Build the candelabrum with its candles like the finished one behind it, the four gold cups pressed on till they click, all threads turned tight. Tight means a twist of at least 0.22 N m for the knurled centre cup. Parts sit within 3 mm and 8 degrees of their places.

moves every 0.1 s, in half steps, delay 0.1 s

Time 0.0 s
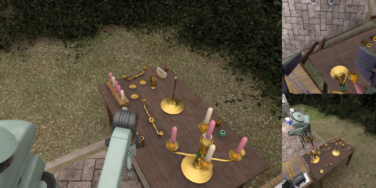C544 R484691354500600500496500600120e459667275

hold
R500494500
R500480500e500482500
R500464500e500464500
R500452500e500452500
R500452500e500452500
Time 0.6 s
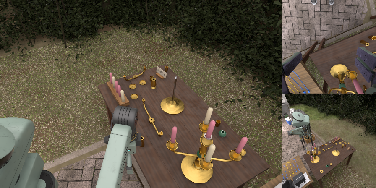C544 R484686354500600500496500600120e459663276

R500456500e500454500
R500470500e501464497
R500486500
hold
hold
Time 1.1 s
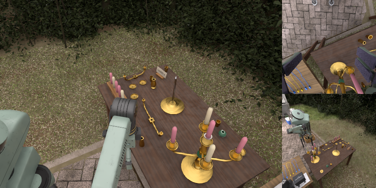C544 R484678354500600500496500600120e459653275

hold
hold
hold
R500496504502500499500
R501486511504500495500
R501470522507500492500e509498511
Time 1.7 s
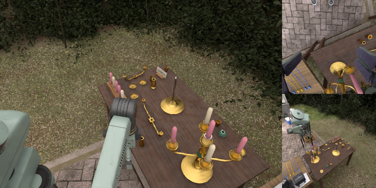C544 R484677355501600501496499600120e459653275

R501456534511500487500e513498520
R498440547517500481500e516498525
R495424553522502478500e516494530
R487406560527502478500e519492535
R480390563534502479500e521492541
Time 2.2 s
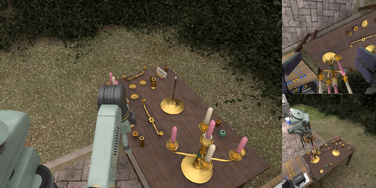C544 R484662365515598515496486599120e462652281

R470374565541500479500e522494547
R458360560549500482500e521494550
R447348552556500485500e521492555
R437338539561498491500e521492559
R430338523564494501500e521494562
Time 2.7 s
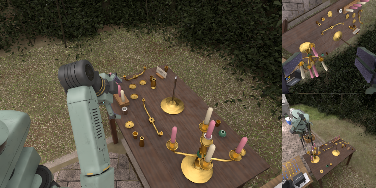C544 R473627381530580552492448585120e467649293

R421332505570490511500e518496565
R421338485569486521500e516496566
R422344466569480530500e513496568
R426348445569474537500e511498569
R439360426565468547500e509500570
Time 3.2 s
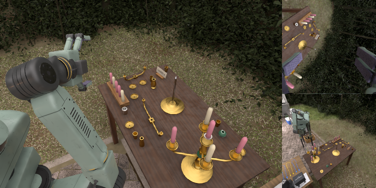C544 R453585378511539591498408539120e471647310

R458372411560460554500e507500571
R481386401555454559500e506504572
R506402396548450562500e501506572
R529420399540448565500e499506572
R549436411532444562500e497506568
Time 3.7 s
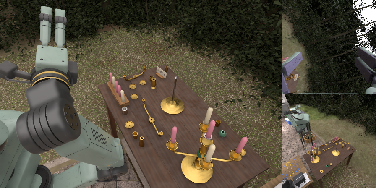C544 R447555353469487594539408500120e472647328

R569450423527442561500e494506567
R583466440520442557500e491506567
R589478458516442553500e489508563
R591488475512442551500e489508559
R589494487507446546500e486508553
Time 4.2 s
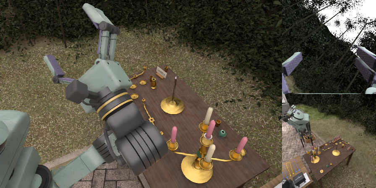C544 R468545336444444561579441519120e470648347

R585500501503450539500e485506547
R576504508502454533500e487504542
R565506514502462529500e488504536
R553506517501468522500e490504531
R541506516501474518500e490502524
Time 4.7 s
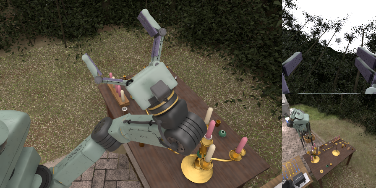C544 R486546337443428539580462547120e467649355

R527504512500482512500e493502516
R516502507
R505500502501498502500
hold
hold
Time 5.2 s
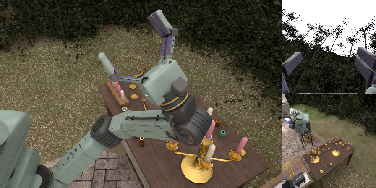C544 R491547340444424532576468556120e466650358

R497500499
R491504491505498497500e503506505
R481510483511496491500e505514509
R473518472522494486500e508520514
R465524462529492482500e510522517
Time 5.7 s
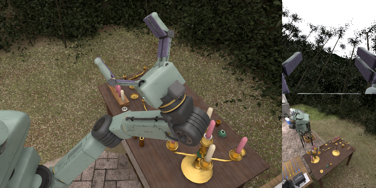C544 R488548337440424527574462555120e467651360

R462528460530492479500e507524517
R461532458532492480500e507524517
R464538456532492480500e507526517
R465540458532490480500e507526517
R471542459533490482500e507528517
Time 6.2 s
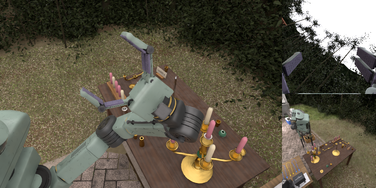C544 R478557326426433500560434545120e469659365

R471546459533490482500e506526515
R473550460533490482500e505524513
R476552461534490483500e496514518
R480554463534490483500
R481556465534490483500e487502521
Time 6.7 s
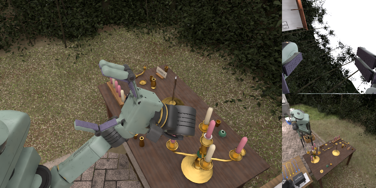C544 R471569316418447478547416528120e470664368

R482558464535490485500e490506519
R486560467533488486500e488506523
R489562472533488486500e489510522
R490566474533488486500e488508520
R494568473534488488500
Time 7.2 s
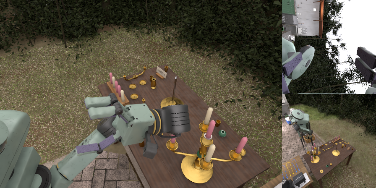C544 R467584308416467457534406505120e467666374

R496566477534486488500e482500521
R497566479534486488500e487504518
R500568484533486489500
R505572484533486489500
R505572488533484489500e486504519
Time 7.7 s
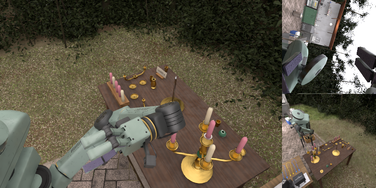C544 R467602302420491440526405480120e463667380

R507570492533484489500e486508519
R510572494534482491500e476498523
R511570496534482491500e472490520
R513570499534482491500e482502517
R517568502531482490500e482502517
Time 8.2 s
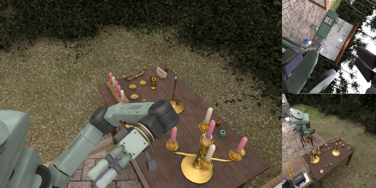C544 R470623300432520430523414454120e456668387

R519570505531482490500
R519568510532480491500
R521568513532480491500
R523566517531480490500e477500517
R524566519531478490500e479504516
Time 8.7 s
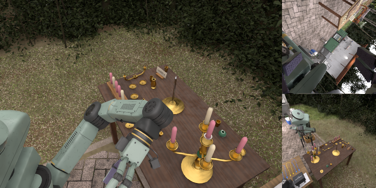C544 R474639303445542428525426438120e450666391

R525562520529478491500
R525560525529476491500
R527558528529476491500
R529556532527476492500
R530554534526476490500e467490514
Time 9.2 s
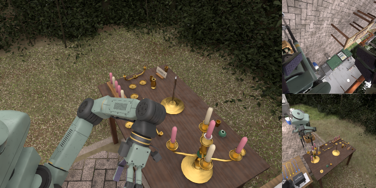C544 R481655309464564432534442426120e442665395

R529552536526474490500e478504514
R529550539526474490500e476504514
R530546543526474490500e467492511
R529540544525474488500
R527538545524474489500
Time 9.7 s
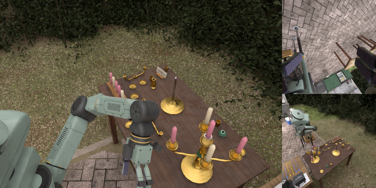C544 R490669320487582445549457424120e433663399

R524532539520478491500e477500508
R518520529514484492500e496516509
R508510514507492496500e503514505
Re501504502
R500500500
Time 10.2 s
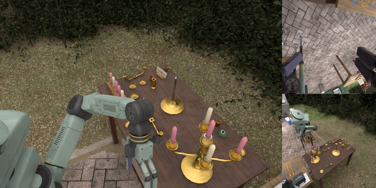C544 R494674326498588453556462426120e430664401

hold
hold
B505503504
B513508512
B523515521
B532521528
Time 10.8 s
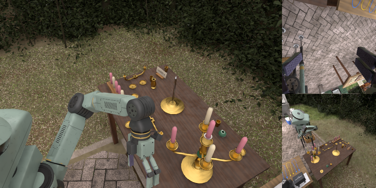C544 R497674331499588453557462427120e431664403

B540527535
B546531541
B551535547
B554537549
B558540552
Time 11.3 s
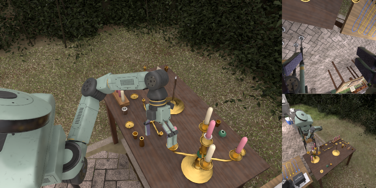C544 R515674370506588453567462436120e440664429

B558540552
B557539552
B553537549
B549534545
B543529539
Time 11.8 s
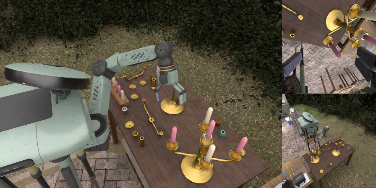C544 R531674423514588455578462450120e446664468

B536524532
B527518525
B519512517
B509506509
hold
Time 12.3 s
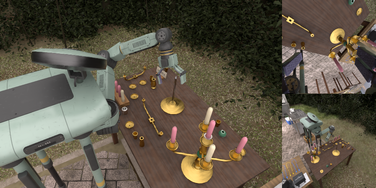C544 R536674452518588456582462458120e446664491

hold
hold
hold
hold
hold
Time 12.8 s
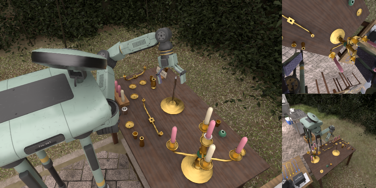C544 R535674452518588456582462458120e446664492

R496506518499496503460
R492512539499490503460
R487524564498482505460
R485532577498476508460
R483542589497470511460
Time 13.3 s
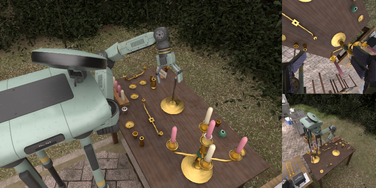C544 R534677461520588457587464466101e443665492

R482546592497468511460
R481548590496466509500
R480550589494466510500
R479548587494466510500
R480548584494466510500
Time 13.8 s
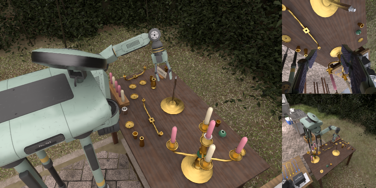C544 R529690485524588459596472495056e434671493

R480548584494464510500
R480546580493464508500
R478544581493464508500
R474544581490466508500
R472542582490466508500
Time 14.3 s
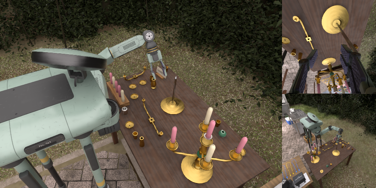C544 R524702507529588461594481527056e429675493

R472540582492466507500
R470538583491464505500
R469538581491466505500
R469542584489466504500
R470546585489466504500
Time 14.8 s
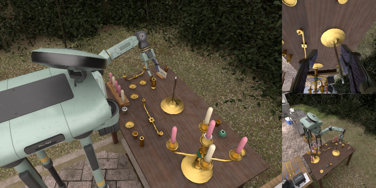C544 R516712528536586463582489556056e426680494

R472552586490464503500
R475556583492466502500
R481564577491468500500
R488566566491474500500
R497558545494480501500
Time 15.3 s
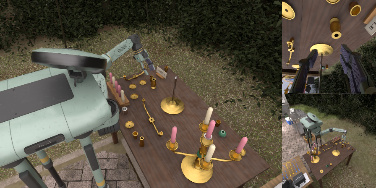C544 R510729551546582467560499580056e431690497

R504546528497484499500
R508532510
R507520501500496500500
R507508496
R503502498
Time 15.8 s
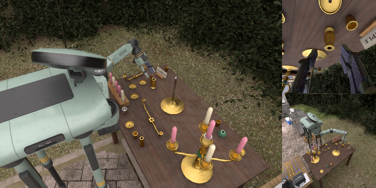C544 R511736554548582469554500584056e432694498

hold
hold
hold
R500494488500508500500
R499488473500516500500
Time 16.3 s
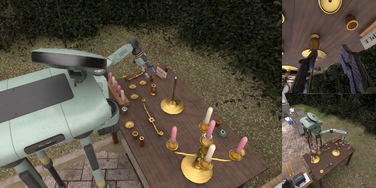C544 R511736553548582468555500583056e432694498

R500484459500524500500
R499486453500528500500
R502498458500526500500
R505510468500522500500
R506516478500514500500
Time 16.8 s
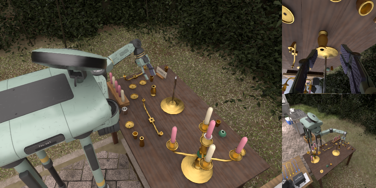C544 R511734544541582460571500571056e431693497

R507516487
hold
R502504499
hold
hold
R504508482
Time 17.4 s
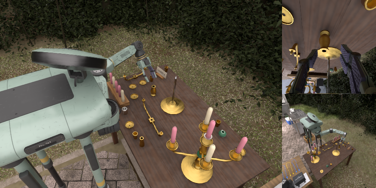C544 R512737542539582458574500568056e431694498

R507518464
R511526457
R513532461
R517538468
R520540475
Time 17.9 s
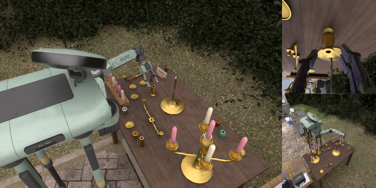C544 R514743533539582458574500568056e426696496

R516532484
R510522490
R504510495
hold
hold
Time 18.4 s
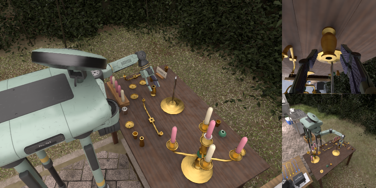C544 R517749530539582458574500568056e425700496

R500500500498500501466
hold
hold
hold
hold
hold
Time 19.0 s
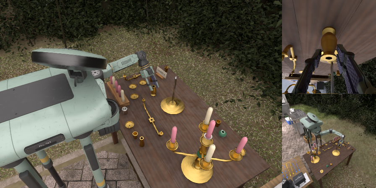C544 R517749530538582458574501568034e426700496

hold
hold
hold
hold
hold
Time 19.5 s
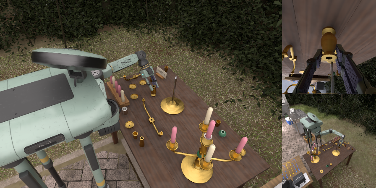C544 R517749530539582458573500568032e425700496

hold
R501480497498502501500
R503456494
R514424488502504499500
R523404480502506499500
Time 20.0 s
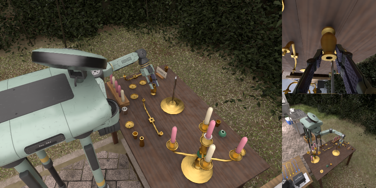C544 R518743529538582457574501567032e426698496

R531396474500508500500
R534392470499510498500
R536394466501510497500
R536398466502510499500
R541396466500512500500
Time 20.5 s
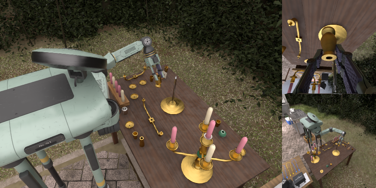C544 R526716521535582455579499561032e432685496

R539398467500512500500
R538398470499510498500
R540394469501510497500
R541400466502510499500
R547404460502510499500
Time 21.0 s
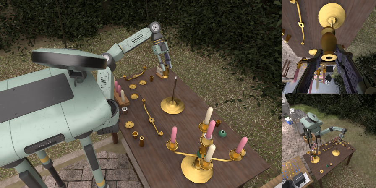C544 R536690513531582452585498553032e445671495

R551418456500508500500
R554434454500508500500
R546462459
R534484467499504498500
R518506483
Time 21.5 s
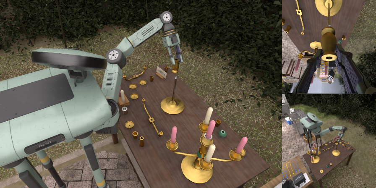C544 R549673502527583451588499547032e461661490

R508514493
hold
hold
hold
R500500500
hold
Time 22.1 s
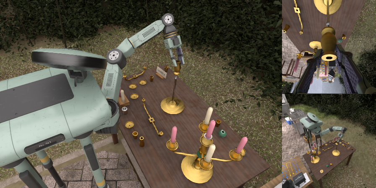C544 R550675500528582450589498546032e462662491

R498504501
R498506501
R498510501502500499500
R500510500
R499508498
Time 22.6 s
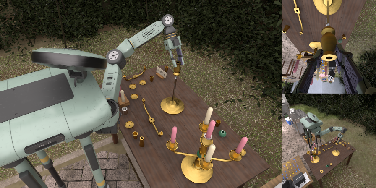C544 R550677500528583451589498546032e460663491

R497508499
R497510499
R500510500
R500510500
R500508500
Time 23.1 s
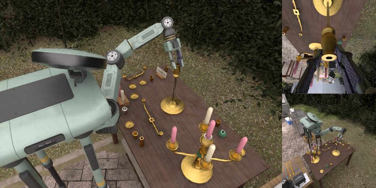C544 R550680500528583451589498546032e459664492

R497510499
R499508498
R500510500
R500508500
R498510501
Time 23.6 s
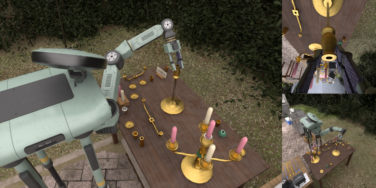C544 R550683500528583451589498546032e458666493

R498508501
R500510500
R500510500
R500510500
R500508500
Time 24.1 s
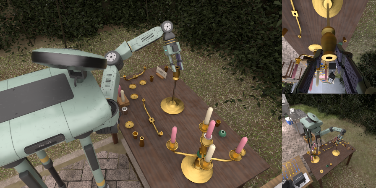C544 R550686500528583451589498546032e457667493

R500508500
R500508500
R500506500
hold
hold
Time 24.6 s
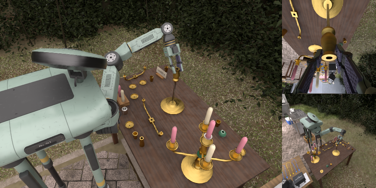C544 R550688500528583451589498546032e456668494

hold
hold
hold
R499496498
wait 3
R498522501
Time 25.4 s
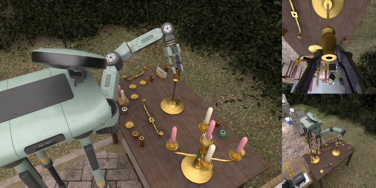C544 R550688500528583451589498546032e456668494

R498546501
R498564501
R500572500
R500574500
R498576501
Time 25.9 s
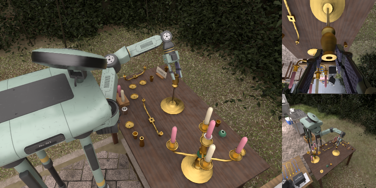C544 R550702500528583451589497546032e453674496

R498576501e486546512
R500576500e487542510
R500576500e489542509
R500574500e490536506
R500574500
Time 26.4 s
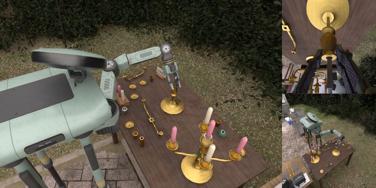C544 R550723500528582451589497546032e449685499

R498576501
R498566501
R500550500
R500532500
R500520500
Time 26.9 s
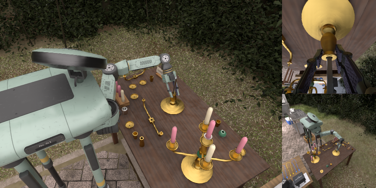C544 R550740500528582451589498546032e448693500

hold
R499502498502500499524
hold
R500502500
hold
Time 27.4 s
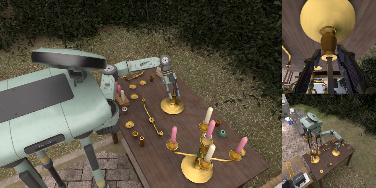C544 R550742500528583451589497546048e447694500

hold
hold
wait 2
R494482510
R487466521500500500494
R474460535501502502500
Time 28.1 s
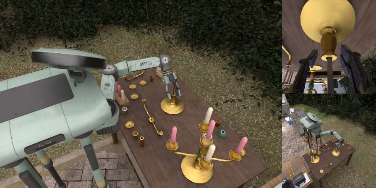C544 R549739501528583451589497546056e447693500

R463464541
R448478531502504503500
R436492508504504503500
R426506474505506504500
R421512448506506503500
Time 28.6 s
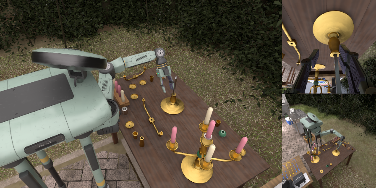C544 R537734507525584453590497544050e437689498

R425518427507506505500
R430522415506506506500
R438528409506508506500e432500476
R444532407506508506500e442504477
R451538408505508504500
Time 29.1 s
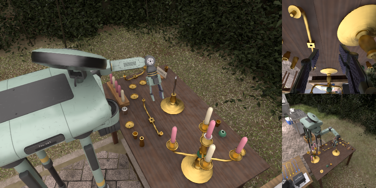C544 R520739489520588457592498539050e420688493

R458540416505506504500
R470540434502504503500
R480538456502504503500
R491530480
R498522492
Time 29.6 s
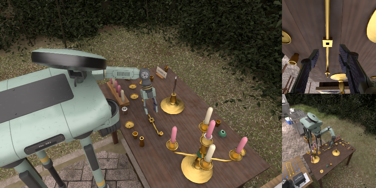C544 R510749471515590460594500535050e411689489

R501512497
hold
hold
R500500500
R500504500
R501518497
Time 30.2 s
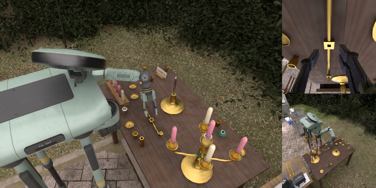C544 R510752469514590459594500534050e411690489

R501532497
R503540496
R503540496
R501532497
R499520498
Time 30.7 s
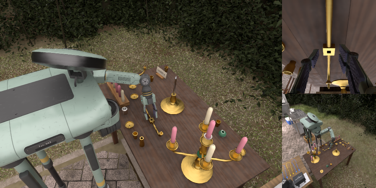C544 R510759469514590459594500534050e412694490

R499510498
hold
hold
R500498500500500500471
hold
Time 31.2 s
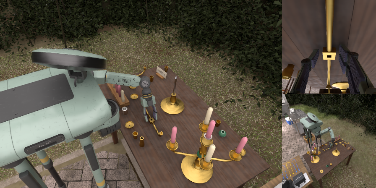C544 R510762468514590459594500534050e412695490

hold
hold
hold
hold
hold
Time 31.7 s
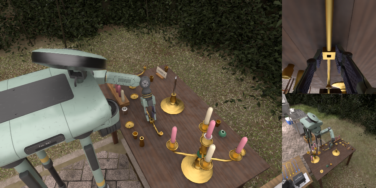C544 R510762468515590459594500534032e412695490

hold
hold
hold
hold
hold
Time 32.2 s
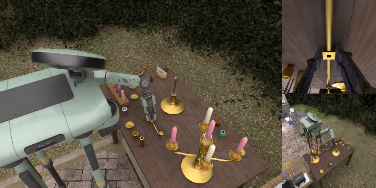C544 R510762468515590459594500534032e412695490

R501482502
R505462504e500490500
R514434513
R523416521
R531406531
R535406533500498500500
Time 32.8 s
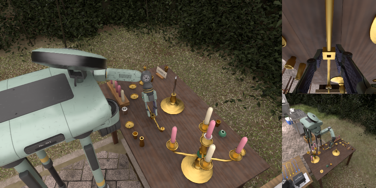C544 R513750471514590460594500534031e414690491

R537406534
R538406536
R539408538499498498500
R539410538
R540410539502498499500
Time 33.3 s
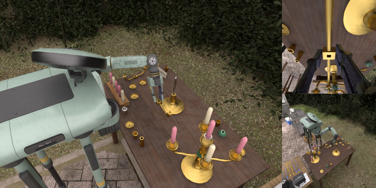C544 R523724481515590460593500536031e426677493

R538410540502498499500e552466503
R539408542
R540412544500498500500
R546416546
R550424545500496500500
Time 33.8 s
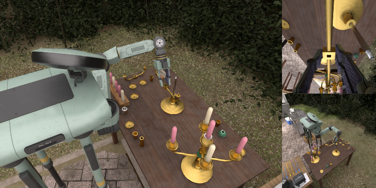C544 R533703491516590460593500536031e438669493

R556440547
R554460543
R547484536
R534504525
R518516513
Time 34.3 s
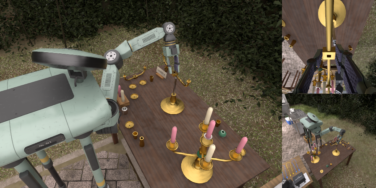C544 R546689502516590460593500538031e458664492

R507516505
R501510502
hold
R498498501
hold
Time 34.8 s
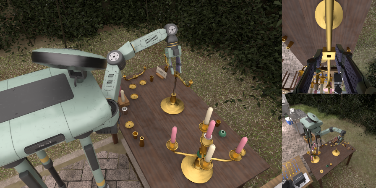C544 R549693503516591461592500538031e461666492

hold
R499502498
R498506497
R499508498
R500508500
R500510500
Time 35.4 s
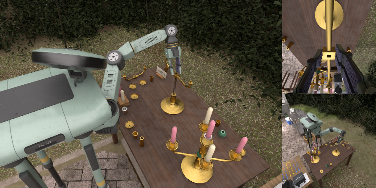C544 R549694503516591461592500538031e460666493

R499510498
R497510499
R498508501
R500510500
R500510500
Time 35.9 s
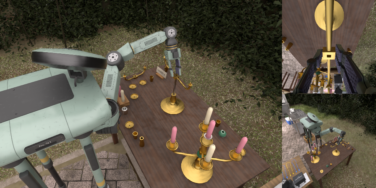C544 R549697503516591461592500538031e459668493

R500510500
R498508501
R498508501
R498508501
R498506501498500501500
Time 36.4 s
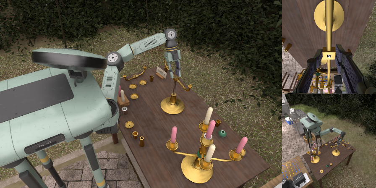C544 R549700503517590461592499538031e458669494

hold
R499498498
hold
R499500498
R497514499
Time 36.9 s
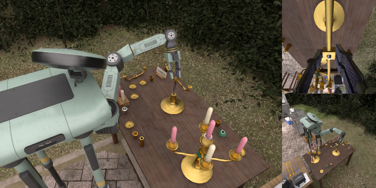C544 R549701503517590460592500538031e458670494

R497534499
R497554499
R497564499
R499568498
R497570499
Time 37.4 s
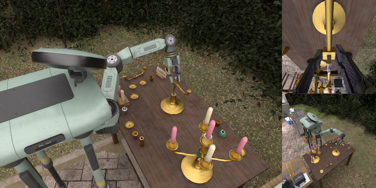C544 R549711503517590460592500538031e456674496

R497568499
R497568499
R499556498
R497542499
R497528499500500500500
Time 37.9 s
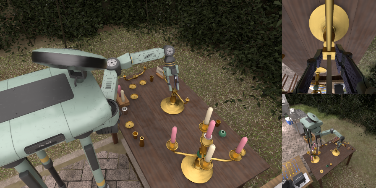C544 R549730503517590460592500538031e453683498

R497518499
R499508498
R499504498500500500518
hold
hold
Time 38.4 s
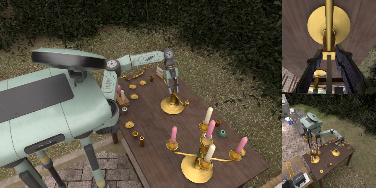C544 R549733503517590461592500539031e453684499

hold
hold
hold
hold
hold
R499480503
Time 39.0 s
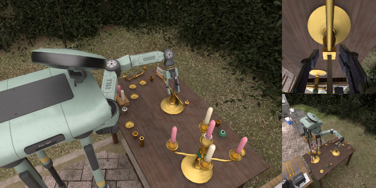C544 R549733503517590460592500539050e453684499

R497456504500500500512
R500426496500502500500
R506412483498504501500
R521410463498504501500
R535424444497504499500
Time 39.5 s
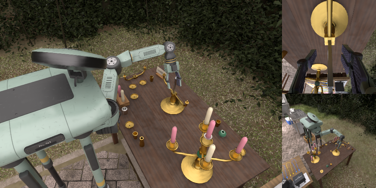C544 R549718501516590460593500537062e454678497

R549450427497504499500
R561472416497506499500
R565492411497506499500
R567502410497504499500
R570512411497504499500
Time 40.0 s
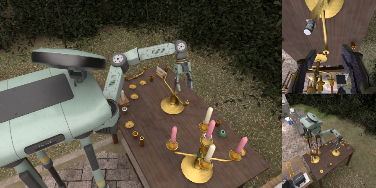C544 R565709478515589457594500533062e468671494

R572522415497504499500
R571534422497506499500
R577544428498506497500
R579552440498504497500
R580558451497504499500
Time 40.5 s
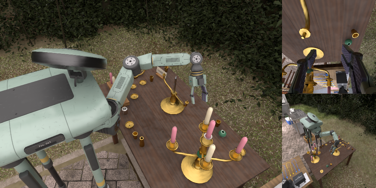C544 R584718458513588455596500528062e487675489

R581564457497504499500
R582568462499504498500
R582568466498504497500
R581568469498504497500
R581570469499504498500
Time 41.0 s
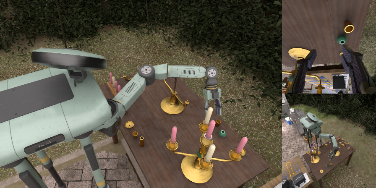C544 R603733449511587452597501524062e504684482

R576568472
R558558477499502498500
R540548485
R522534490
R510522494
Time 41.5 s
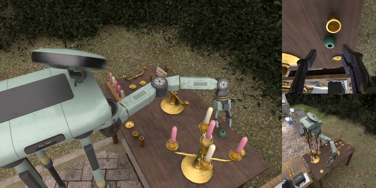C544 R618748442510586451598501522062e521695468

R503510498
hold
hold
hold
R500518496
R500536488
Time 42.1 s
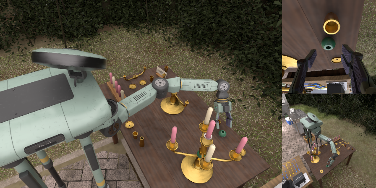C544 R619750441511587451598500522062e522696467

R500548484
R501548486
R500534488
R502522492
R502510495
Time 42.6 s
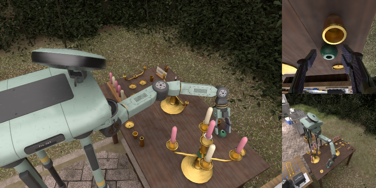C544 R619760438511587451598500522062e522701467

hold
R500500500
R501500502500500500474
hold
hold
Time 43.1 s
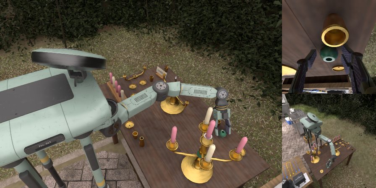C544 R620762438511587451598500522061e523702467

hold
hold
hold
hold
hold
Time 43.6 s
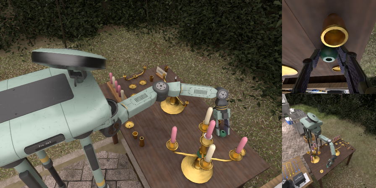C544 R620762438511586451598500522044e523702467

hold
hold
R497480502
R492458507
R478434519500498500500
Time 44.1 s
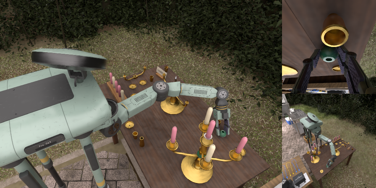C544 R619761438511587451598500522044e523701467

R461426533500496500500
R448420547500494500500
R440424554498494501500
R437428555498494501500
R433430557498494501500
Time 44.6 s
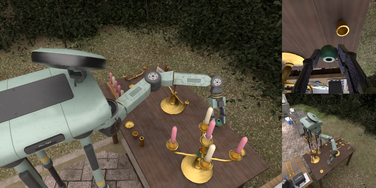C544 R609742447513587452597499526044e511691478

R434430559500492500500
R434432562500492500500e431470536
R431434561499494503500
R433436560499494503500
R435434561498494501500
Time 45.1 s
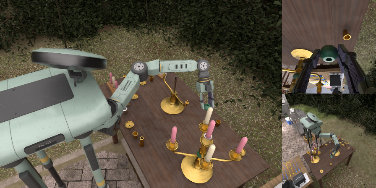C544 R592725462517587453595499532044e492681489

R434432559498492501500
R436432558500492500500
R437430555500494500500
R436430558498494501500
R434430559498494501500
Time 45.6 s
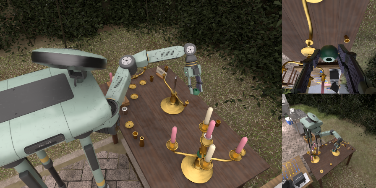C544 R575707478520587454592499539044e476673492

R433434560500492500500
R431442561500494500500
R431456561499494503500
R434470559499496503500
R448490547500496500500
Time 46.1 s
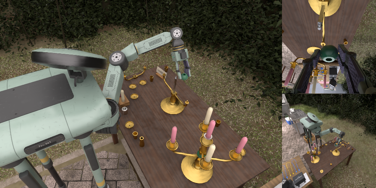C544 R558691494522586455590500544044e463667493

R464504534
R480516518
R492518507
hold
hold
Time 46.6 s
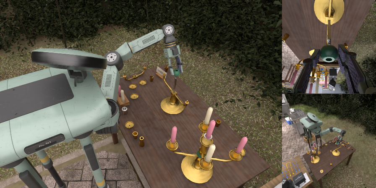C544 R549692501523586455589500546044e457668494

hold
R502502499
R502508499
R502512499
R500512500
R500510500
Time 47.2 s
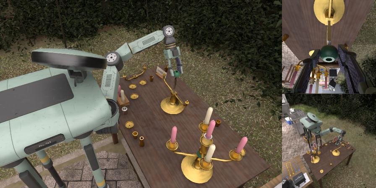C544 R550694501523586455589500546044e456669494

R500510500
R500512500
R498512501
R498512501
R500510500
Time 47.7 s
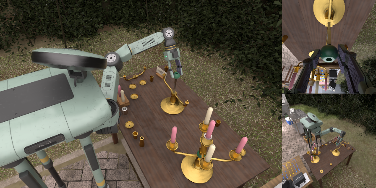C544 R550697501523586455589500546044e456670495

R500512500
R500510500
R500510500
R500510500
R500510500
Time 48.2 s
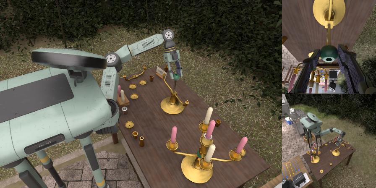C544 R550700501523586455589500546044e455671495

hold
R500500500
hold
hold
R500520500
R500544500
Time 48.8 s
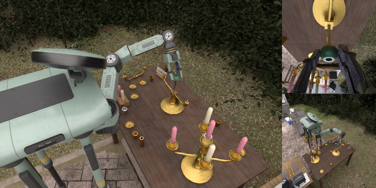C544 R550701501523586455589500546044e455672495

R498564501
R498570501
R500574500500498500500
R500572500
R500564500
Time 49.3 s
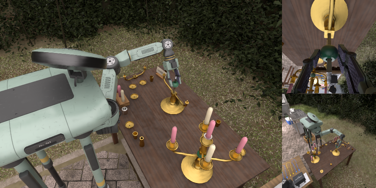C544 R549717501523586455589500546044e452679497

R500546500
R500532500
R500520500
hold
R498502501500500500518
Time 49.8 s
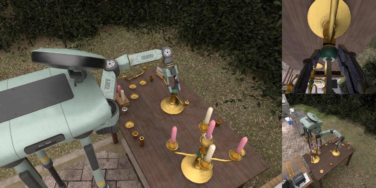C544 R550729501523586455589500547044e450685499

hold
hold
hold
hold
hold
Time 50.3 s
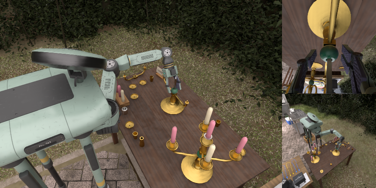C544 R549729501523586455589500547062e450685499

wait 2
R498482505
R492462514500502500488
R474448528504510503500
R457446542506520503500
R439450555509528504500
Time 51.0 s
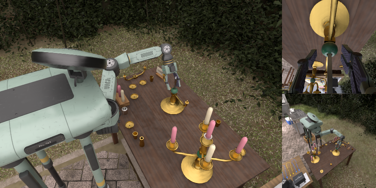C544 R547722504522587456590500544057e451682498

R427458563512534505500
R422470566514536504500
R423482568514536504500
R425496567514536504500
R429508567513536502500
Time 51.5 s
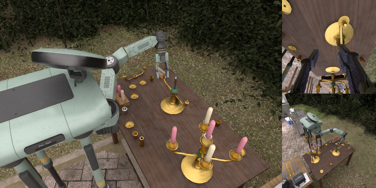C544 R527712522505592462599500514050e450676496

R429518567514536501500e489488497
R432524567514536501500e488488495
R438528566513536499500e487498498
R444532568514536497500
R448536568514536497500
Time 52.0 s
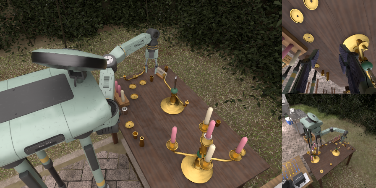C544 R511717538495596471599500484050e448675496

R449536569514536497500
R451538573514536497500
R452542575513536495500
R454546574512536493500
R456548573512536493500
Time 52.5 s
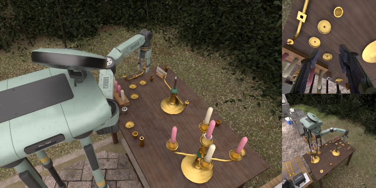C544 R498727557492598485588500453050e446679497

R457554574512536493500
R457558572511534491500
R455568568511534491500
R461570558511530491500
R472564541508524493500
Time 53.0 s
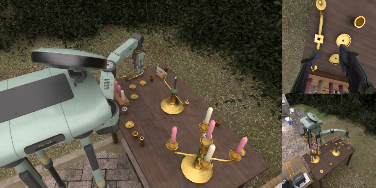C544 R486741576496600495570500428050e446688499

R484552525506518494500
R495536512
R497524504502504499500
R500510500
hold
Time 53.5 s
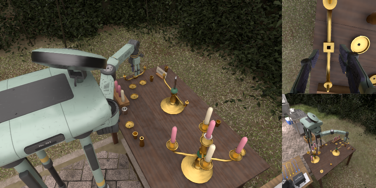C544 R482753582500600500559500419050e445694500

hold
R501516502
R501534502502502499500
R503542501
R501534502
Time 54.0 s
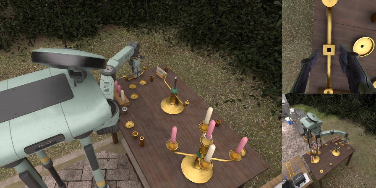C544 R482758582500600500558500419050e444696500

R501528502
R500520500
hold
R500502500
hold
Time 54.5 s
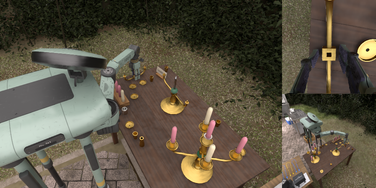C544 R482763582500600501558501419050e444699500

R500500500499500498471
hold
R500500500
hold
hold
hold
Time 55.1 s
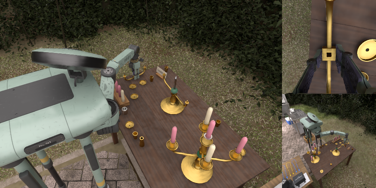C544 R482763582501600500558500419032e444699500

hold
hold
hold
hold
hold
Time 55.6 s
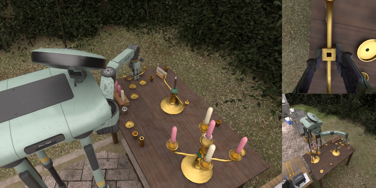C544 R482763582501600500558500419031e444699500

hold
R502480499
R505460493500502500500
R520438478
R534426458500504500500
R550424445
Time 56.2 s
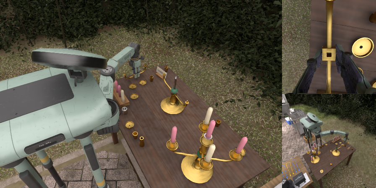C544 R484757580501600500557500418031e442696500

R552428437498504501500
R556432432498506501500
R557432430499506498500
R561434428499506498500
R559436429499506498500
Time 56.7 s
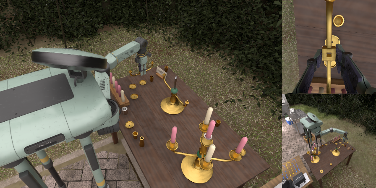C544 R497739564500600501554500416031e436685497

R559438429497506499500
R559436429497506499500
R558436431500506500500
R558436431500506500500
R559434429499506498500
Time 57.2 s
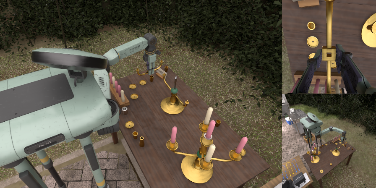C544 R512723545501600501549500413031e438675495

R558434431499506498500
R558432431500506500500
R559434433498506501500
R559436433500506500500
R559440433499506498500
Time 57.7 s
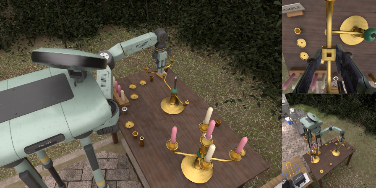C544 R529704525500600500544500410031e448664492

R561442428
R564448426500504500500
R562460427500504500500
R555474435500504500500
R544490448499504498500
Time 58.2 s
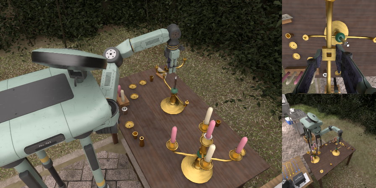C544 R543692508501600500541500409031e459658489

R532504462
R516514480
R506514494
R500510500
hold
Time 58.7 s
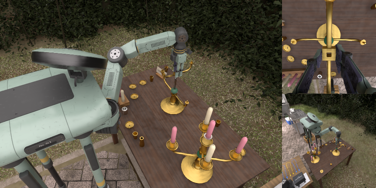C544 R551694500501600500539499408031e464658488

hold
R500496500
R500498500
R500502500
R498506501501502502500
R498508501
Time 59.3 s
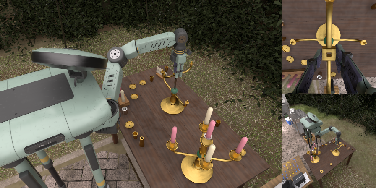C544 R551695500501600500539499408031e463658488

R498510501
R500510500
R500508500
R500508500
R500510500
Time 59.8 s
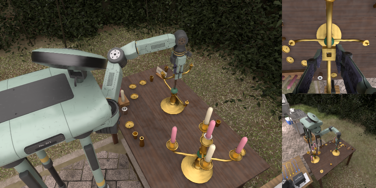C544 R550697500501600500538500408031e463659489

R499510498
R499508498
R500508500
R500508500
R500510500
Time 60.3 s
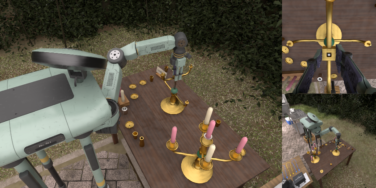C544 R550700500501600500538500408031e463660490

R500508500
R500506500
hold
hold
hold
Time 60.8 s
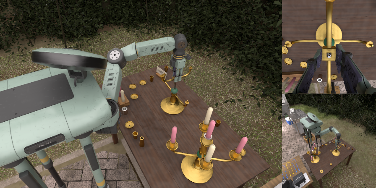C544 R550703500501600500538500408031e462661490

R500518500
R500540500
R500560500
R500566500
R500560500
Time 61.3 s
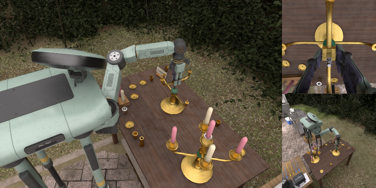C544 R550714500501600500538500408031e461666493

R500546500
R500528500
R500516500
R500506500
R500502500500500500518
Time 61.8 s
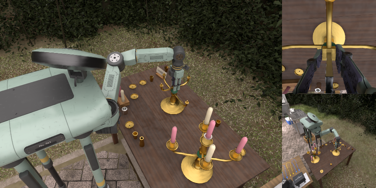C544 R550722500501600500538500408031e460669494

hold
hold
hold
hold
hold
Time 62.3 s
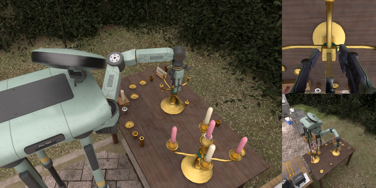C544 R550722500501600500538500408050e460669494

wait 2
R500480500500498500500
R496454497498496501492
R489426492499494503500
R480408488498492505500
R465402483497490506500
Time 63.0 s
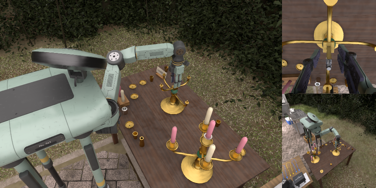C544 R549711499500600500541500409041e460665492

R451408477497490506500
R431434470497490506500
R417460461495488507500e440498499
R412490448495488507500e432514506
R415510437496488509500e434526509
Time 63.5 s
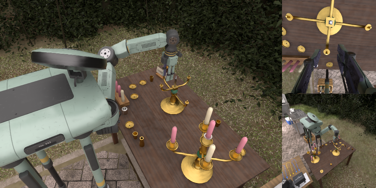C544 R532693491495600496550499413042e451657488

R439520426496488509500e457528510
R464528422495488507500e480522509
R494546435494490506500
R512568452494490506500
R525588475494490506500
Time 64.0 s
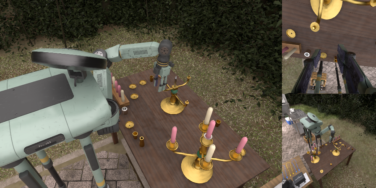C544 R522701474490599493558500419042e441662490

R528598489494490506500
R520586496496492505500
R511564496497494504500
R503540494
R499524494
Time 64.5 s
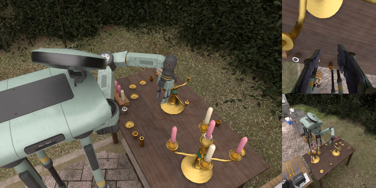C544 R527722471485598488564500423042e447669494

R497512495
hold
R500500500
hold
B499499500
B494494500
B484485500
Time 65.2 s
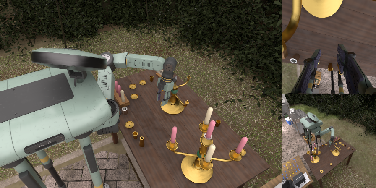C544 R526724470486598488564500423042e447670494

B474476500
B467470499
B466468499
B470471500
B478480500
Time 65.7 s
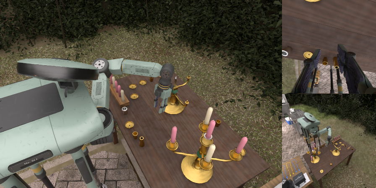C544 R520724451486598488564500423042e440670474

B489490500
hold
hold
hold
hold
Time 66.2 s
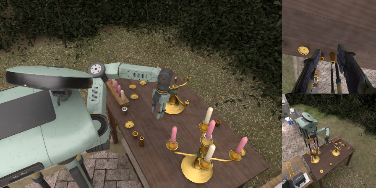C544 R518724446486598488564500423042e438670470

hold
hold
R485506485499496503500
R468512467496490505500
R451524449491480509500
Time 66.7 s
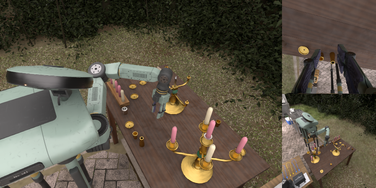C544 R517724445485598488565500424042e438670470

R441536439488474511500
R438546434486472512500
R439550435483472511500
R454546450487476510500
R469542465490484508500
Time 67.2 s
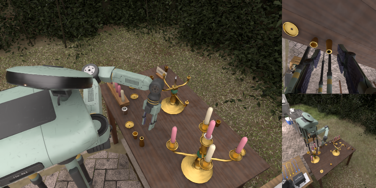C544 R502734430480595475579500439042e427673470

R485530481495492503500
R492522490
R498510497
hold
R500500500
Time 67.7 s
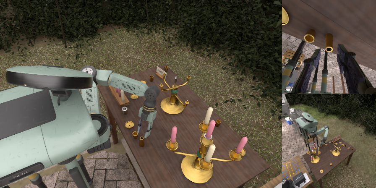C544 R498741424480593469584500446042e424676470

hold
hold
hold
R501500502
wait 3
R496520493
R492538486
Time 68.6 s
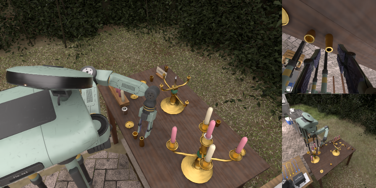C544 R498741425480593469584500446042e424676470

R490546483498498501500
R490546485
R491536489
R496522493
R498510497
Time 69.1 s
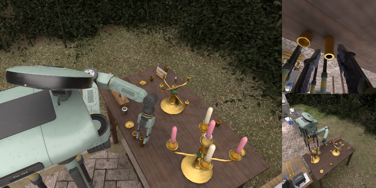C544 R496752421480592468584500446042e424680471

R499504498
hold
R500500500500500500473
hold
hold
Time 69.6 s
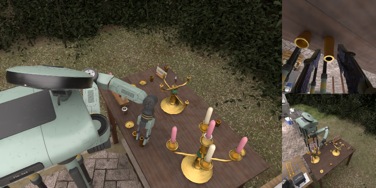C544 R495753421480593468584500446041e424681471

hold
hold
hold
hold
hold
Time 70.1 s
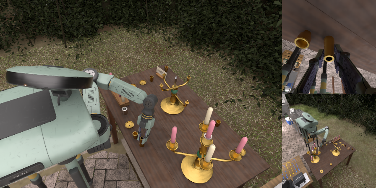C544 R495753421480593468584500446024e424681471

hold
hold
hold
hold
R501480502500498500500
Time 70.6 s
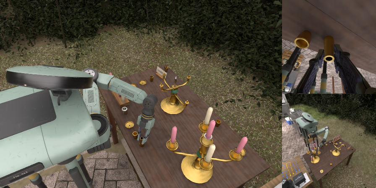C544 R495753421480593468584500446024e424681471

R503456505500494500500
R512432518500484500500
R523416533500474500500e482466485
R533410548500468500500e488468486
R540412556500464500500
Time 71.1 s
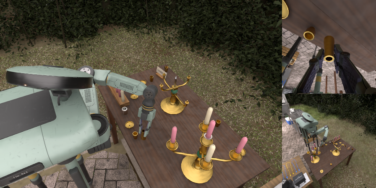C544 R499738425485593466591500458024e421675469

R543418561500462500500e502484495
R545426564500462500500e508502502
R545432564500462500500e514494501
R545434564500460500500
R544434563500462500500e520484498
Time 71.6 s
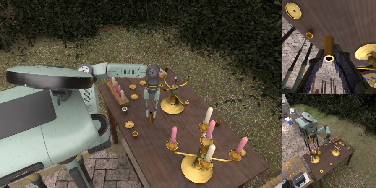C544 R510718442497593462600500492024e422671468

R541438562500462500500e523500505
R542436564500460500500e526490502
R543438561500462500500
R543436561502462499500
R543436561502462499500e535488501
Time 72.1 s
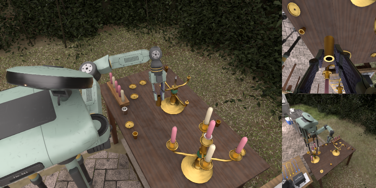C544 R521701458510592463597500526024e428667467

R543436565502460499500e540492503
R543440565500462500500e544482496
R547438568500460500500e550470491
R549440571502460499500e560482497
R553450578503462501500e570494498
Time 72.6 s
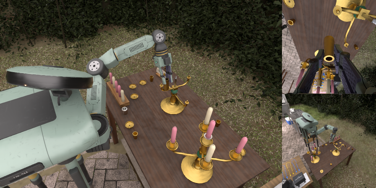C544 R535683477523593470579500561024e442661466

R555460584502462499500e579494495
R559480586502464499500
R555498584502466499500
R543520565502474499500
R528530542503482501500
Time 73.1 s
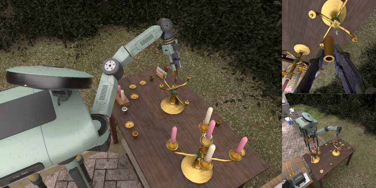C544 R547678496530592477559501581024e460660464

R513530520503490501500
R505522509
R501512502
hold
hold
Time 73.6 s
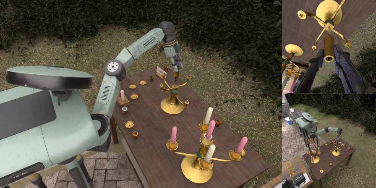C544 R550684500531593480554500584024e462663465

hold
R500502500
R502506499499500498500
R502510499
R502510499
R502510499
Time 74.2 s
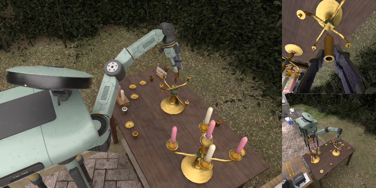C544 R550686500532593480554500584024e461664466

R500510500
R498510501
R500510500
R500510500
R500510500
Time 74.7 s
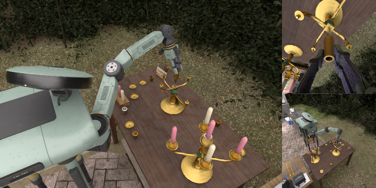C544 R551689500532593480554500584024e460665466

R498510501
R500510500
R500510500
R499510498
R500510500
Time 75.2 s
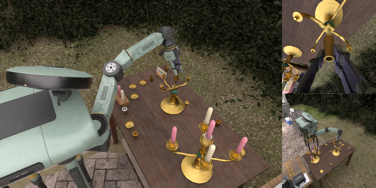C544 R550692500532593480554500584024e459666467

hold
hold
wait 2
R499514498
R499532498
R500548500
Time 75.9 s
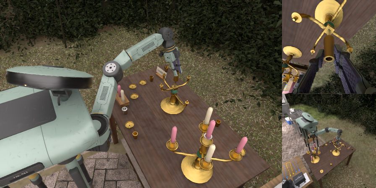C544 R550693500532593480554500584024e458667468

R500552500
R502548499
R503536498
R503524498
R503516498
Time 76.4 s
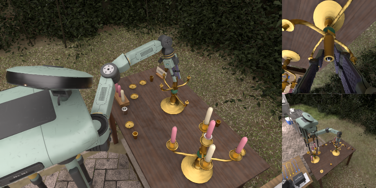C544 R550705500532593480554500584024e454672470

hold
R503504498500500500518
hold
hold
R500500500
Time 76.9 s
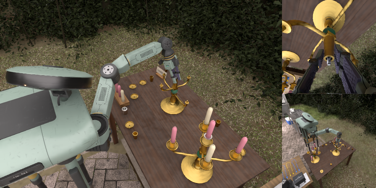C544 R551707500532593480554500584028e454673471

hold
hold
hold
hold
R493480504
R484464509500500500532
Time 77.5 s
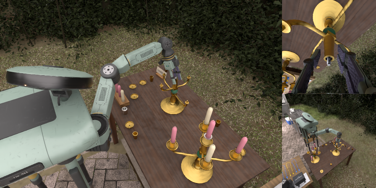C544 R550707500532593480554500584042e454673471

R469466517501500502500
R452482524503500505500
R433510532504500507500
R417530537505500509500
R413550537506500510500
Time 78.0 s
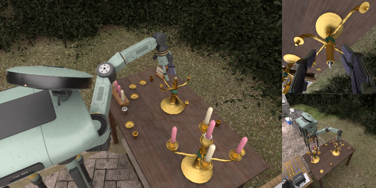C544 R538703506529594482554500584068e449670470

R413562532507500512500
R416570526507500512500
R419572522508500514500
R419576522508500514500
R420576521508500514500
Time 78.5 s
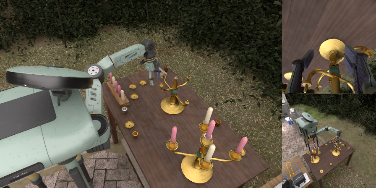C544 R516720514518598488554500584074e432674471

R420576521507500512500
R420574521507500512500
R421574523509500511500
R420576524510500513500
R423576522507500512500
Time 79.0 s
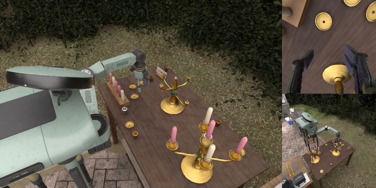C544 R495740520508600495554500584074e419679469

R432572517506500510500
R448564513505500509500
R466550509
R487534505502500503500
R494524501
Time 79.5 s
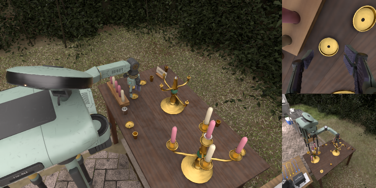C544 R482756523501600499554500584074e411684468

R500510500
R500504500
hold
hold
R500514500
R500526500
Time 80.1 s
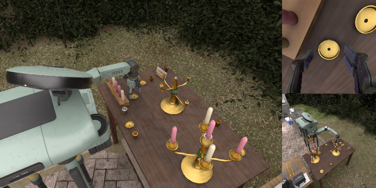C544 R482759523500600500554500584074e411685468

R500528500
R500518500
R500510500
hold
hold
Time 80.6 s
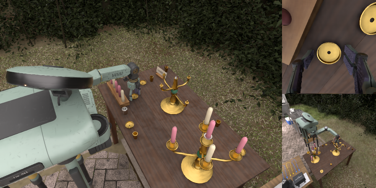C544 R482764523500600500554500584074e411688469

R500500500500500500473
hold
hold
hold
hold
hold
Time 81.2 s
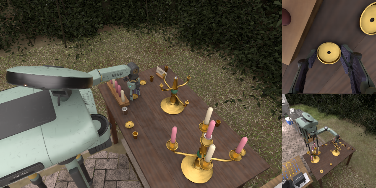C544 R482764523500600500554500584057e411688469

hold
hold
hold
hold
hold
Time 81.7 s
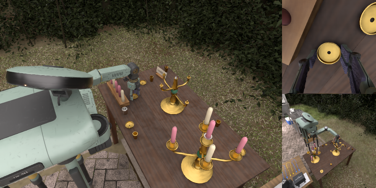C544 R482764523500600500554500584056e411688469

hold
R502480499
R506460499e498488497
R521436493
R539426488
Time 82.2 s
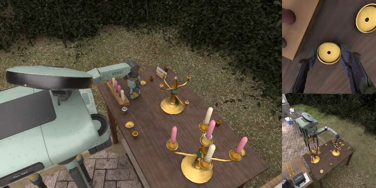C544 R483757523500600500554500584056e412685469

R557418482
R565418480
R568420478
R570420477
R572420476
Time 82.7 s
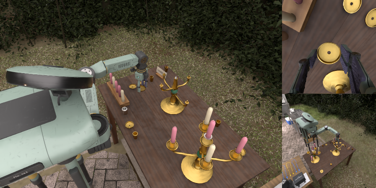C544 R498738518500600500554500584056e420677469

R571420479
R570422477
R570422477
R570422477
R569420476
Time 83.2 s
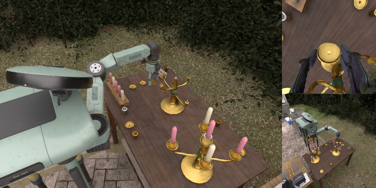C544 R516717512500600500554500584056e436668469

R569422476
R569422476
R575426474
R577436473
R580450472
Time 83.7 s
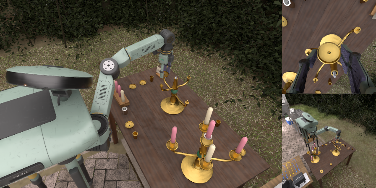C544 R534697505500600499554501584056e455660465

R575470474
R560492480
R541510487
R521518493
R508518498
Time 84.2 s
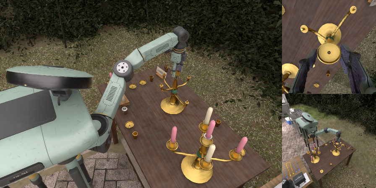C544 R550693500500600500554500584056e474660460

R500510500
hold
hold
R500500500
R500504500
R502508499
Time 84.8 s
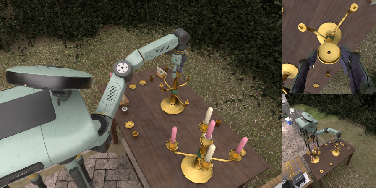C544 R550695500500600500554500584056e474660460

R502510499
R500510500
R500510500
R500510500
R500512500
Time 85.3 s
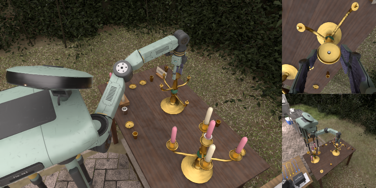C544 R550697500500600500554500584056e473661461

R498512501
R500510500
R500508500
R500506500
R500502500500500500518
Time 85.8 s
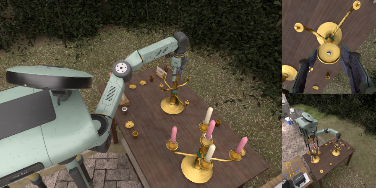C544 R550700500500600500554500584056e472662462

R500500500
hold
hold
hold
hold
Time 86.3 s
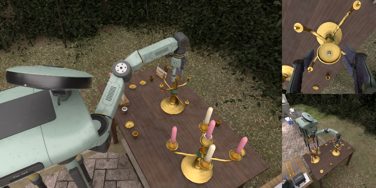C544 R550700500500600500554500584074e472662462

hold
hold
R496482500
R486466499500500500478
R461462496
R434472496
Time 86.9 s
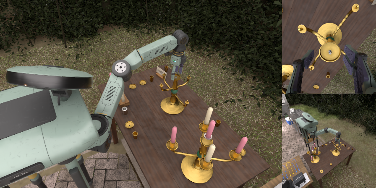C544 R548696499500600500554500584071e471661461

R411490492
R399512487e384502521
R400534485e383524524
R403548485e385530516
R409558484
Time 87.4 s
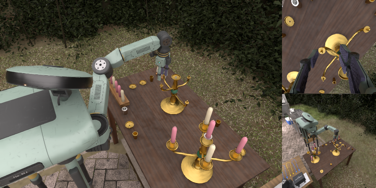C544 R525698497500600501554499584052e446659465

R412562482
R415568483
R418568484
R415570483
R415570483
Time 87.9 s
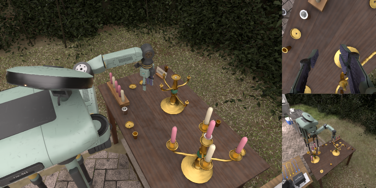C544 R502715493500600500554500584052e420665465

R415568483
R418566484e419538474
R415566483e416542469
R417568482
R420566480
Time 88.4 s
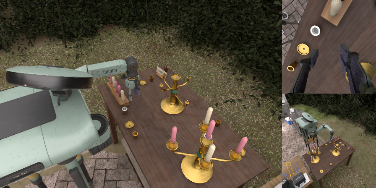C544 R480732489500600500554500584052e397675458

R428566478500500500500
R449556482
R471546489
R485532494
R493522499
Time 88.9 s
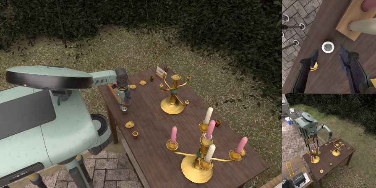C544 R466747484500600500554500584052e383682450

R500510500
hold
R500500500
hold
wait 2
R500516500
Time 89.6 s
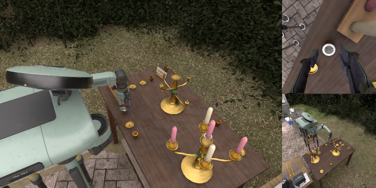C544 R466749484500600500554500584052e382684450

R500532500
R502540499
R502536499
R500526500
R500518500
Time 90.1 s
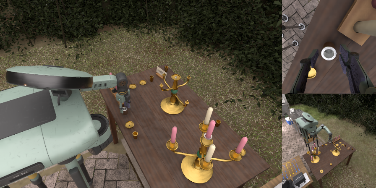C544 R466756484500600500554500584052e383687450

R500510500
hold
hold
R500498500500500500479
hold
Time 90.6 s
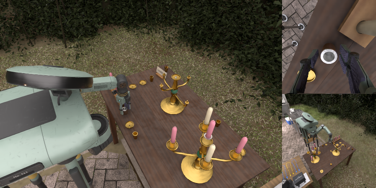C544 R466759484500600500554500584052e383688451

hold
hold
hold
hold
hold
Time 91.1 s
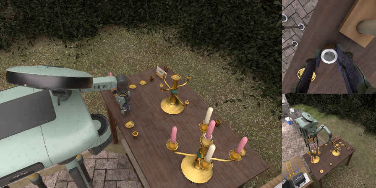C544 R466759484500600500554500584034e383688451

R500500500500500500495
hold
hold
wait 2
R503482501500498500500
R508460502
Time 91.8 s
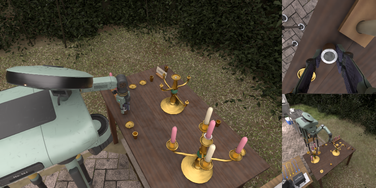C544 R466759484500600500554500584034e383688451

R525436509500494500500
R547422515500490500500
R562418521500490500500e556464535
R567420522500488500500
R573420524500486500500
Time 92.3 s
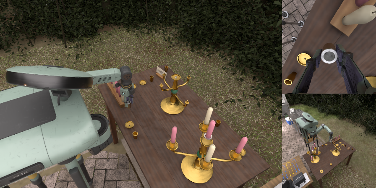C544 R475743487500600500549500587034e390680455

R574420526500486500500
R575424527500486500500
R576424529502486499500
R575428532502486499500
R574430534500484500500
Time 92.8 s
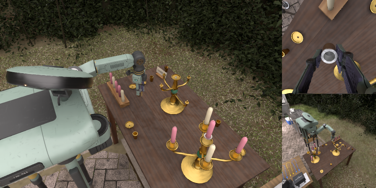C544 R494722494500600500537500593034e410669463

R578430537500484500500
R578434537502486499500
R579436539502486499500
R580436541502484499500
R582438537503484501500
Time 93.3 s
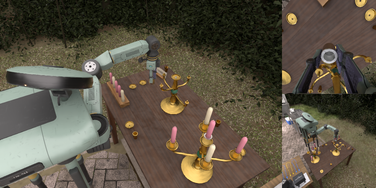C544 R514704503500600499524501597034e434662466

R585440530503486501500
R591444516503486501500
R590450501502486499500
R589460478502488499500
R577476462503490501500
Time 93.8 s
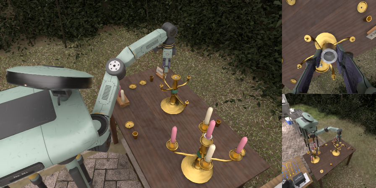C544 R537689508500600499511501599034e467659462

R556496457503492501500
R534510467502494499500
R517516481
R505516493
R501512497
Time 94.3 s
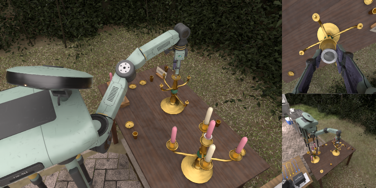C544 R550688500500600500504500600034e477659458

R500504500
hold
hold
hold
R498504501
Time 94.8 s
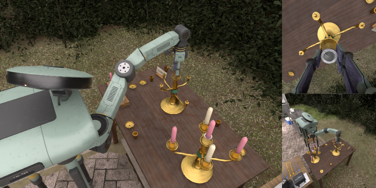C544 R550689500500600500504500600034e476659458

R500508500
R500510500
R500508500
R500508500
R500508500
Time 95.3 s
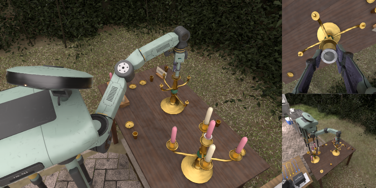C544 R550692500500600500504500600034e475660459

R500508500
R500508500
R500498500
hold
hold
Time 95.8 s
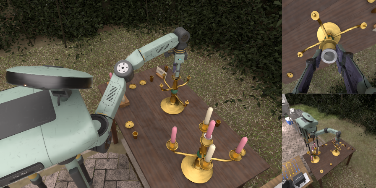C544 R550693500500600500504500600034e474660460

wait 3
R500498500500544500500
R500498500500590500500
R501498502500610500500
R501498502500612500500
R501498502500612500500
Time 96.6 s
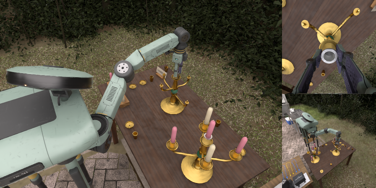C544 R550693500500600500552500586034e475661460

R501498502500612500500
R501498502500612500500
R501498502500610500500
R503498501500612500500
R503498501500612500500
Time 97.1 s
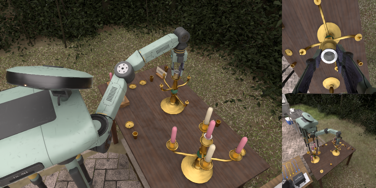C544 R550693500500600500600500502034e475663461

R503498501499614498500
R503498501499614498500
R503498501499614498500
R502498499499612498500
R502498499501612497500
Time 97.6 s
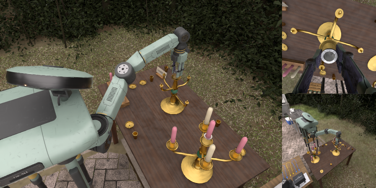C544 R550693500499600500546500411034e476665462

R502498499499614498500
R502498499500612500500
R502498499500610500500
R502498499500612500500
R502498499500612500500
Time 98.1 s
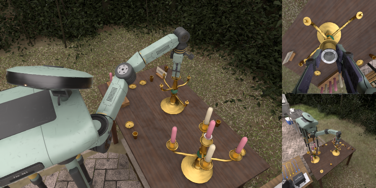C544 R550693500500600500458500409034e476666462

R502498499500612500500
R502498499500610500500
R502498499500612500500
R500498500500612500500
R500498500500612500500
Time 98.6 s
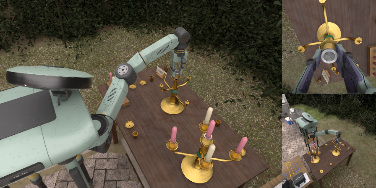C544 R550693500500600501401500487034e476667463

R500498500500610500500
R500498500500610500500
R500498500500606500500
R500496500500566500500
R500496500500526500500
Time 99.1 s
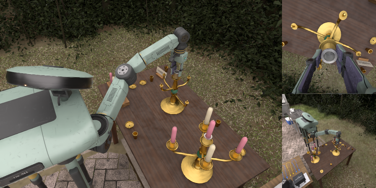C544 R550693500500600500434500575034e476668463

hold
R500496500500500500500
hold
R500498500
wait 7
R500498500500500500510
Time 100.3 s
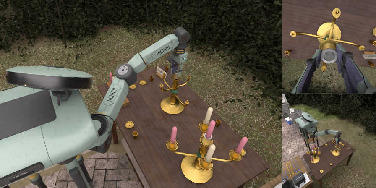C544 R550693500500600500444500583034e476668463

R500500500500500500509
hold
hold
hold
R500500500500472500500
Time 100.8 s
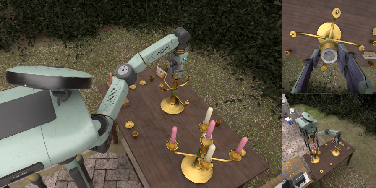C544 R550693500500600500444500583043e476668463

R500498500500426500500
R500498500500394500500
R500498500500386500500
R500500500500386500500
R500500500500384500500
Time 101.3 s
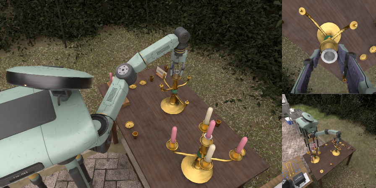C544 R550693500500600500402500522043e476668463

R500500500500384500500
R500500500500384500500
R500500500500384500500
R500500500500386500500
R500500500500382500500
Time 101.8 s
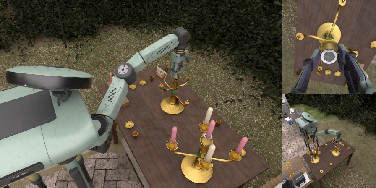C544 R550693500500600500431500427043e476666462

R500500500500382500500
R498500501500384500500
R498500501500386500500
R500500500500384500500
R500500500500382500500
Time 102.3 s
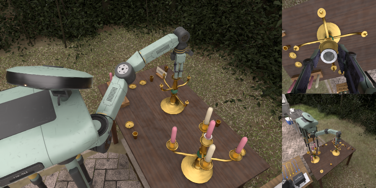C544 R550693500500600500528500404043e475665462

R500500500500384500500
R500498500500386500500
R500500500500386500500
R500500500500384500500
R500500500500384500500
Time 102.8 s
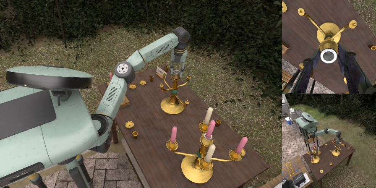C544 R550693500500600500599500486043e475663461

R500500500500384500500
R500500500500384500500
R500500500500384500500
R500500500500386500500
R500500500500386500500
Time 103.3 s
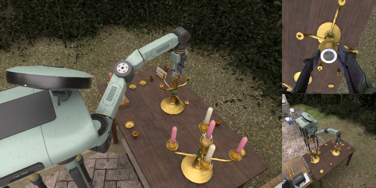C544 R550693500500600500569500572043e474661460

R500500500500386500500
R500500500500386500500
R500500500498414501500
R500500500500456500500
R500500500500488500500
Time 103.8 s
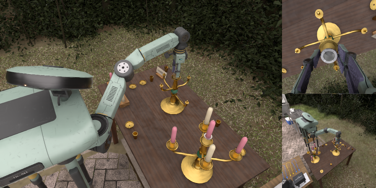C544 R550693500500600500487500599043e475659459

R500498500500500500489
hold
hold
hold
hold
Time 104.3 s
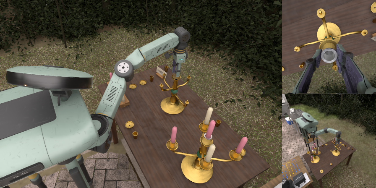C544 R550693500500600500486500599035e475659459

R500500500500528500500
R500500500500574500497
R500500500500606500500
R500500500500616500500
R500500500500616500500
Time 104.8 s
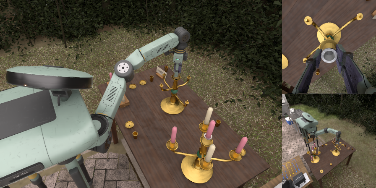C544 R550693500500600500539500592034e475660459

R501500502499616498500
R501500502499618498500
R501500502500618500500
R501500502500596500500
R501500502500568500500
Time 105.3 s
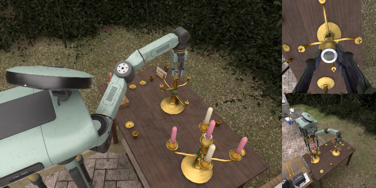C544 R550693500500600500599500513034e475662461

R503500501500544500500
R503500501502538499500
R503500501502538499500
R503500501500538500500
R503500501499558498500
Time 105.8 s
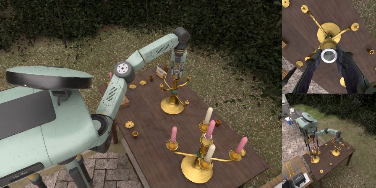C544 R550693500500600500596501472034e475663461

R503500501499588498500
R503500501500610500500
R503500501500616500500
R503500501499616498500
R502500499499616498500
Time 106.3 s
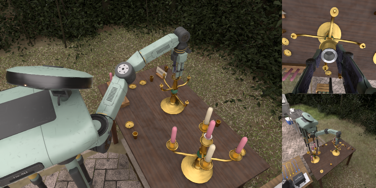C544 R550693500499600500542500409034e476664461

R502500499501616497500
R502500499500616500500
R502500499500596500500
R502500499500568500500
R502500499499548498500
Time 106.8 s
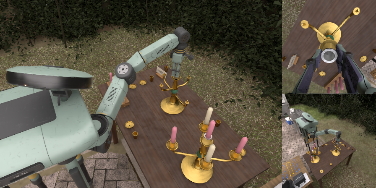C544 R550693500500600500447500415034e476666462

R502500499500540500500
R502500499500538500500
R502500499500538500500
R502500499499556498500
R502500499500588500500
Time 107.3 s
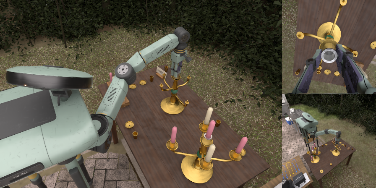C544 R550693500500600500423500437034e476666462

R502500499500610500500
R502500499500614500500
R500500500500616500500
R500500500500618500500
R500500500500598500500
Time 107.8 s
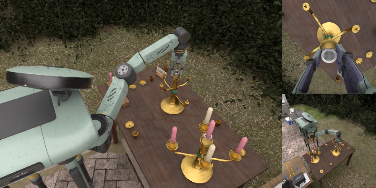C544 R550693500500600501404500529034e476667463

R500500500500568500500
R500500500498548501500
R500500500498540501500
R500500500500538500500
R500500500500538500500
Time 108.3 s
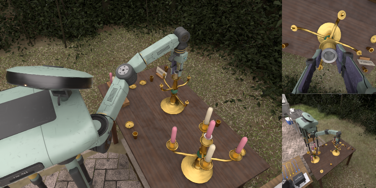C544 R550693500500600500433500575034e477668463

R500500500500528500500
R500500500500514500500
hold
hold
R500500500500500500508
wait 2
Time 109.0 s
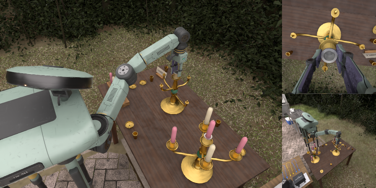C544 R550693500500600500447500585034e477668463

hold
hold
hold
R500500500500490500500
R500500500500452500500
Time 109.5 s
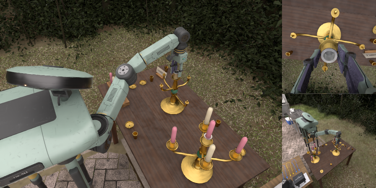C544 R550693500500600500445500583043e477668463

R500498500500414500500
R500498500500394500500
R500500500500392500500
R500502500500392500500
R500500500500392500500
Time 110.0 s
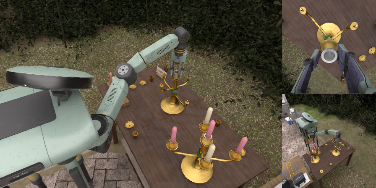C544 R550693500500600500402500520043e476667462

R500500500500390500500
R500500500500392500500
R500500500500390500500
R500500500500392500500
R500500500500392500500
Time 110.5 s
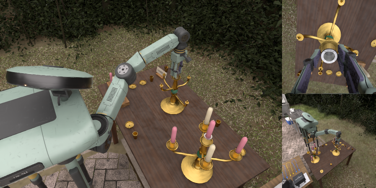C544 R550693500500600500429500430043e476666462

R500500500500390500500
R500500500500390500500
R500500500500392500500
R500500500500392500500
R500500500500390500500
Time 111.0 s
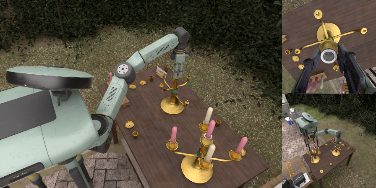C544 R550693500500600500518500402043e475665462

R500498500500392500500
R498498501500394500500
R498500501500390500500
R500502500500392500500
R500500500500390500500e503500501
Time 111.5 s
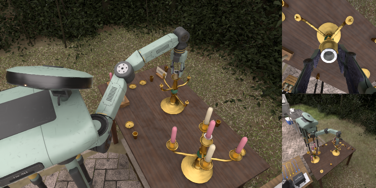C544 R550693500500600500592500460043e475663461

R500500500500390500500
R500500500500390500500
R500500500500392500500
R500500500500392500500
R500500500500394500500
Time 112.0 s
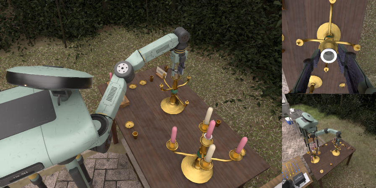C544 R550693500500600500584500554043e475662461

R500500500500392500500
R502500499500392500500
R500500500500390500500
R500500500499402498500
R498500501500440500500
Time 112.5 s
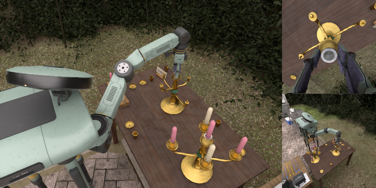C544 R550693500500600500503500600043e475660459

R500500500
R502500499500496500500
R500500500500500500489
hold
hold
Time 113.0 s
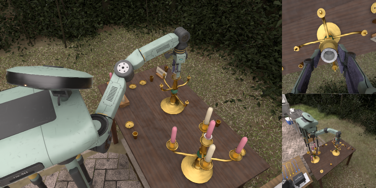C544 R550693500500600500485499599039e475659459

hold
R500500500500510500500
R500500500500552500500
R500500500500592500500
R500500500500612500500
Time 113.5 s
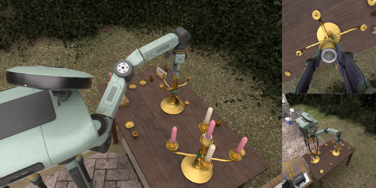C544 R550693500500600501508500600034e475660459

R500500500500618500500
R500500500498616501500
R500500500498614501500
R500500500500614500500
R500500500500616500500
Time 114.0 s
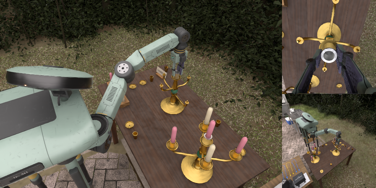C544 R550693500500600500590500543034e475662460

R501500502499616498500
R501500502499616498500
R501500502500616500500
R503500501500618500500
R503500501500618500500
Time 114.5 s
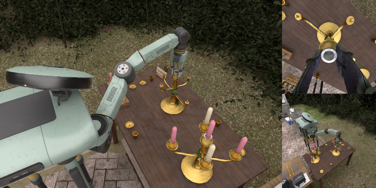C544 R550693500499600500576500435034e476664461

R503500501499618498500
R502500499499618498500
R502500499499618498500
R502500499499616498500
R502500499499618498500
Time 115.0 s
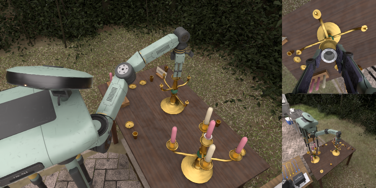C544 R550693500500600500492500400034e476666462

R502500499500616500500
R502500499500618500500
R502500499500616500500
R502500499500618500500
R502498499500616500500
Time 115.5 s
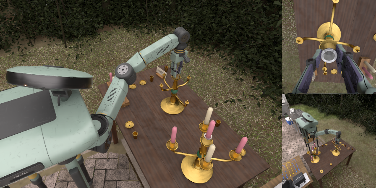C544 R550693500500600500410500457034e476667462

R502498499500616500500
R502498499500618500500
R502498499500618500500
R502498499498618501500
R500498500498606501500
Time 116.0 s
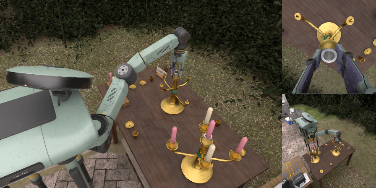C544 R550693500500600500424500565034e477668463

R500498500500566500500
hold
hold
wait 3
R499496498
hold
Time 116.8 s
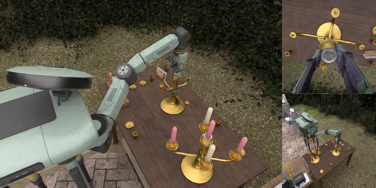C544 R550693500500600500446500584034e477668463

hold
R499496498500500500510
R499496498500500500508
hold
hold
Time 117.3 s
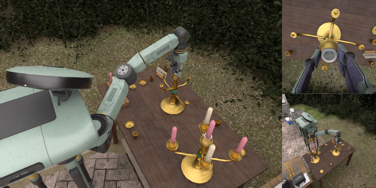C544 R550692500500600500446500584043e476668463

R501502502500490500500
R500502500500450500500
R500500500500408500500
R500500500500388500500
R500500500500386500500
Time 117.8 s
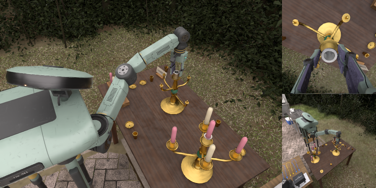C544 R550692500500600500415500552043e476668463

R500500500500384500500
R500500500500382500500
R500500500500382500500
R500500500500382500500
R498500501500384500500
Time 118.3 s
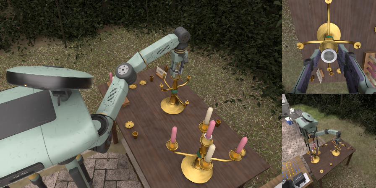C544 R550693500499600500411500454043e476667462

R500500500502382499500
R500500500502382499500
R500500500500386500500
R498500501500382500500
R500500500500384500500
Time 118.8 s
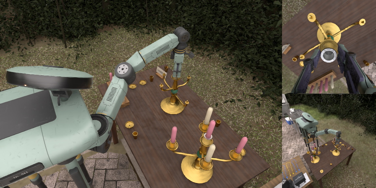C544 R550693500500600500496500400043e475665462

R500500500500384500500
R500500500500382500500
R500498500500382500500
R500500500500386500500
R500500500500384500500
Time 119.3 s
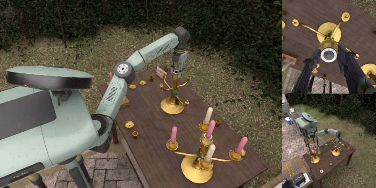C544 R550692500500600500590500456043e475663461

R500500500500384500500
R500500500500382500500
R500500500500384500500
R500500500500382500500
R500500500500386500500
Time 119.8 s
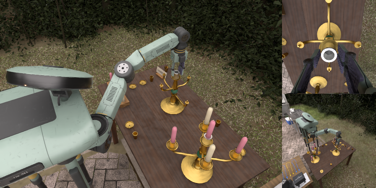C544 R550693500500600500589500546043e475662460

R500500500500384500500
R500500500500382500500
R500500500500384500500
R500500500500392500500e500498500
R500500500500434500500
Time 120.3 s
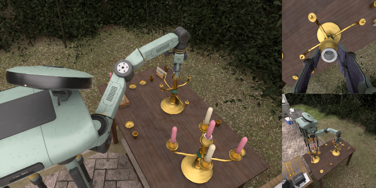C544 R550693500500600500504500600043e474659459

hold
hold
R500500500500502500489
hold
R500500500500500500500
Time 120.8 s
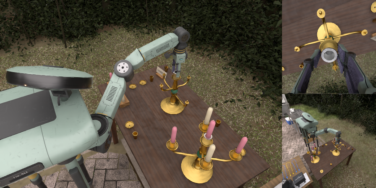C544 R550693500500600500486500599040e474660459

hold
R500500500500510500500
R500500500500552500500
R500500500500592500500
R500500500500612500500
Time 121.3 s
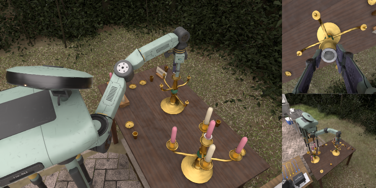C544 R550693500500600500510500600035e474660460

R500500500500616500500
R502500499500618500500
R502500499500614500500
R502498499500616500500
R500498500500616500500
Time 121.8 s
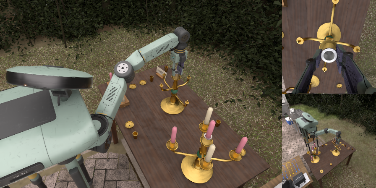C544 R550693500500600500595500532034e475662461

R500498500500616500500
R500498500500616500500
R501498497500616500500
R501498497498610501500
R499498498498582501500
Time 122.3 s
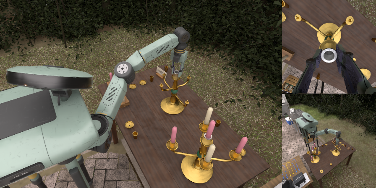C544 R550693500500600501582500443034e475664461

R499498498500556500500
R499498498499542498500
R499498498500538500500
R499498498498538501500
R499498498500544500500
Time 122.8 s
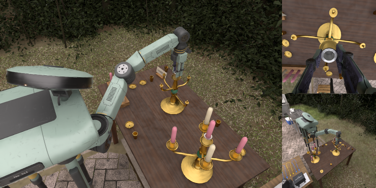C544 R550693500500600500543500410034e475665462

R499498498500572500500
R499498498500600500500
R499498498498612501500
R499498498498614501500
R500498500500618500500
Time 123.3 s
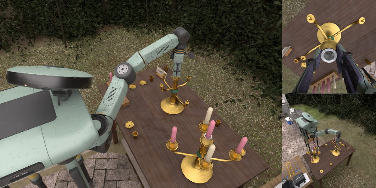C544 R550693500500600500462500408034e476666462

R500498500500618500500
R500498500500616500500
R500498500500612500500
R500498500500586500500
R500498500500562500500
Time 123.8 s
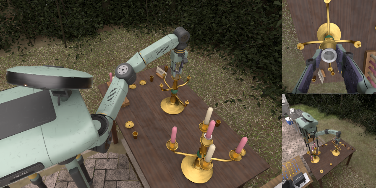C544 R550693500500600500403500474034e476667463

R500498500500548500500
R500498500500546500500
R500498500500544500500
R500498500500546500500
R500498500500546500500
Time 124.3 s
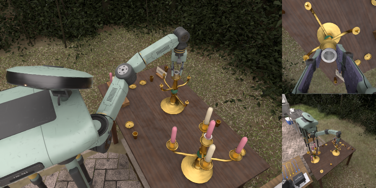C544 R550693500500600500402500517034e476668463

R500498500500544500500
R500498500500544500500
R500498500500544500500
R500498500500546500500
R500498500500542500500
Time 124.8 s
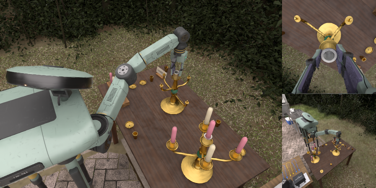C544 R550693500500600500419500558035e476668463

R500500500500492500500
hold
hold
hold
hold
R500500500500500500492
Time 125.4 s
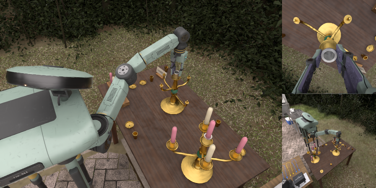C544 R550693500500600500417500556034e476668463

hold
hold
hold
hold
R500500500500506500500
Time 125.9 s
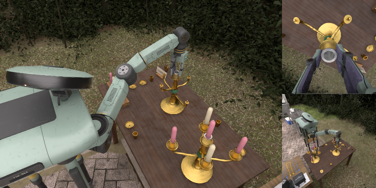C544 R550693500500600500417500556034e476668463

R500500500500514500500
R500500500500518500500
R500500500500518500500
R500500500500520500500
R500500500500518500500
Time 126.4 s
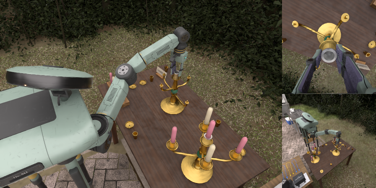C544 R550693500500600500423500564034e476668463

R500500500500514500504
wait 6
R500502500
hold
hold
R500502500500502500518
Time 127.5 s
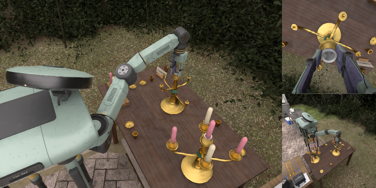C544 R550693500500600500428500570034e476668463

hold
hold
hold
hold
hold
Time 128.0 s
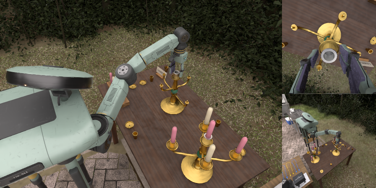C544 R550693500500600500429500570052e476668463

R500490500
R500470500
R494466494
R483478486
R468504479500500500522
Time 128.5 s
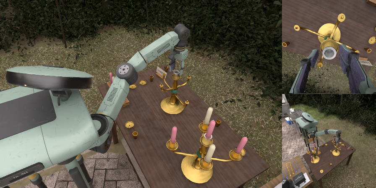C544 R549688499500600500429500570052e478666461

R455528472
R441548464
R430562456e384518530
R422568454e382516522
R417572454498502501500e388526516
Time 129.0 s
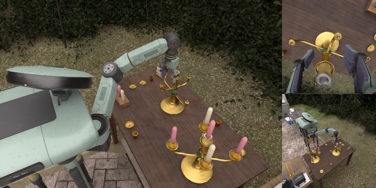C544 R535698490500600501429499570075e457669469

R418570459e393530509
R418566463497502499500e397510495
R413566463e397508488
R412566464498502501500e401520486
R413568463
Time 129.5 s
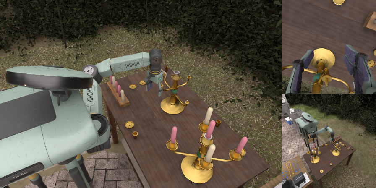C544 R514716480500600501430500571074e428673470

R415570462498502501500
R420568459
R427570456498502501500
R429576450
R433576450498502501500
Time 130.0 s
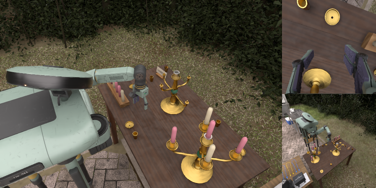C544 R491736468500600501431500573074e401686464

R435576449
R439574452
R448568460
R464558472500502500500
R480544484
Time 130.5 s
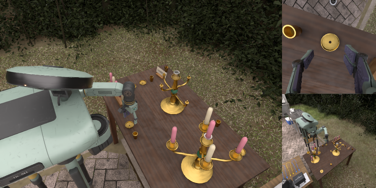C544 R477753458500600500432500573074e388695456

R492528493
R497516499
hold
R500502500
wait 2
R499514503
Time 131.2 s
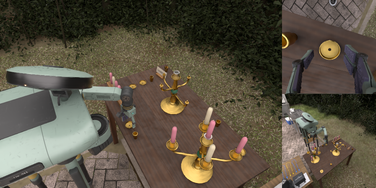C544 R475759456500600500432500574074e385698454

R497526504498500501500
R497528504
R498520501
R500510500
hold
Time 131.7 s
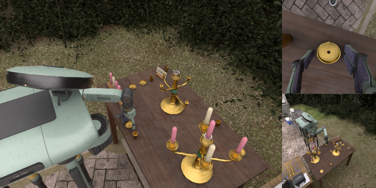C544 R475764457500600499432500574074e385701454

hold
R500500500500500500473
hold
hold
hold
hold
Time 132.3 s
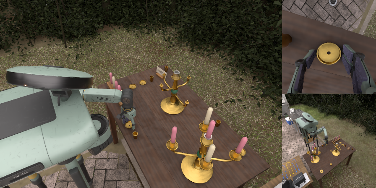C544 R475764457500600499432500574063e385701454

hold
hold
hold
R500500500500500500491
hold
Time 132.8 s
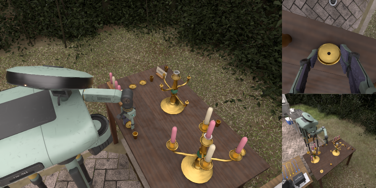C544 R475764457500600499432500574053e385701454

hold
hold
hold
hold
R503480501
R506460503500498500500
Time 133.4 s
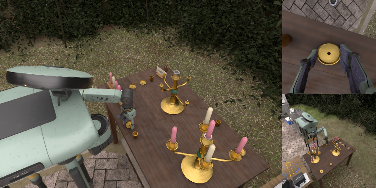C544 R475764457500600499432500574053e385701454

R518436513500492500500
R532424521500488500500
R543414529500486500500
R550412532500484500500
R554414532500484500500
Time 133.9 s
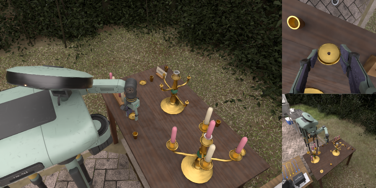C544 R482745462500600500426500567053e391692458

R555418533500482500500
R557416537500480500500
R557416537500480500500
R556420535500482500500
R557420537500482500500
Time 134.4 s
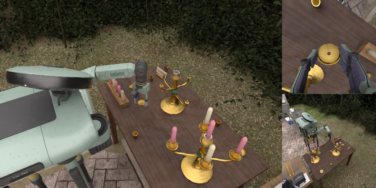C544 R497723470499600499416500554053e407679465

R558420539500482500500
R560424538502482499500
R564428542502482499500e573452500
R566436546502482499500
R567452547502484499500
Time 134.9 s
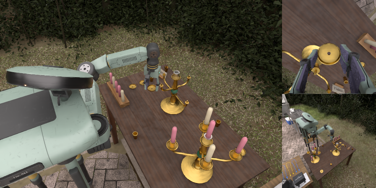C544 R513703481499600499408500539053e425667467

R565470544502488499500
R552496535502490499500
R537514525502492499500
R519522514
R506518506
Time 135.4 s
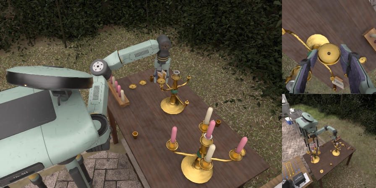C544 R527699490500600499405500530053e443663467

R500512500
hold
hold
hold
R498502501
R498506501
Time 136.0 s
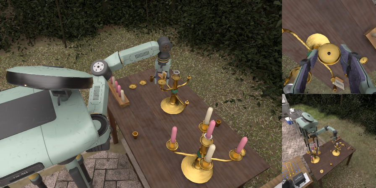C544 R527701490500600499405500530053e443665468

R500510500
R500512500
R500510500
R500510500
R500510500
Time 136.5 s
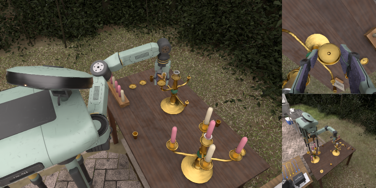C544 R527704490500600499405500530053e442666468

R500512500
R499510498
R499510498
R500508500
hold
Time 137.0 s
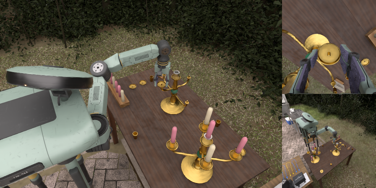C544 R527707490500600499405500530053e442667469

R500502500500500500521
hold
hold
hold
hold
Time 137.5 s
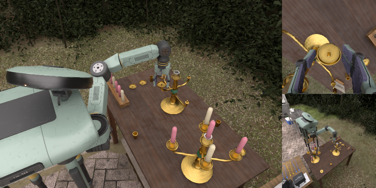C544 R527707490500600499405500530070e442667469

hold
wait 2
R497482502500498500500
R490466506500494500500
R470460516500488500500
R449468528500480500500
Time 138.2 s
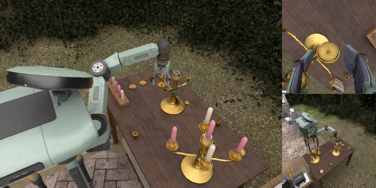C544 R526704490500600499404500528074e441666468

R428484540500474500500
R415502545500468500500
R414528543500464500500
R417546537501464502500
R425560530501464502500e435516490
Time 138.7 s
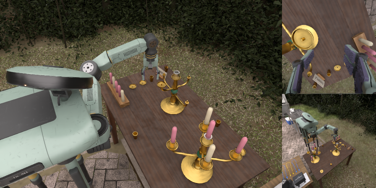C544 R508702500501600499400501504074e427665466

R426566527498464501500e436518487
R428566524500468500500
R436562521500472500500
R450548516500478500500
R462538514498484501500
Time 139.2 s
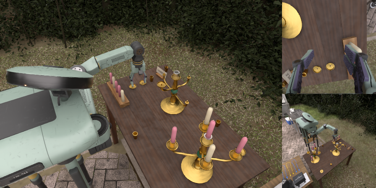C544 R489718507501600500403500474074e411671464

R476522511501490502500
R485514506501494502500
R492506502
hold
hold
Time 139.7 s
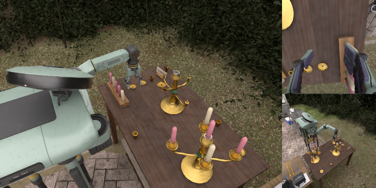C544 R483724510500600500406500466074e407673463

hold
B504500500
B515500500
B531500500
B546500500
B556500500
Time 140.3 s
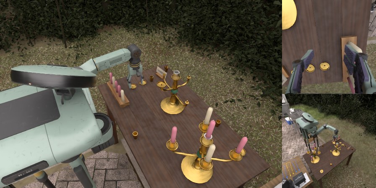C544 R488724512500600500406500466074e412673465

B558500500
B552500500
R497498499 B542500500
B527500500
hold
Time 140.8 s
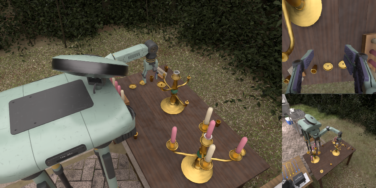C544 R513724525500600499406499466074e436673478

hold
hold
hold
hold
hold
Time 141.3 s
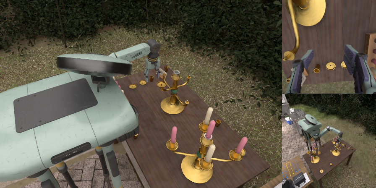C544 R515724526500600500406500466074e438673479

R497500502
R483508511500494500500
R467520523500488500500
R447534536500478500500
R433548548500468500500
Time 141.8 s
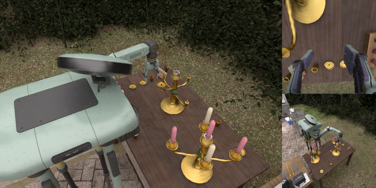C544 R511726528500600500407500462074e437674479

R426556552500464500500
R424560553500462500500
R426560552503460501500
R425560551503460501500
R426562548501462502500
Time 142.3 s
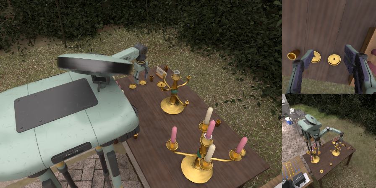C544 R491742543500600500427500432074e429683477

R433562544500466500500
R450558534500472500500
R468548520503482501500
R485536510503490501500
R495524503
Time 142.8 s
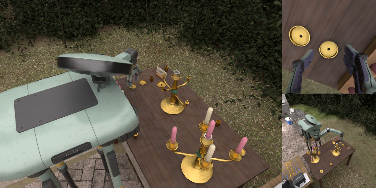C544 R478755552500600499445499417074e427689477

R500512500500498500500
R500504500
hold
hold
R501514502
R501526502
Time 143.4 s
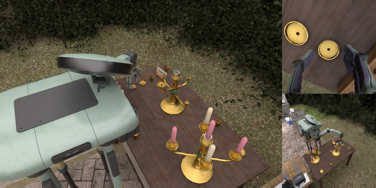C544 R478758552500600500447500415074e427691478

R500530500
R500522500
hold
hold
R500500500500500500473
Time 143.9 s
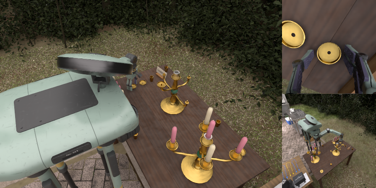C544 R478764552500600500447500415074e427694478

hold
hold
hold
hold
hold
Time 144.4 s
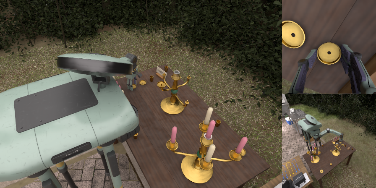C544 R478764552500600500447500416056e427694478

hold
hold
hold
R500500500500500500492
hold
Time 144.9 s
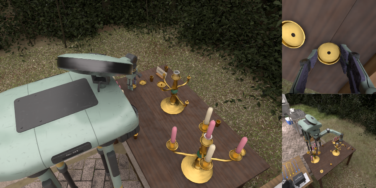C544 R478764552500600500447500415053e427694478

hold
hold
hold
R502480499
R506460499
R524438494
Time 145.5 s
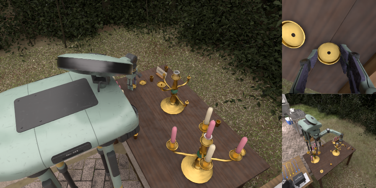C544 R478763552500600500447500415053e427693478

R546428488
R562422484
R572422481
R575424479
R575426479
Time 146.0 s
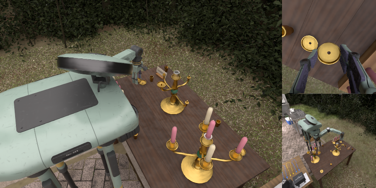C544 R492743548500600500447500415053e434682480

R574428477
R574428477
R576428476
R578426475
R579432477
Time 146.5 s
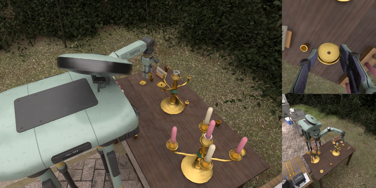C544 R509725543500600500447500415053e444674482

R581436478
R583452477
R580468476
R562492479
R541510487
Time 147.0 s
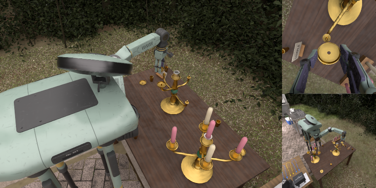C544 R531711536500600500447500415053e459667484

R522518495
R510518497
R502510499
hold
hold
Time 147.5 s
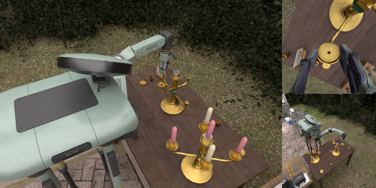C544 R536714534500600500447500415053e462668485

R500500500
hold
R498504501
R497510499498502501500
R497512499
R500512500
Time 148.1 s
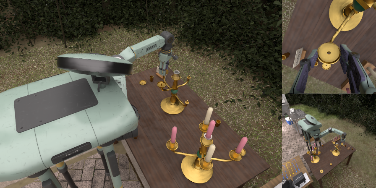C544 R536715534500600499446499416053e462669485

R500510500
R500510500
R500510500
R500512500
R500512500
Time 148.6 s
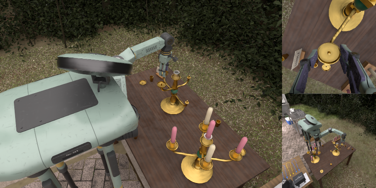C544 R536718534500600499446499416053e462670485

R500510500
hold
R500502500500500500521
hold
hold
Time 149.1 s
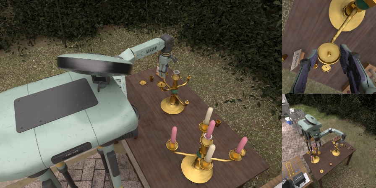C544 R536720534500600499446499416055e461671486

hold
hold
hold
hold
hold
R497484502
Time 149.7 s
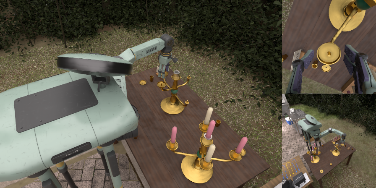C544 R536720534500600499446499416074e461671486

R490470506
R470472516
R449486528
R433512540
R425534546
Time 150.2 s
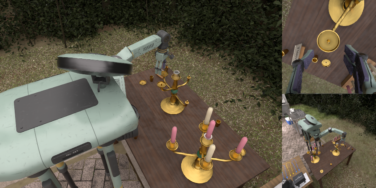C544 R528715539500600499446499416074e459669485

R429556549
R433568548
R441574546
R442578548503498501500
R446580546
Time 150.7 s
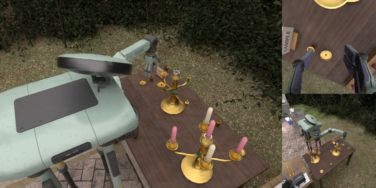C544 R511731551500600499446499416074e451678486

R449582544
R453582540
R462576535
R471566525
R484548516
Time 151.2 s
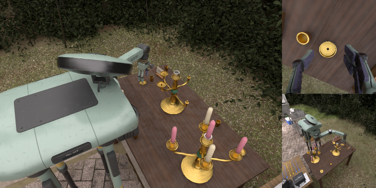C544 R499752562500600499447499416074e448689487

R493532508
R499520503
R500510500
hold
hold
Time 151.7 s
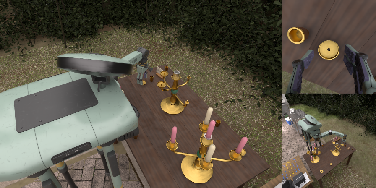C544 R498759563499600500446499416074e449693488

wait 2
R500514500
R500526500
R500530500
R500520500
R500510500
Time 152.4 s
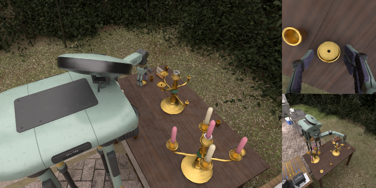C544 R498763563499600500446500416074e448695488

hold
hold
R500500500500502500473
hold
hold
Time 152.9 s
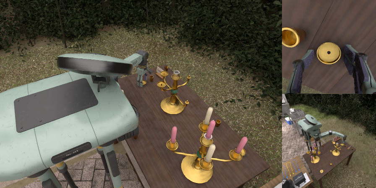C544 R498764563499600500446500416071e448696488

hold
hold
hold
hold
hold
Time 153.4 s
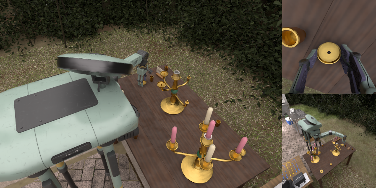C544 R498764563499600500446499416056e448696488

hold
hold
hold
hold
R502480499
R505456497
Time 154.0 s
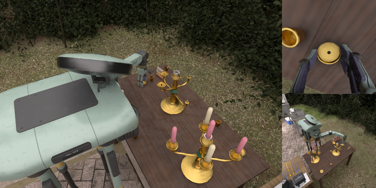C544 R498764563499600500446499416056e448696488

R517430490
R531414481
R541402475
R545400473
R548402471
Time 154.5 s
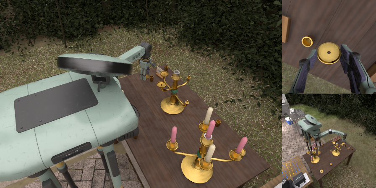C544 R504743559499600500446500416056e450687487

R552406469
R555408467
R560410464
R563418461
R570426457
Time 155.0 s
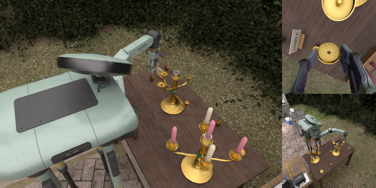C544 R519719550499600500446500416056e457674486

R576438451
R583448447
R587456443
R588458440
R585464439e550474491
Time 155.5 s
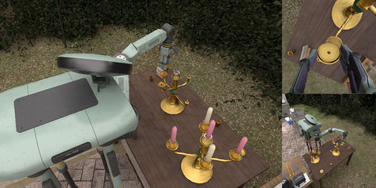C544 R539704537499600500446500416056e468666484

R588466435e553474489
R585474435
R584480433
R584488433
R577496437
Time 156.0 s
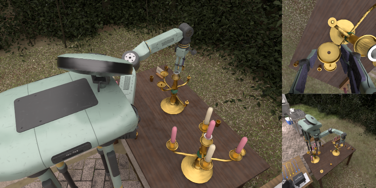C544 R564697518499600500446500416056e485660481

R561508450
R541516466
R520520482
R508518493
R502512499
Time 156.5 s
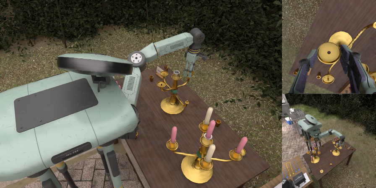C544 R573700509499600500446500416056e491660481

hold
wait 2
R500502500
R498506501
R498510501498498501500
R498512501
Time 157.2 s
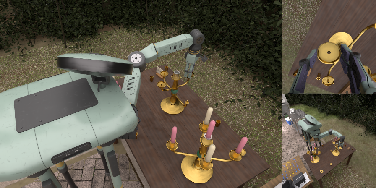C544 R573702509499600500446500416056e490661481

R500510500500500500500
R500510500
R500510500
R500512500
R500510500
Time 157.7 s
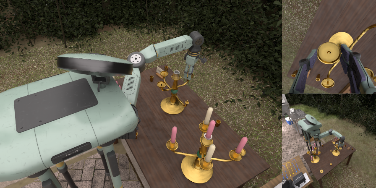C544 R573705509499600499446499416056e490663482

R500510500
R500508500
hold
R500502500500500500518
R500500500
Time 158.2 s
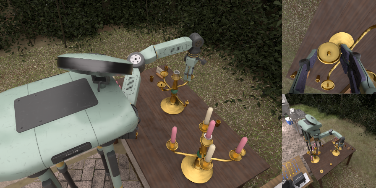C544 R573707509499600499446499416056e489664483

hold
hold
hold
hold
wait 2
R504484495
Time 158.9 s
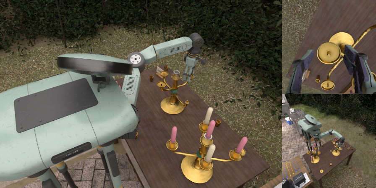C544 R573707509499600499446499416074e490664483

R513468486
R530468463
R546484443
R558504427
R563522415
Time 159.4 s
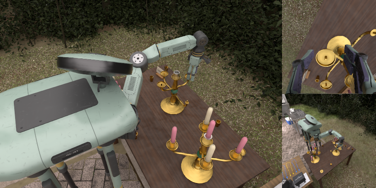C544 R579701502499600499446499416074e494661480

R560534410e540522498
R555542410e544528501
R555548413
R555550413
R552552412
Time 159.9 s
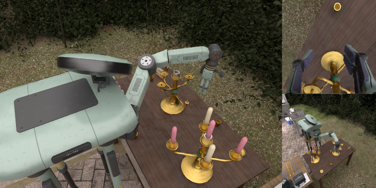C544 R594710480499600500446499416074e506665479

R550552413
R553552409499500498500
R553550414
R555548413
R555546413
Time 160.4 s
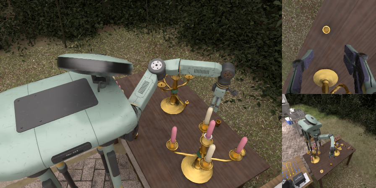C544 R608724456499600500446499416074e520670474

R555544410
R552544412
R555546413
R555546413
R555550410
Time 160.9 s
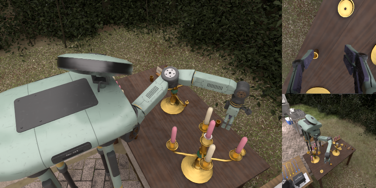C544 R622736433499600500446499416074e537676463

R551552415
R548556417
R543558426
R533554443
R523548460
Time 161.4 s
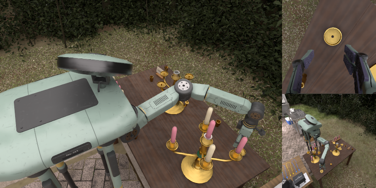C544 R635750411499600500446499416074e552685447

R512534480
R505522493
hold
R500504500
hold
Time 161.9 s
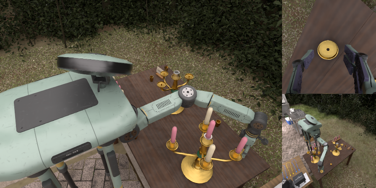C544 R638758405500600499446499416074e556690442

hold
R499514503
R498528505502500499500
R500532504
R501522502
R500510500
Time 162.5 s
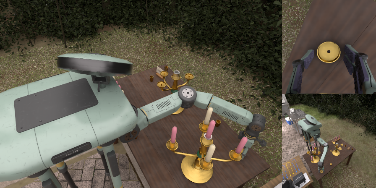C544 R638763406500600500446500416074e556692443

hold
hold
R501500502500500500473
hold
R500500500
hold
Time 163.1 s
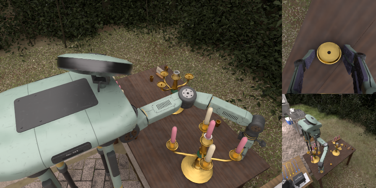C544 R638764406500600500446500416066e556693443

hold
hold
hold
hold
hold
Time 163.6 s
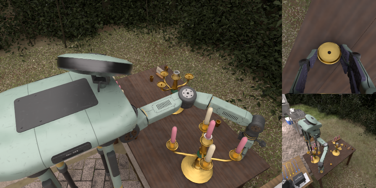C544 R638764406500600500446500416055e556693443

hold
R498480501
R492458507
R475440521
R456436536
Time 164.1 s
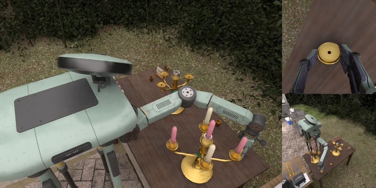C544 R637760406500600500446500416055e555690444

R440436549
R431436557
R426440561
R426446561
R425448562
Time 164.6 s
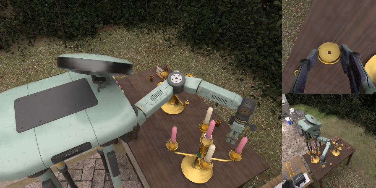C544 R622744419501600500446501416055e541679460

R421448564
R422448561e421478551
R424446561e422496550
R425446562e421494544
R425444562e419484536
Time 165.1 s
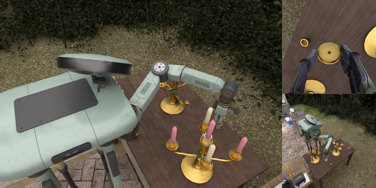C544 R602730435501600500446501416055e520672474

R426444560
R424444561
R422448561
R419454563
R420466562
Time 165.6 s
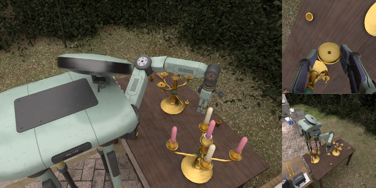C544 R580714453501600500446501416055e493667483

R427478559
R441496546
R459510534
R478518519
R492516507
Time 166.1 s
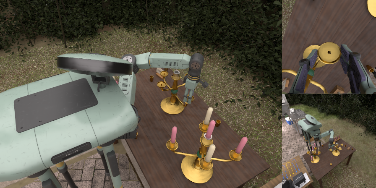C544 R566712464500600500446500416055e479668486

R498510501
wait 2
R500500500
hold
R500504500
R500508500
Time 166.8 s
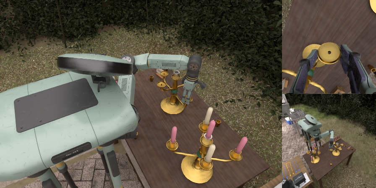C544 R565714465500600500446500416055e478669486

R500512500
R500512500
R500512500
R500510500
R500510500
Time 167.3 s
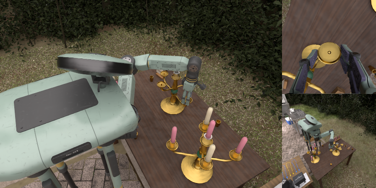C544 R565717465500600500446500416055e478671487

R500510500
R500512500
R500510500
R500506500
R500502500500500500519
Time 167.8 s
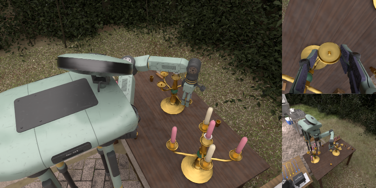C544 R565720465500600500446500416055e478672487

hold
hold
hold
hold
hold
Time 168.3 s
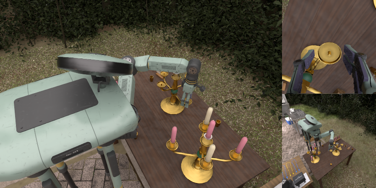C544 R565720465500600500446500416075e478672487

hold
hold
R503484498
R511468496500500500474
R533464489
R555476483
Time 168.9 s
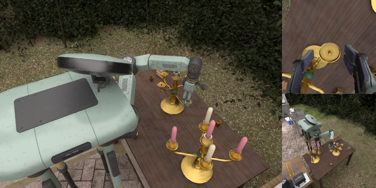C544 R566716465500600500446500416072e479670487

R577500478
R590520477
R591542479
R589556483
R585564487
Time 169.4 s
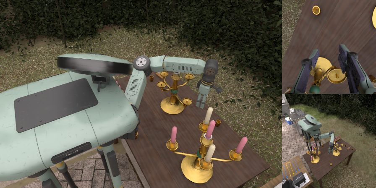C544 R587720459499600500446500416048e499670483

R581566489
R578566489
R580570488
R576568488
R569566489
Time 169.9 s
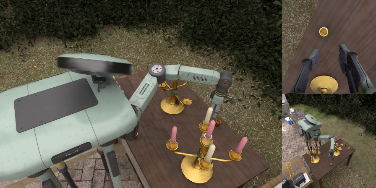C544 R608737456499600500446500416048e519679478

R551556492
R531546494
R513532499
R504520500
R500512500
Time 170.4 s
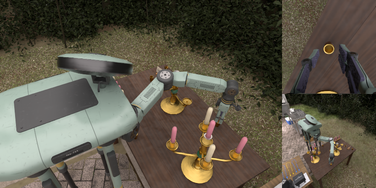C544 R618748454500600500446500416048e529686473

hold
hold
hold
R500516500
R500532500
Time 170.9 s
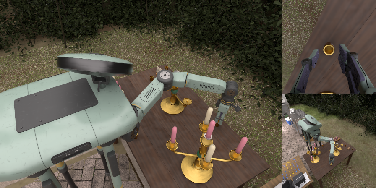C544 R618750454500600500446500416048e529687473

R500542500
R500538500
R500528500
R500518500
R500510500
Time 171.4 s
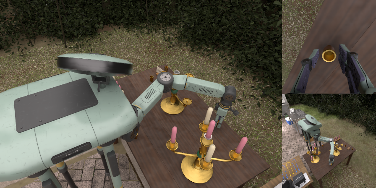C544 R618758454500600500446500416048e529691474

hold
hold
R500500500500500500472
hold
hold
hold
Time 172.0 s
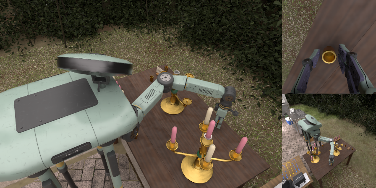C544 R618759454500600500446500416043e530692474

hold
hold
hold
hold
hold
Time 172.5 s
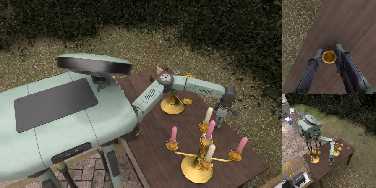C544 R618759454500600500446500416029e530692474

hold
hold
hold
R500482500
R498464501
R495440503
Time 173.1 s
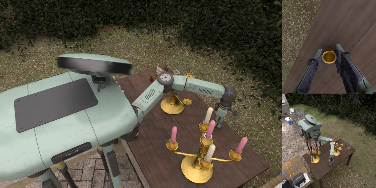C544 R618758454500600500446500416029e529691474

R488424502
R482412501
R478408501
R478412501
R478424501498500501500
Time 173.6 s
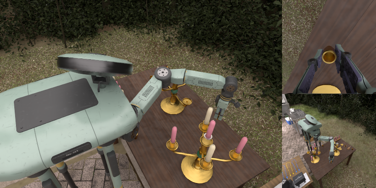C544 R614739455500600500446501416029e526681474

R480444502
R487458501
R491472500
R494482501
R496492500
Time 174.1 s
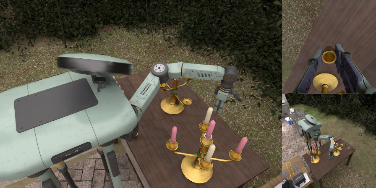C544 R610725455500600500446500416029e522675474

hold
hold
hold
B500501500
B501506500
B503513500
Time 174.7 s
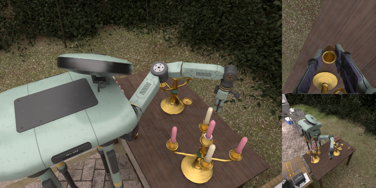C544 R609724455500600500446500416029e522674475

B505520500
B507526500
B509531500
B510536500
B511539500
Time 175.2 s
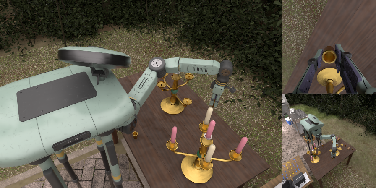C544 R606724467500600500446500416029e519674485

B511541500
B511542500
B511543500
B511541500
B510539500
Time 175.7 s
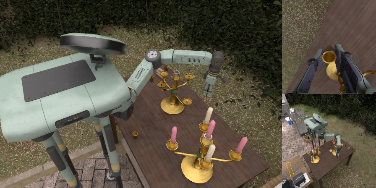C544 R601724490500600500446500416029e514674507

B509535500
B508530501
B507526500
B506519500
B504513500
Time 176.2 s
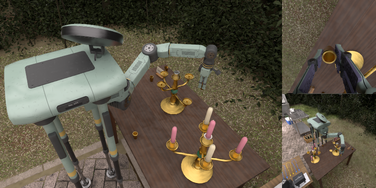C544 R598724507500600499446500416029e510674525

hold
hold
hold
hold
hold
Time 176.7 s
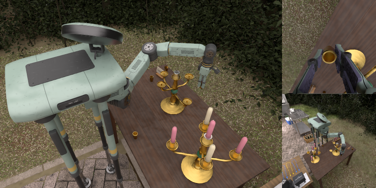C544 R597724508500600500446500416029e510674528

hold
hold
R495484498
R489464497
R484438493
R481422490
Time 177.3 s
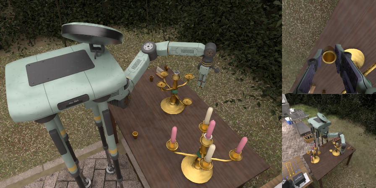C544 R596719508500600500446500416029e508671528

R476412490
R469410494
R456420499
R441430505
R431452508
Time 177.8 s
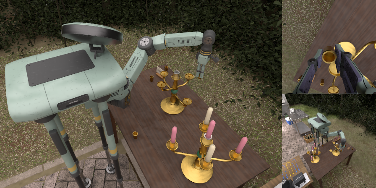C544 R589699507500600500446500416029e504662526

R432474513
R447498511
R465514508
R485520502
R496516500
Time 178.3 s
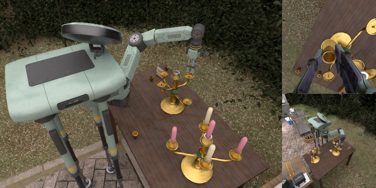C544 R574694509500600500446500416029e490659531

R500510500
hold
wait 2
R500500500
R500506500
R500510500
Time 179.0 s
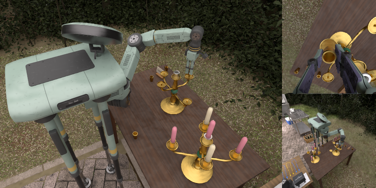C544 R573696509500600500446500416029e490660532

R500510500
R500510500
R500510500
R500510500
R500510500
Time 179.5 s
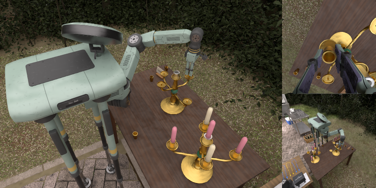C544 R573699509500600500446500416029e489661532

R500510500
R500510500
R500510500
R500512500
R500516500500500500500
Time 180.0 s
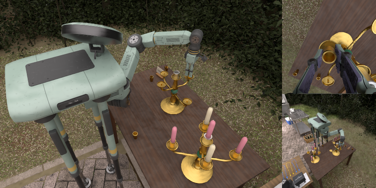C544 R574701509500600500446500416029e489662533

R500520500
R500524500
R500526500
R500530500
R500532500
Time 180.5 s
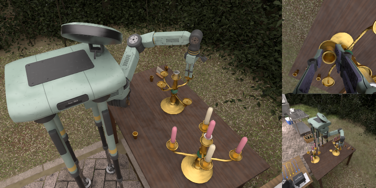C544 R574702509501600500446501416029e489663533

R500530500
hold
hold
R500502500500500500500
hold
R503504501500500500500
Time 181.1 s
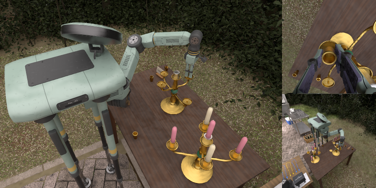C544 R574702509501600500446501416029e489663533

hold
hold
hold
R500500500
R500496500
R500496500
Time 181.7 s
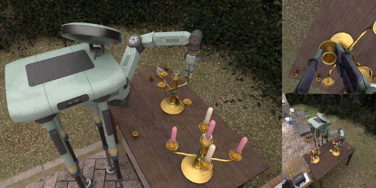C544 R574702509501600500446501416029e489663533

hold
hold
hold
hold
R500498500
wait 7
R500500500500500500519
hold
hold
hold
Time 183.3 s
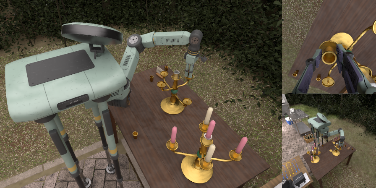C544 R574702509501600500446501416039e488663533

hold
hold
R500496500
R500476500
R499456503
R493444516
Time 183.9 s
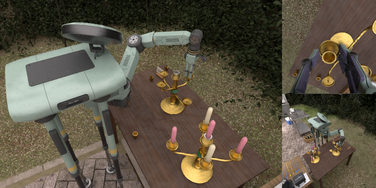C544 R574700509501600500446500416048e489662533

R484448534
R477468561
R471494584
R469522597
R472540598
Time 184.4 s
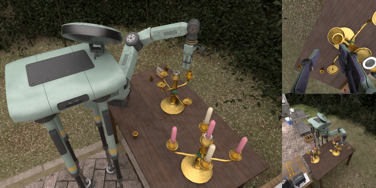C544 R569691521501600500446500416048e484660533

R475552596501500502500
R477558595
R476562593
R476564593
R478564592
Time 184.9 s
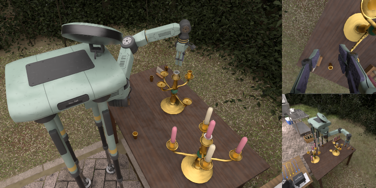C544 R563704546500600499446500416048e477669539

R479564590
R477564590
R475564591
R474560590
R475562591
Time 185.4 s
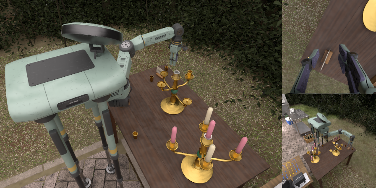C544 R557721570500600499446500416048e473679543

R476562589
R477566586
R478568583
R480568575
R486560558
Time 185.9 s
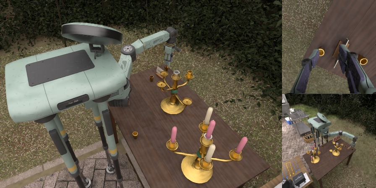C544 R550739595500600499446499416048e477690544

R494546535
R498534517
R499522507
R501510502
hold
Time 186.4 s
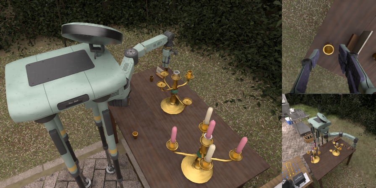C544 R548749602500600500446500416048e479694545

hold
R502516499
R502532499
R500542500
R499536503
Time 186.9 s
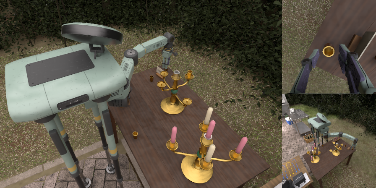C544 R549753602500600500446500416048e479696545

R500528500
R500520500
hold
R500502500
hold
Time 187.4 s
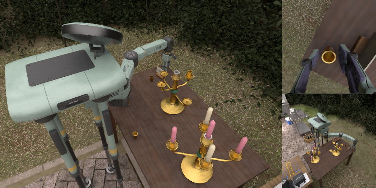C544 R548759602500600500446500416048e478699545

R500500500500500500472
R500500500
hold
hold
hold
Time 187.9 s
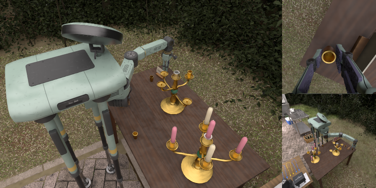C544 R548759602500600500446500416030e478699545

hold
hold
hold
hold
hold
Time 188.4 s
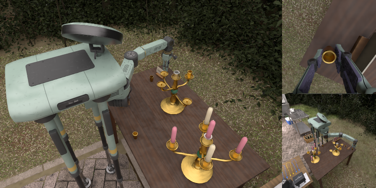C544 R548759602500600500446500416029e478699545

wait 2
R501480497
R500456491
R496430472
R491420450
R487418432
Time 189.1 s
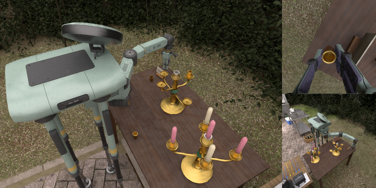C544 R548751600500600500446500416029e476695545

R486422421
R486426416
R486428412
R485432410
R484430408
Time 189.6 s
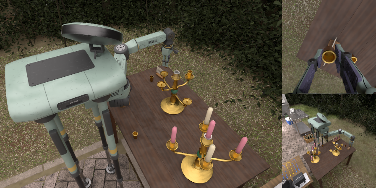C544 R544730577500600501446501416029e460682544

R483430411
R483430411
R484434408497500499500
R483438404
R483450404
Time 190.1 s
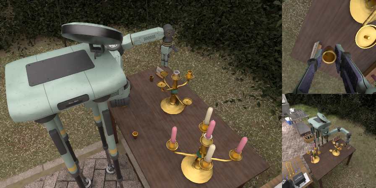C544 R540712554501600501446501416029e452672540

R484464406
R487484423
R490502444
R495514471
R499516489
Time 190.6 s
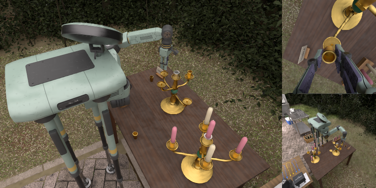C544 R536707535501600500446501416029e448669538

R501510497
hold
hold
hold
R498502501
R498506501
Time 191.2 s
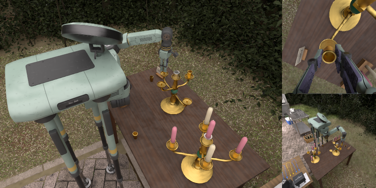C544 R536709534501600500446500416029e448669539

R499510503
R501510502
R500510500
R500510500
R500510500
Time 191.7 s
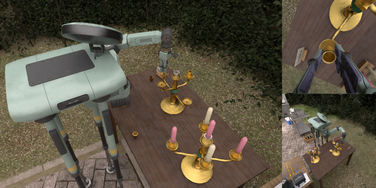C544 R536712534501600500446500416029e447671539

R500510500
R500510500
R500510500
R500510500
R500512500
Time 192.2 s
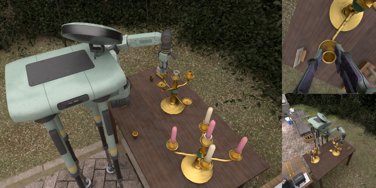C544 R536714534501600500446500416029e447672539

R500516500
R502520499
R502522499
R502526499
R502530499498500501500
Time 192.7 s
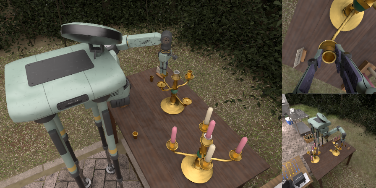C544 R536715535501600500446501416030e447672540

R502530499
R502528499
hold
R501522497
hold
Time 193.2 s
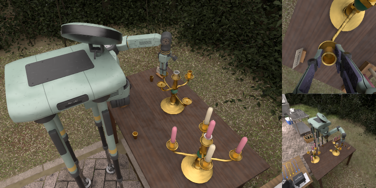C544 R536717535501600500446501416029e447673540

hold
R502506499
R502494499
R502492499
hold
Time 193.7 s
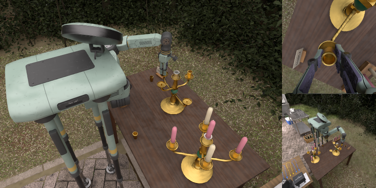C544 R536716534501600500446501416029e447673540

hold
hold
hold
R500498500500500500500
hold
hold
hold
R500500500
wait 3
R500500500500500500519
hold
hold
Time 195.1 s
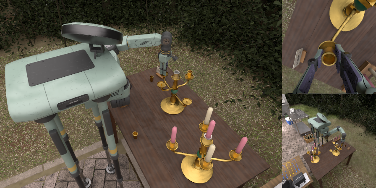C544 R536716534501600500446501416029e447673540

hold
hold
hold
R500494500
R500474500
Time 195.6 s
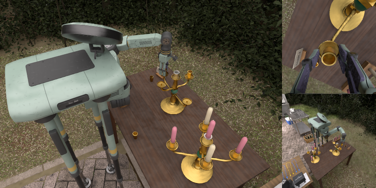C544 R536716534501600500446501416048e447673540

R497456499498500501500
R487448505
R474454515
R457474530
R447502548
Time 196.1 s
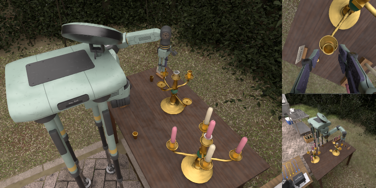C544 R532706536501600499446500416048e444669538

R449534565
R460558572
R471578571e470526499
R476586568e475514496
R476590564503500501500e479524500
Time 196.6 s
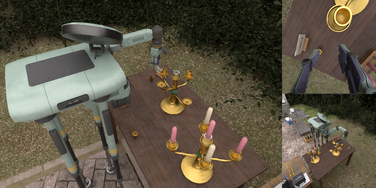C544 R522716552501600499446499416048e435676538

R478594563
R482594558
R484588550
R486574537
R492554523
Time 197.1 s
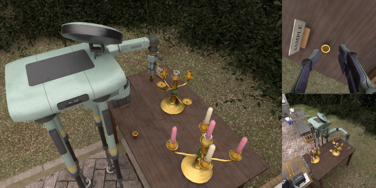C544 R517740567500600499446499416048e431686539

R497536511
R500522504
R500512500
hold
hold
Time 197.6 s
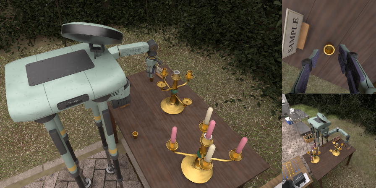C544 R516749571500600500446500416048e431691539

R500502500
R500516500
R500532500
R500538500
R500536500
R499528498
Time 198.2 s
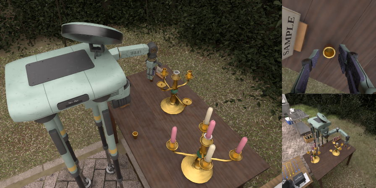C544 R516755571500600500446500416048e431693540

R500520500
R500510500
hold
hold
R500500500501498502472
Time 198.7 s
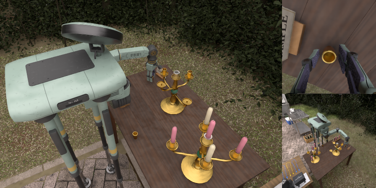C544 R516759571500600500446500416048e431696540

hold
R500500500500500500500
hold
hold
hold
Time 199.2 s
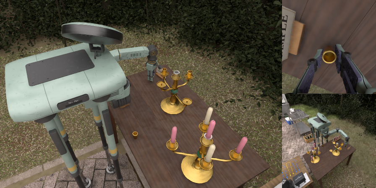C544 R516759571500600500446500416030e431695540

hold
hold
hold
hold
hold
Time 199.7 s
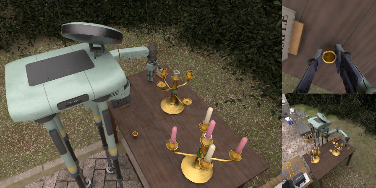C544 R516759571500600500446500416029e431695540

hold
R500480496
R499458489
R495436471500498500500
R492426452500496500500
R492416436500496500500
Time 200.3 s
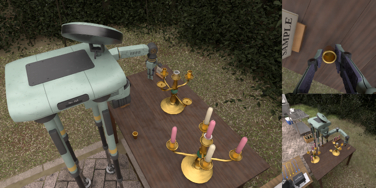C544 R515752568500600500447500415029e430691539

R493418430498496501500
R494418428498494501500
R496418427498494501500
R500416425498494501500
R504418425497494499500
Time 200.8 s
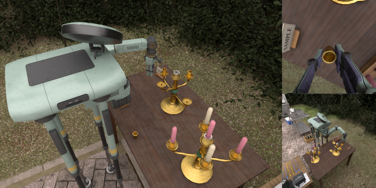C544 R513728548500600501451501413029e425677533

R508418424497494499500
R514422426
R521424422498496501500
R523430418498494501500e538478506
R528436414498492501500e544486514
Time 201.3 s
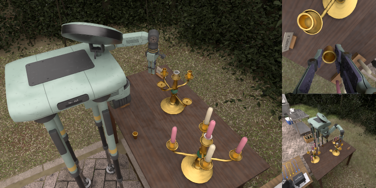C544 R516710530500600500455500411029e427666531

R530444410497494499500e555494520
R532450405500494500500e566490520
R533460399500494500500e571488518
R539472401498494501500e576476508
R543480401497494499500e587480509
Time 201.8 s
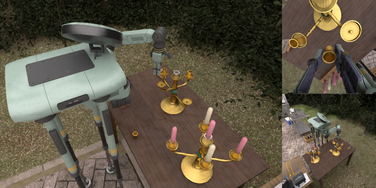C544 R524695504500600501461501408029e446661535

R551488403497494499500e591476502
R559498408499494498500e599478498
R570508416499494498500e613490497
R578516422499496498500e627510498
R585526435497496499500e619508489
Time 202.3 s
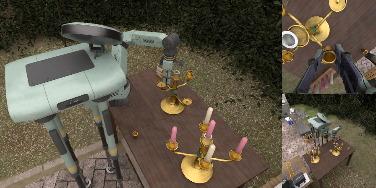C544 R537694482500600500465500406029e467657534

R592534442497494499500e615516484
R588538453499494498500e605526483
R584542462e590524480
R566542475501498497500e561516482
R544536485501498497500
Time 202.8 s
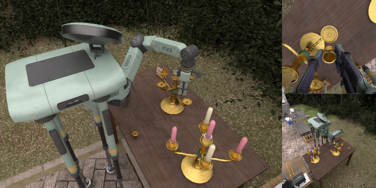C544 R559702467500600499469499405029e496662530

R524528494499498498500
R512520500
R504512500
R500504500
hold
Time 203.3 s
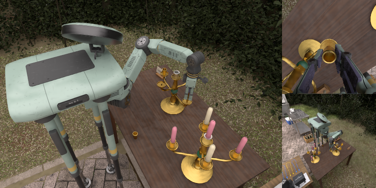C544 R565709465500600499470499405029e502664528

hold
R501502502
R499506503
R498510501
R498510501
R500510500
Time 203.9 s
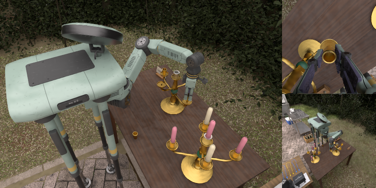C544 R565711465500600499470499405029e501665529

R500510500
R500510500
R503510501
R503510501
R500510500
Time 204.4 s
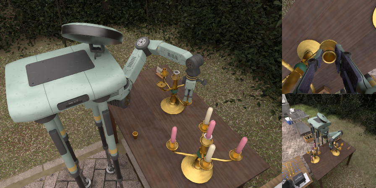C544 R565713465500600499470499405029e502666529

R500510500
R500512500
R500516500500500500500
R500520500
R501524502
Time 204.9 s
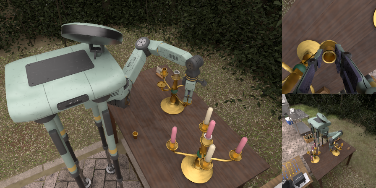C544 R565714465501600499470500405029e502666529

R501526502
R501530502
R501532502
R499534503
hold
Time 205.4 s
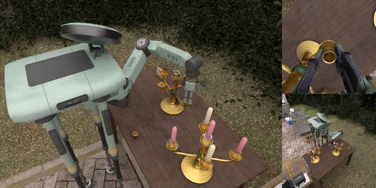C544 R565715465502600499470500405029e502666530

R501498502
R501498502499500503500
hold
hold
hold
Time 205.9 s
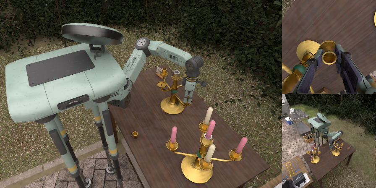C544 R565715465501600499470500405029e502666530

hold
R500498500
R500494500
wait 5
R500498500
hold
hold
hold
R500500500
hold
hold
hold
R500500500500500500519
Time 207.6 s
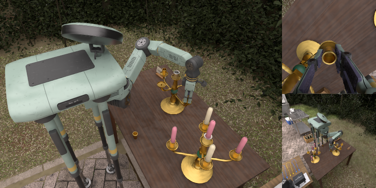C544 R565715465501600499470499405029e501666530

hold
hold
hold
hold
hold
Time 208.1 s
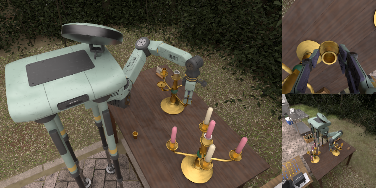C544 R565715465501600499470499405048e501666530

R500494500
R500476500
R499456498
R493446488
R488448475
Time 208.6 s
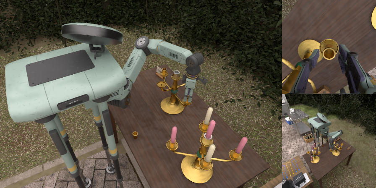C544 R565709465501600499470499405048e501664529

R477466454e526500485
R469486435e538512486
R466518427
R471546431501500502500
R474572441e543532490
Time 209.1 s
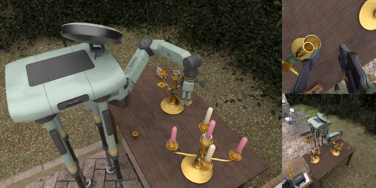C544 R558706451501600500470500405048e507663525

R479586450e548554496
R480594456e541552496
R481586462e528532493
R483570469e523522492
R487550477e517516493
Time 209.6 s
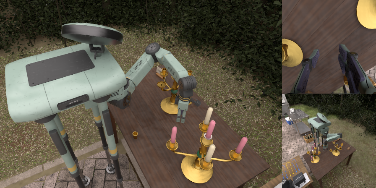C544 R552729438500600500470500405048e518673522

R491530484
R494518490
hold
hold
hold
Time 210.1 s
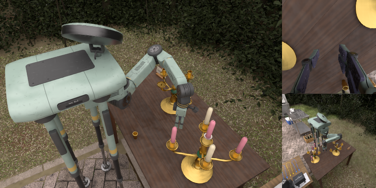C544 R550734436500600500470500405048e520674521

B499501500
B493504500
B483511500
R497498499 B472519500
B462527500
B453532500
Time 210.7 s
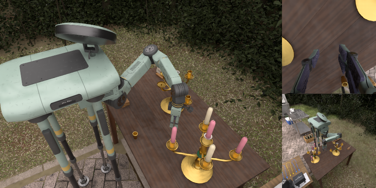C544 R541734437500600500470500405048e513674522

B448535499
B446537499
B446537500
B450535500
B455531500
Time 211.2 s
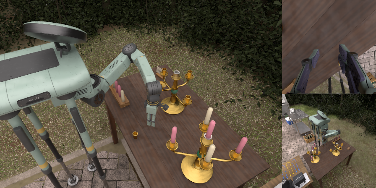C544 R508734441500600500470500405048e481674525

B463525499
B473518500
B484511500
hold
hold
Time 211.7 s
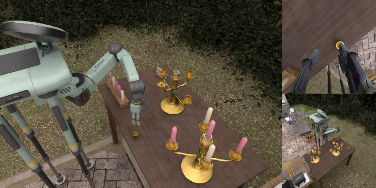C544 R490734443501600500470500405048e460674528

hold
hold
hold
hold
R493512488
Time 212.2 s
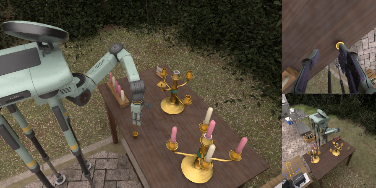C544 R491734443500600500470500405048e460674528

R484524472
R478542460
R476552456
R482552467
R489544481
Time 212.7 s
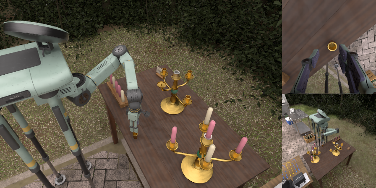C544 R486743434500600500470500405048e465675523

R496532493
R499522498
hold
R500502500500500500500
hold
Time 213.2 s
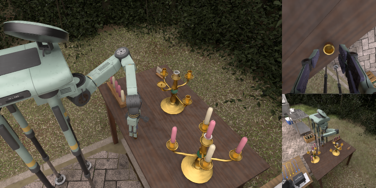C544 R485749433500600500470500405048e468678521

hold
hold
R502516499
R502534499
R500542500
R500538500
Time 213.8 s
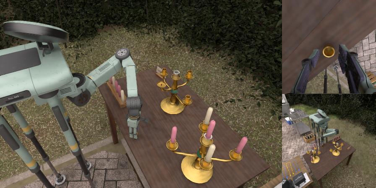C544 R485754433500600500470500405048e469679521

R500528500
R500518500
R500510500
hold
hold
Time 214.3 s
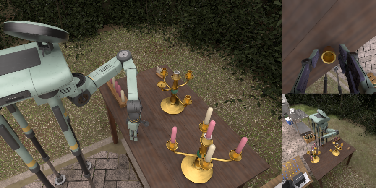C544 R485759433500600500470500405048e470682521

R501500502500500500472
hold
R500500500
hold
hold
hold
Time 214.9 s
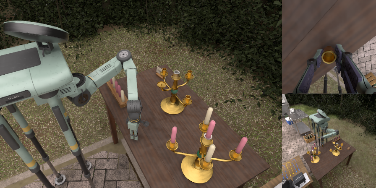C544 R485759433500600500470500405030e470682521

hold
hold
hold
hold
hold
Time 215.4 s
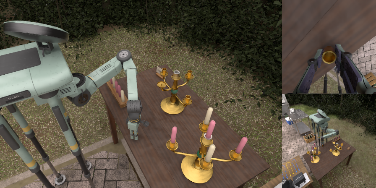C544 R485759433500600500470500405029e470682521

hold
R502480503
R505456509500498500500
R518434524500496500500
R529424539500494500500e464476527
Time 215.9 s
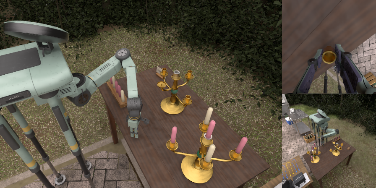C544 R486754434500600500471500404029e469680522

R538418552500492500500
R542418559500492500500
R546418562501492502500
R547418563501492502500
R547422563502490499500
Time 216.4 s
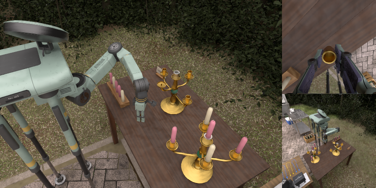C544 R497732448500600499477499403029e458674529

R547424563502490499500
R547422563502490499500
R546422562500490500500
R547422563500492500500
R547422568500492500500
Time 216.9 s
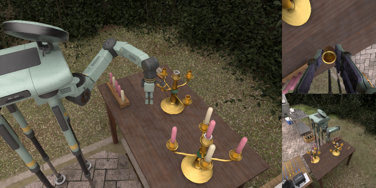C544 R509712465500600499486499401029e451668532

R548430570502490499500
R551434572502490499500
R550448570502492499500e509494491
R550462570501494497500e511500491
R541486557501496497500e509502495
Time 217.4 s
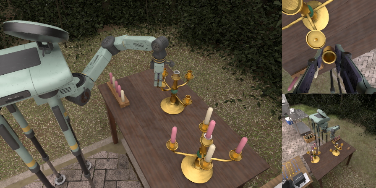C544 R522695483500600499494499400029e450663530

R530502543502496499500
R516514521
R506516506
R501512502
hold
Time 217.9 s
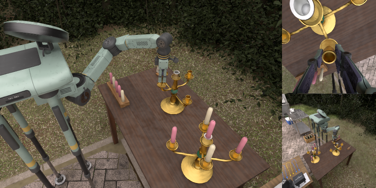C544 R527696491500600500496500400029e451664530

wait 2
R499502498
R499506498
R500508500
R500510500
R500510500499500498500
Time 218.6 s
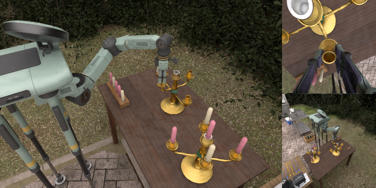C544 R527698490501600500496500400029e451665531

R500510500
R500510500
R500510500
R500510500
R500510500
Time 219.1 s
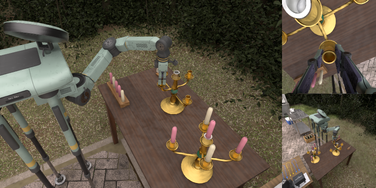C544 R527700490501600499496499400029e450667532

R500510500
R500514500
R500518500
R500522500
R503524501
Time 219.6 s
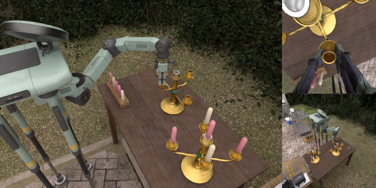C544 R527701490502600499496499400029e450667532

R503528501
R503532501
R503534501
R503532501
hold
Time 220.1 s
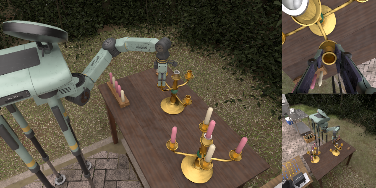C544 R527703490502600500496500400029e450668532

R503504501500500500500
R505504502
R503506501
R502506499500500500500
hold
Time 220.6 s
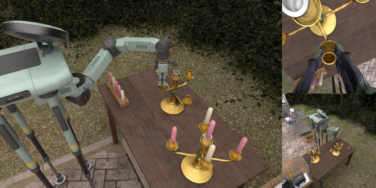C544 R527702490502600500496500400029e450667532

hold
hold
R503502501498500501500
R503498501
R502498499
hold
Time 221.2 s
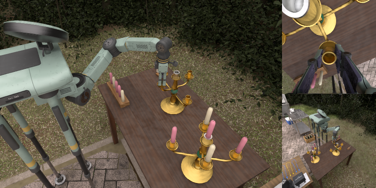C544 R527702490501600500496500400029e451667532

hold
hold
hold
R502498499500500500519
hold
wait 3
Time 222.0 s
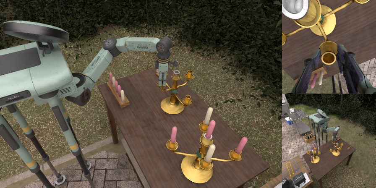C544 R528702490501600500496500400044e451667531

hold
R498490501
R498470501
R493452504500496500492
R481444511499486503500
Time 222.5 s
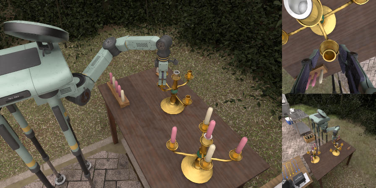C544 R527696491501600499497500400048e451664530

R463452525500476504500
R445468537499468507500
R433482544499462507500
R429496546499462507500
R433508544498462508500
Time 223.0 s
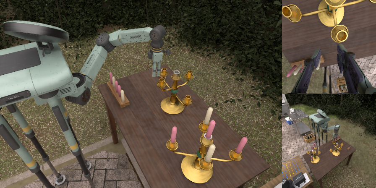C544 R515689499497600499522500402040e442660533

R436514542496462509500
R438518541496460509500
R440520540498460508500
R443520538497462506500
R445518537495462507500
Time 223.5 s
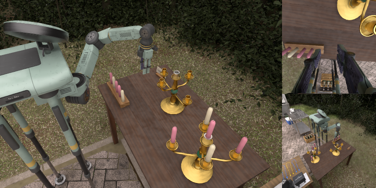C544 R499693510492599494554500416040e424660540

R443518538495462507500
R442518536495462507500
R442520536494462506500
R442520536494462506500
R445520537494462506500
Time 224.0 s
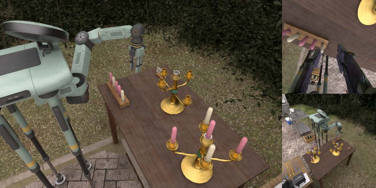C544 R484698519490598486580499439040e406662544

R444518535494462506500
R444520535493462504500
R443522534492462502500e428522499
R441526535492462502500
R440530536493462504500
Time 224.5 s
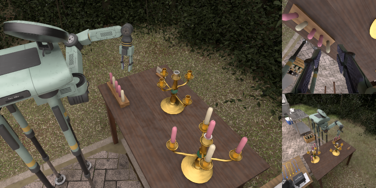C544 R469703529494597476596499471040e388665544

R442534532492462502500
R443540529492462502500
R442548528492462502500
R448554522494464501500
R458556514495468498500
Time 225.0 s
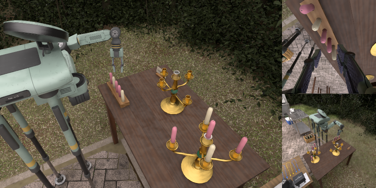C544 R454714537501595469600500505040e368672540

R469554506496474500500
R484540500497484499500
R494528497498492501500
R498516497
R501506497500500500500
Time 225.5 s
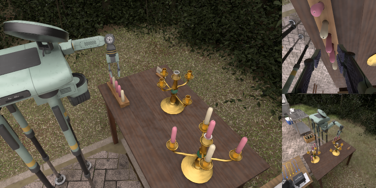C544 R448725538507594466598500522040e357678537

hold
hold
R500500500
R501510497
R501528490
R503546485
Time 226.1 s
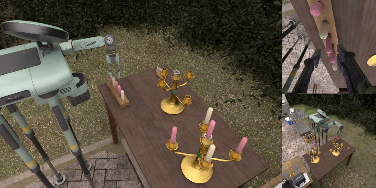C544 R449726537507594466598500522040e357679537

R504554482
R504556479
R504552482
R504542486
R501530490
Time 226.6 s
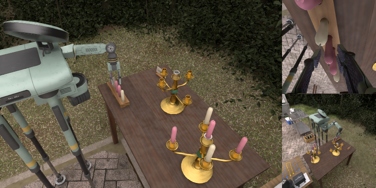C544 R449739533507594466598500522040e356684538

R502518495
R501506497
hold
hold
R500500500500500500478
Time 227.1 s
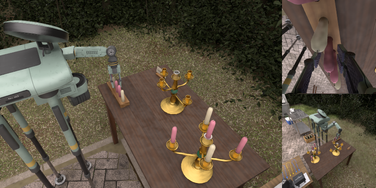C544 R450744531507594466598500522040e356685538

hold
hold
hold
hold
hold
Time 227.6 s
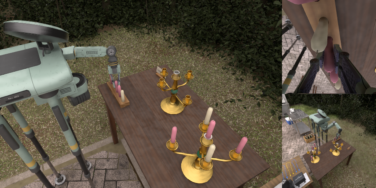C544 R450744531507594466598500522021e356685538

hold
R500500500500500500496
hold
hold
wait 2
R500480500e500500500
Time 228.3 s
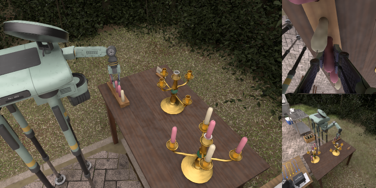C544 R450744531507594466598500522021e356685538

R503458501
R510440501500498500500
R524432503
R548430508500496500500
R571430509500494500500
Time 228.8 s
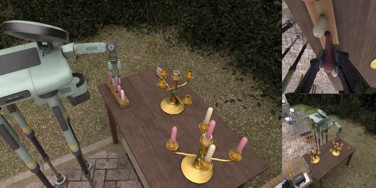C544 R452732531508594467597500523021e358681538

R587432509500492500500
R591434507500492500500
R592438506500492500500
R594440505501490497500e590486521
R596442504501490497500e592500522
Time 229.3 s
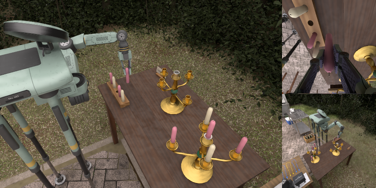C544 R473715533509594467596501528021e379670544

R596444504499490498500e595492514
R595442502500490500500e594474501
R592440501502490499500
R593438503501490497500e596482492
R594438505501492497500e604494490
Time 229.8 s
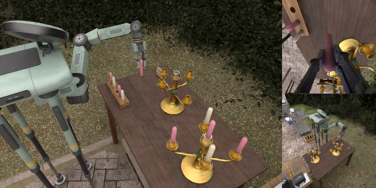C544 R498699534512594468593501537021e404666546

R596446504500492500500e606492480
R600450504502490499500e611484468
R598462503502492499500e604484461
R593476503502494499500
R576494501502494499500
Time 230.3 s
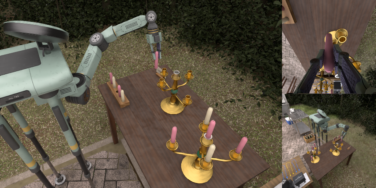C544 R524685534515594468590500543021e432662539

R553510500
R527518503
R509518504
R501512502499498498500
hold
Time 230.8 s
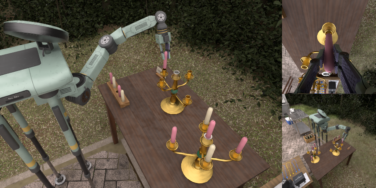C544 R536687535516594469589500546021e445663534

R500500500500500500500
hold
hold
R498500501
R498504501
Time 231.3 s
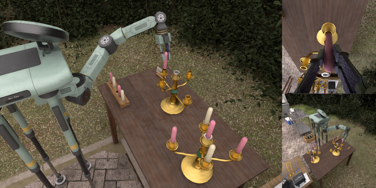C544 R536687534516594469589500546021e444664534

R497508499503500501500
R497512499
R498510501
R501510502
R500510500
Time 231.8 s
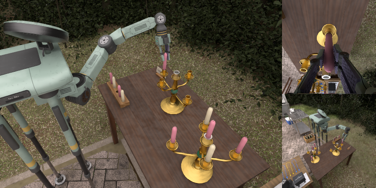C544 R535689535516594470589499546021e443664535

R500512500
R500512500
R500510500
R500510500
R500510500
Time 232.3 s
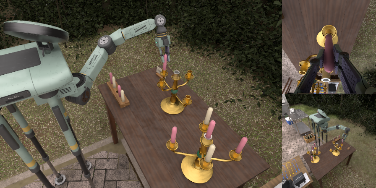C544 R535692535516594470589499546021e442665536

R500512500
R500512500
R500510500
hold
R500502500500500500519
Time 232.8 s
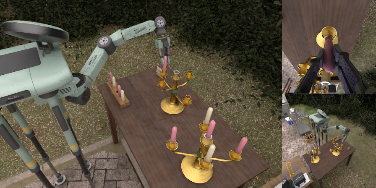C544 R535695535516594470589499546021e442667537

hold
hold
hold
hold
hold
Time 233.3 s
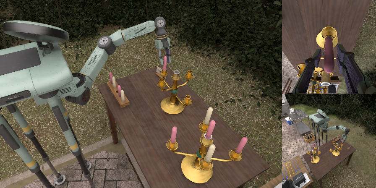C544 R535695535516594470589499546040e441667537

hold
hold
R497480506
R493462513
R491446517
R490440519
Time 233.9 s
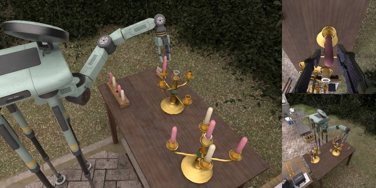C544 R535690536516594470589499546040e442665536

R488436520
R481442520
R464462518500502500500
R444484519500504500500
R419506520500506500500
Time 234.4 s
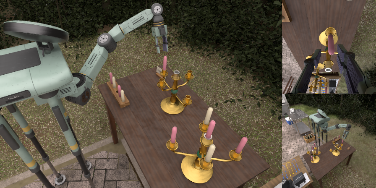C544 R528677541516594470589499545040e444659532

R404522517500506500500
R397534516499506503500
R399542512498508501500
R403548510498510501500
R400552510498510501500
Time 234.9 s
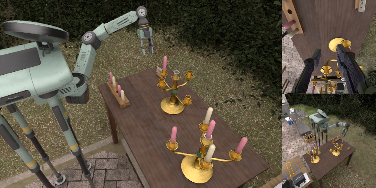C544 R501686546514594470592499539040e412663544

R402552509498510501500
R405554509498508501500
R405554509498508501500
R405554509498510501500
R403552510499510503500e416544496
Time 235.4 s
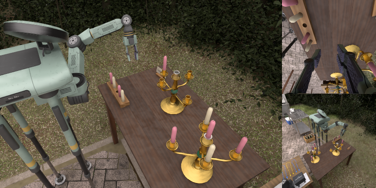C544 R478698548512594468594499533040e391670546

R404552512499510503500e419538490
R403556510498508501500e411518476
R408556507500508500500e415512470
R410560506500508500500
R420560503498508501500e431522470
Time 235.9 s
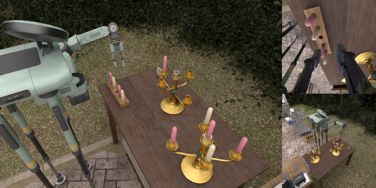C544 R454713551509594468597499525040e368677542

R443552500499506503500e450500471
R461544496e464496476
R481532495
R493522495
R501510497
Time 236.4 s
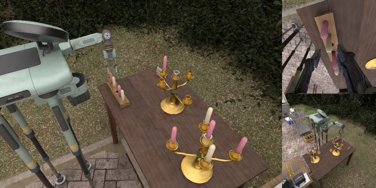C544 R442724550507594467598500522040e355680536

hold
hold
R500500500
R499504498
R501520493
R504538486
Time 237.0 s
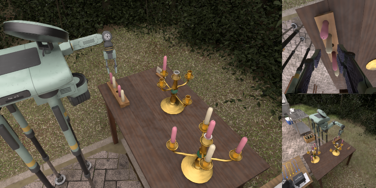C544 R442726550507594467598500522040e355681536

R505550481
R504556479
R503554480
R504548482
R504538486
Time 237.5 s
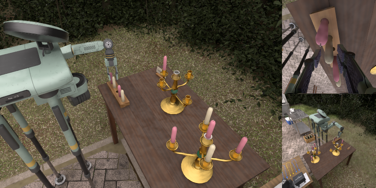C544 R443739545507594467598500522040e353686536

R502524492
R500512496
hold
hold
R501500502500502500478
hold
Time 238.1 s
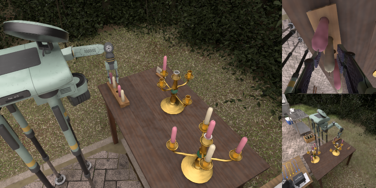C544 R443744543507594467598500522040e353689537

R500500500
hold
hold
hold
hold
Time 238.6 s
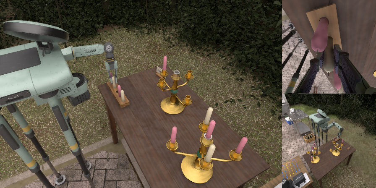C544 R443744543507594467598500521021e353689537

R500500500499500498496
hold
hold
hold
hold
R500480500
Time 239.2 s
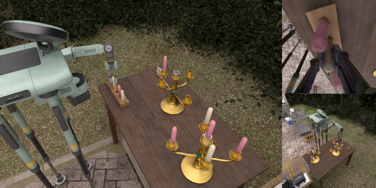C544 R443744543508594466598500521021e353689537

R502460499
R509442495
R518436488
R538428479
R555430467
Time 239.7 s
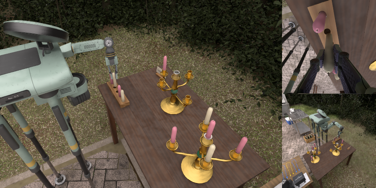C544 R446731542508594467598500521021e355683537

R567430460
R572432456
R573436455500498500500e567460518
R576436456
R576440456500500500500e574466514
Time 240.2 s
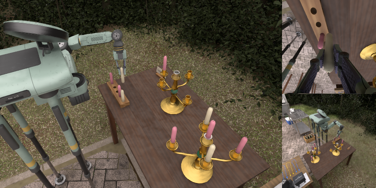C544 R466712530507594467598500522021e373669542

R577440453e582486521
R574442452e583488518
R575440454e587492516
R575438454e593490510
R573440455e589480499
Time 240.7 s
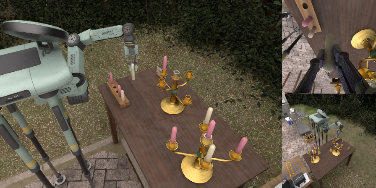C544 R484697518507594467598501521021e391666545

R575436454e593480494
R575436454e597484490
R577440453e595480482
R577442453e591470470
R578446450e597484469
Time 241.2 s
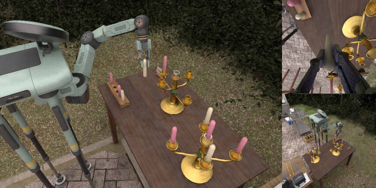C544 R503681506507594467598501521021e416661542

R579452449e600490465
R579466449500500500500
R572478453
R557494462
R539508476
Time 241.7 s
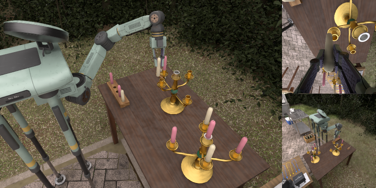C544 R523671493506594467598501521021e440656532

R521516488
R507516496
R500512500
hold
hold
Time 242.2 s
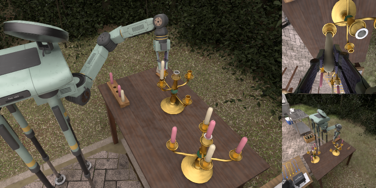C544 R527674491507594467598501521021e444657530

hold
R500502500
R503506501
R503510501497500499500
R502510499
R500510500
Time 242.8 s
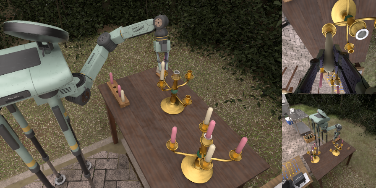C544 R527676491507594466598501521021e444658530

R500510500
R500512500
R500512500
R500510500
R500510500
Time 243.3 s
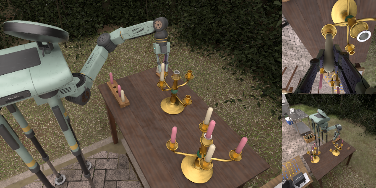C544 R527679491507594466598501521021e443659532

R500510500
R500510500
R500510500
R500510500
R500508500
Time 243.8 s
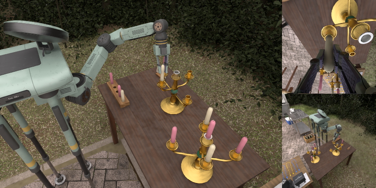C544 R527682491507594466598501521021e443660533

hold
R500502500500500500519
hold
hold
hold
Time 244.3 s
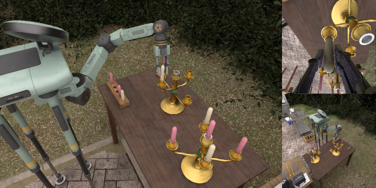C544 R527683491507594466598501521030e443661533

hold
hold
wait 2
R497482506
R496462514
R496446518
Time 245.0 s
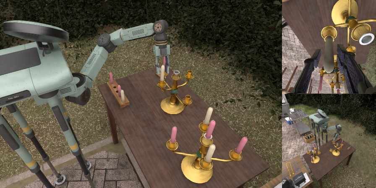C544 R527681491507594466598501521040e443660533

R496442521
R494442522
R491446521
R480470525
R466496530
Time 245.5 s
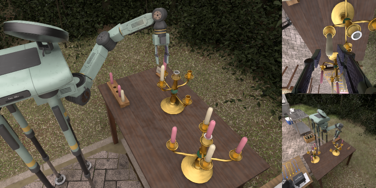C544 R526667496507594466598501521040e444654528

R450526537
R435542540
R426554543e420538554
R421558544e416542551
R419562540e412544544
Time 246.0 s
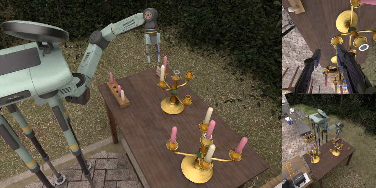C544 R512673506507594466598500522040e429659538

R419560536501500502500e415542536
R417562532
R417562528
R417560523
R414560522500500500500
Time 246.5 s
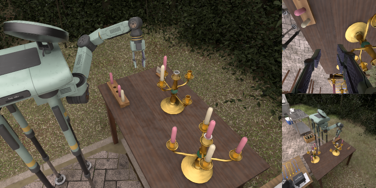C544 R491689515507594466598500522040e406670548

R418562525e403532499
R419564527e402520488
R421568527
R423570527
R430572523
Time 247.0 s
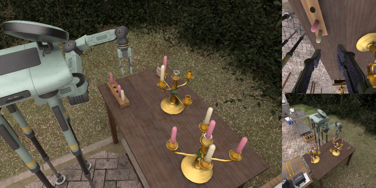C544 R467708522508594466598500522040e375683547

R439568518
R454560512
R471548505
R486534499
R495520496
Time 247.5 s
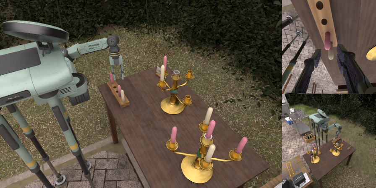C544 R455723526508594466598500522040e364693544

hold
R500502500
hold
hold
R502520492
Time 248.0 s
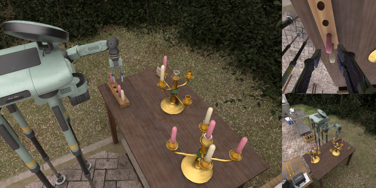C544 R455725525507594466598500522040e363693544

R504540486
R504554482
R504554482e498534501
R504554479
R505550481
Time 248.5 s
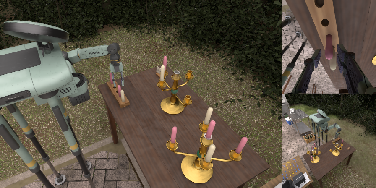C544 R455735522507594466598500522040e363699544

R502536487
R501522493
R501512497
hold
hold
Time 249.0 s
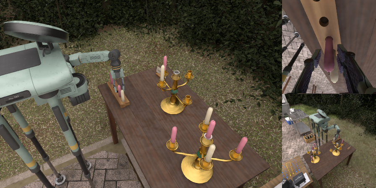C544 R456744519507594466598500522040e363703544

R500498500500500500478
hold
R500500500
hold
hold
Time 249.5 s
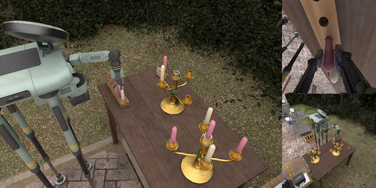C544 R456743519507594466598500522025e363703544

hold
hold
R500500500500500500496
hold
hold
hold
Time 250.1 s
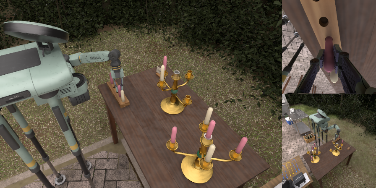C544 R456743519507594466598500522021e363703544

hold
R500480500
R500460500
R499438498
R498424497500500500500
R501408493500498500500e508456502
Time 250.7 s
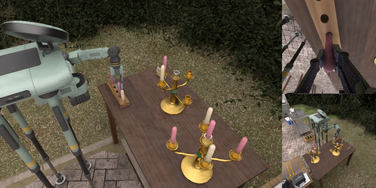C544 R456732519508594467598500522021e364696544

R505400488500496500500
R511396483500496500500
R518396474498494501500
R531404465
R542410456498496501500
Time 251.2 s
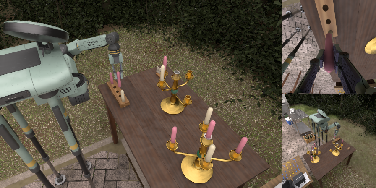C544 R459708514509594467597500526021e368684544

R556424448500494500500
R564436442499494498500
R573448437499494498500e577444499
R579458436499494498500e592464506
R583468436499494498500e602478507
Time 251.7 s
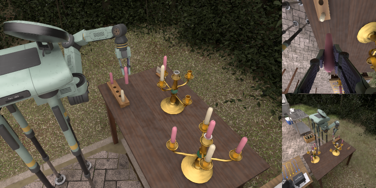C544 R474690500510594468595500530021e384666543

R582474438499494498500e608488504
R587478438499494498500e611490498
R590480439499494498500e614496492
R593484444500492500500e613498485
R595486449500492500500e605488474
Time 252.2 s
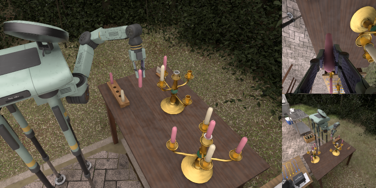C544 R497684483512594468594500535021e413662543

R598488455501494497500e600494470
R601490460501494497500e602504466
R603496468501494497500e595504461
R606498473499494498500
R606500478499494498500
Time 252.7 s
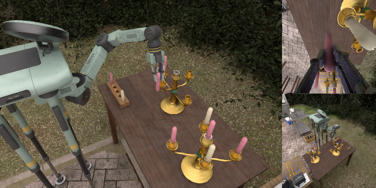C544 R522681472513594469592500540021e441660534

R607502482501494497500
R607504487501494497500
R610506487501494497500
R604510490501494497500
R595514493
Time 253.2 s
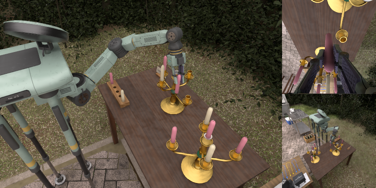C544 R550682467515594469590501544021e462660518

R573518496501496497500
R554522498
R529522502
R511518503
R501512502
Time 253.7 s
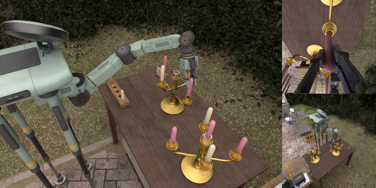C544 R565687465516594470589499546021e474663505

hold
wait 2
R501502502
R503506501
R503510501501500502500
R501510502
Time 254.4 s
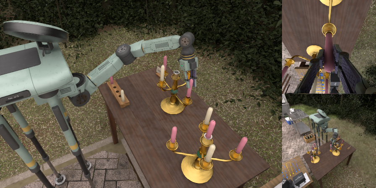C544 R565688465516594470589499546021e474664506

R500510500
R500510500
R500510500
R500510500
R500510500
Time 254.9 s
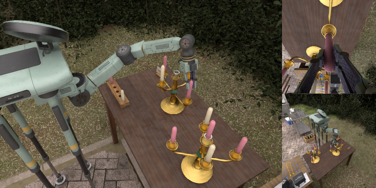C544 R565691465516594470589500546021e474665506

R500510500
R501510502
R500512500
R500512500
R500510500
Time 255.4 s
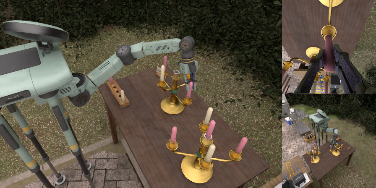C544 R565694465516594470589500546021e474667508

R500506500
hold
R500502500500498500519
hold
R500500500500500500500
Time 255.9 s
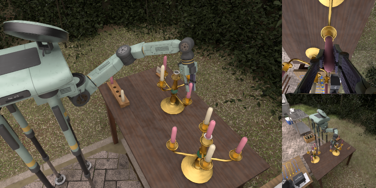C544 R565695465516594470589500546021e473667509

hold
hold
hold
hold
hold
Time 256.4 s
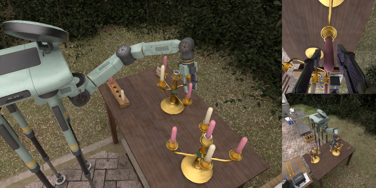C544 R565695465516594470589500546040e473667509

hold
hold
R497482506
R493460513
R491442517
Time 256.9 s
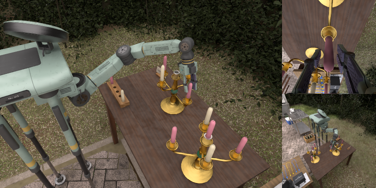C544 R564693466516594470589500546040e473665508

R488438520
R486438524
R483442532
R476462548499500498500
R468486566496500497500
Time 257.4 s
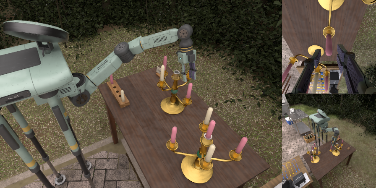C544 R561678472516594470589500546040e471660505

R454502583494500497500
R445512590494500497500
R434520591494500497500e429526590
R427528584493500499500
R421534569492500498500
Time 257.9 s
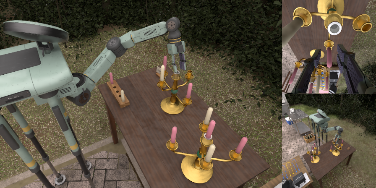C544 R549679493519592466589499547040e457662524

R414540559492502498500
R407544547492502498500
R405546534492500498500
R399548528492500498500
R401544523492502498500
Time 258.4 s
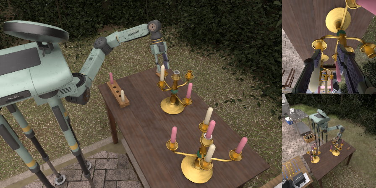C544 R526689507522589460588499547040e431672544

R397546520492502498500
R398542518492500498500e397556525
R398540518492500498500e395562517
R396538519492502498500
R394538520493502499500
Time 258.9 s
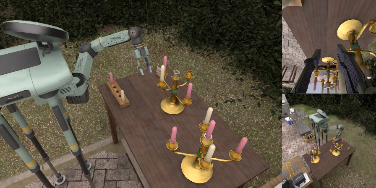C544 R500700513526585454588499547040e403686552

R395538517493502499500
R396542514493500499500
R397546512492500498500
R404550508493502499500e412574469
R412554503495502498500e422570463
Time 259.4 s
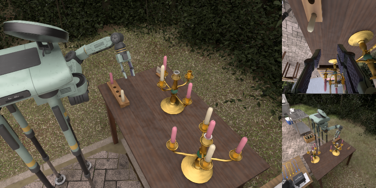C544 R472711517528581449588499547040e374702549

R435552497496502500500e440558467
R457544492
R482534492498502501500
R494524494
R500512496
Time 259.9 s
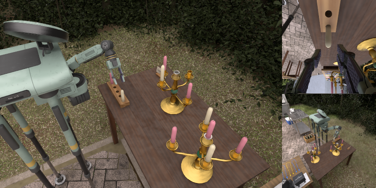C544 R457723516529579446589499546040e360716541

hold
hold
hold
R503514494
R508530486
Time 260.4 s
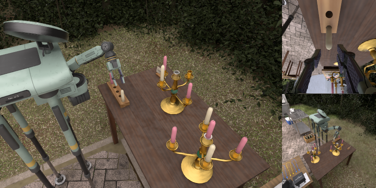C544 R457724516528579446589500546040e360717541

R510542481
R512546480
R511546478
R512544477
R512540480
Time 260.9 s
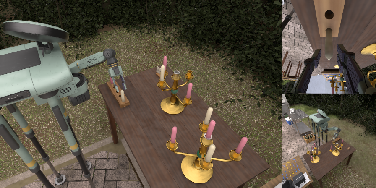C544 R460735510528579445589500546040e360722540

R509536483
R507524487
R504516491
R503508496e503512498
hold
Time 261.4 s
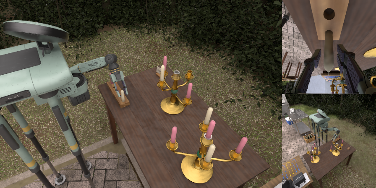C544 R462743507528579446589500546040e360726539

hold
R500500500500500500478
hold
hold
hold
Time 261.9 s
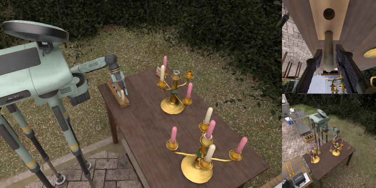C544 R462743507528579446589500546029e361728538

hold
hold
hold
R500500500500500500496
hold
hold
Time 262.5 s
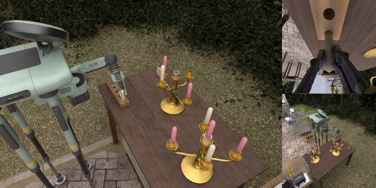C544 R462743507528579446589500546021e361728538

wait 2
R500480500
R500460500
R510444501500498500500
R523436504498496501500
R544430505498494501500
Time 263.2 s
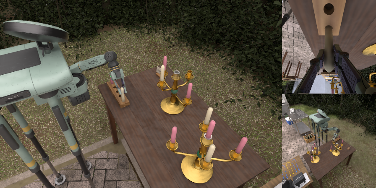C544 R463736507529579446589500547021e362723541

R563430506500490500500
R577432507499488498500
R584432508499488498500e575444532
R586436507501488497500e576446526
R591438507502486499500e578444521
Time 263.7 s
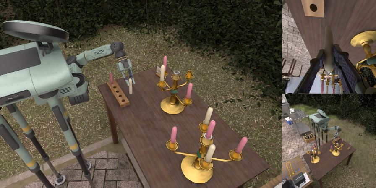C544 R479718508532579448585501553021e378707550

R591442507501486497500
R593442508499486498500
R592446506499486498500
R594446505502486499500
R593446508502486499500
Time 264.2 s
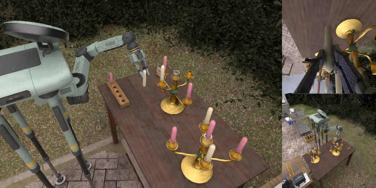C544 R506701510539579452577500564021e403689552

R592446509501484497500
R590444510501484497500
R590442510502486499500
R593442510500486500500e581456473
R593444510500484500500e583460468
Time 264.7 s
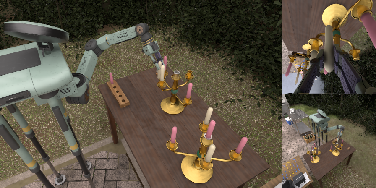C544 R527687511544579458570500572021e419677548

R594448509502484499500
R594452505502486499500
R599456502501486497500
R600466499501488497500
R597478494502488499500
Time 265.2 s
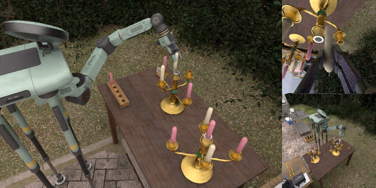C544 R554672512549579463560500580021e447666533

R591490491502490499500
R570504491503490498500
R547516494
R525522500502496499500
R510520501
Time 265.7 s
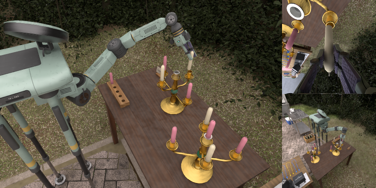C544 R572671510552579468554499584021e460664522

hold
hold
R500502500
R500502500
hold
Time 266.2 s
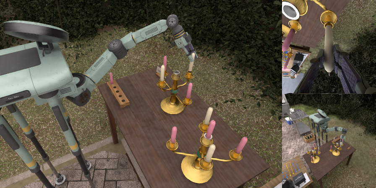C544 R573674510552579468554499584021e460665523

hold
R500502500
R500506500
R500510500
R500510500
R500510500
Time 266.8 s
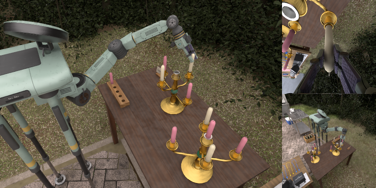C544 R573675510552579468554499584021e460666523

R500510500
R500510500
R498510501
R498510501
R500512500
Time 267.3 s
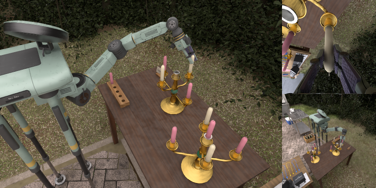C544 R573678510552579468554499584021e459667525

R501512502
R501510502
R500510500
R500510500
R500508500
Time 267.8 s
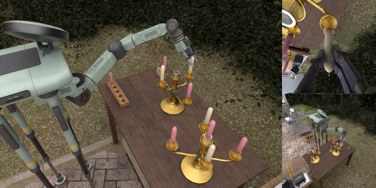C544 R573681510552579468554499584021e458669527

hold
R500502500500500500519
hold
hold
hold
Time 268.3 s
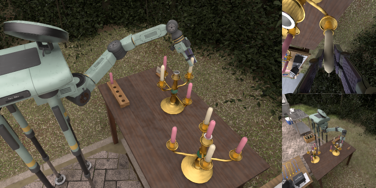C544 R573682510552579468554499584027e458669527

hold
hold
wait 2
R491482505
R483464511
R475448516
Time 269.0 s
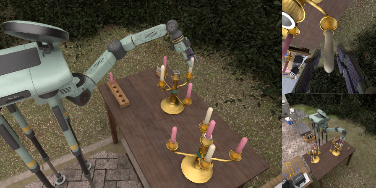C544 R573681510552579468554499584040e458669527

R471444518
R471442518
R470444516501500502500
R467454507504506507500
R463470495508512514512
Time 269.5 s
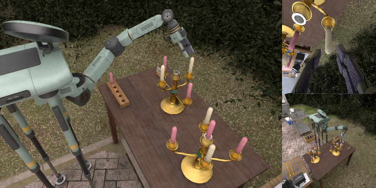C544 R565666515552579468554499584040e455662525

R459492484513518520500
R458510473517522523500
R460524469520524523500
R469532469520524523500
R477538471520524523500
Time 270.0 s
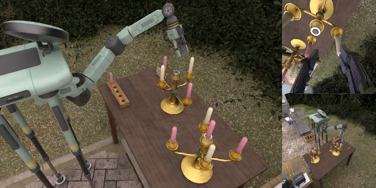C544 R554666510531591472568499573052e459656518

R482540471522526522500
R485542474522524520500
R490542474524522519500
R495548475524522519500
R499548478523522517500
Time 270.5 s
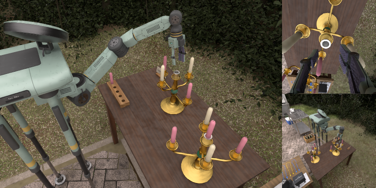C544 R550676503509599488582499557052e465657512

R501544486518518513500
R500534491514512508500
R499526498507506505500
R500518500503504501500
R501510502
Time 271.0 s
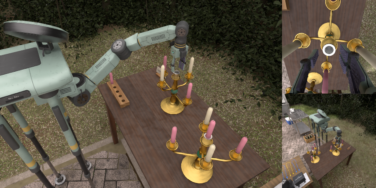C544 R550685500500600500588500547052e467658510

R500504500500500500500
hold
hold
R500512500
R500526500
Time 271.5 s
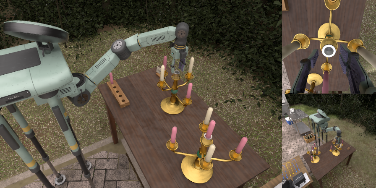C544 R550687500500600500589500546052e467659510

R500532500
R500528500
R499520498
R500514500
R500508500
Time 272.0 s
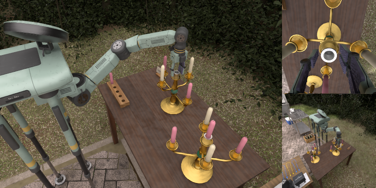C544 R550693500500600500589500546052e466661514

hold
hold
R500500500500500500473
hold
hold
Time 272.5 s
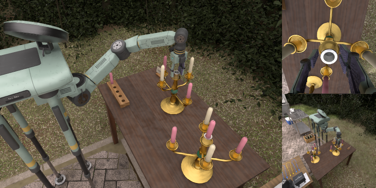C544 R550694500500600500589500546051e466662515

hold
hold
hold
hold
hold
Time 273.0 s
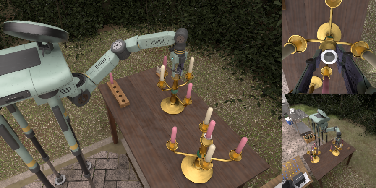C544 R550694500500600500589500546034e466662515

hold
hold
R500498500500502500500
R500498500500510500500
R500498500500520500500
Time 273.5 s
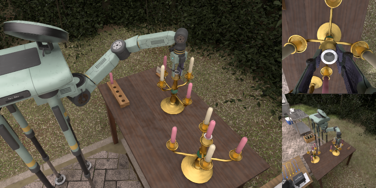C544 R550694500500600500589500546034e466662515

R500498500500526500500
R502498499500524500500
R502498499500516500500
hold
hold
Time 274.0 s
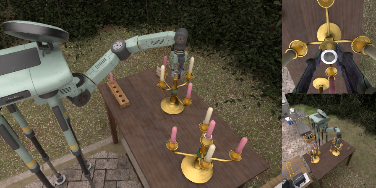C544 R550694500500600500595500531034e466662515

R500498500500510500500
R500498500500520500500
R500498500500524500500
R502500499500522500500
R502500499500516500500
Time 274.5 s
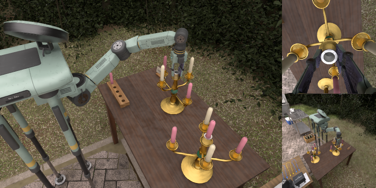C544 R550694500500600500598500520034e466662515

hold
hold
R500500500499508498500
R500500500499514498500
R502500499500516500500
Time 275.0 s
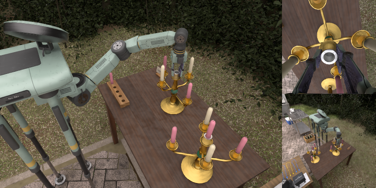C544 R550694500500600500599500513034e466662515

R502500499500516500500
hold
hold
hold
R499500498500510500500
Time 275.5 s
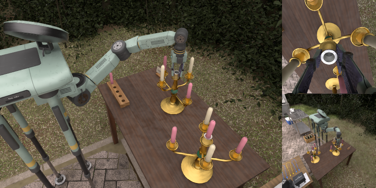C544 R550694500500600500600500506034e466663515

R499500498500516500500
hold
R499500498498508501500
hold
hold
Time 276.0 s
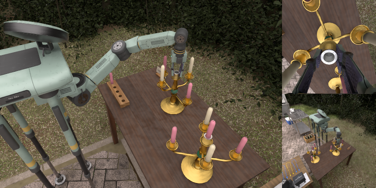C544 R550694500500600500600500500034e466663515

R499500498500502500518
hold
hold
R501500502
hold
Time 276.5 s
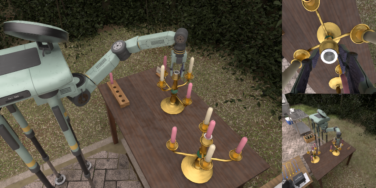C544 R550694500500600500600500499052e466663515

R500500500
R500496500
R500478500
R501462497500500500488
R504458477
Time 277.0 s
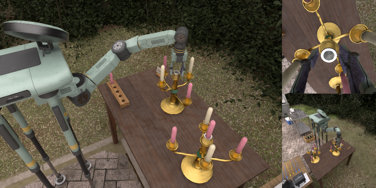C544 R550691500500600500600500499052e467662514

R506468453498500501500
R501484428496498500500
R490498416
R462506418496496500500e485500522
R435510428496496500500
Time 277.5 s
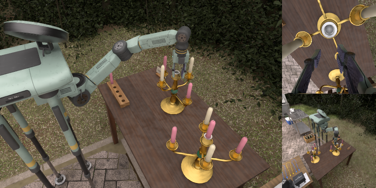C544 R549686484500600498600500500040e469659508

R408510450493496499500
R394508470493496499500
R384508489491496500500
R385510499492496502500
R386512508492496502500e417514564
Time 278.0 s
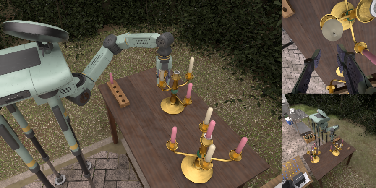C544 R524689475502600493600499503040e454658524

R384512514492496502500
R386512522492496502500
R391512526492496502500
R392516532492494502500
R394520540492494502500e400544546
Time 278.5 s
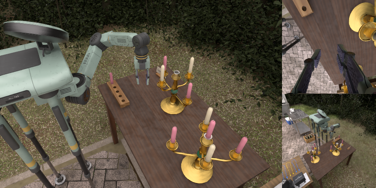C544 R495692480502599487600499507040e430662539

R397524550492496502500e396558544
R404528558492496502500e381546529
R416532567492496502500e371534514
R422534578492496502500e367530503
R431534586491496500500e372528491
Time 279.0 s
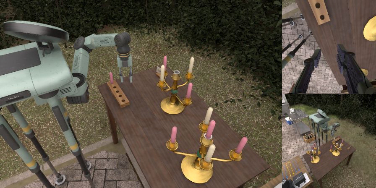C544 R471699494503598480599499512040e400673548

R440536590493496499500e383518478
R446536596496496500500e391506469
R450532596496496500500e408502466
R452530600496496500500e421494464
R452530600496496500500e435502470
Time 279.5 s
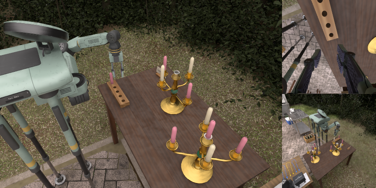C544 R455709521504596473599500516040e366678542

R453530601496496500500e447496470
R454530599496496500500e461504478
R455528600496496500500e469498481
R455528600497496499500e478496485
R457528592497496499500e487506493
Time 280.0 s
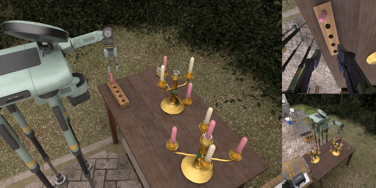C544 R444716545506595469598500519040e357678537

R461528586497496499500e494502497
R471528567e497490495
R480524546500498500500e501490497
R489522522
R498518508
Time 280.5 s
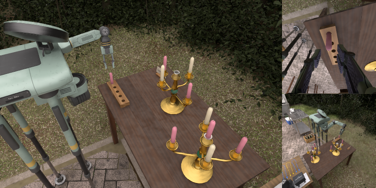C544 R436724563507594466598500522040e355678536

R501512502
hold
hold
hold
R501518490
R504538482
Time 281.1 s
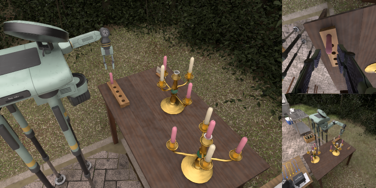C544 R436725563507594467598500522040e355679536

R505552477
R505554477
R504554479
R504550482
R502538487
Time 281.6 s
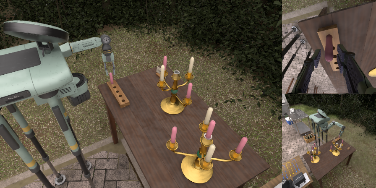C544 R437739557507594467598500522040e352685536

R502524492
R501512497
hold
hold
R500498500500500500478
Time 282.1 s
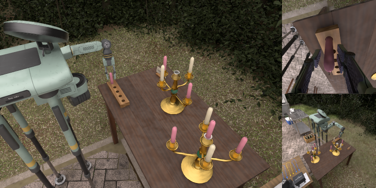C544 R437743556507594467598500522040e352687536

hold
hold
hold
hold
hold
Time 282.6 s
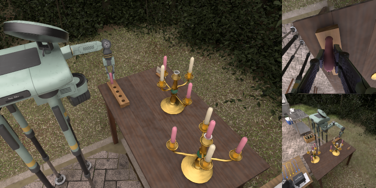C544 R437743556507594467598500522021e352687536

hold
R500500500500500500496
hold
hold
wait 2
R500480500
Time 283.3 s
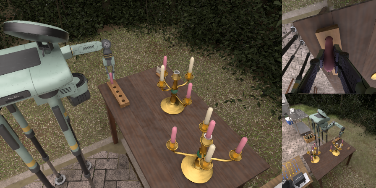C544 R437743556507594467598500522021e352687536

R502460499
R510444494500498500500
R524436489498496501500
R546432479500494500500
R563432470500492500500
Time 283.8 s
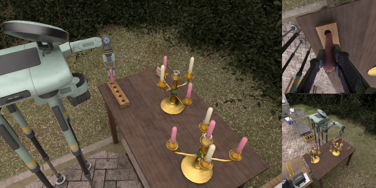C544 R440733554508594467597500523021e354681535

R574434464500490500500
R582434462499490498500
R583438461499490498500
R585438460499488498500e563480522
R582442459498488501500e565494526
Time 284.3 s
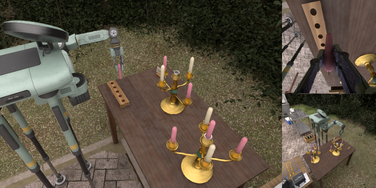C544 R459715545510594468595500531021e367670539

R586444457500488500500e570490523
R586446457500488500500e576492522
R586446457499488498500e575488516
R588446456499488498500e583490514
R584446458500486500500e583490509
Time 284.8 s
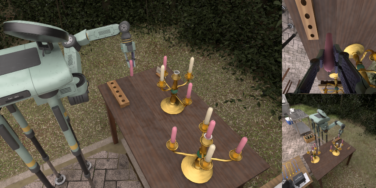C544 R481700534513594469591501541021e386667544

R586444457500486500500e591494507
R585442460499488498500e591490500
R587442459499488498500e589476487
R585442460502486499500e591476482
R585442460502486499500e596482479
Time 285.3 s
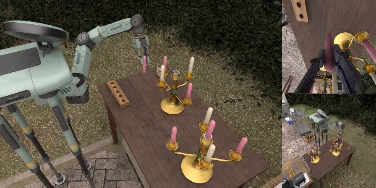C544 R503686523517594470586501551021e409663544

R586442461499488498500
R586446461499488498500
R588448460502488499500
R591452459502488499500e598480446
R593460458501490497500e601494444
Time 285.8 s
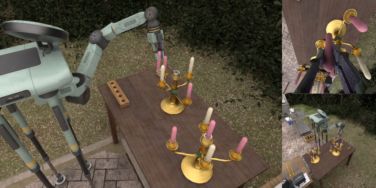C544 R525671512520594472580501561021e434655534

R589474458501490497500e592494440
R581482460502492499500
R563496470502494499500
R546508479501494497500
R526516490
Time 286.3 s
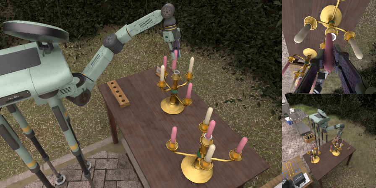C544 R548665501522594474575501567021e458654517

R510518497
R503512501500500500500
hold
hold
hold
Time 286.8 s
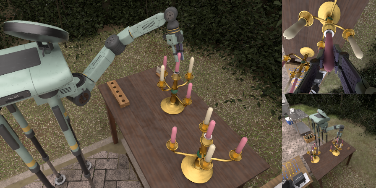C544 R550667500523594475574500568021e458655518

R500502500
R499506498
R499510498
R498512501
R499512503
R500510500
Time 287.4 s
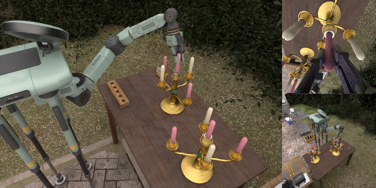C544 R550669500523594475574500568021e457656519

R500510500
R500510500
R500510500
R500510500
R500512500
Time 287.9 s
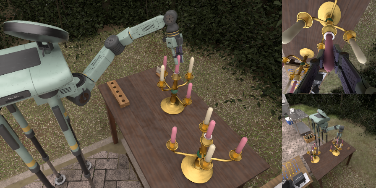C544 R550672500523594475574500568021e457657521

R500512500
R500512500
R500510500
R500508500
hold
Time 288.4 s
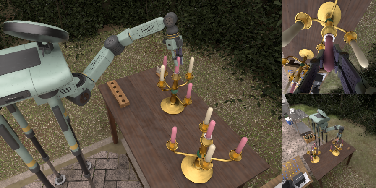C544 R550675500523594475574500568021e456658523

R498500501500500500519
hold
R500500500
hold
hold
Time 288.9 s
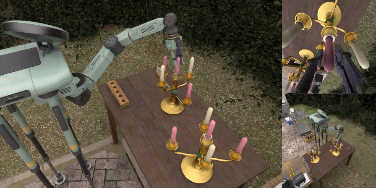C544 R550675500523594475574500568033e455658523

hold
hold
hold
R496482505
R490462510
R486446512
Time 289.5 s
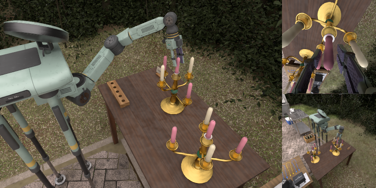C544 R549672501523594475574500568040e456657521

R485442515
R485440515
R481444515500500500530
R469464506
R452488497
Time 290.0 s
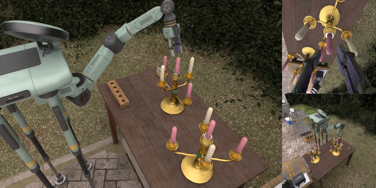C544 R544658504523594474574500568044e455651517

R431510488
R413522479
R401530475e403514568
R398528472
R396524473
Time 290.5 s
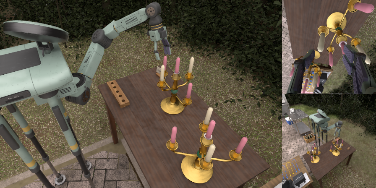C544 R525662500524594475573499568070e437651530

R393518472
R392512471
R394512470e421516523
R398510469e428518519
R407508472e435516515
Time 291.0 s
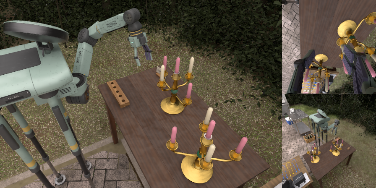C544 R497666493524594475573499568070e413654539

R424506478
R442506482
R464506488
R477504492
hold
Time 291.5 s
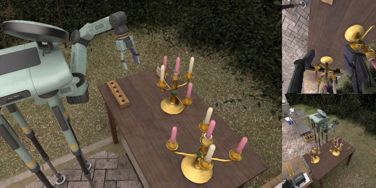C544 R481668488523594475573500568070e400657541

R497500499
hold
hold
hold
hold
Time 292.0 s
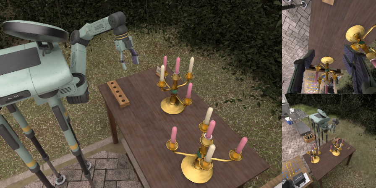C544 R480668488523594475574500568070e399657542

hold
hold
hold
hold
hold
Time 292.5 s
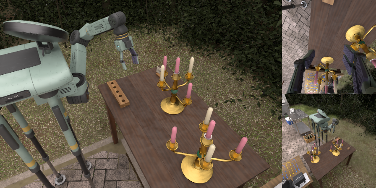C544 R480668488523594475574500568070e399657542

done
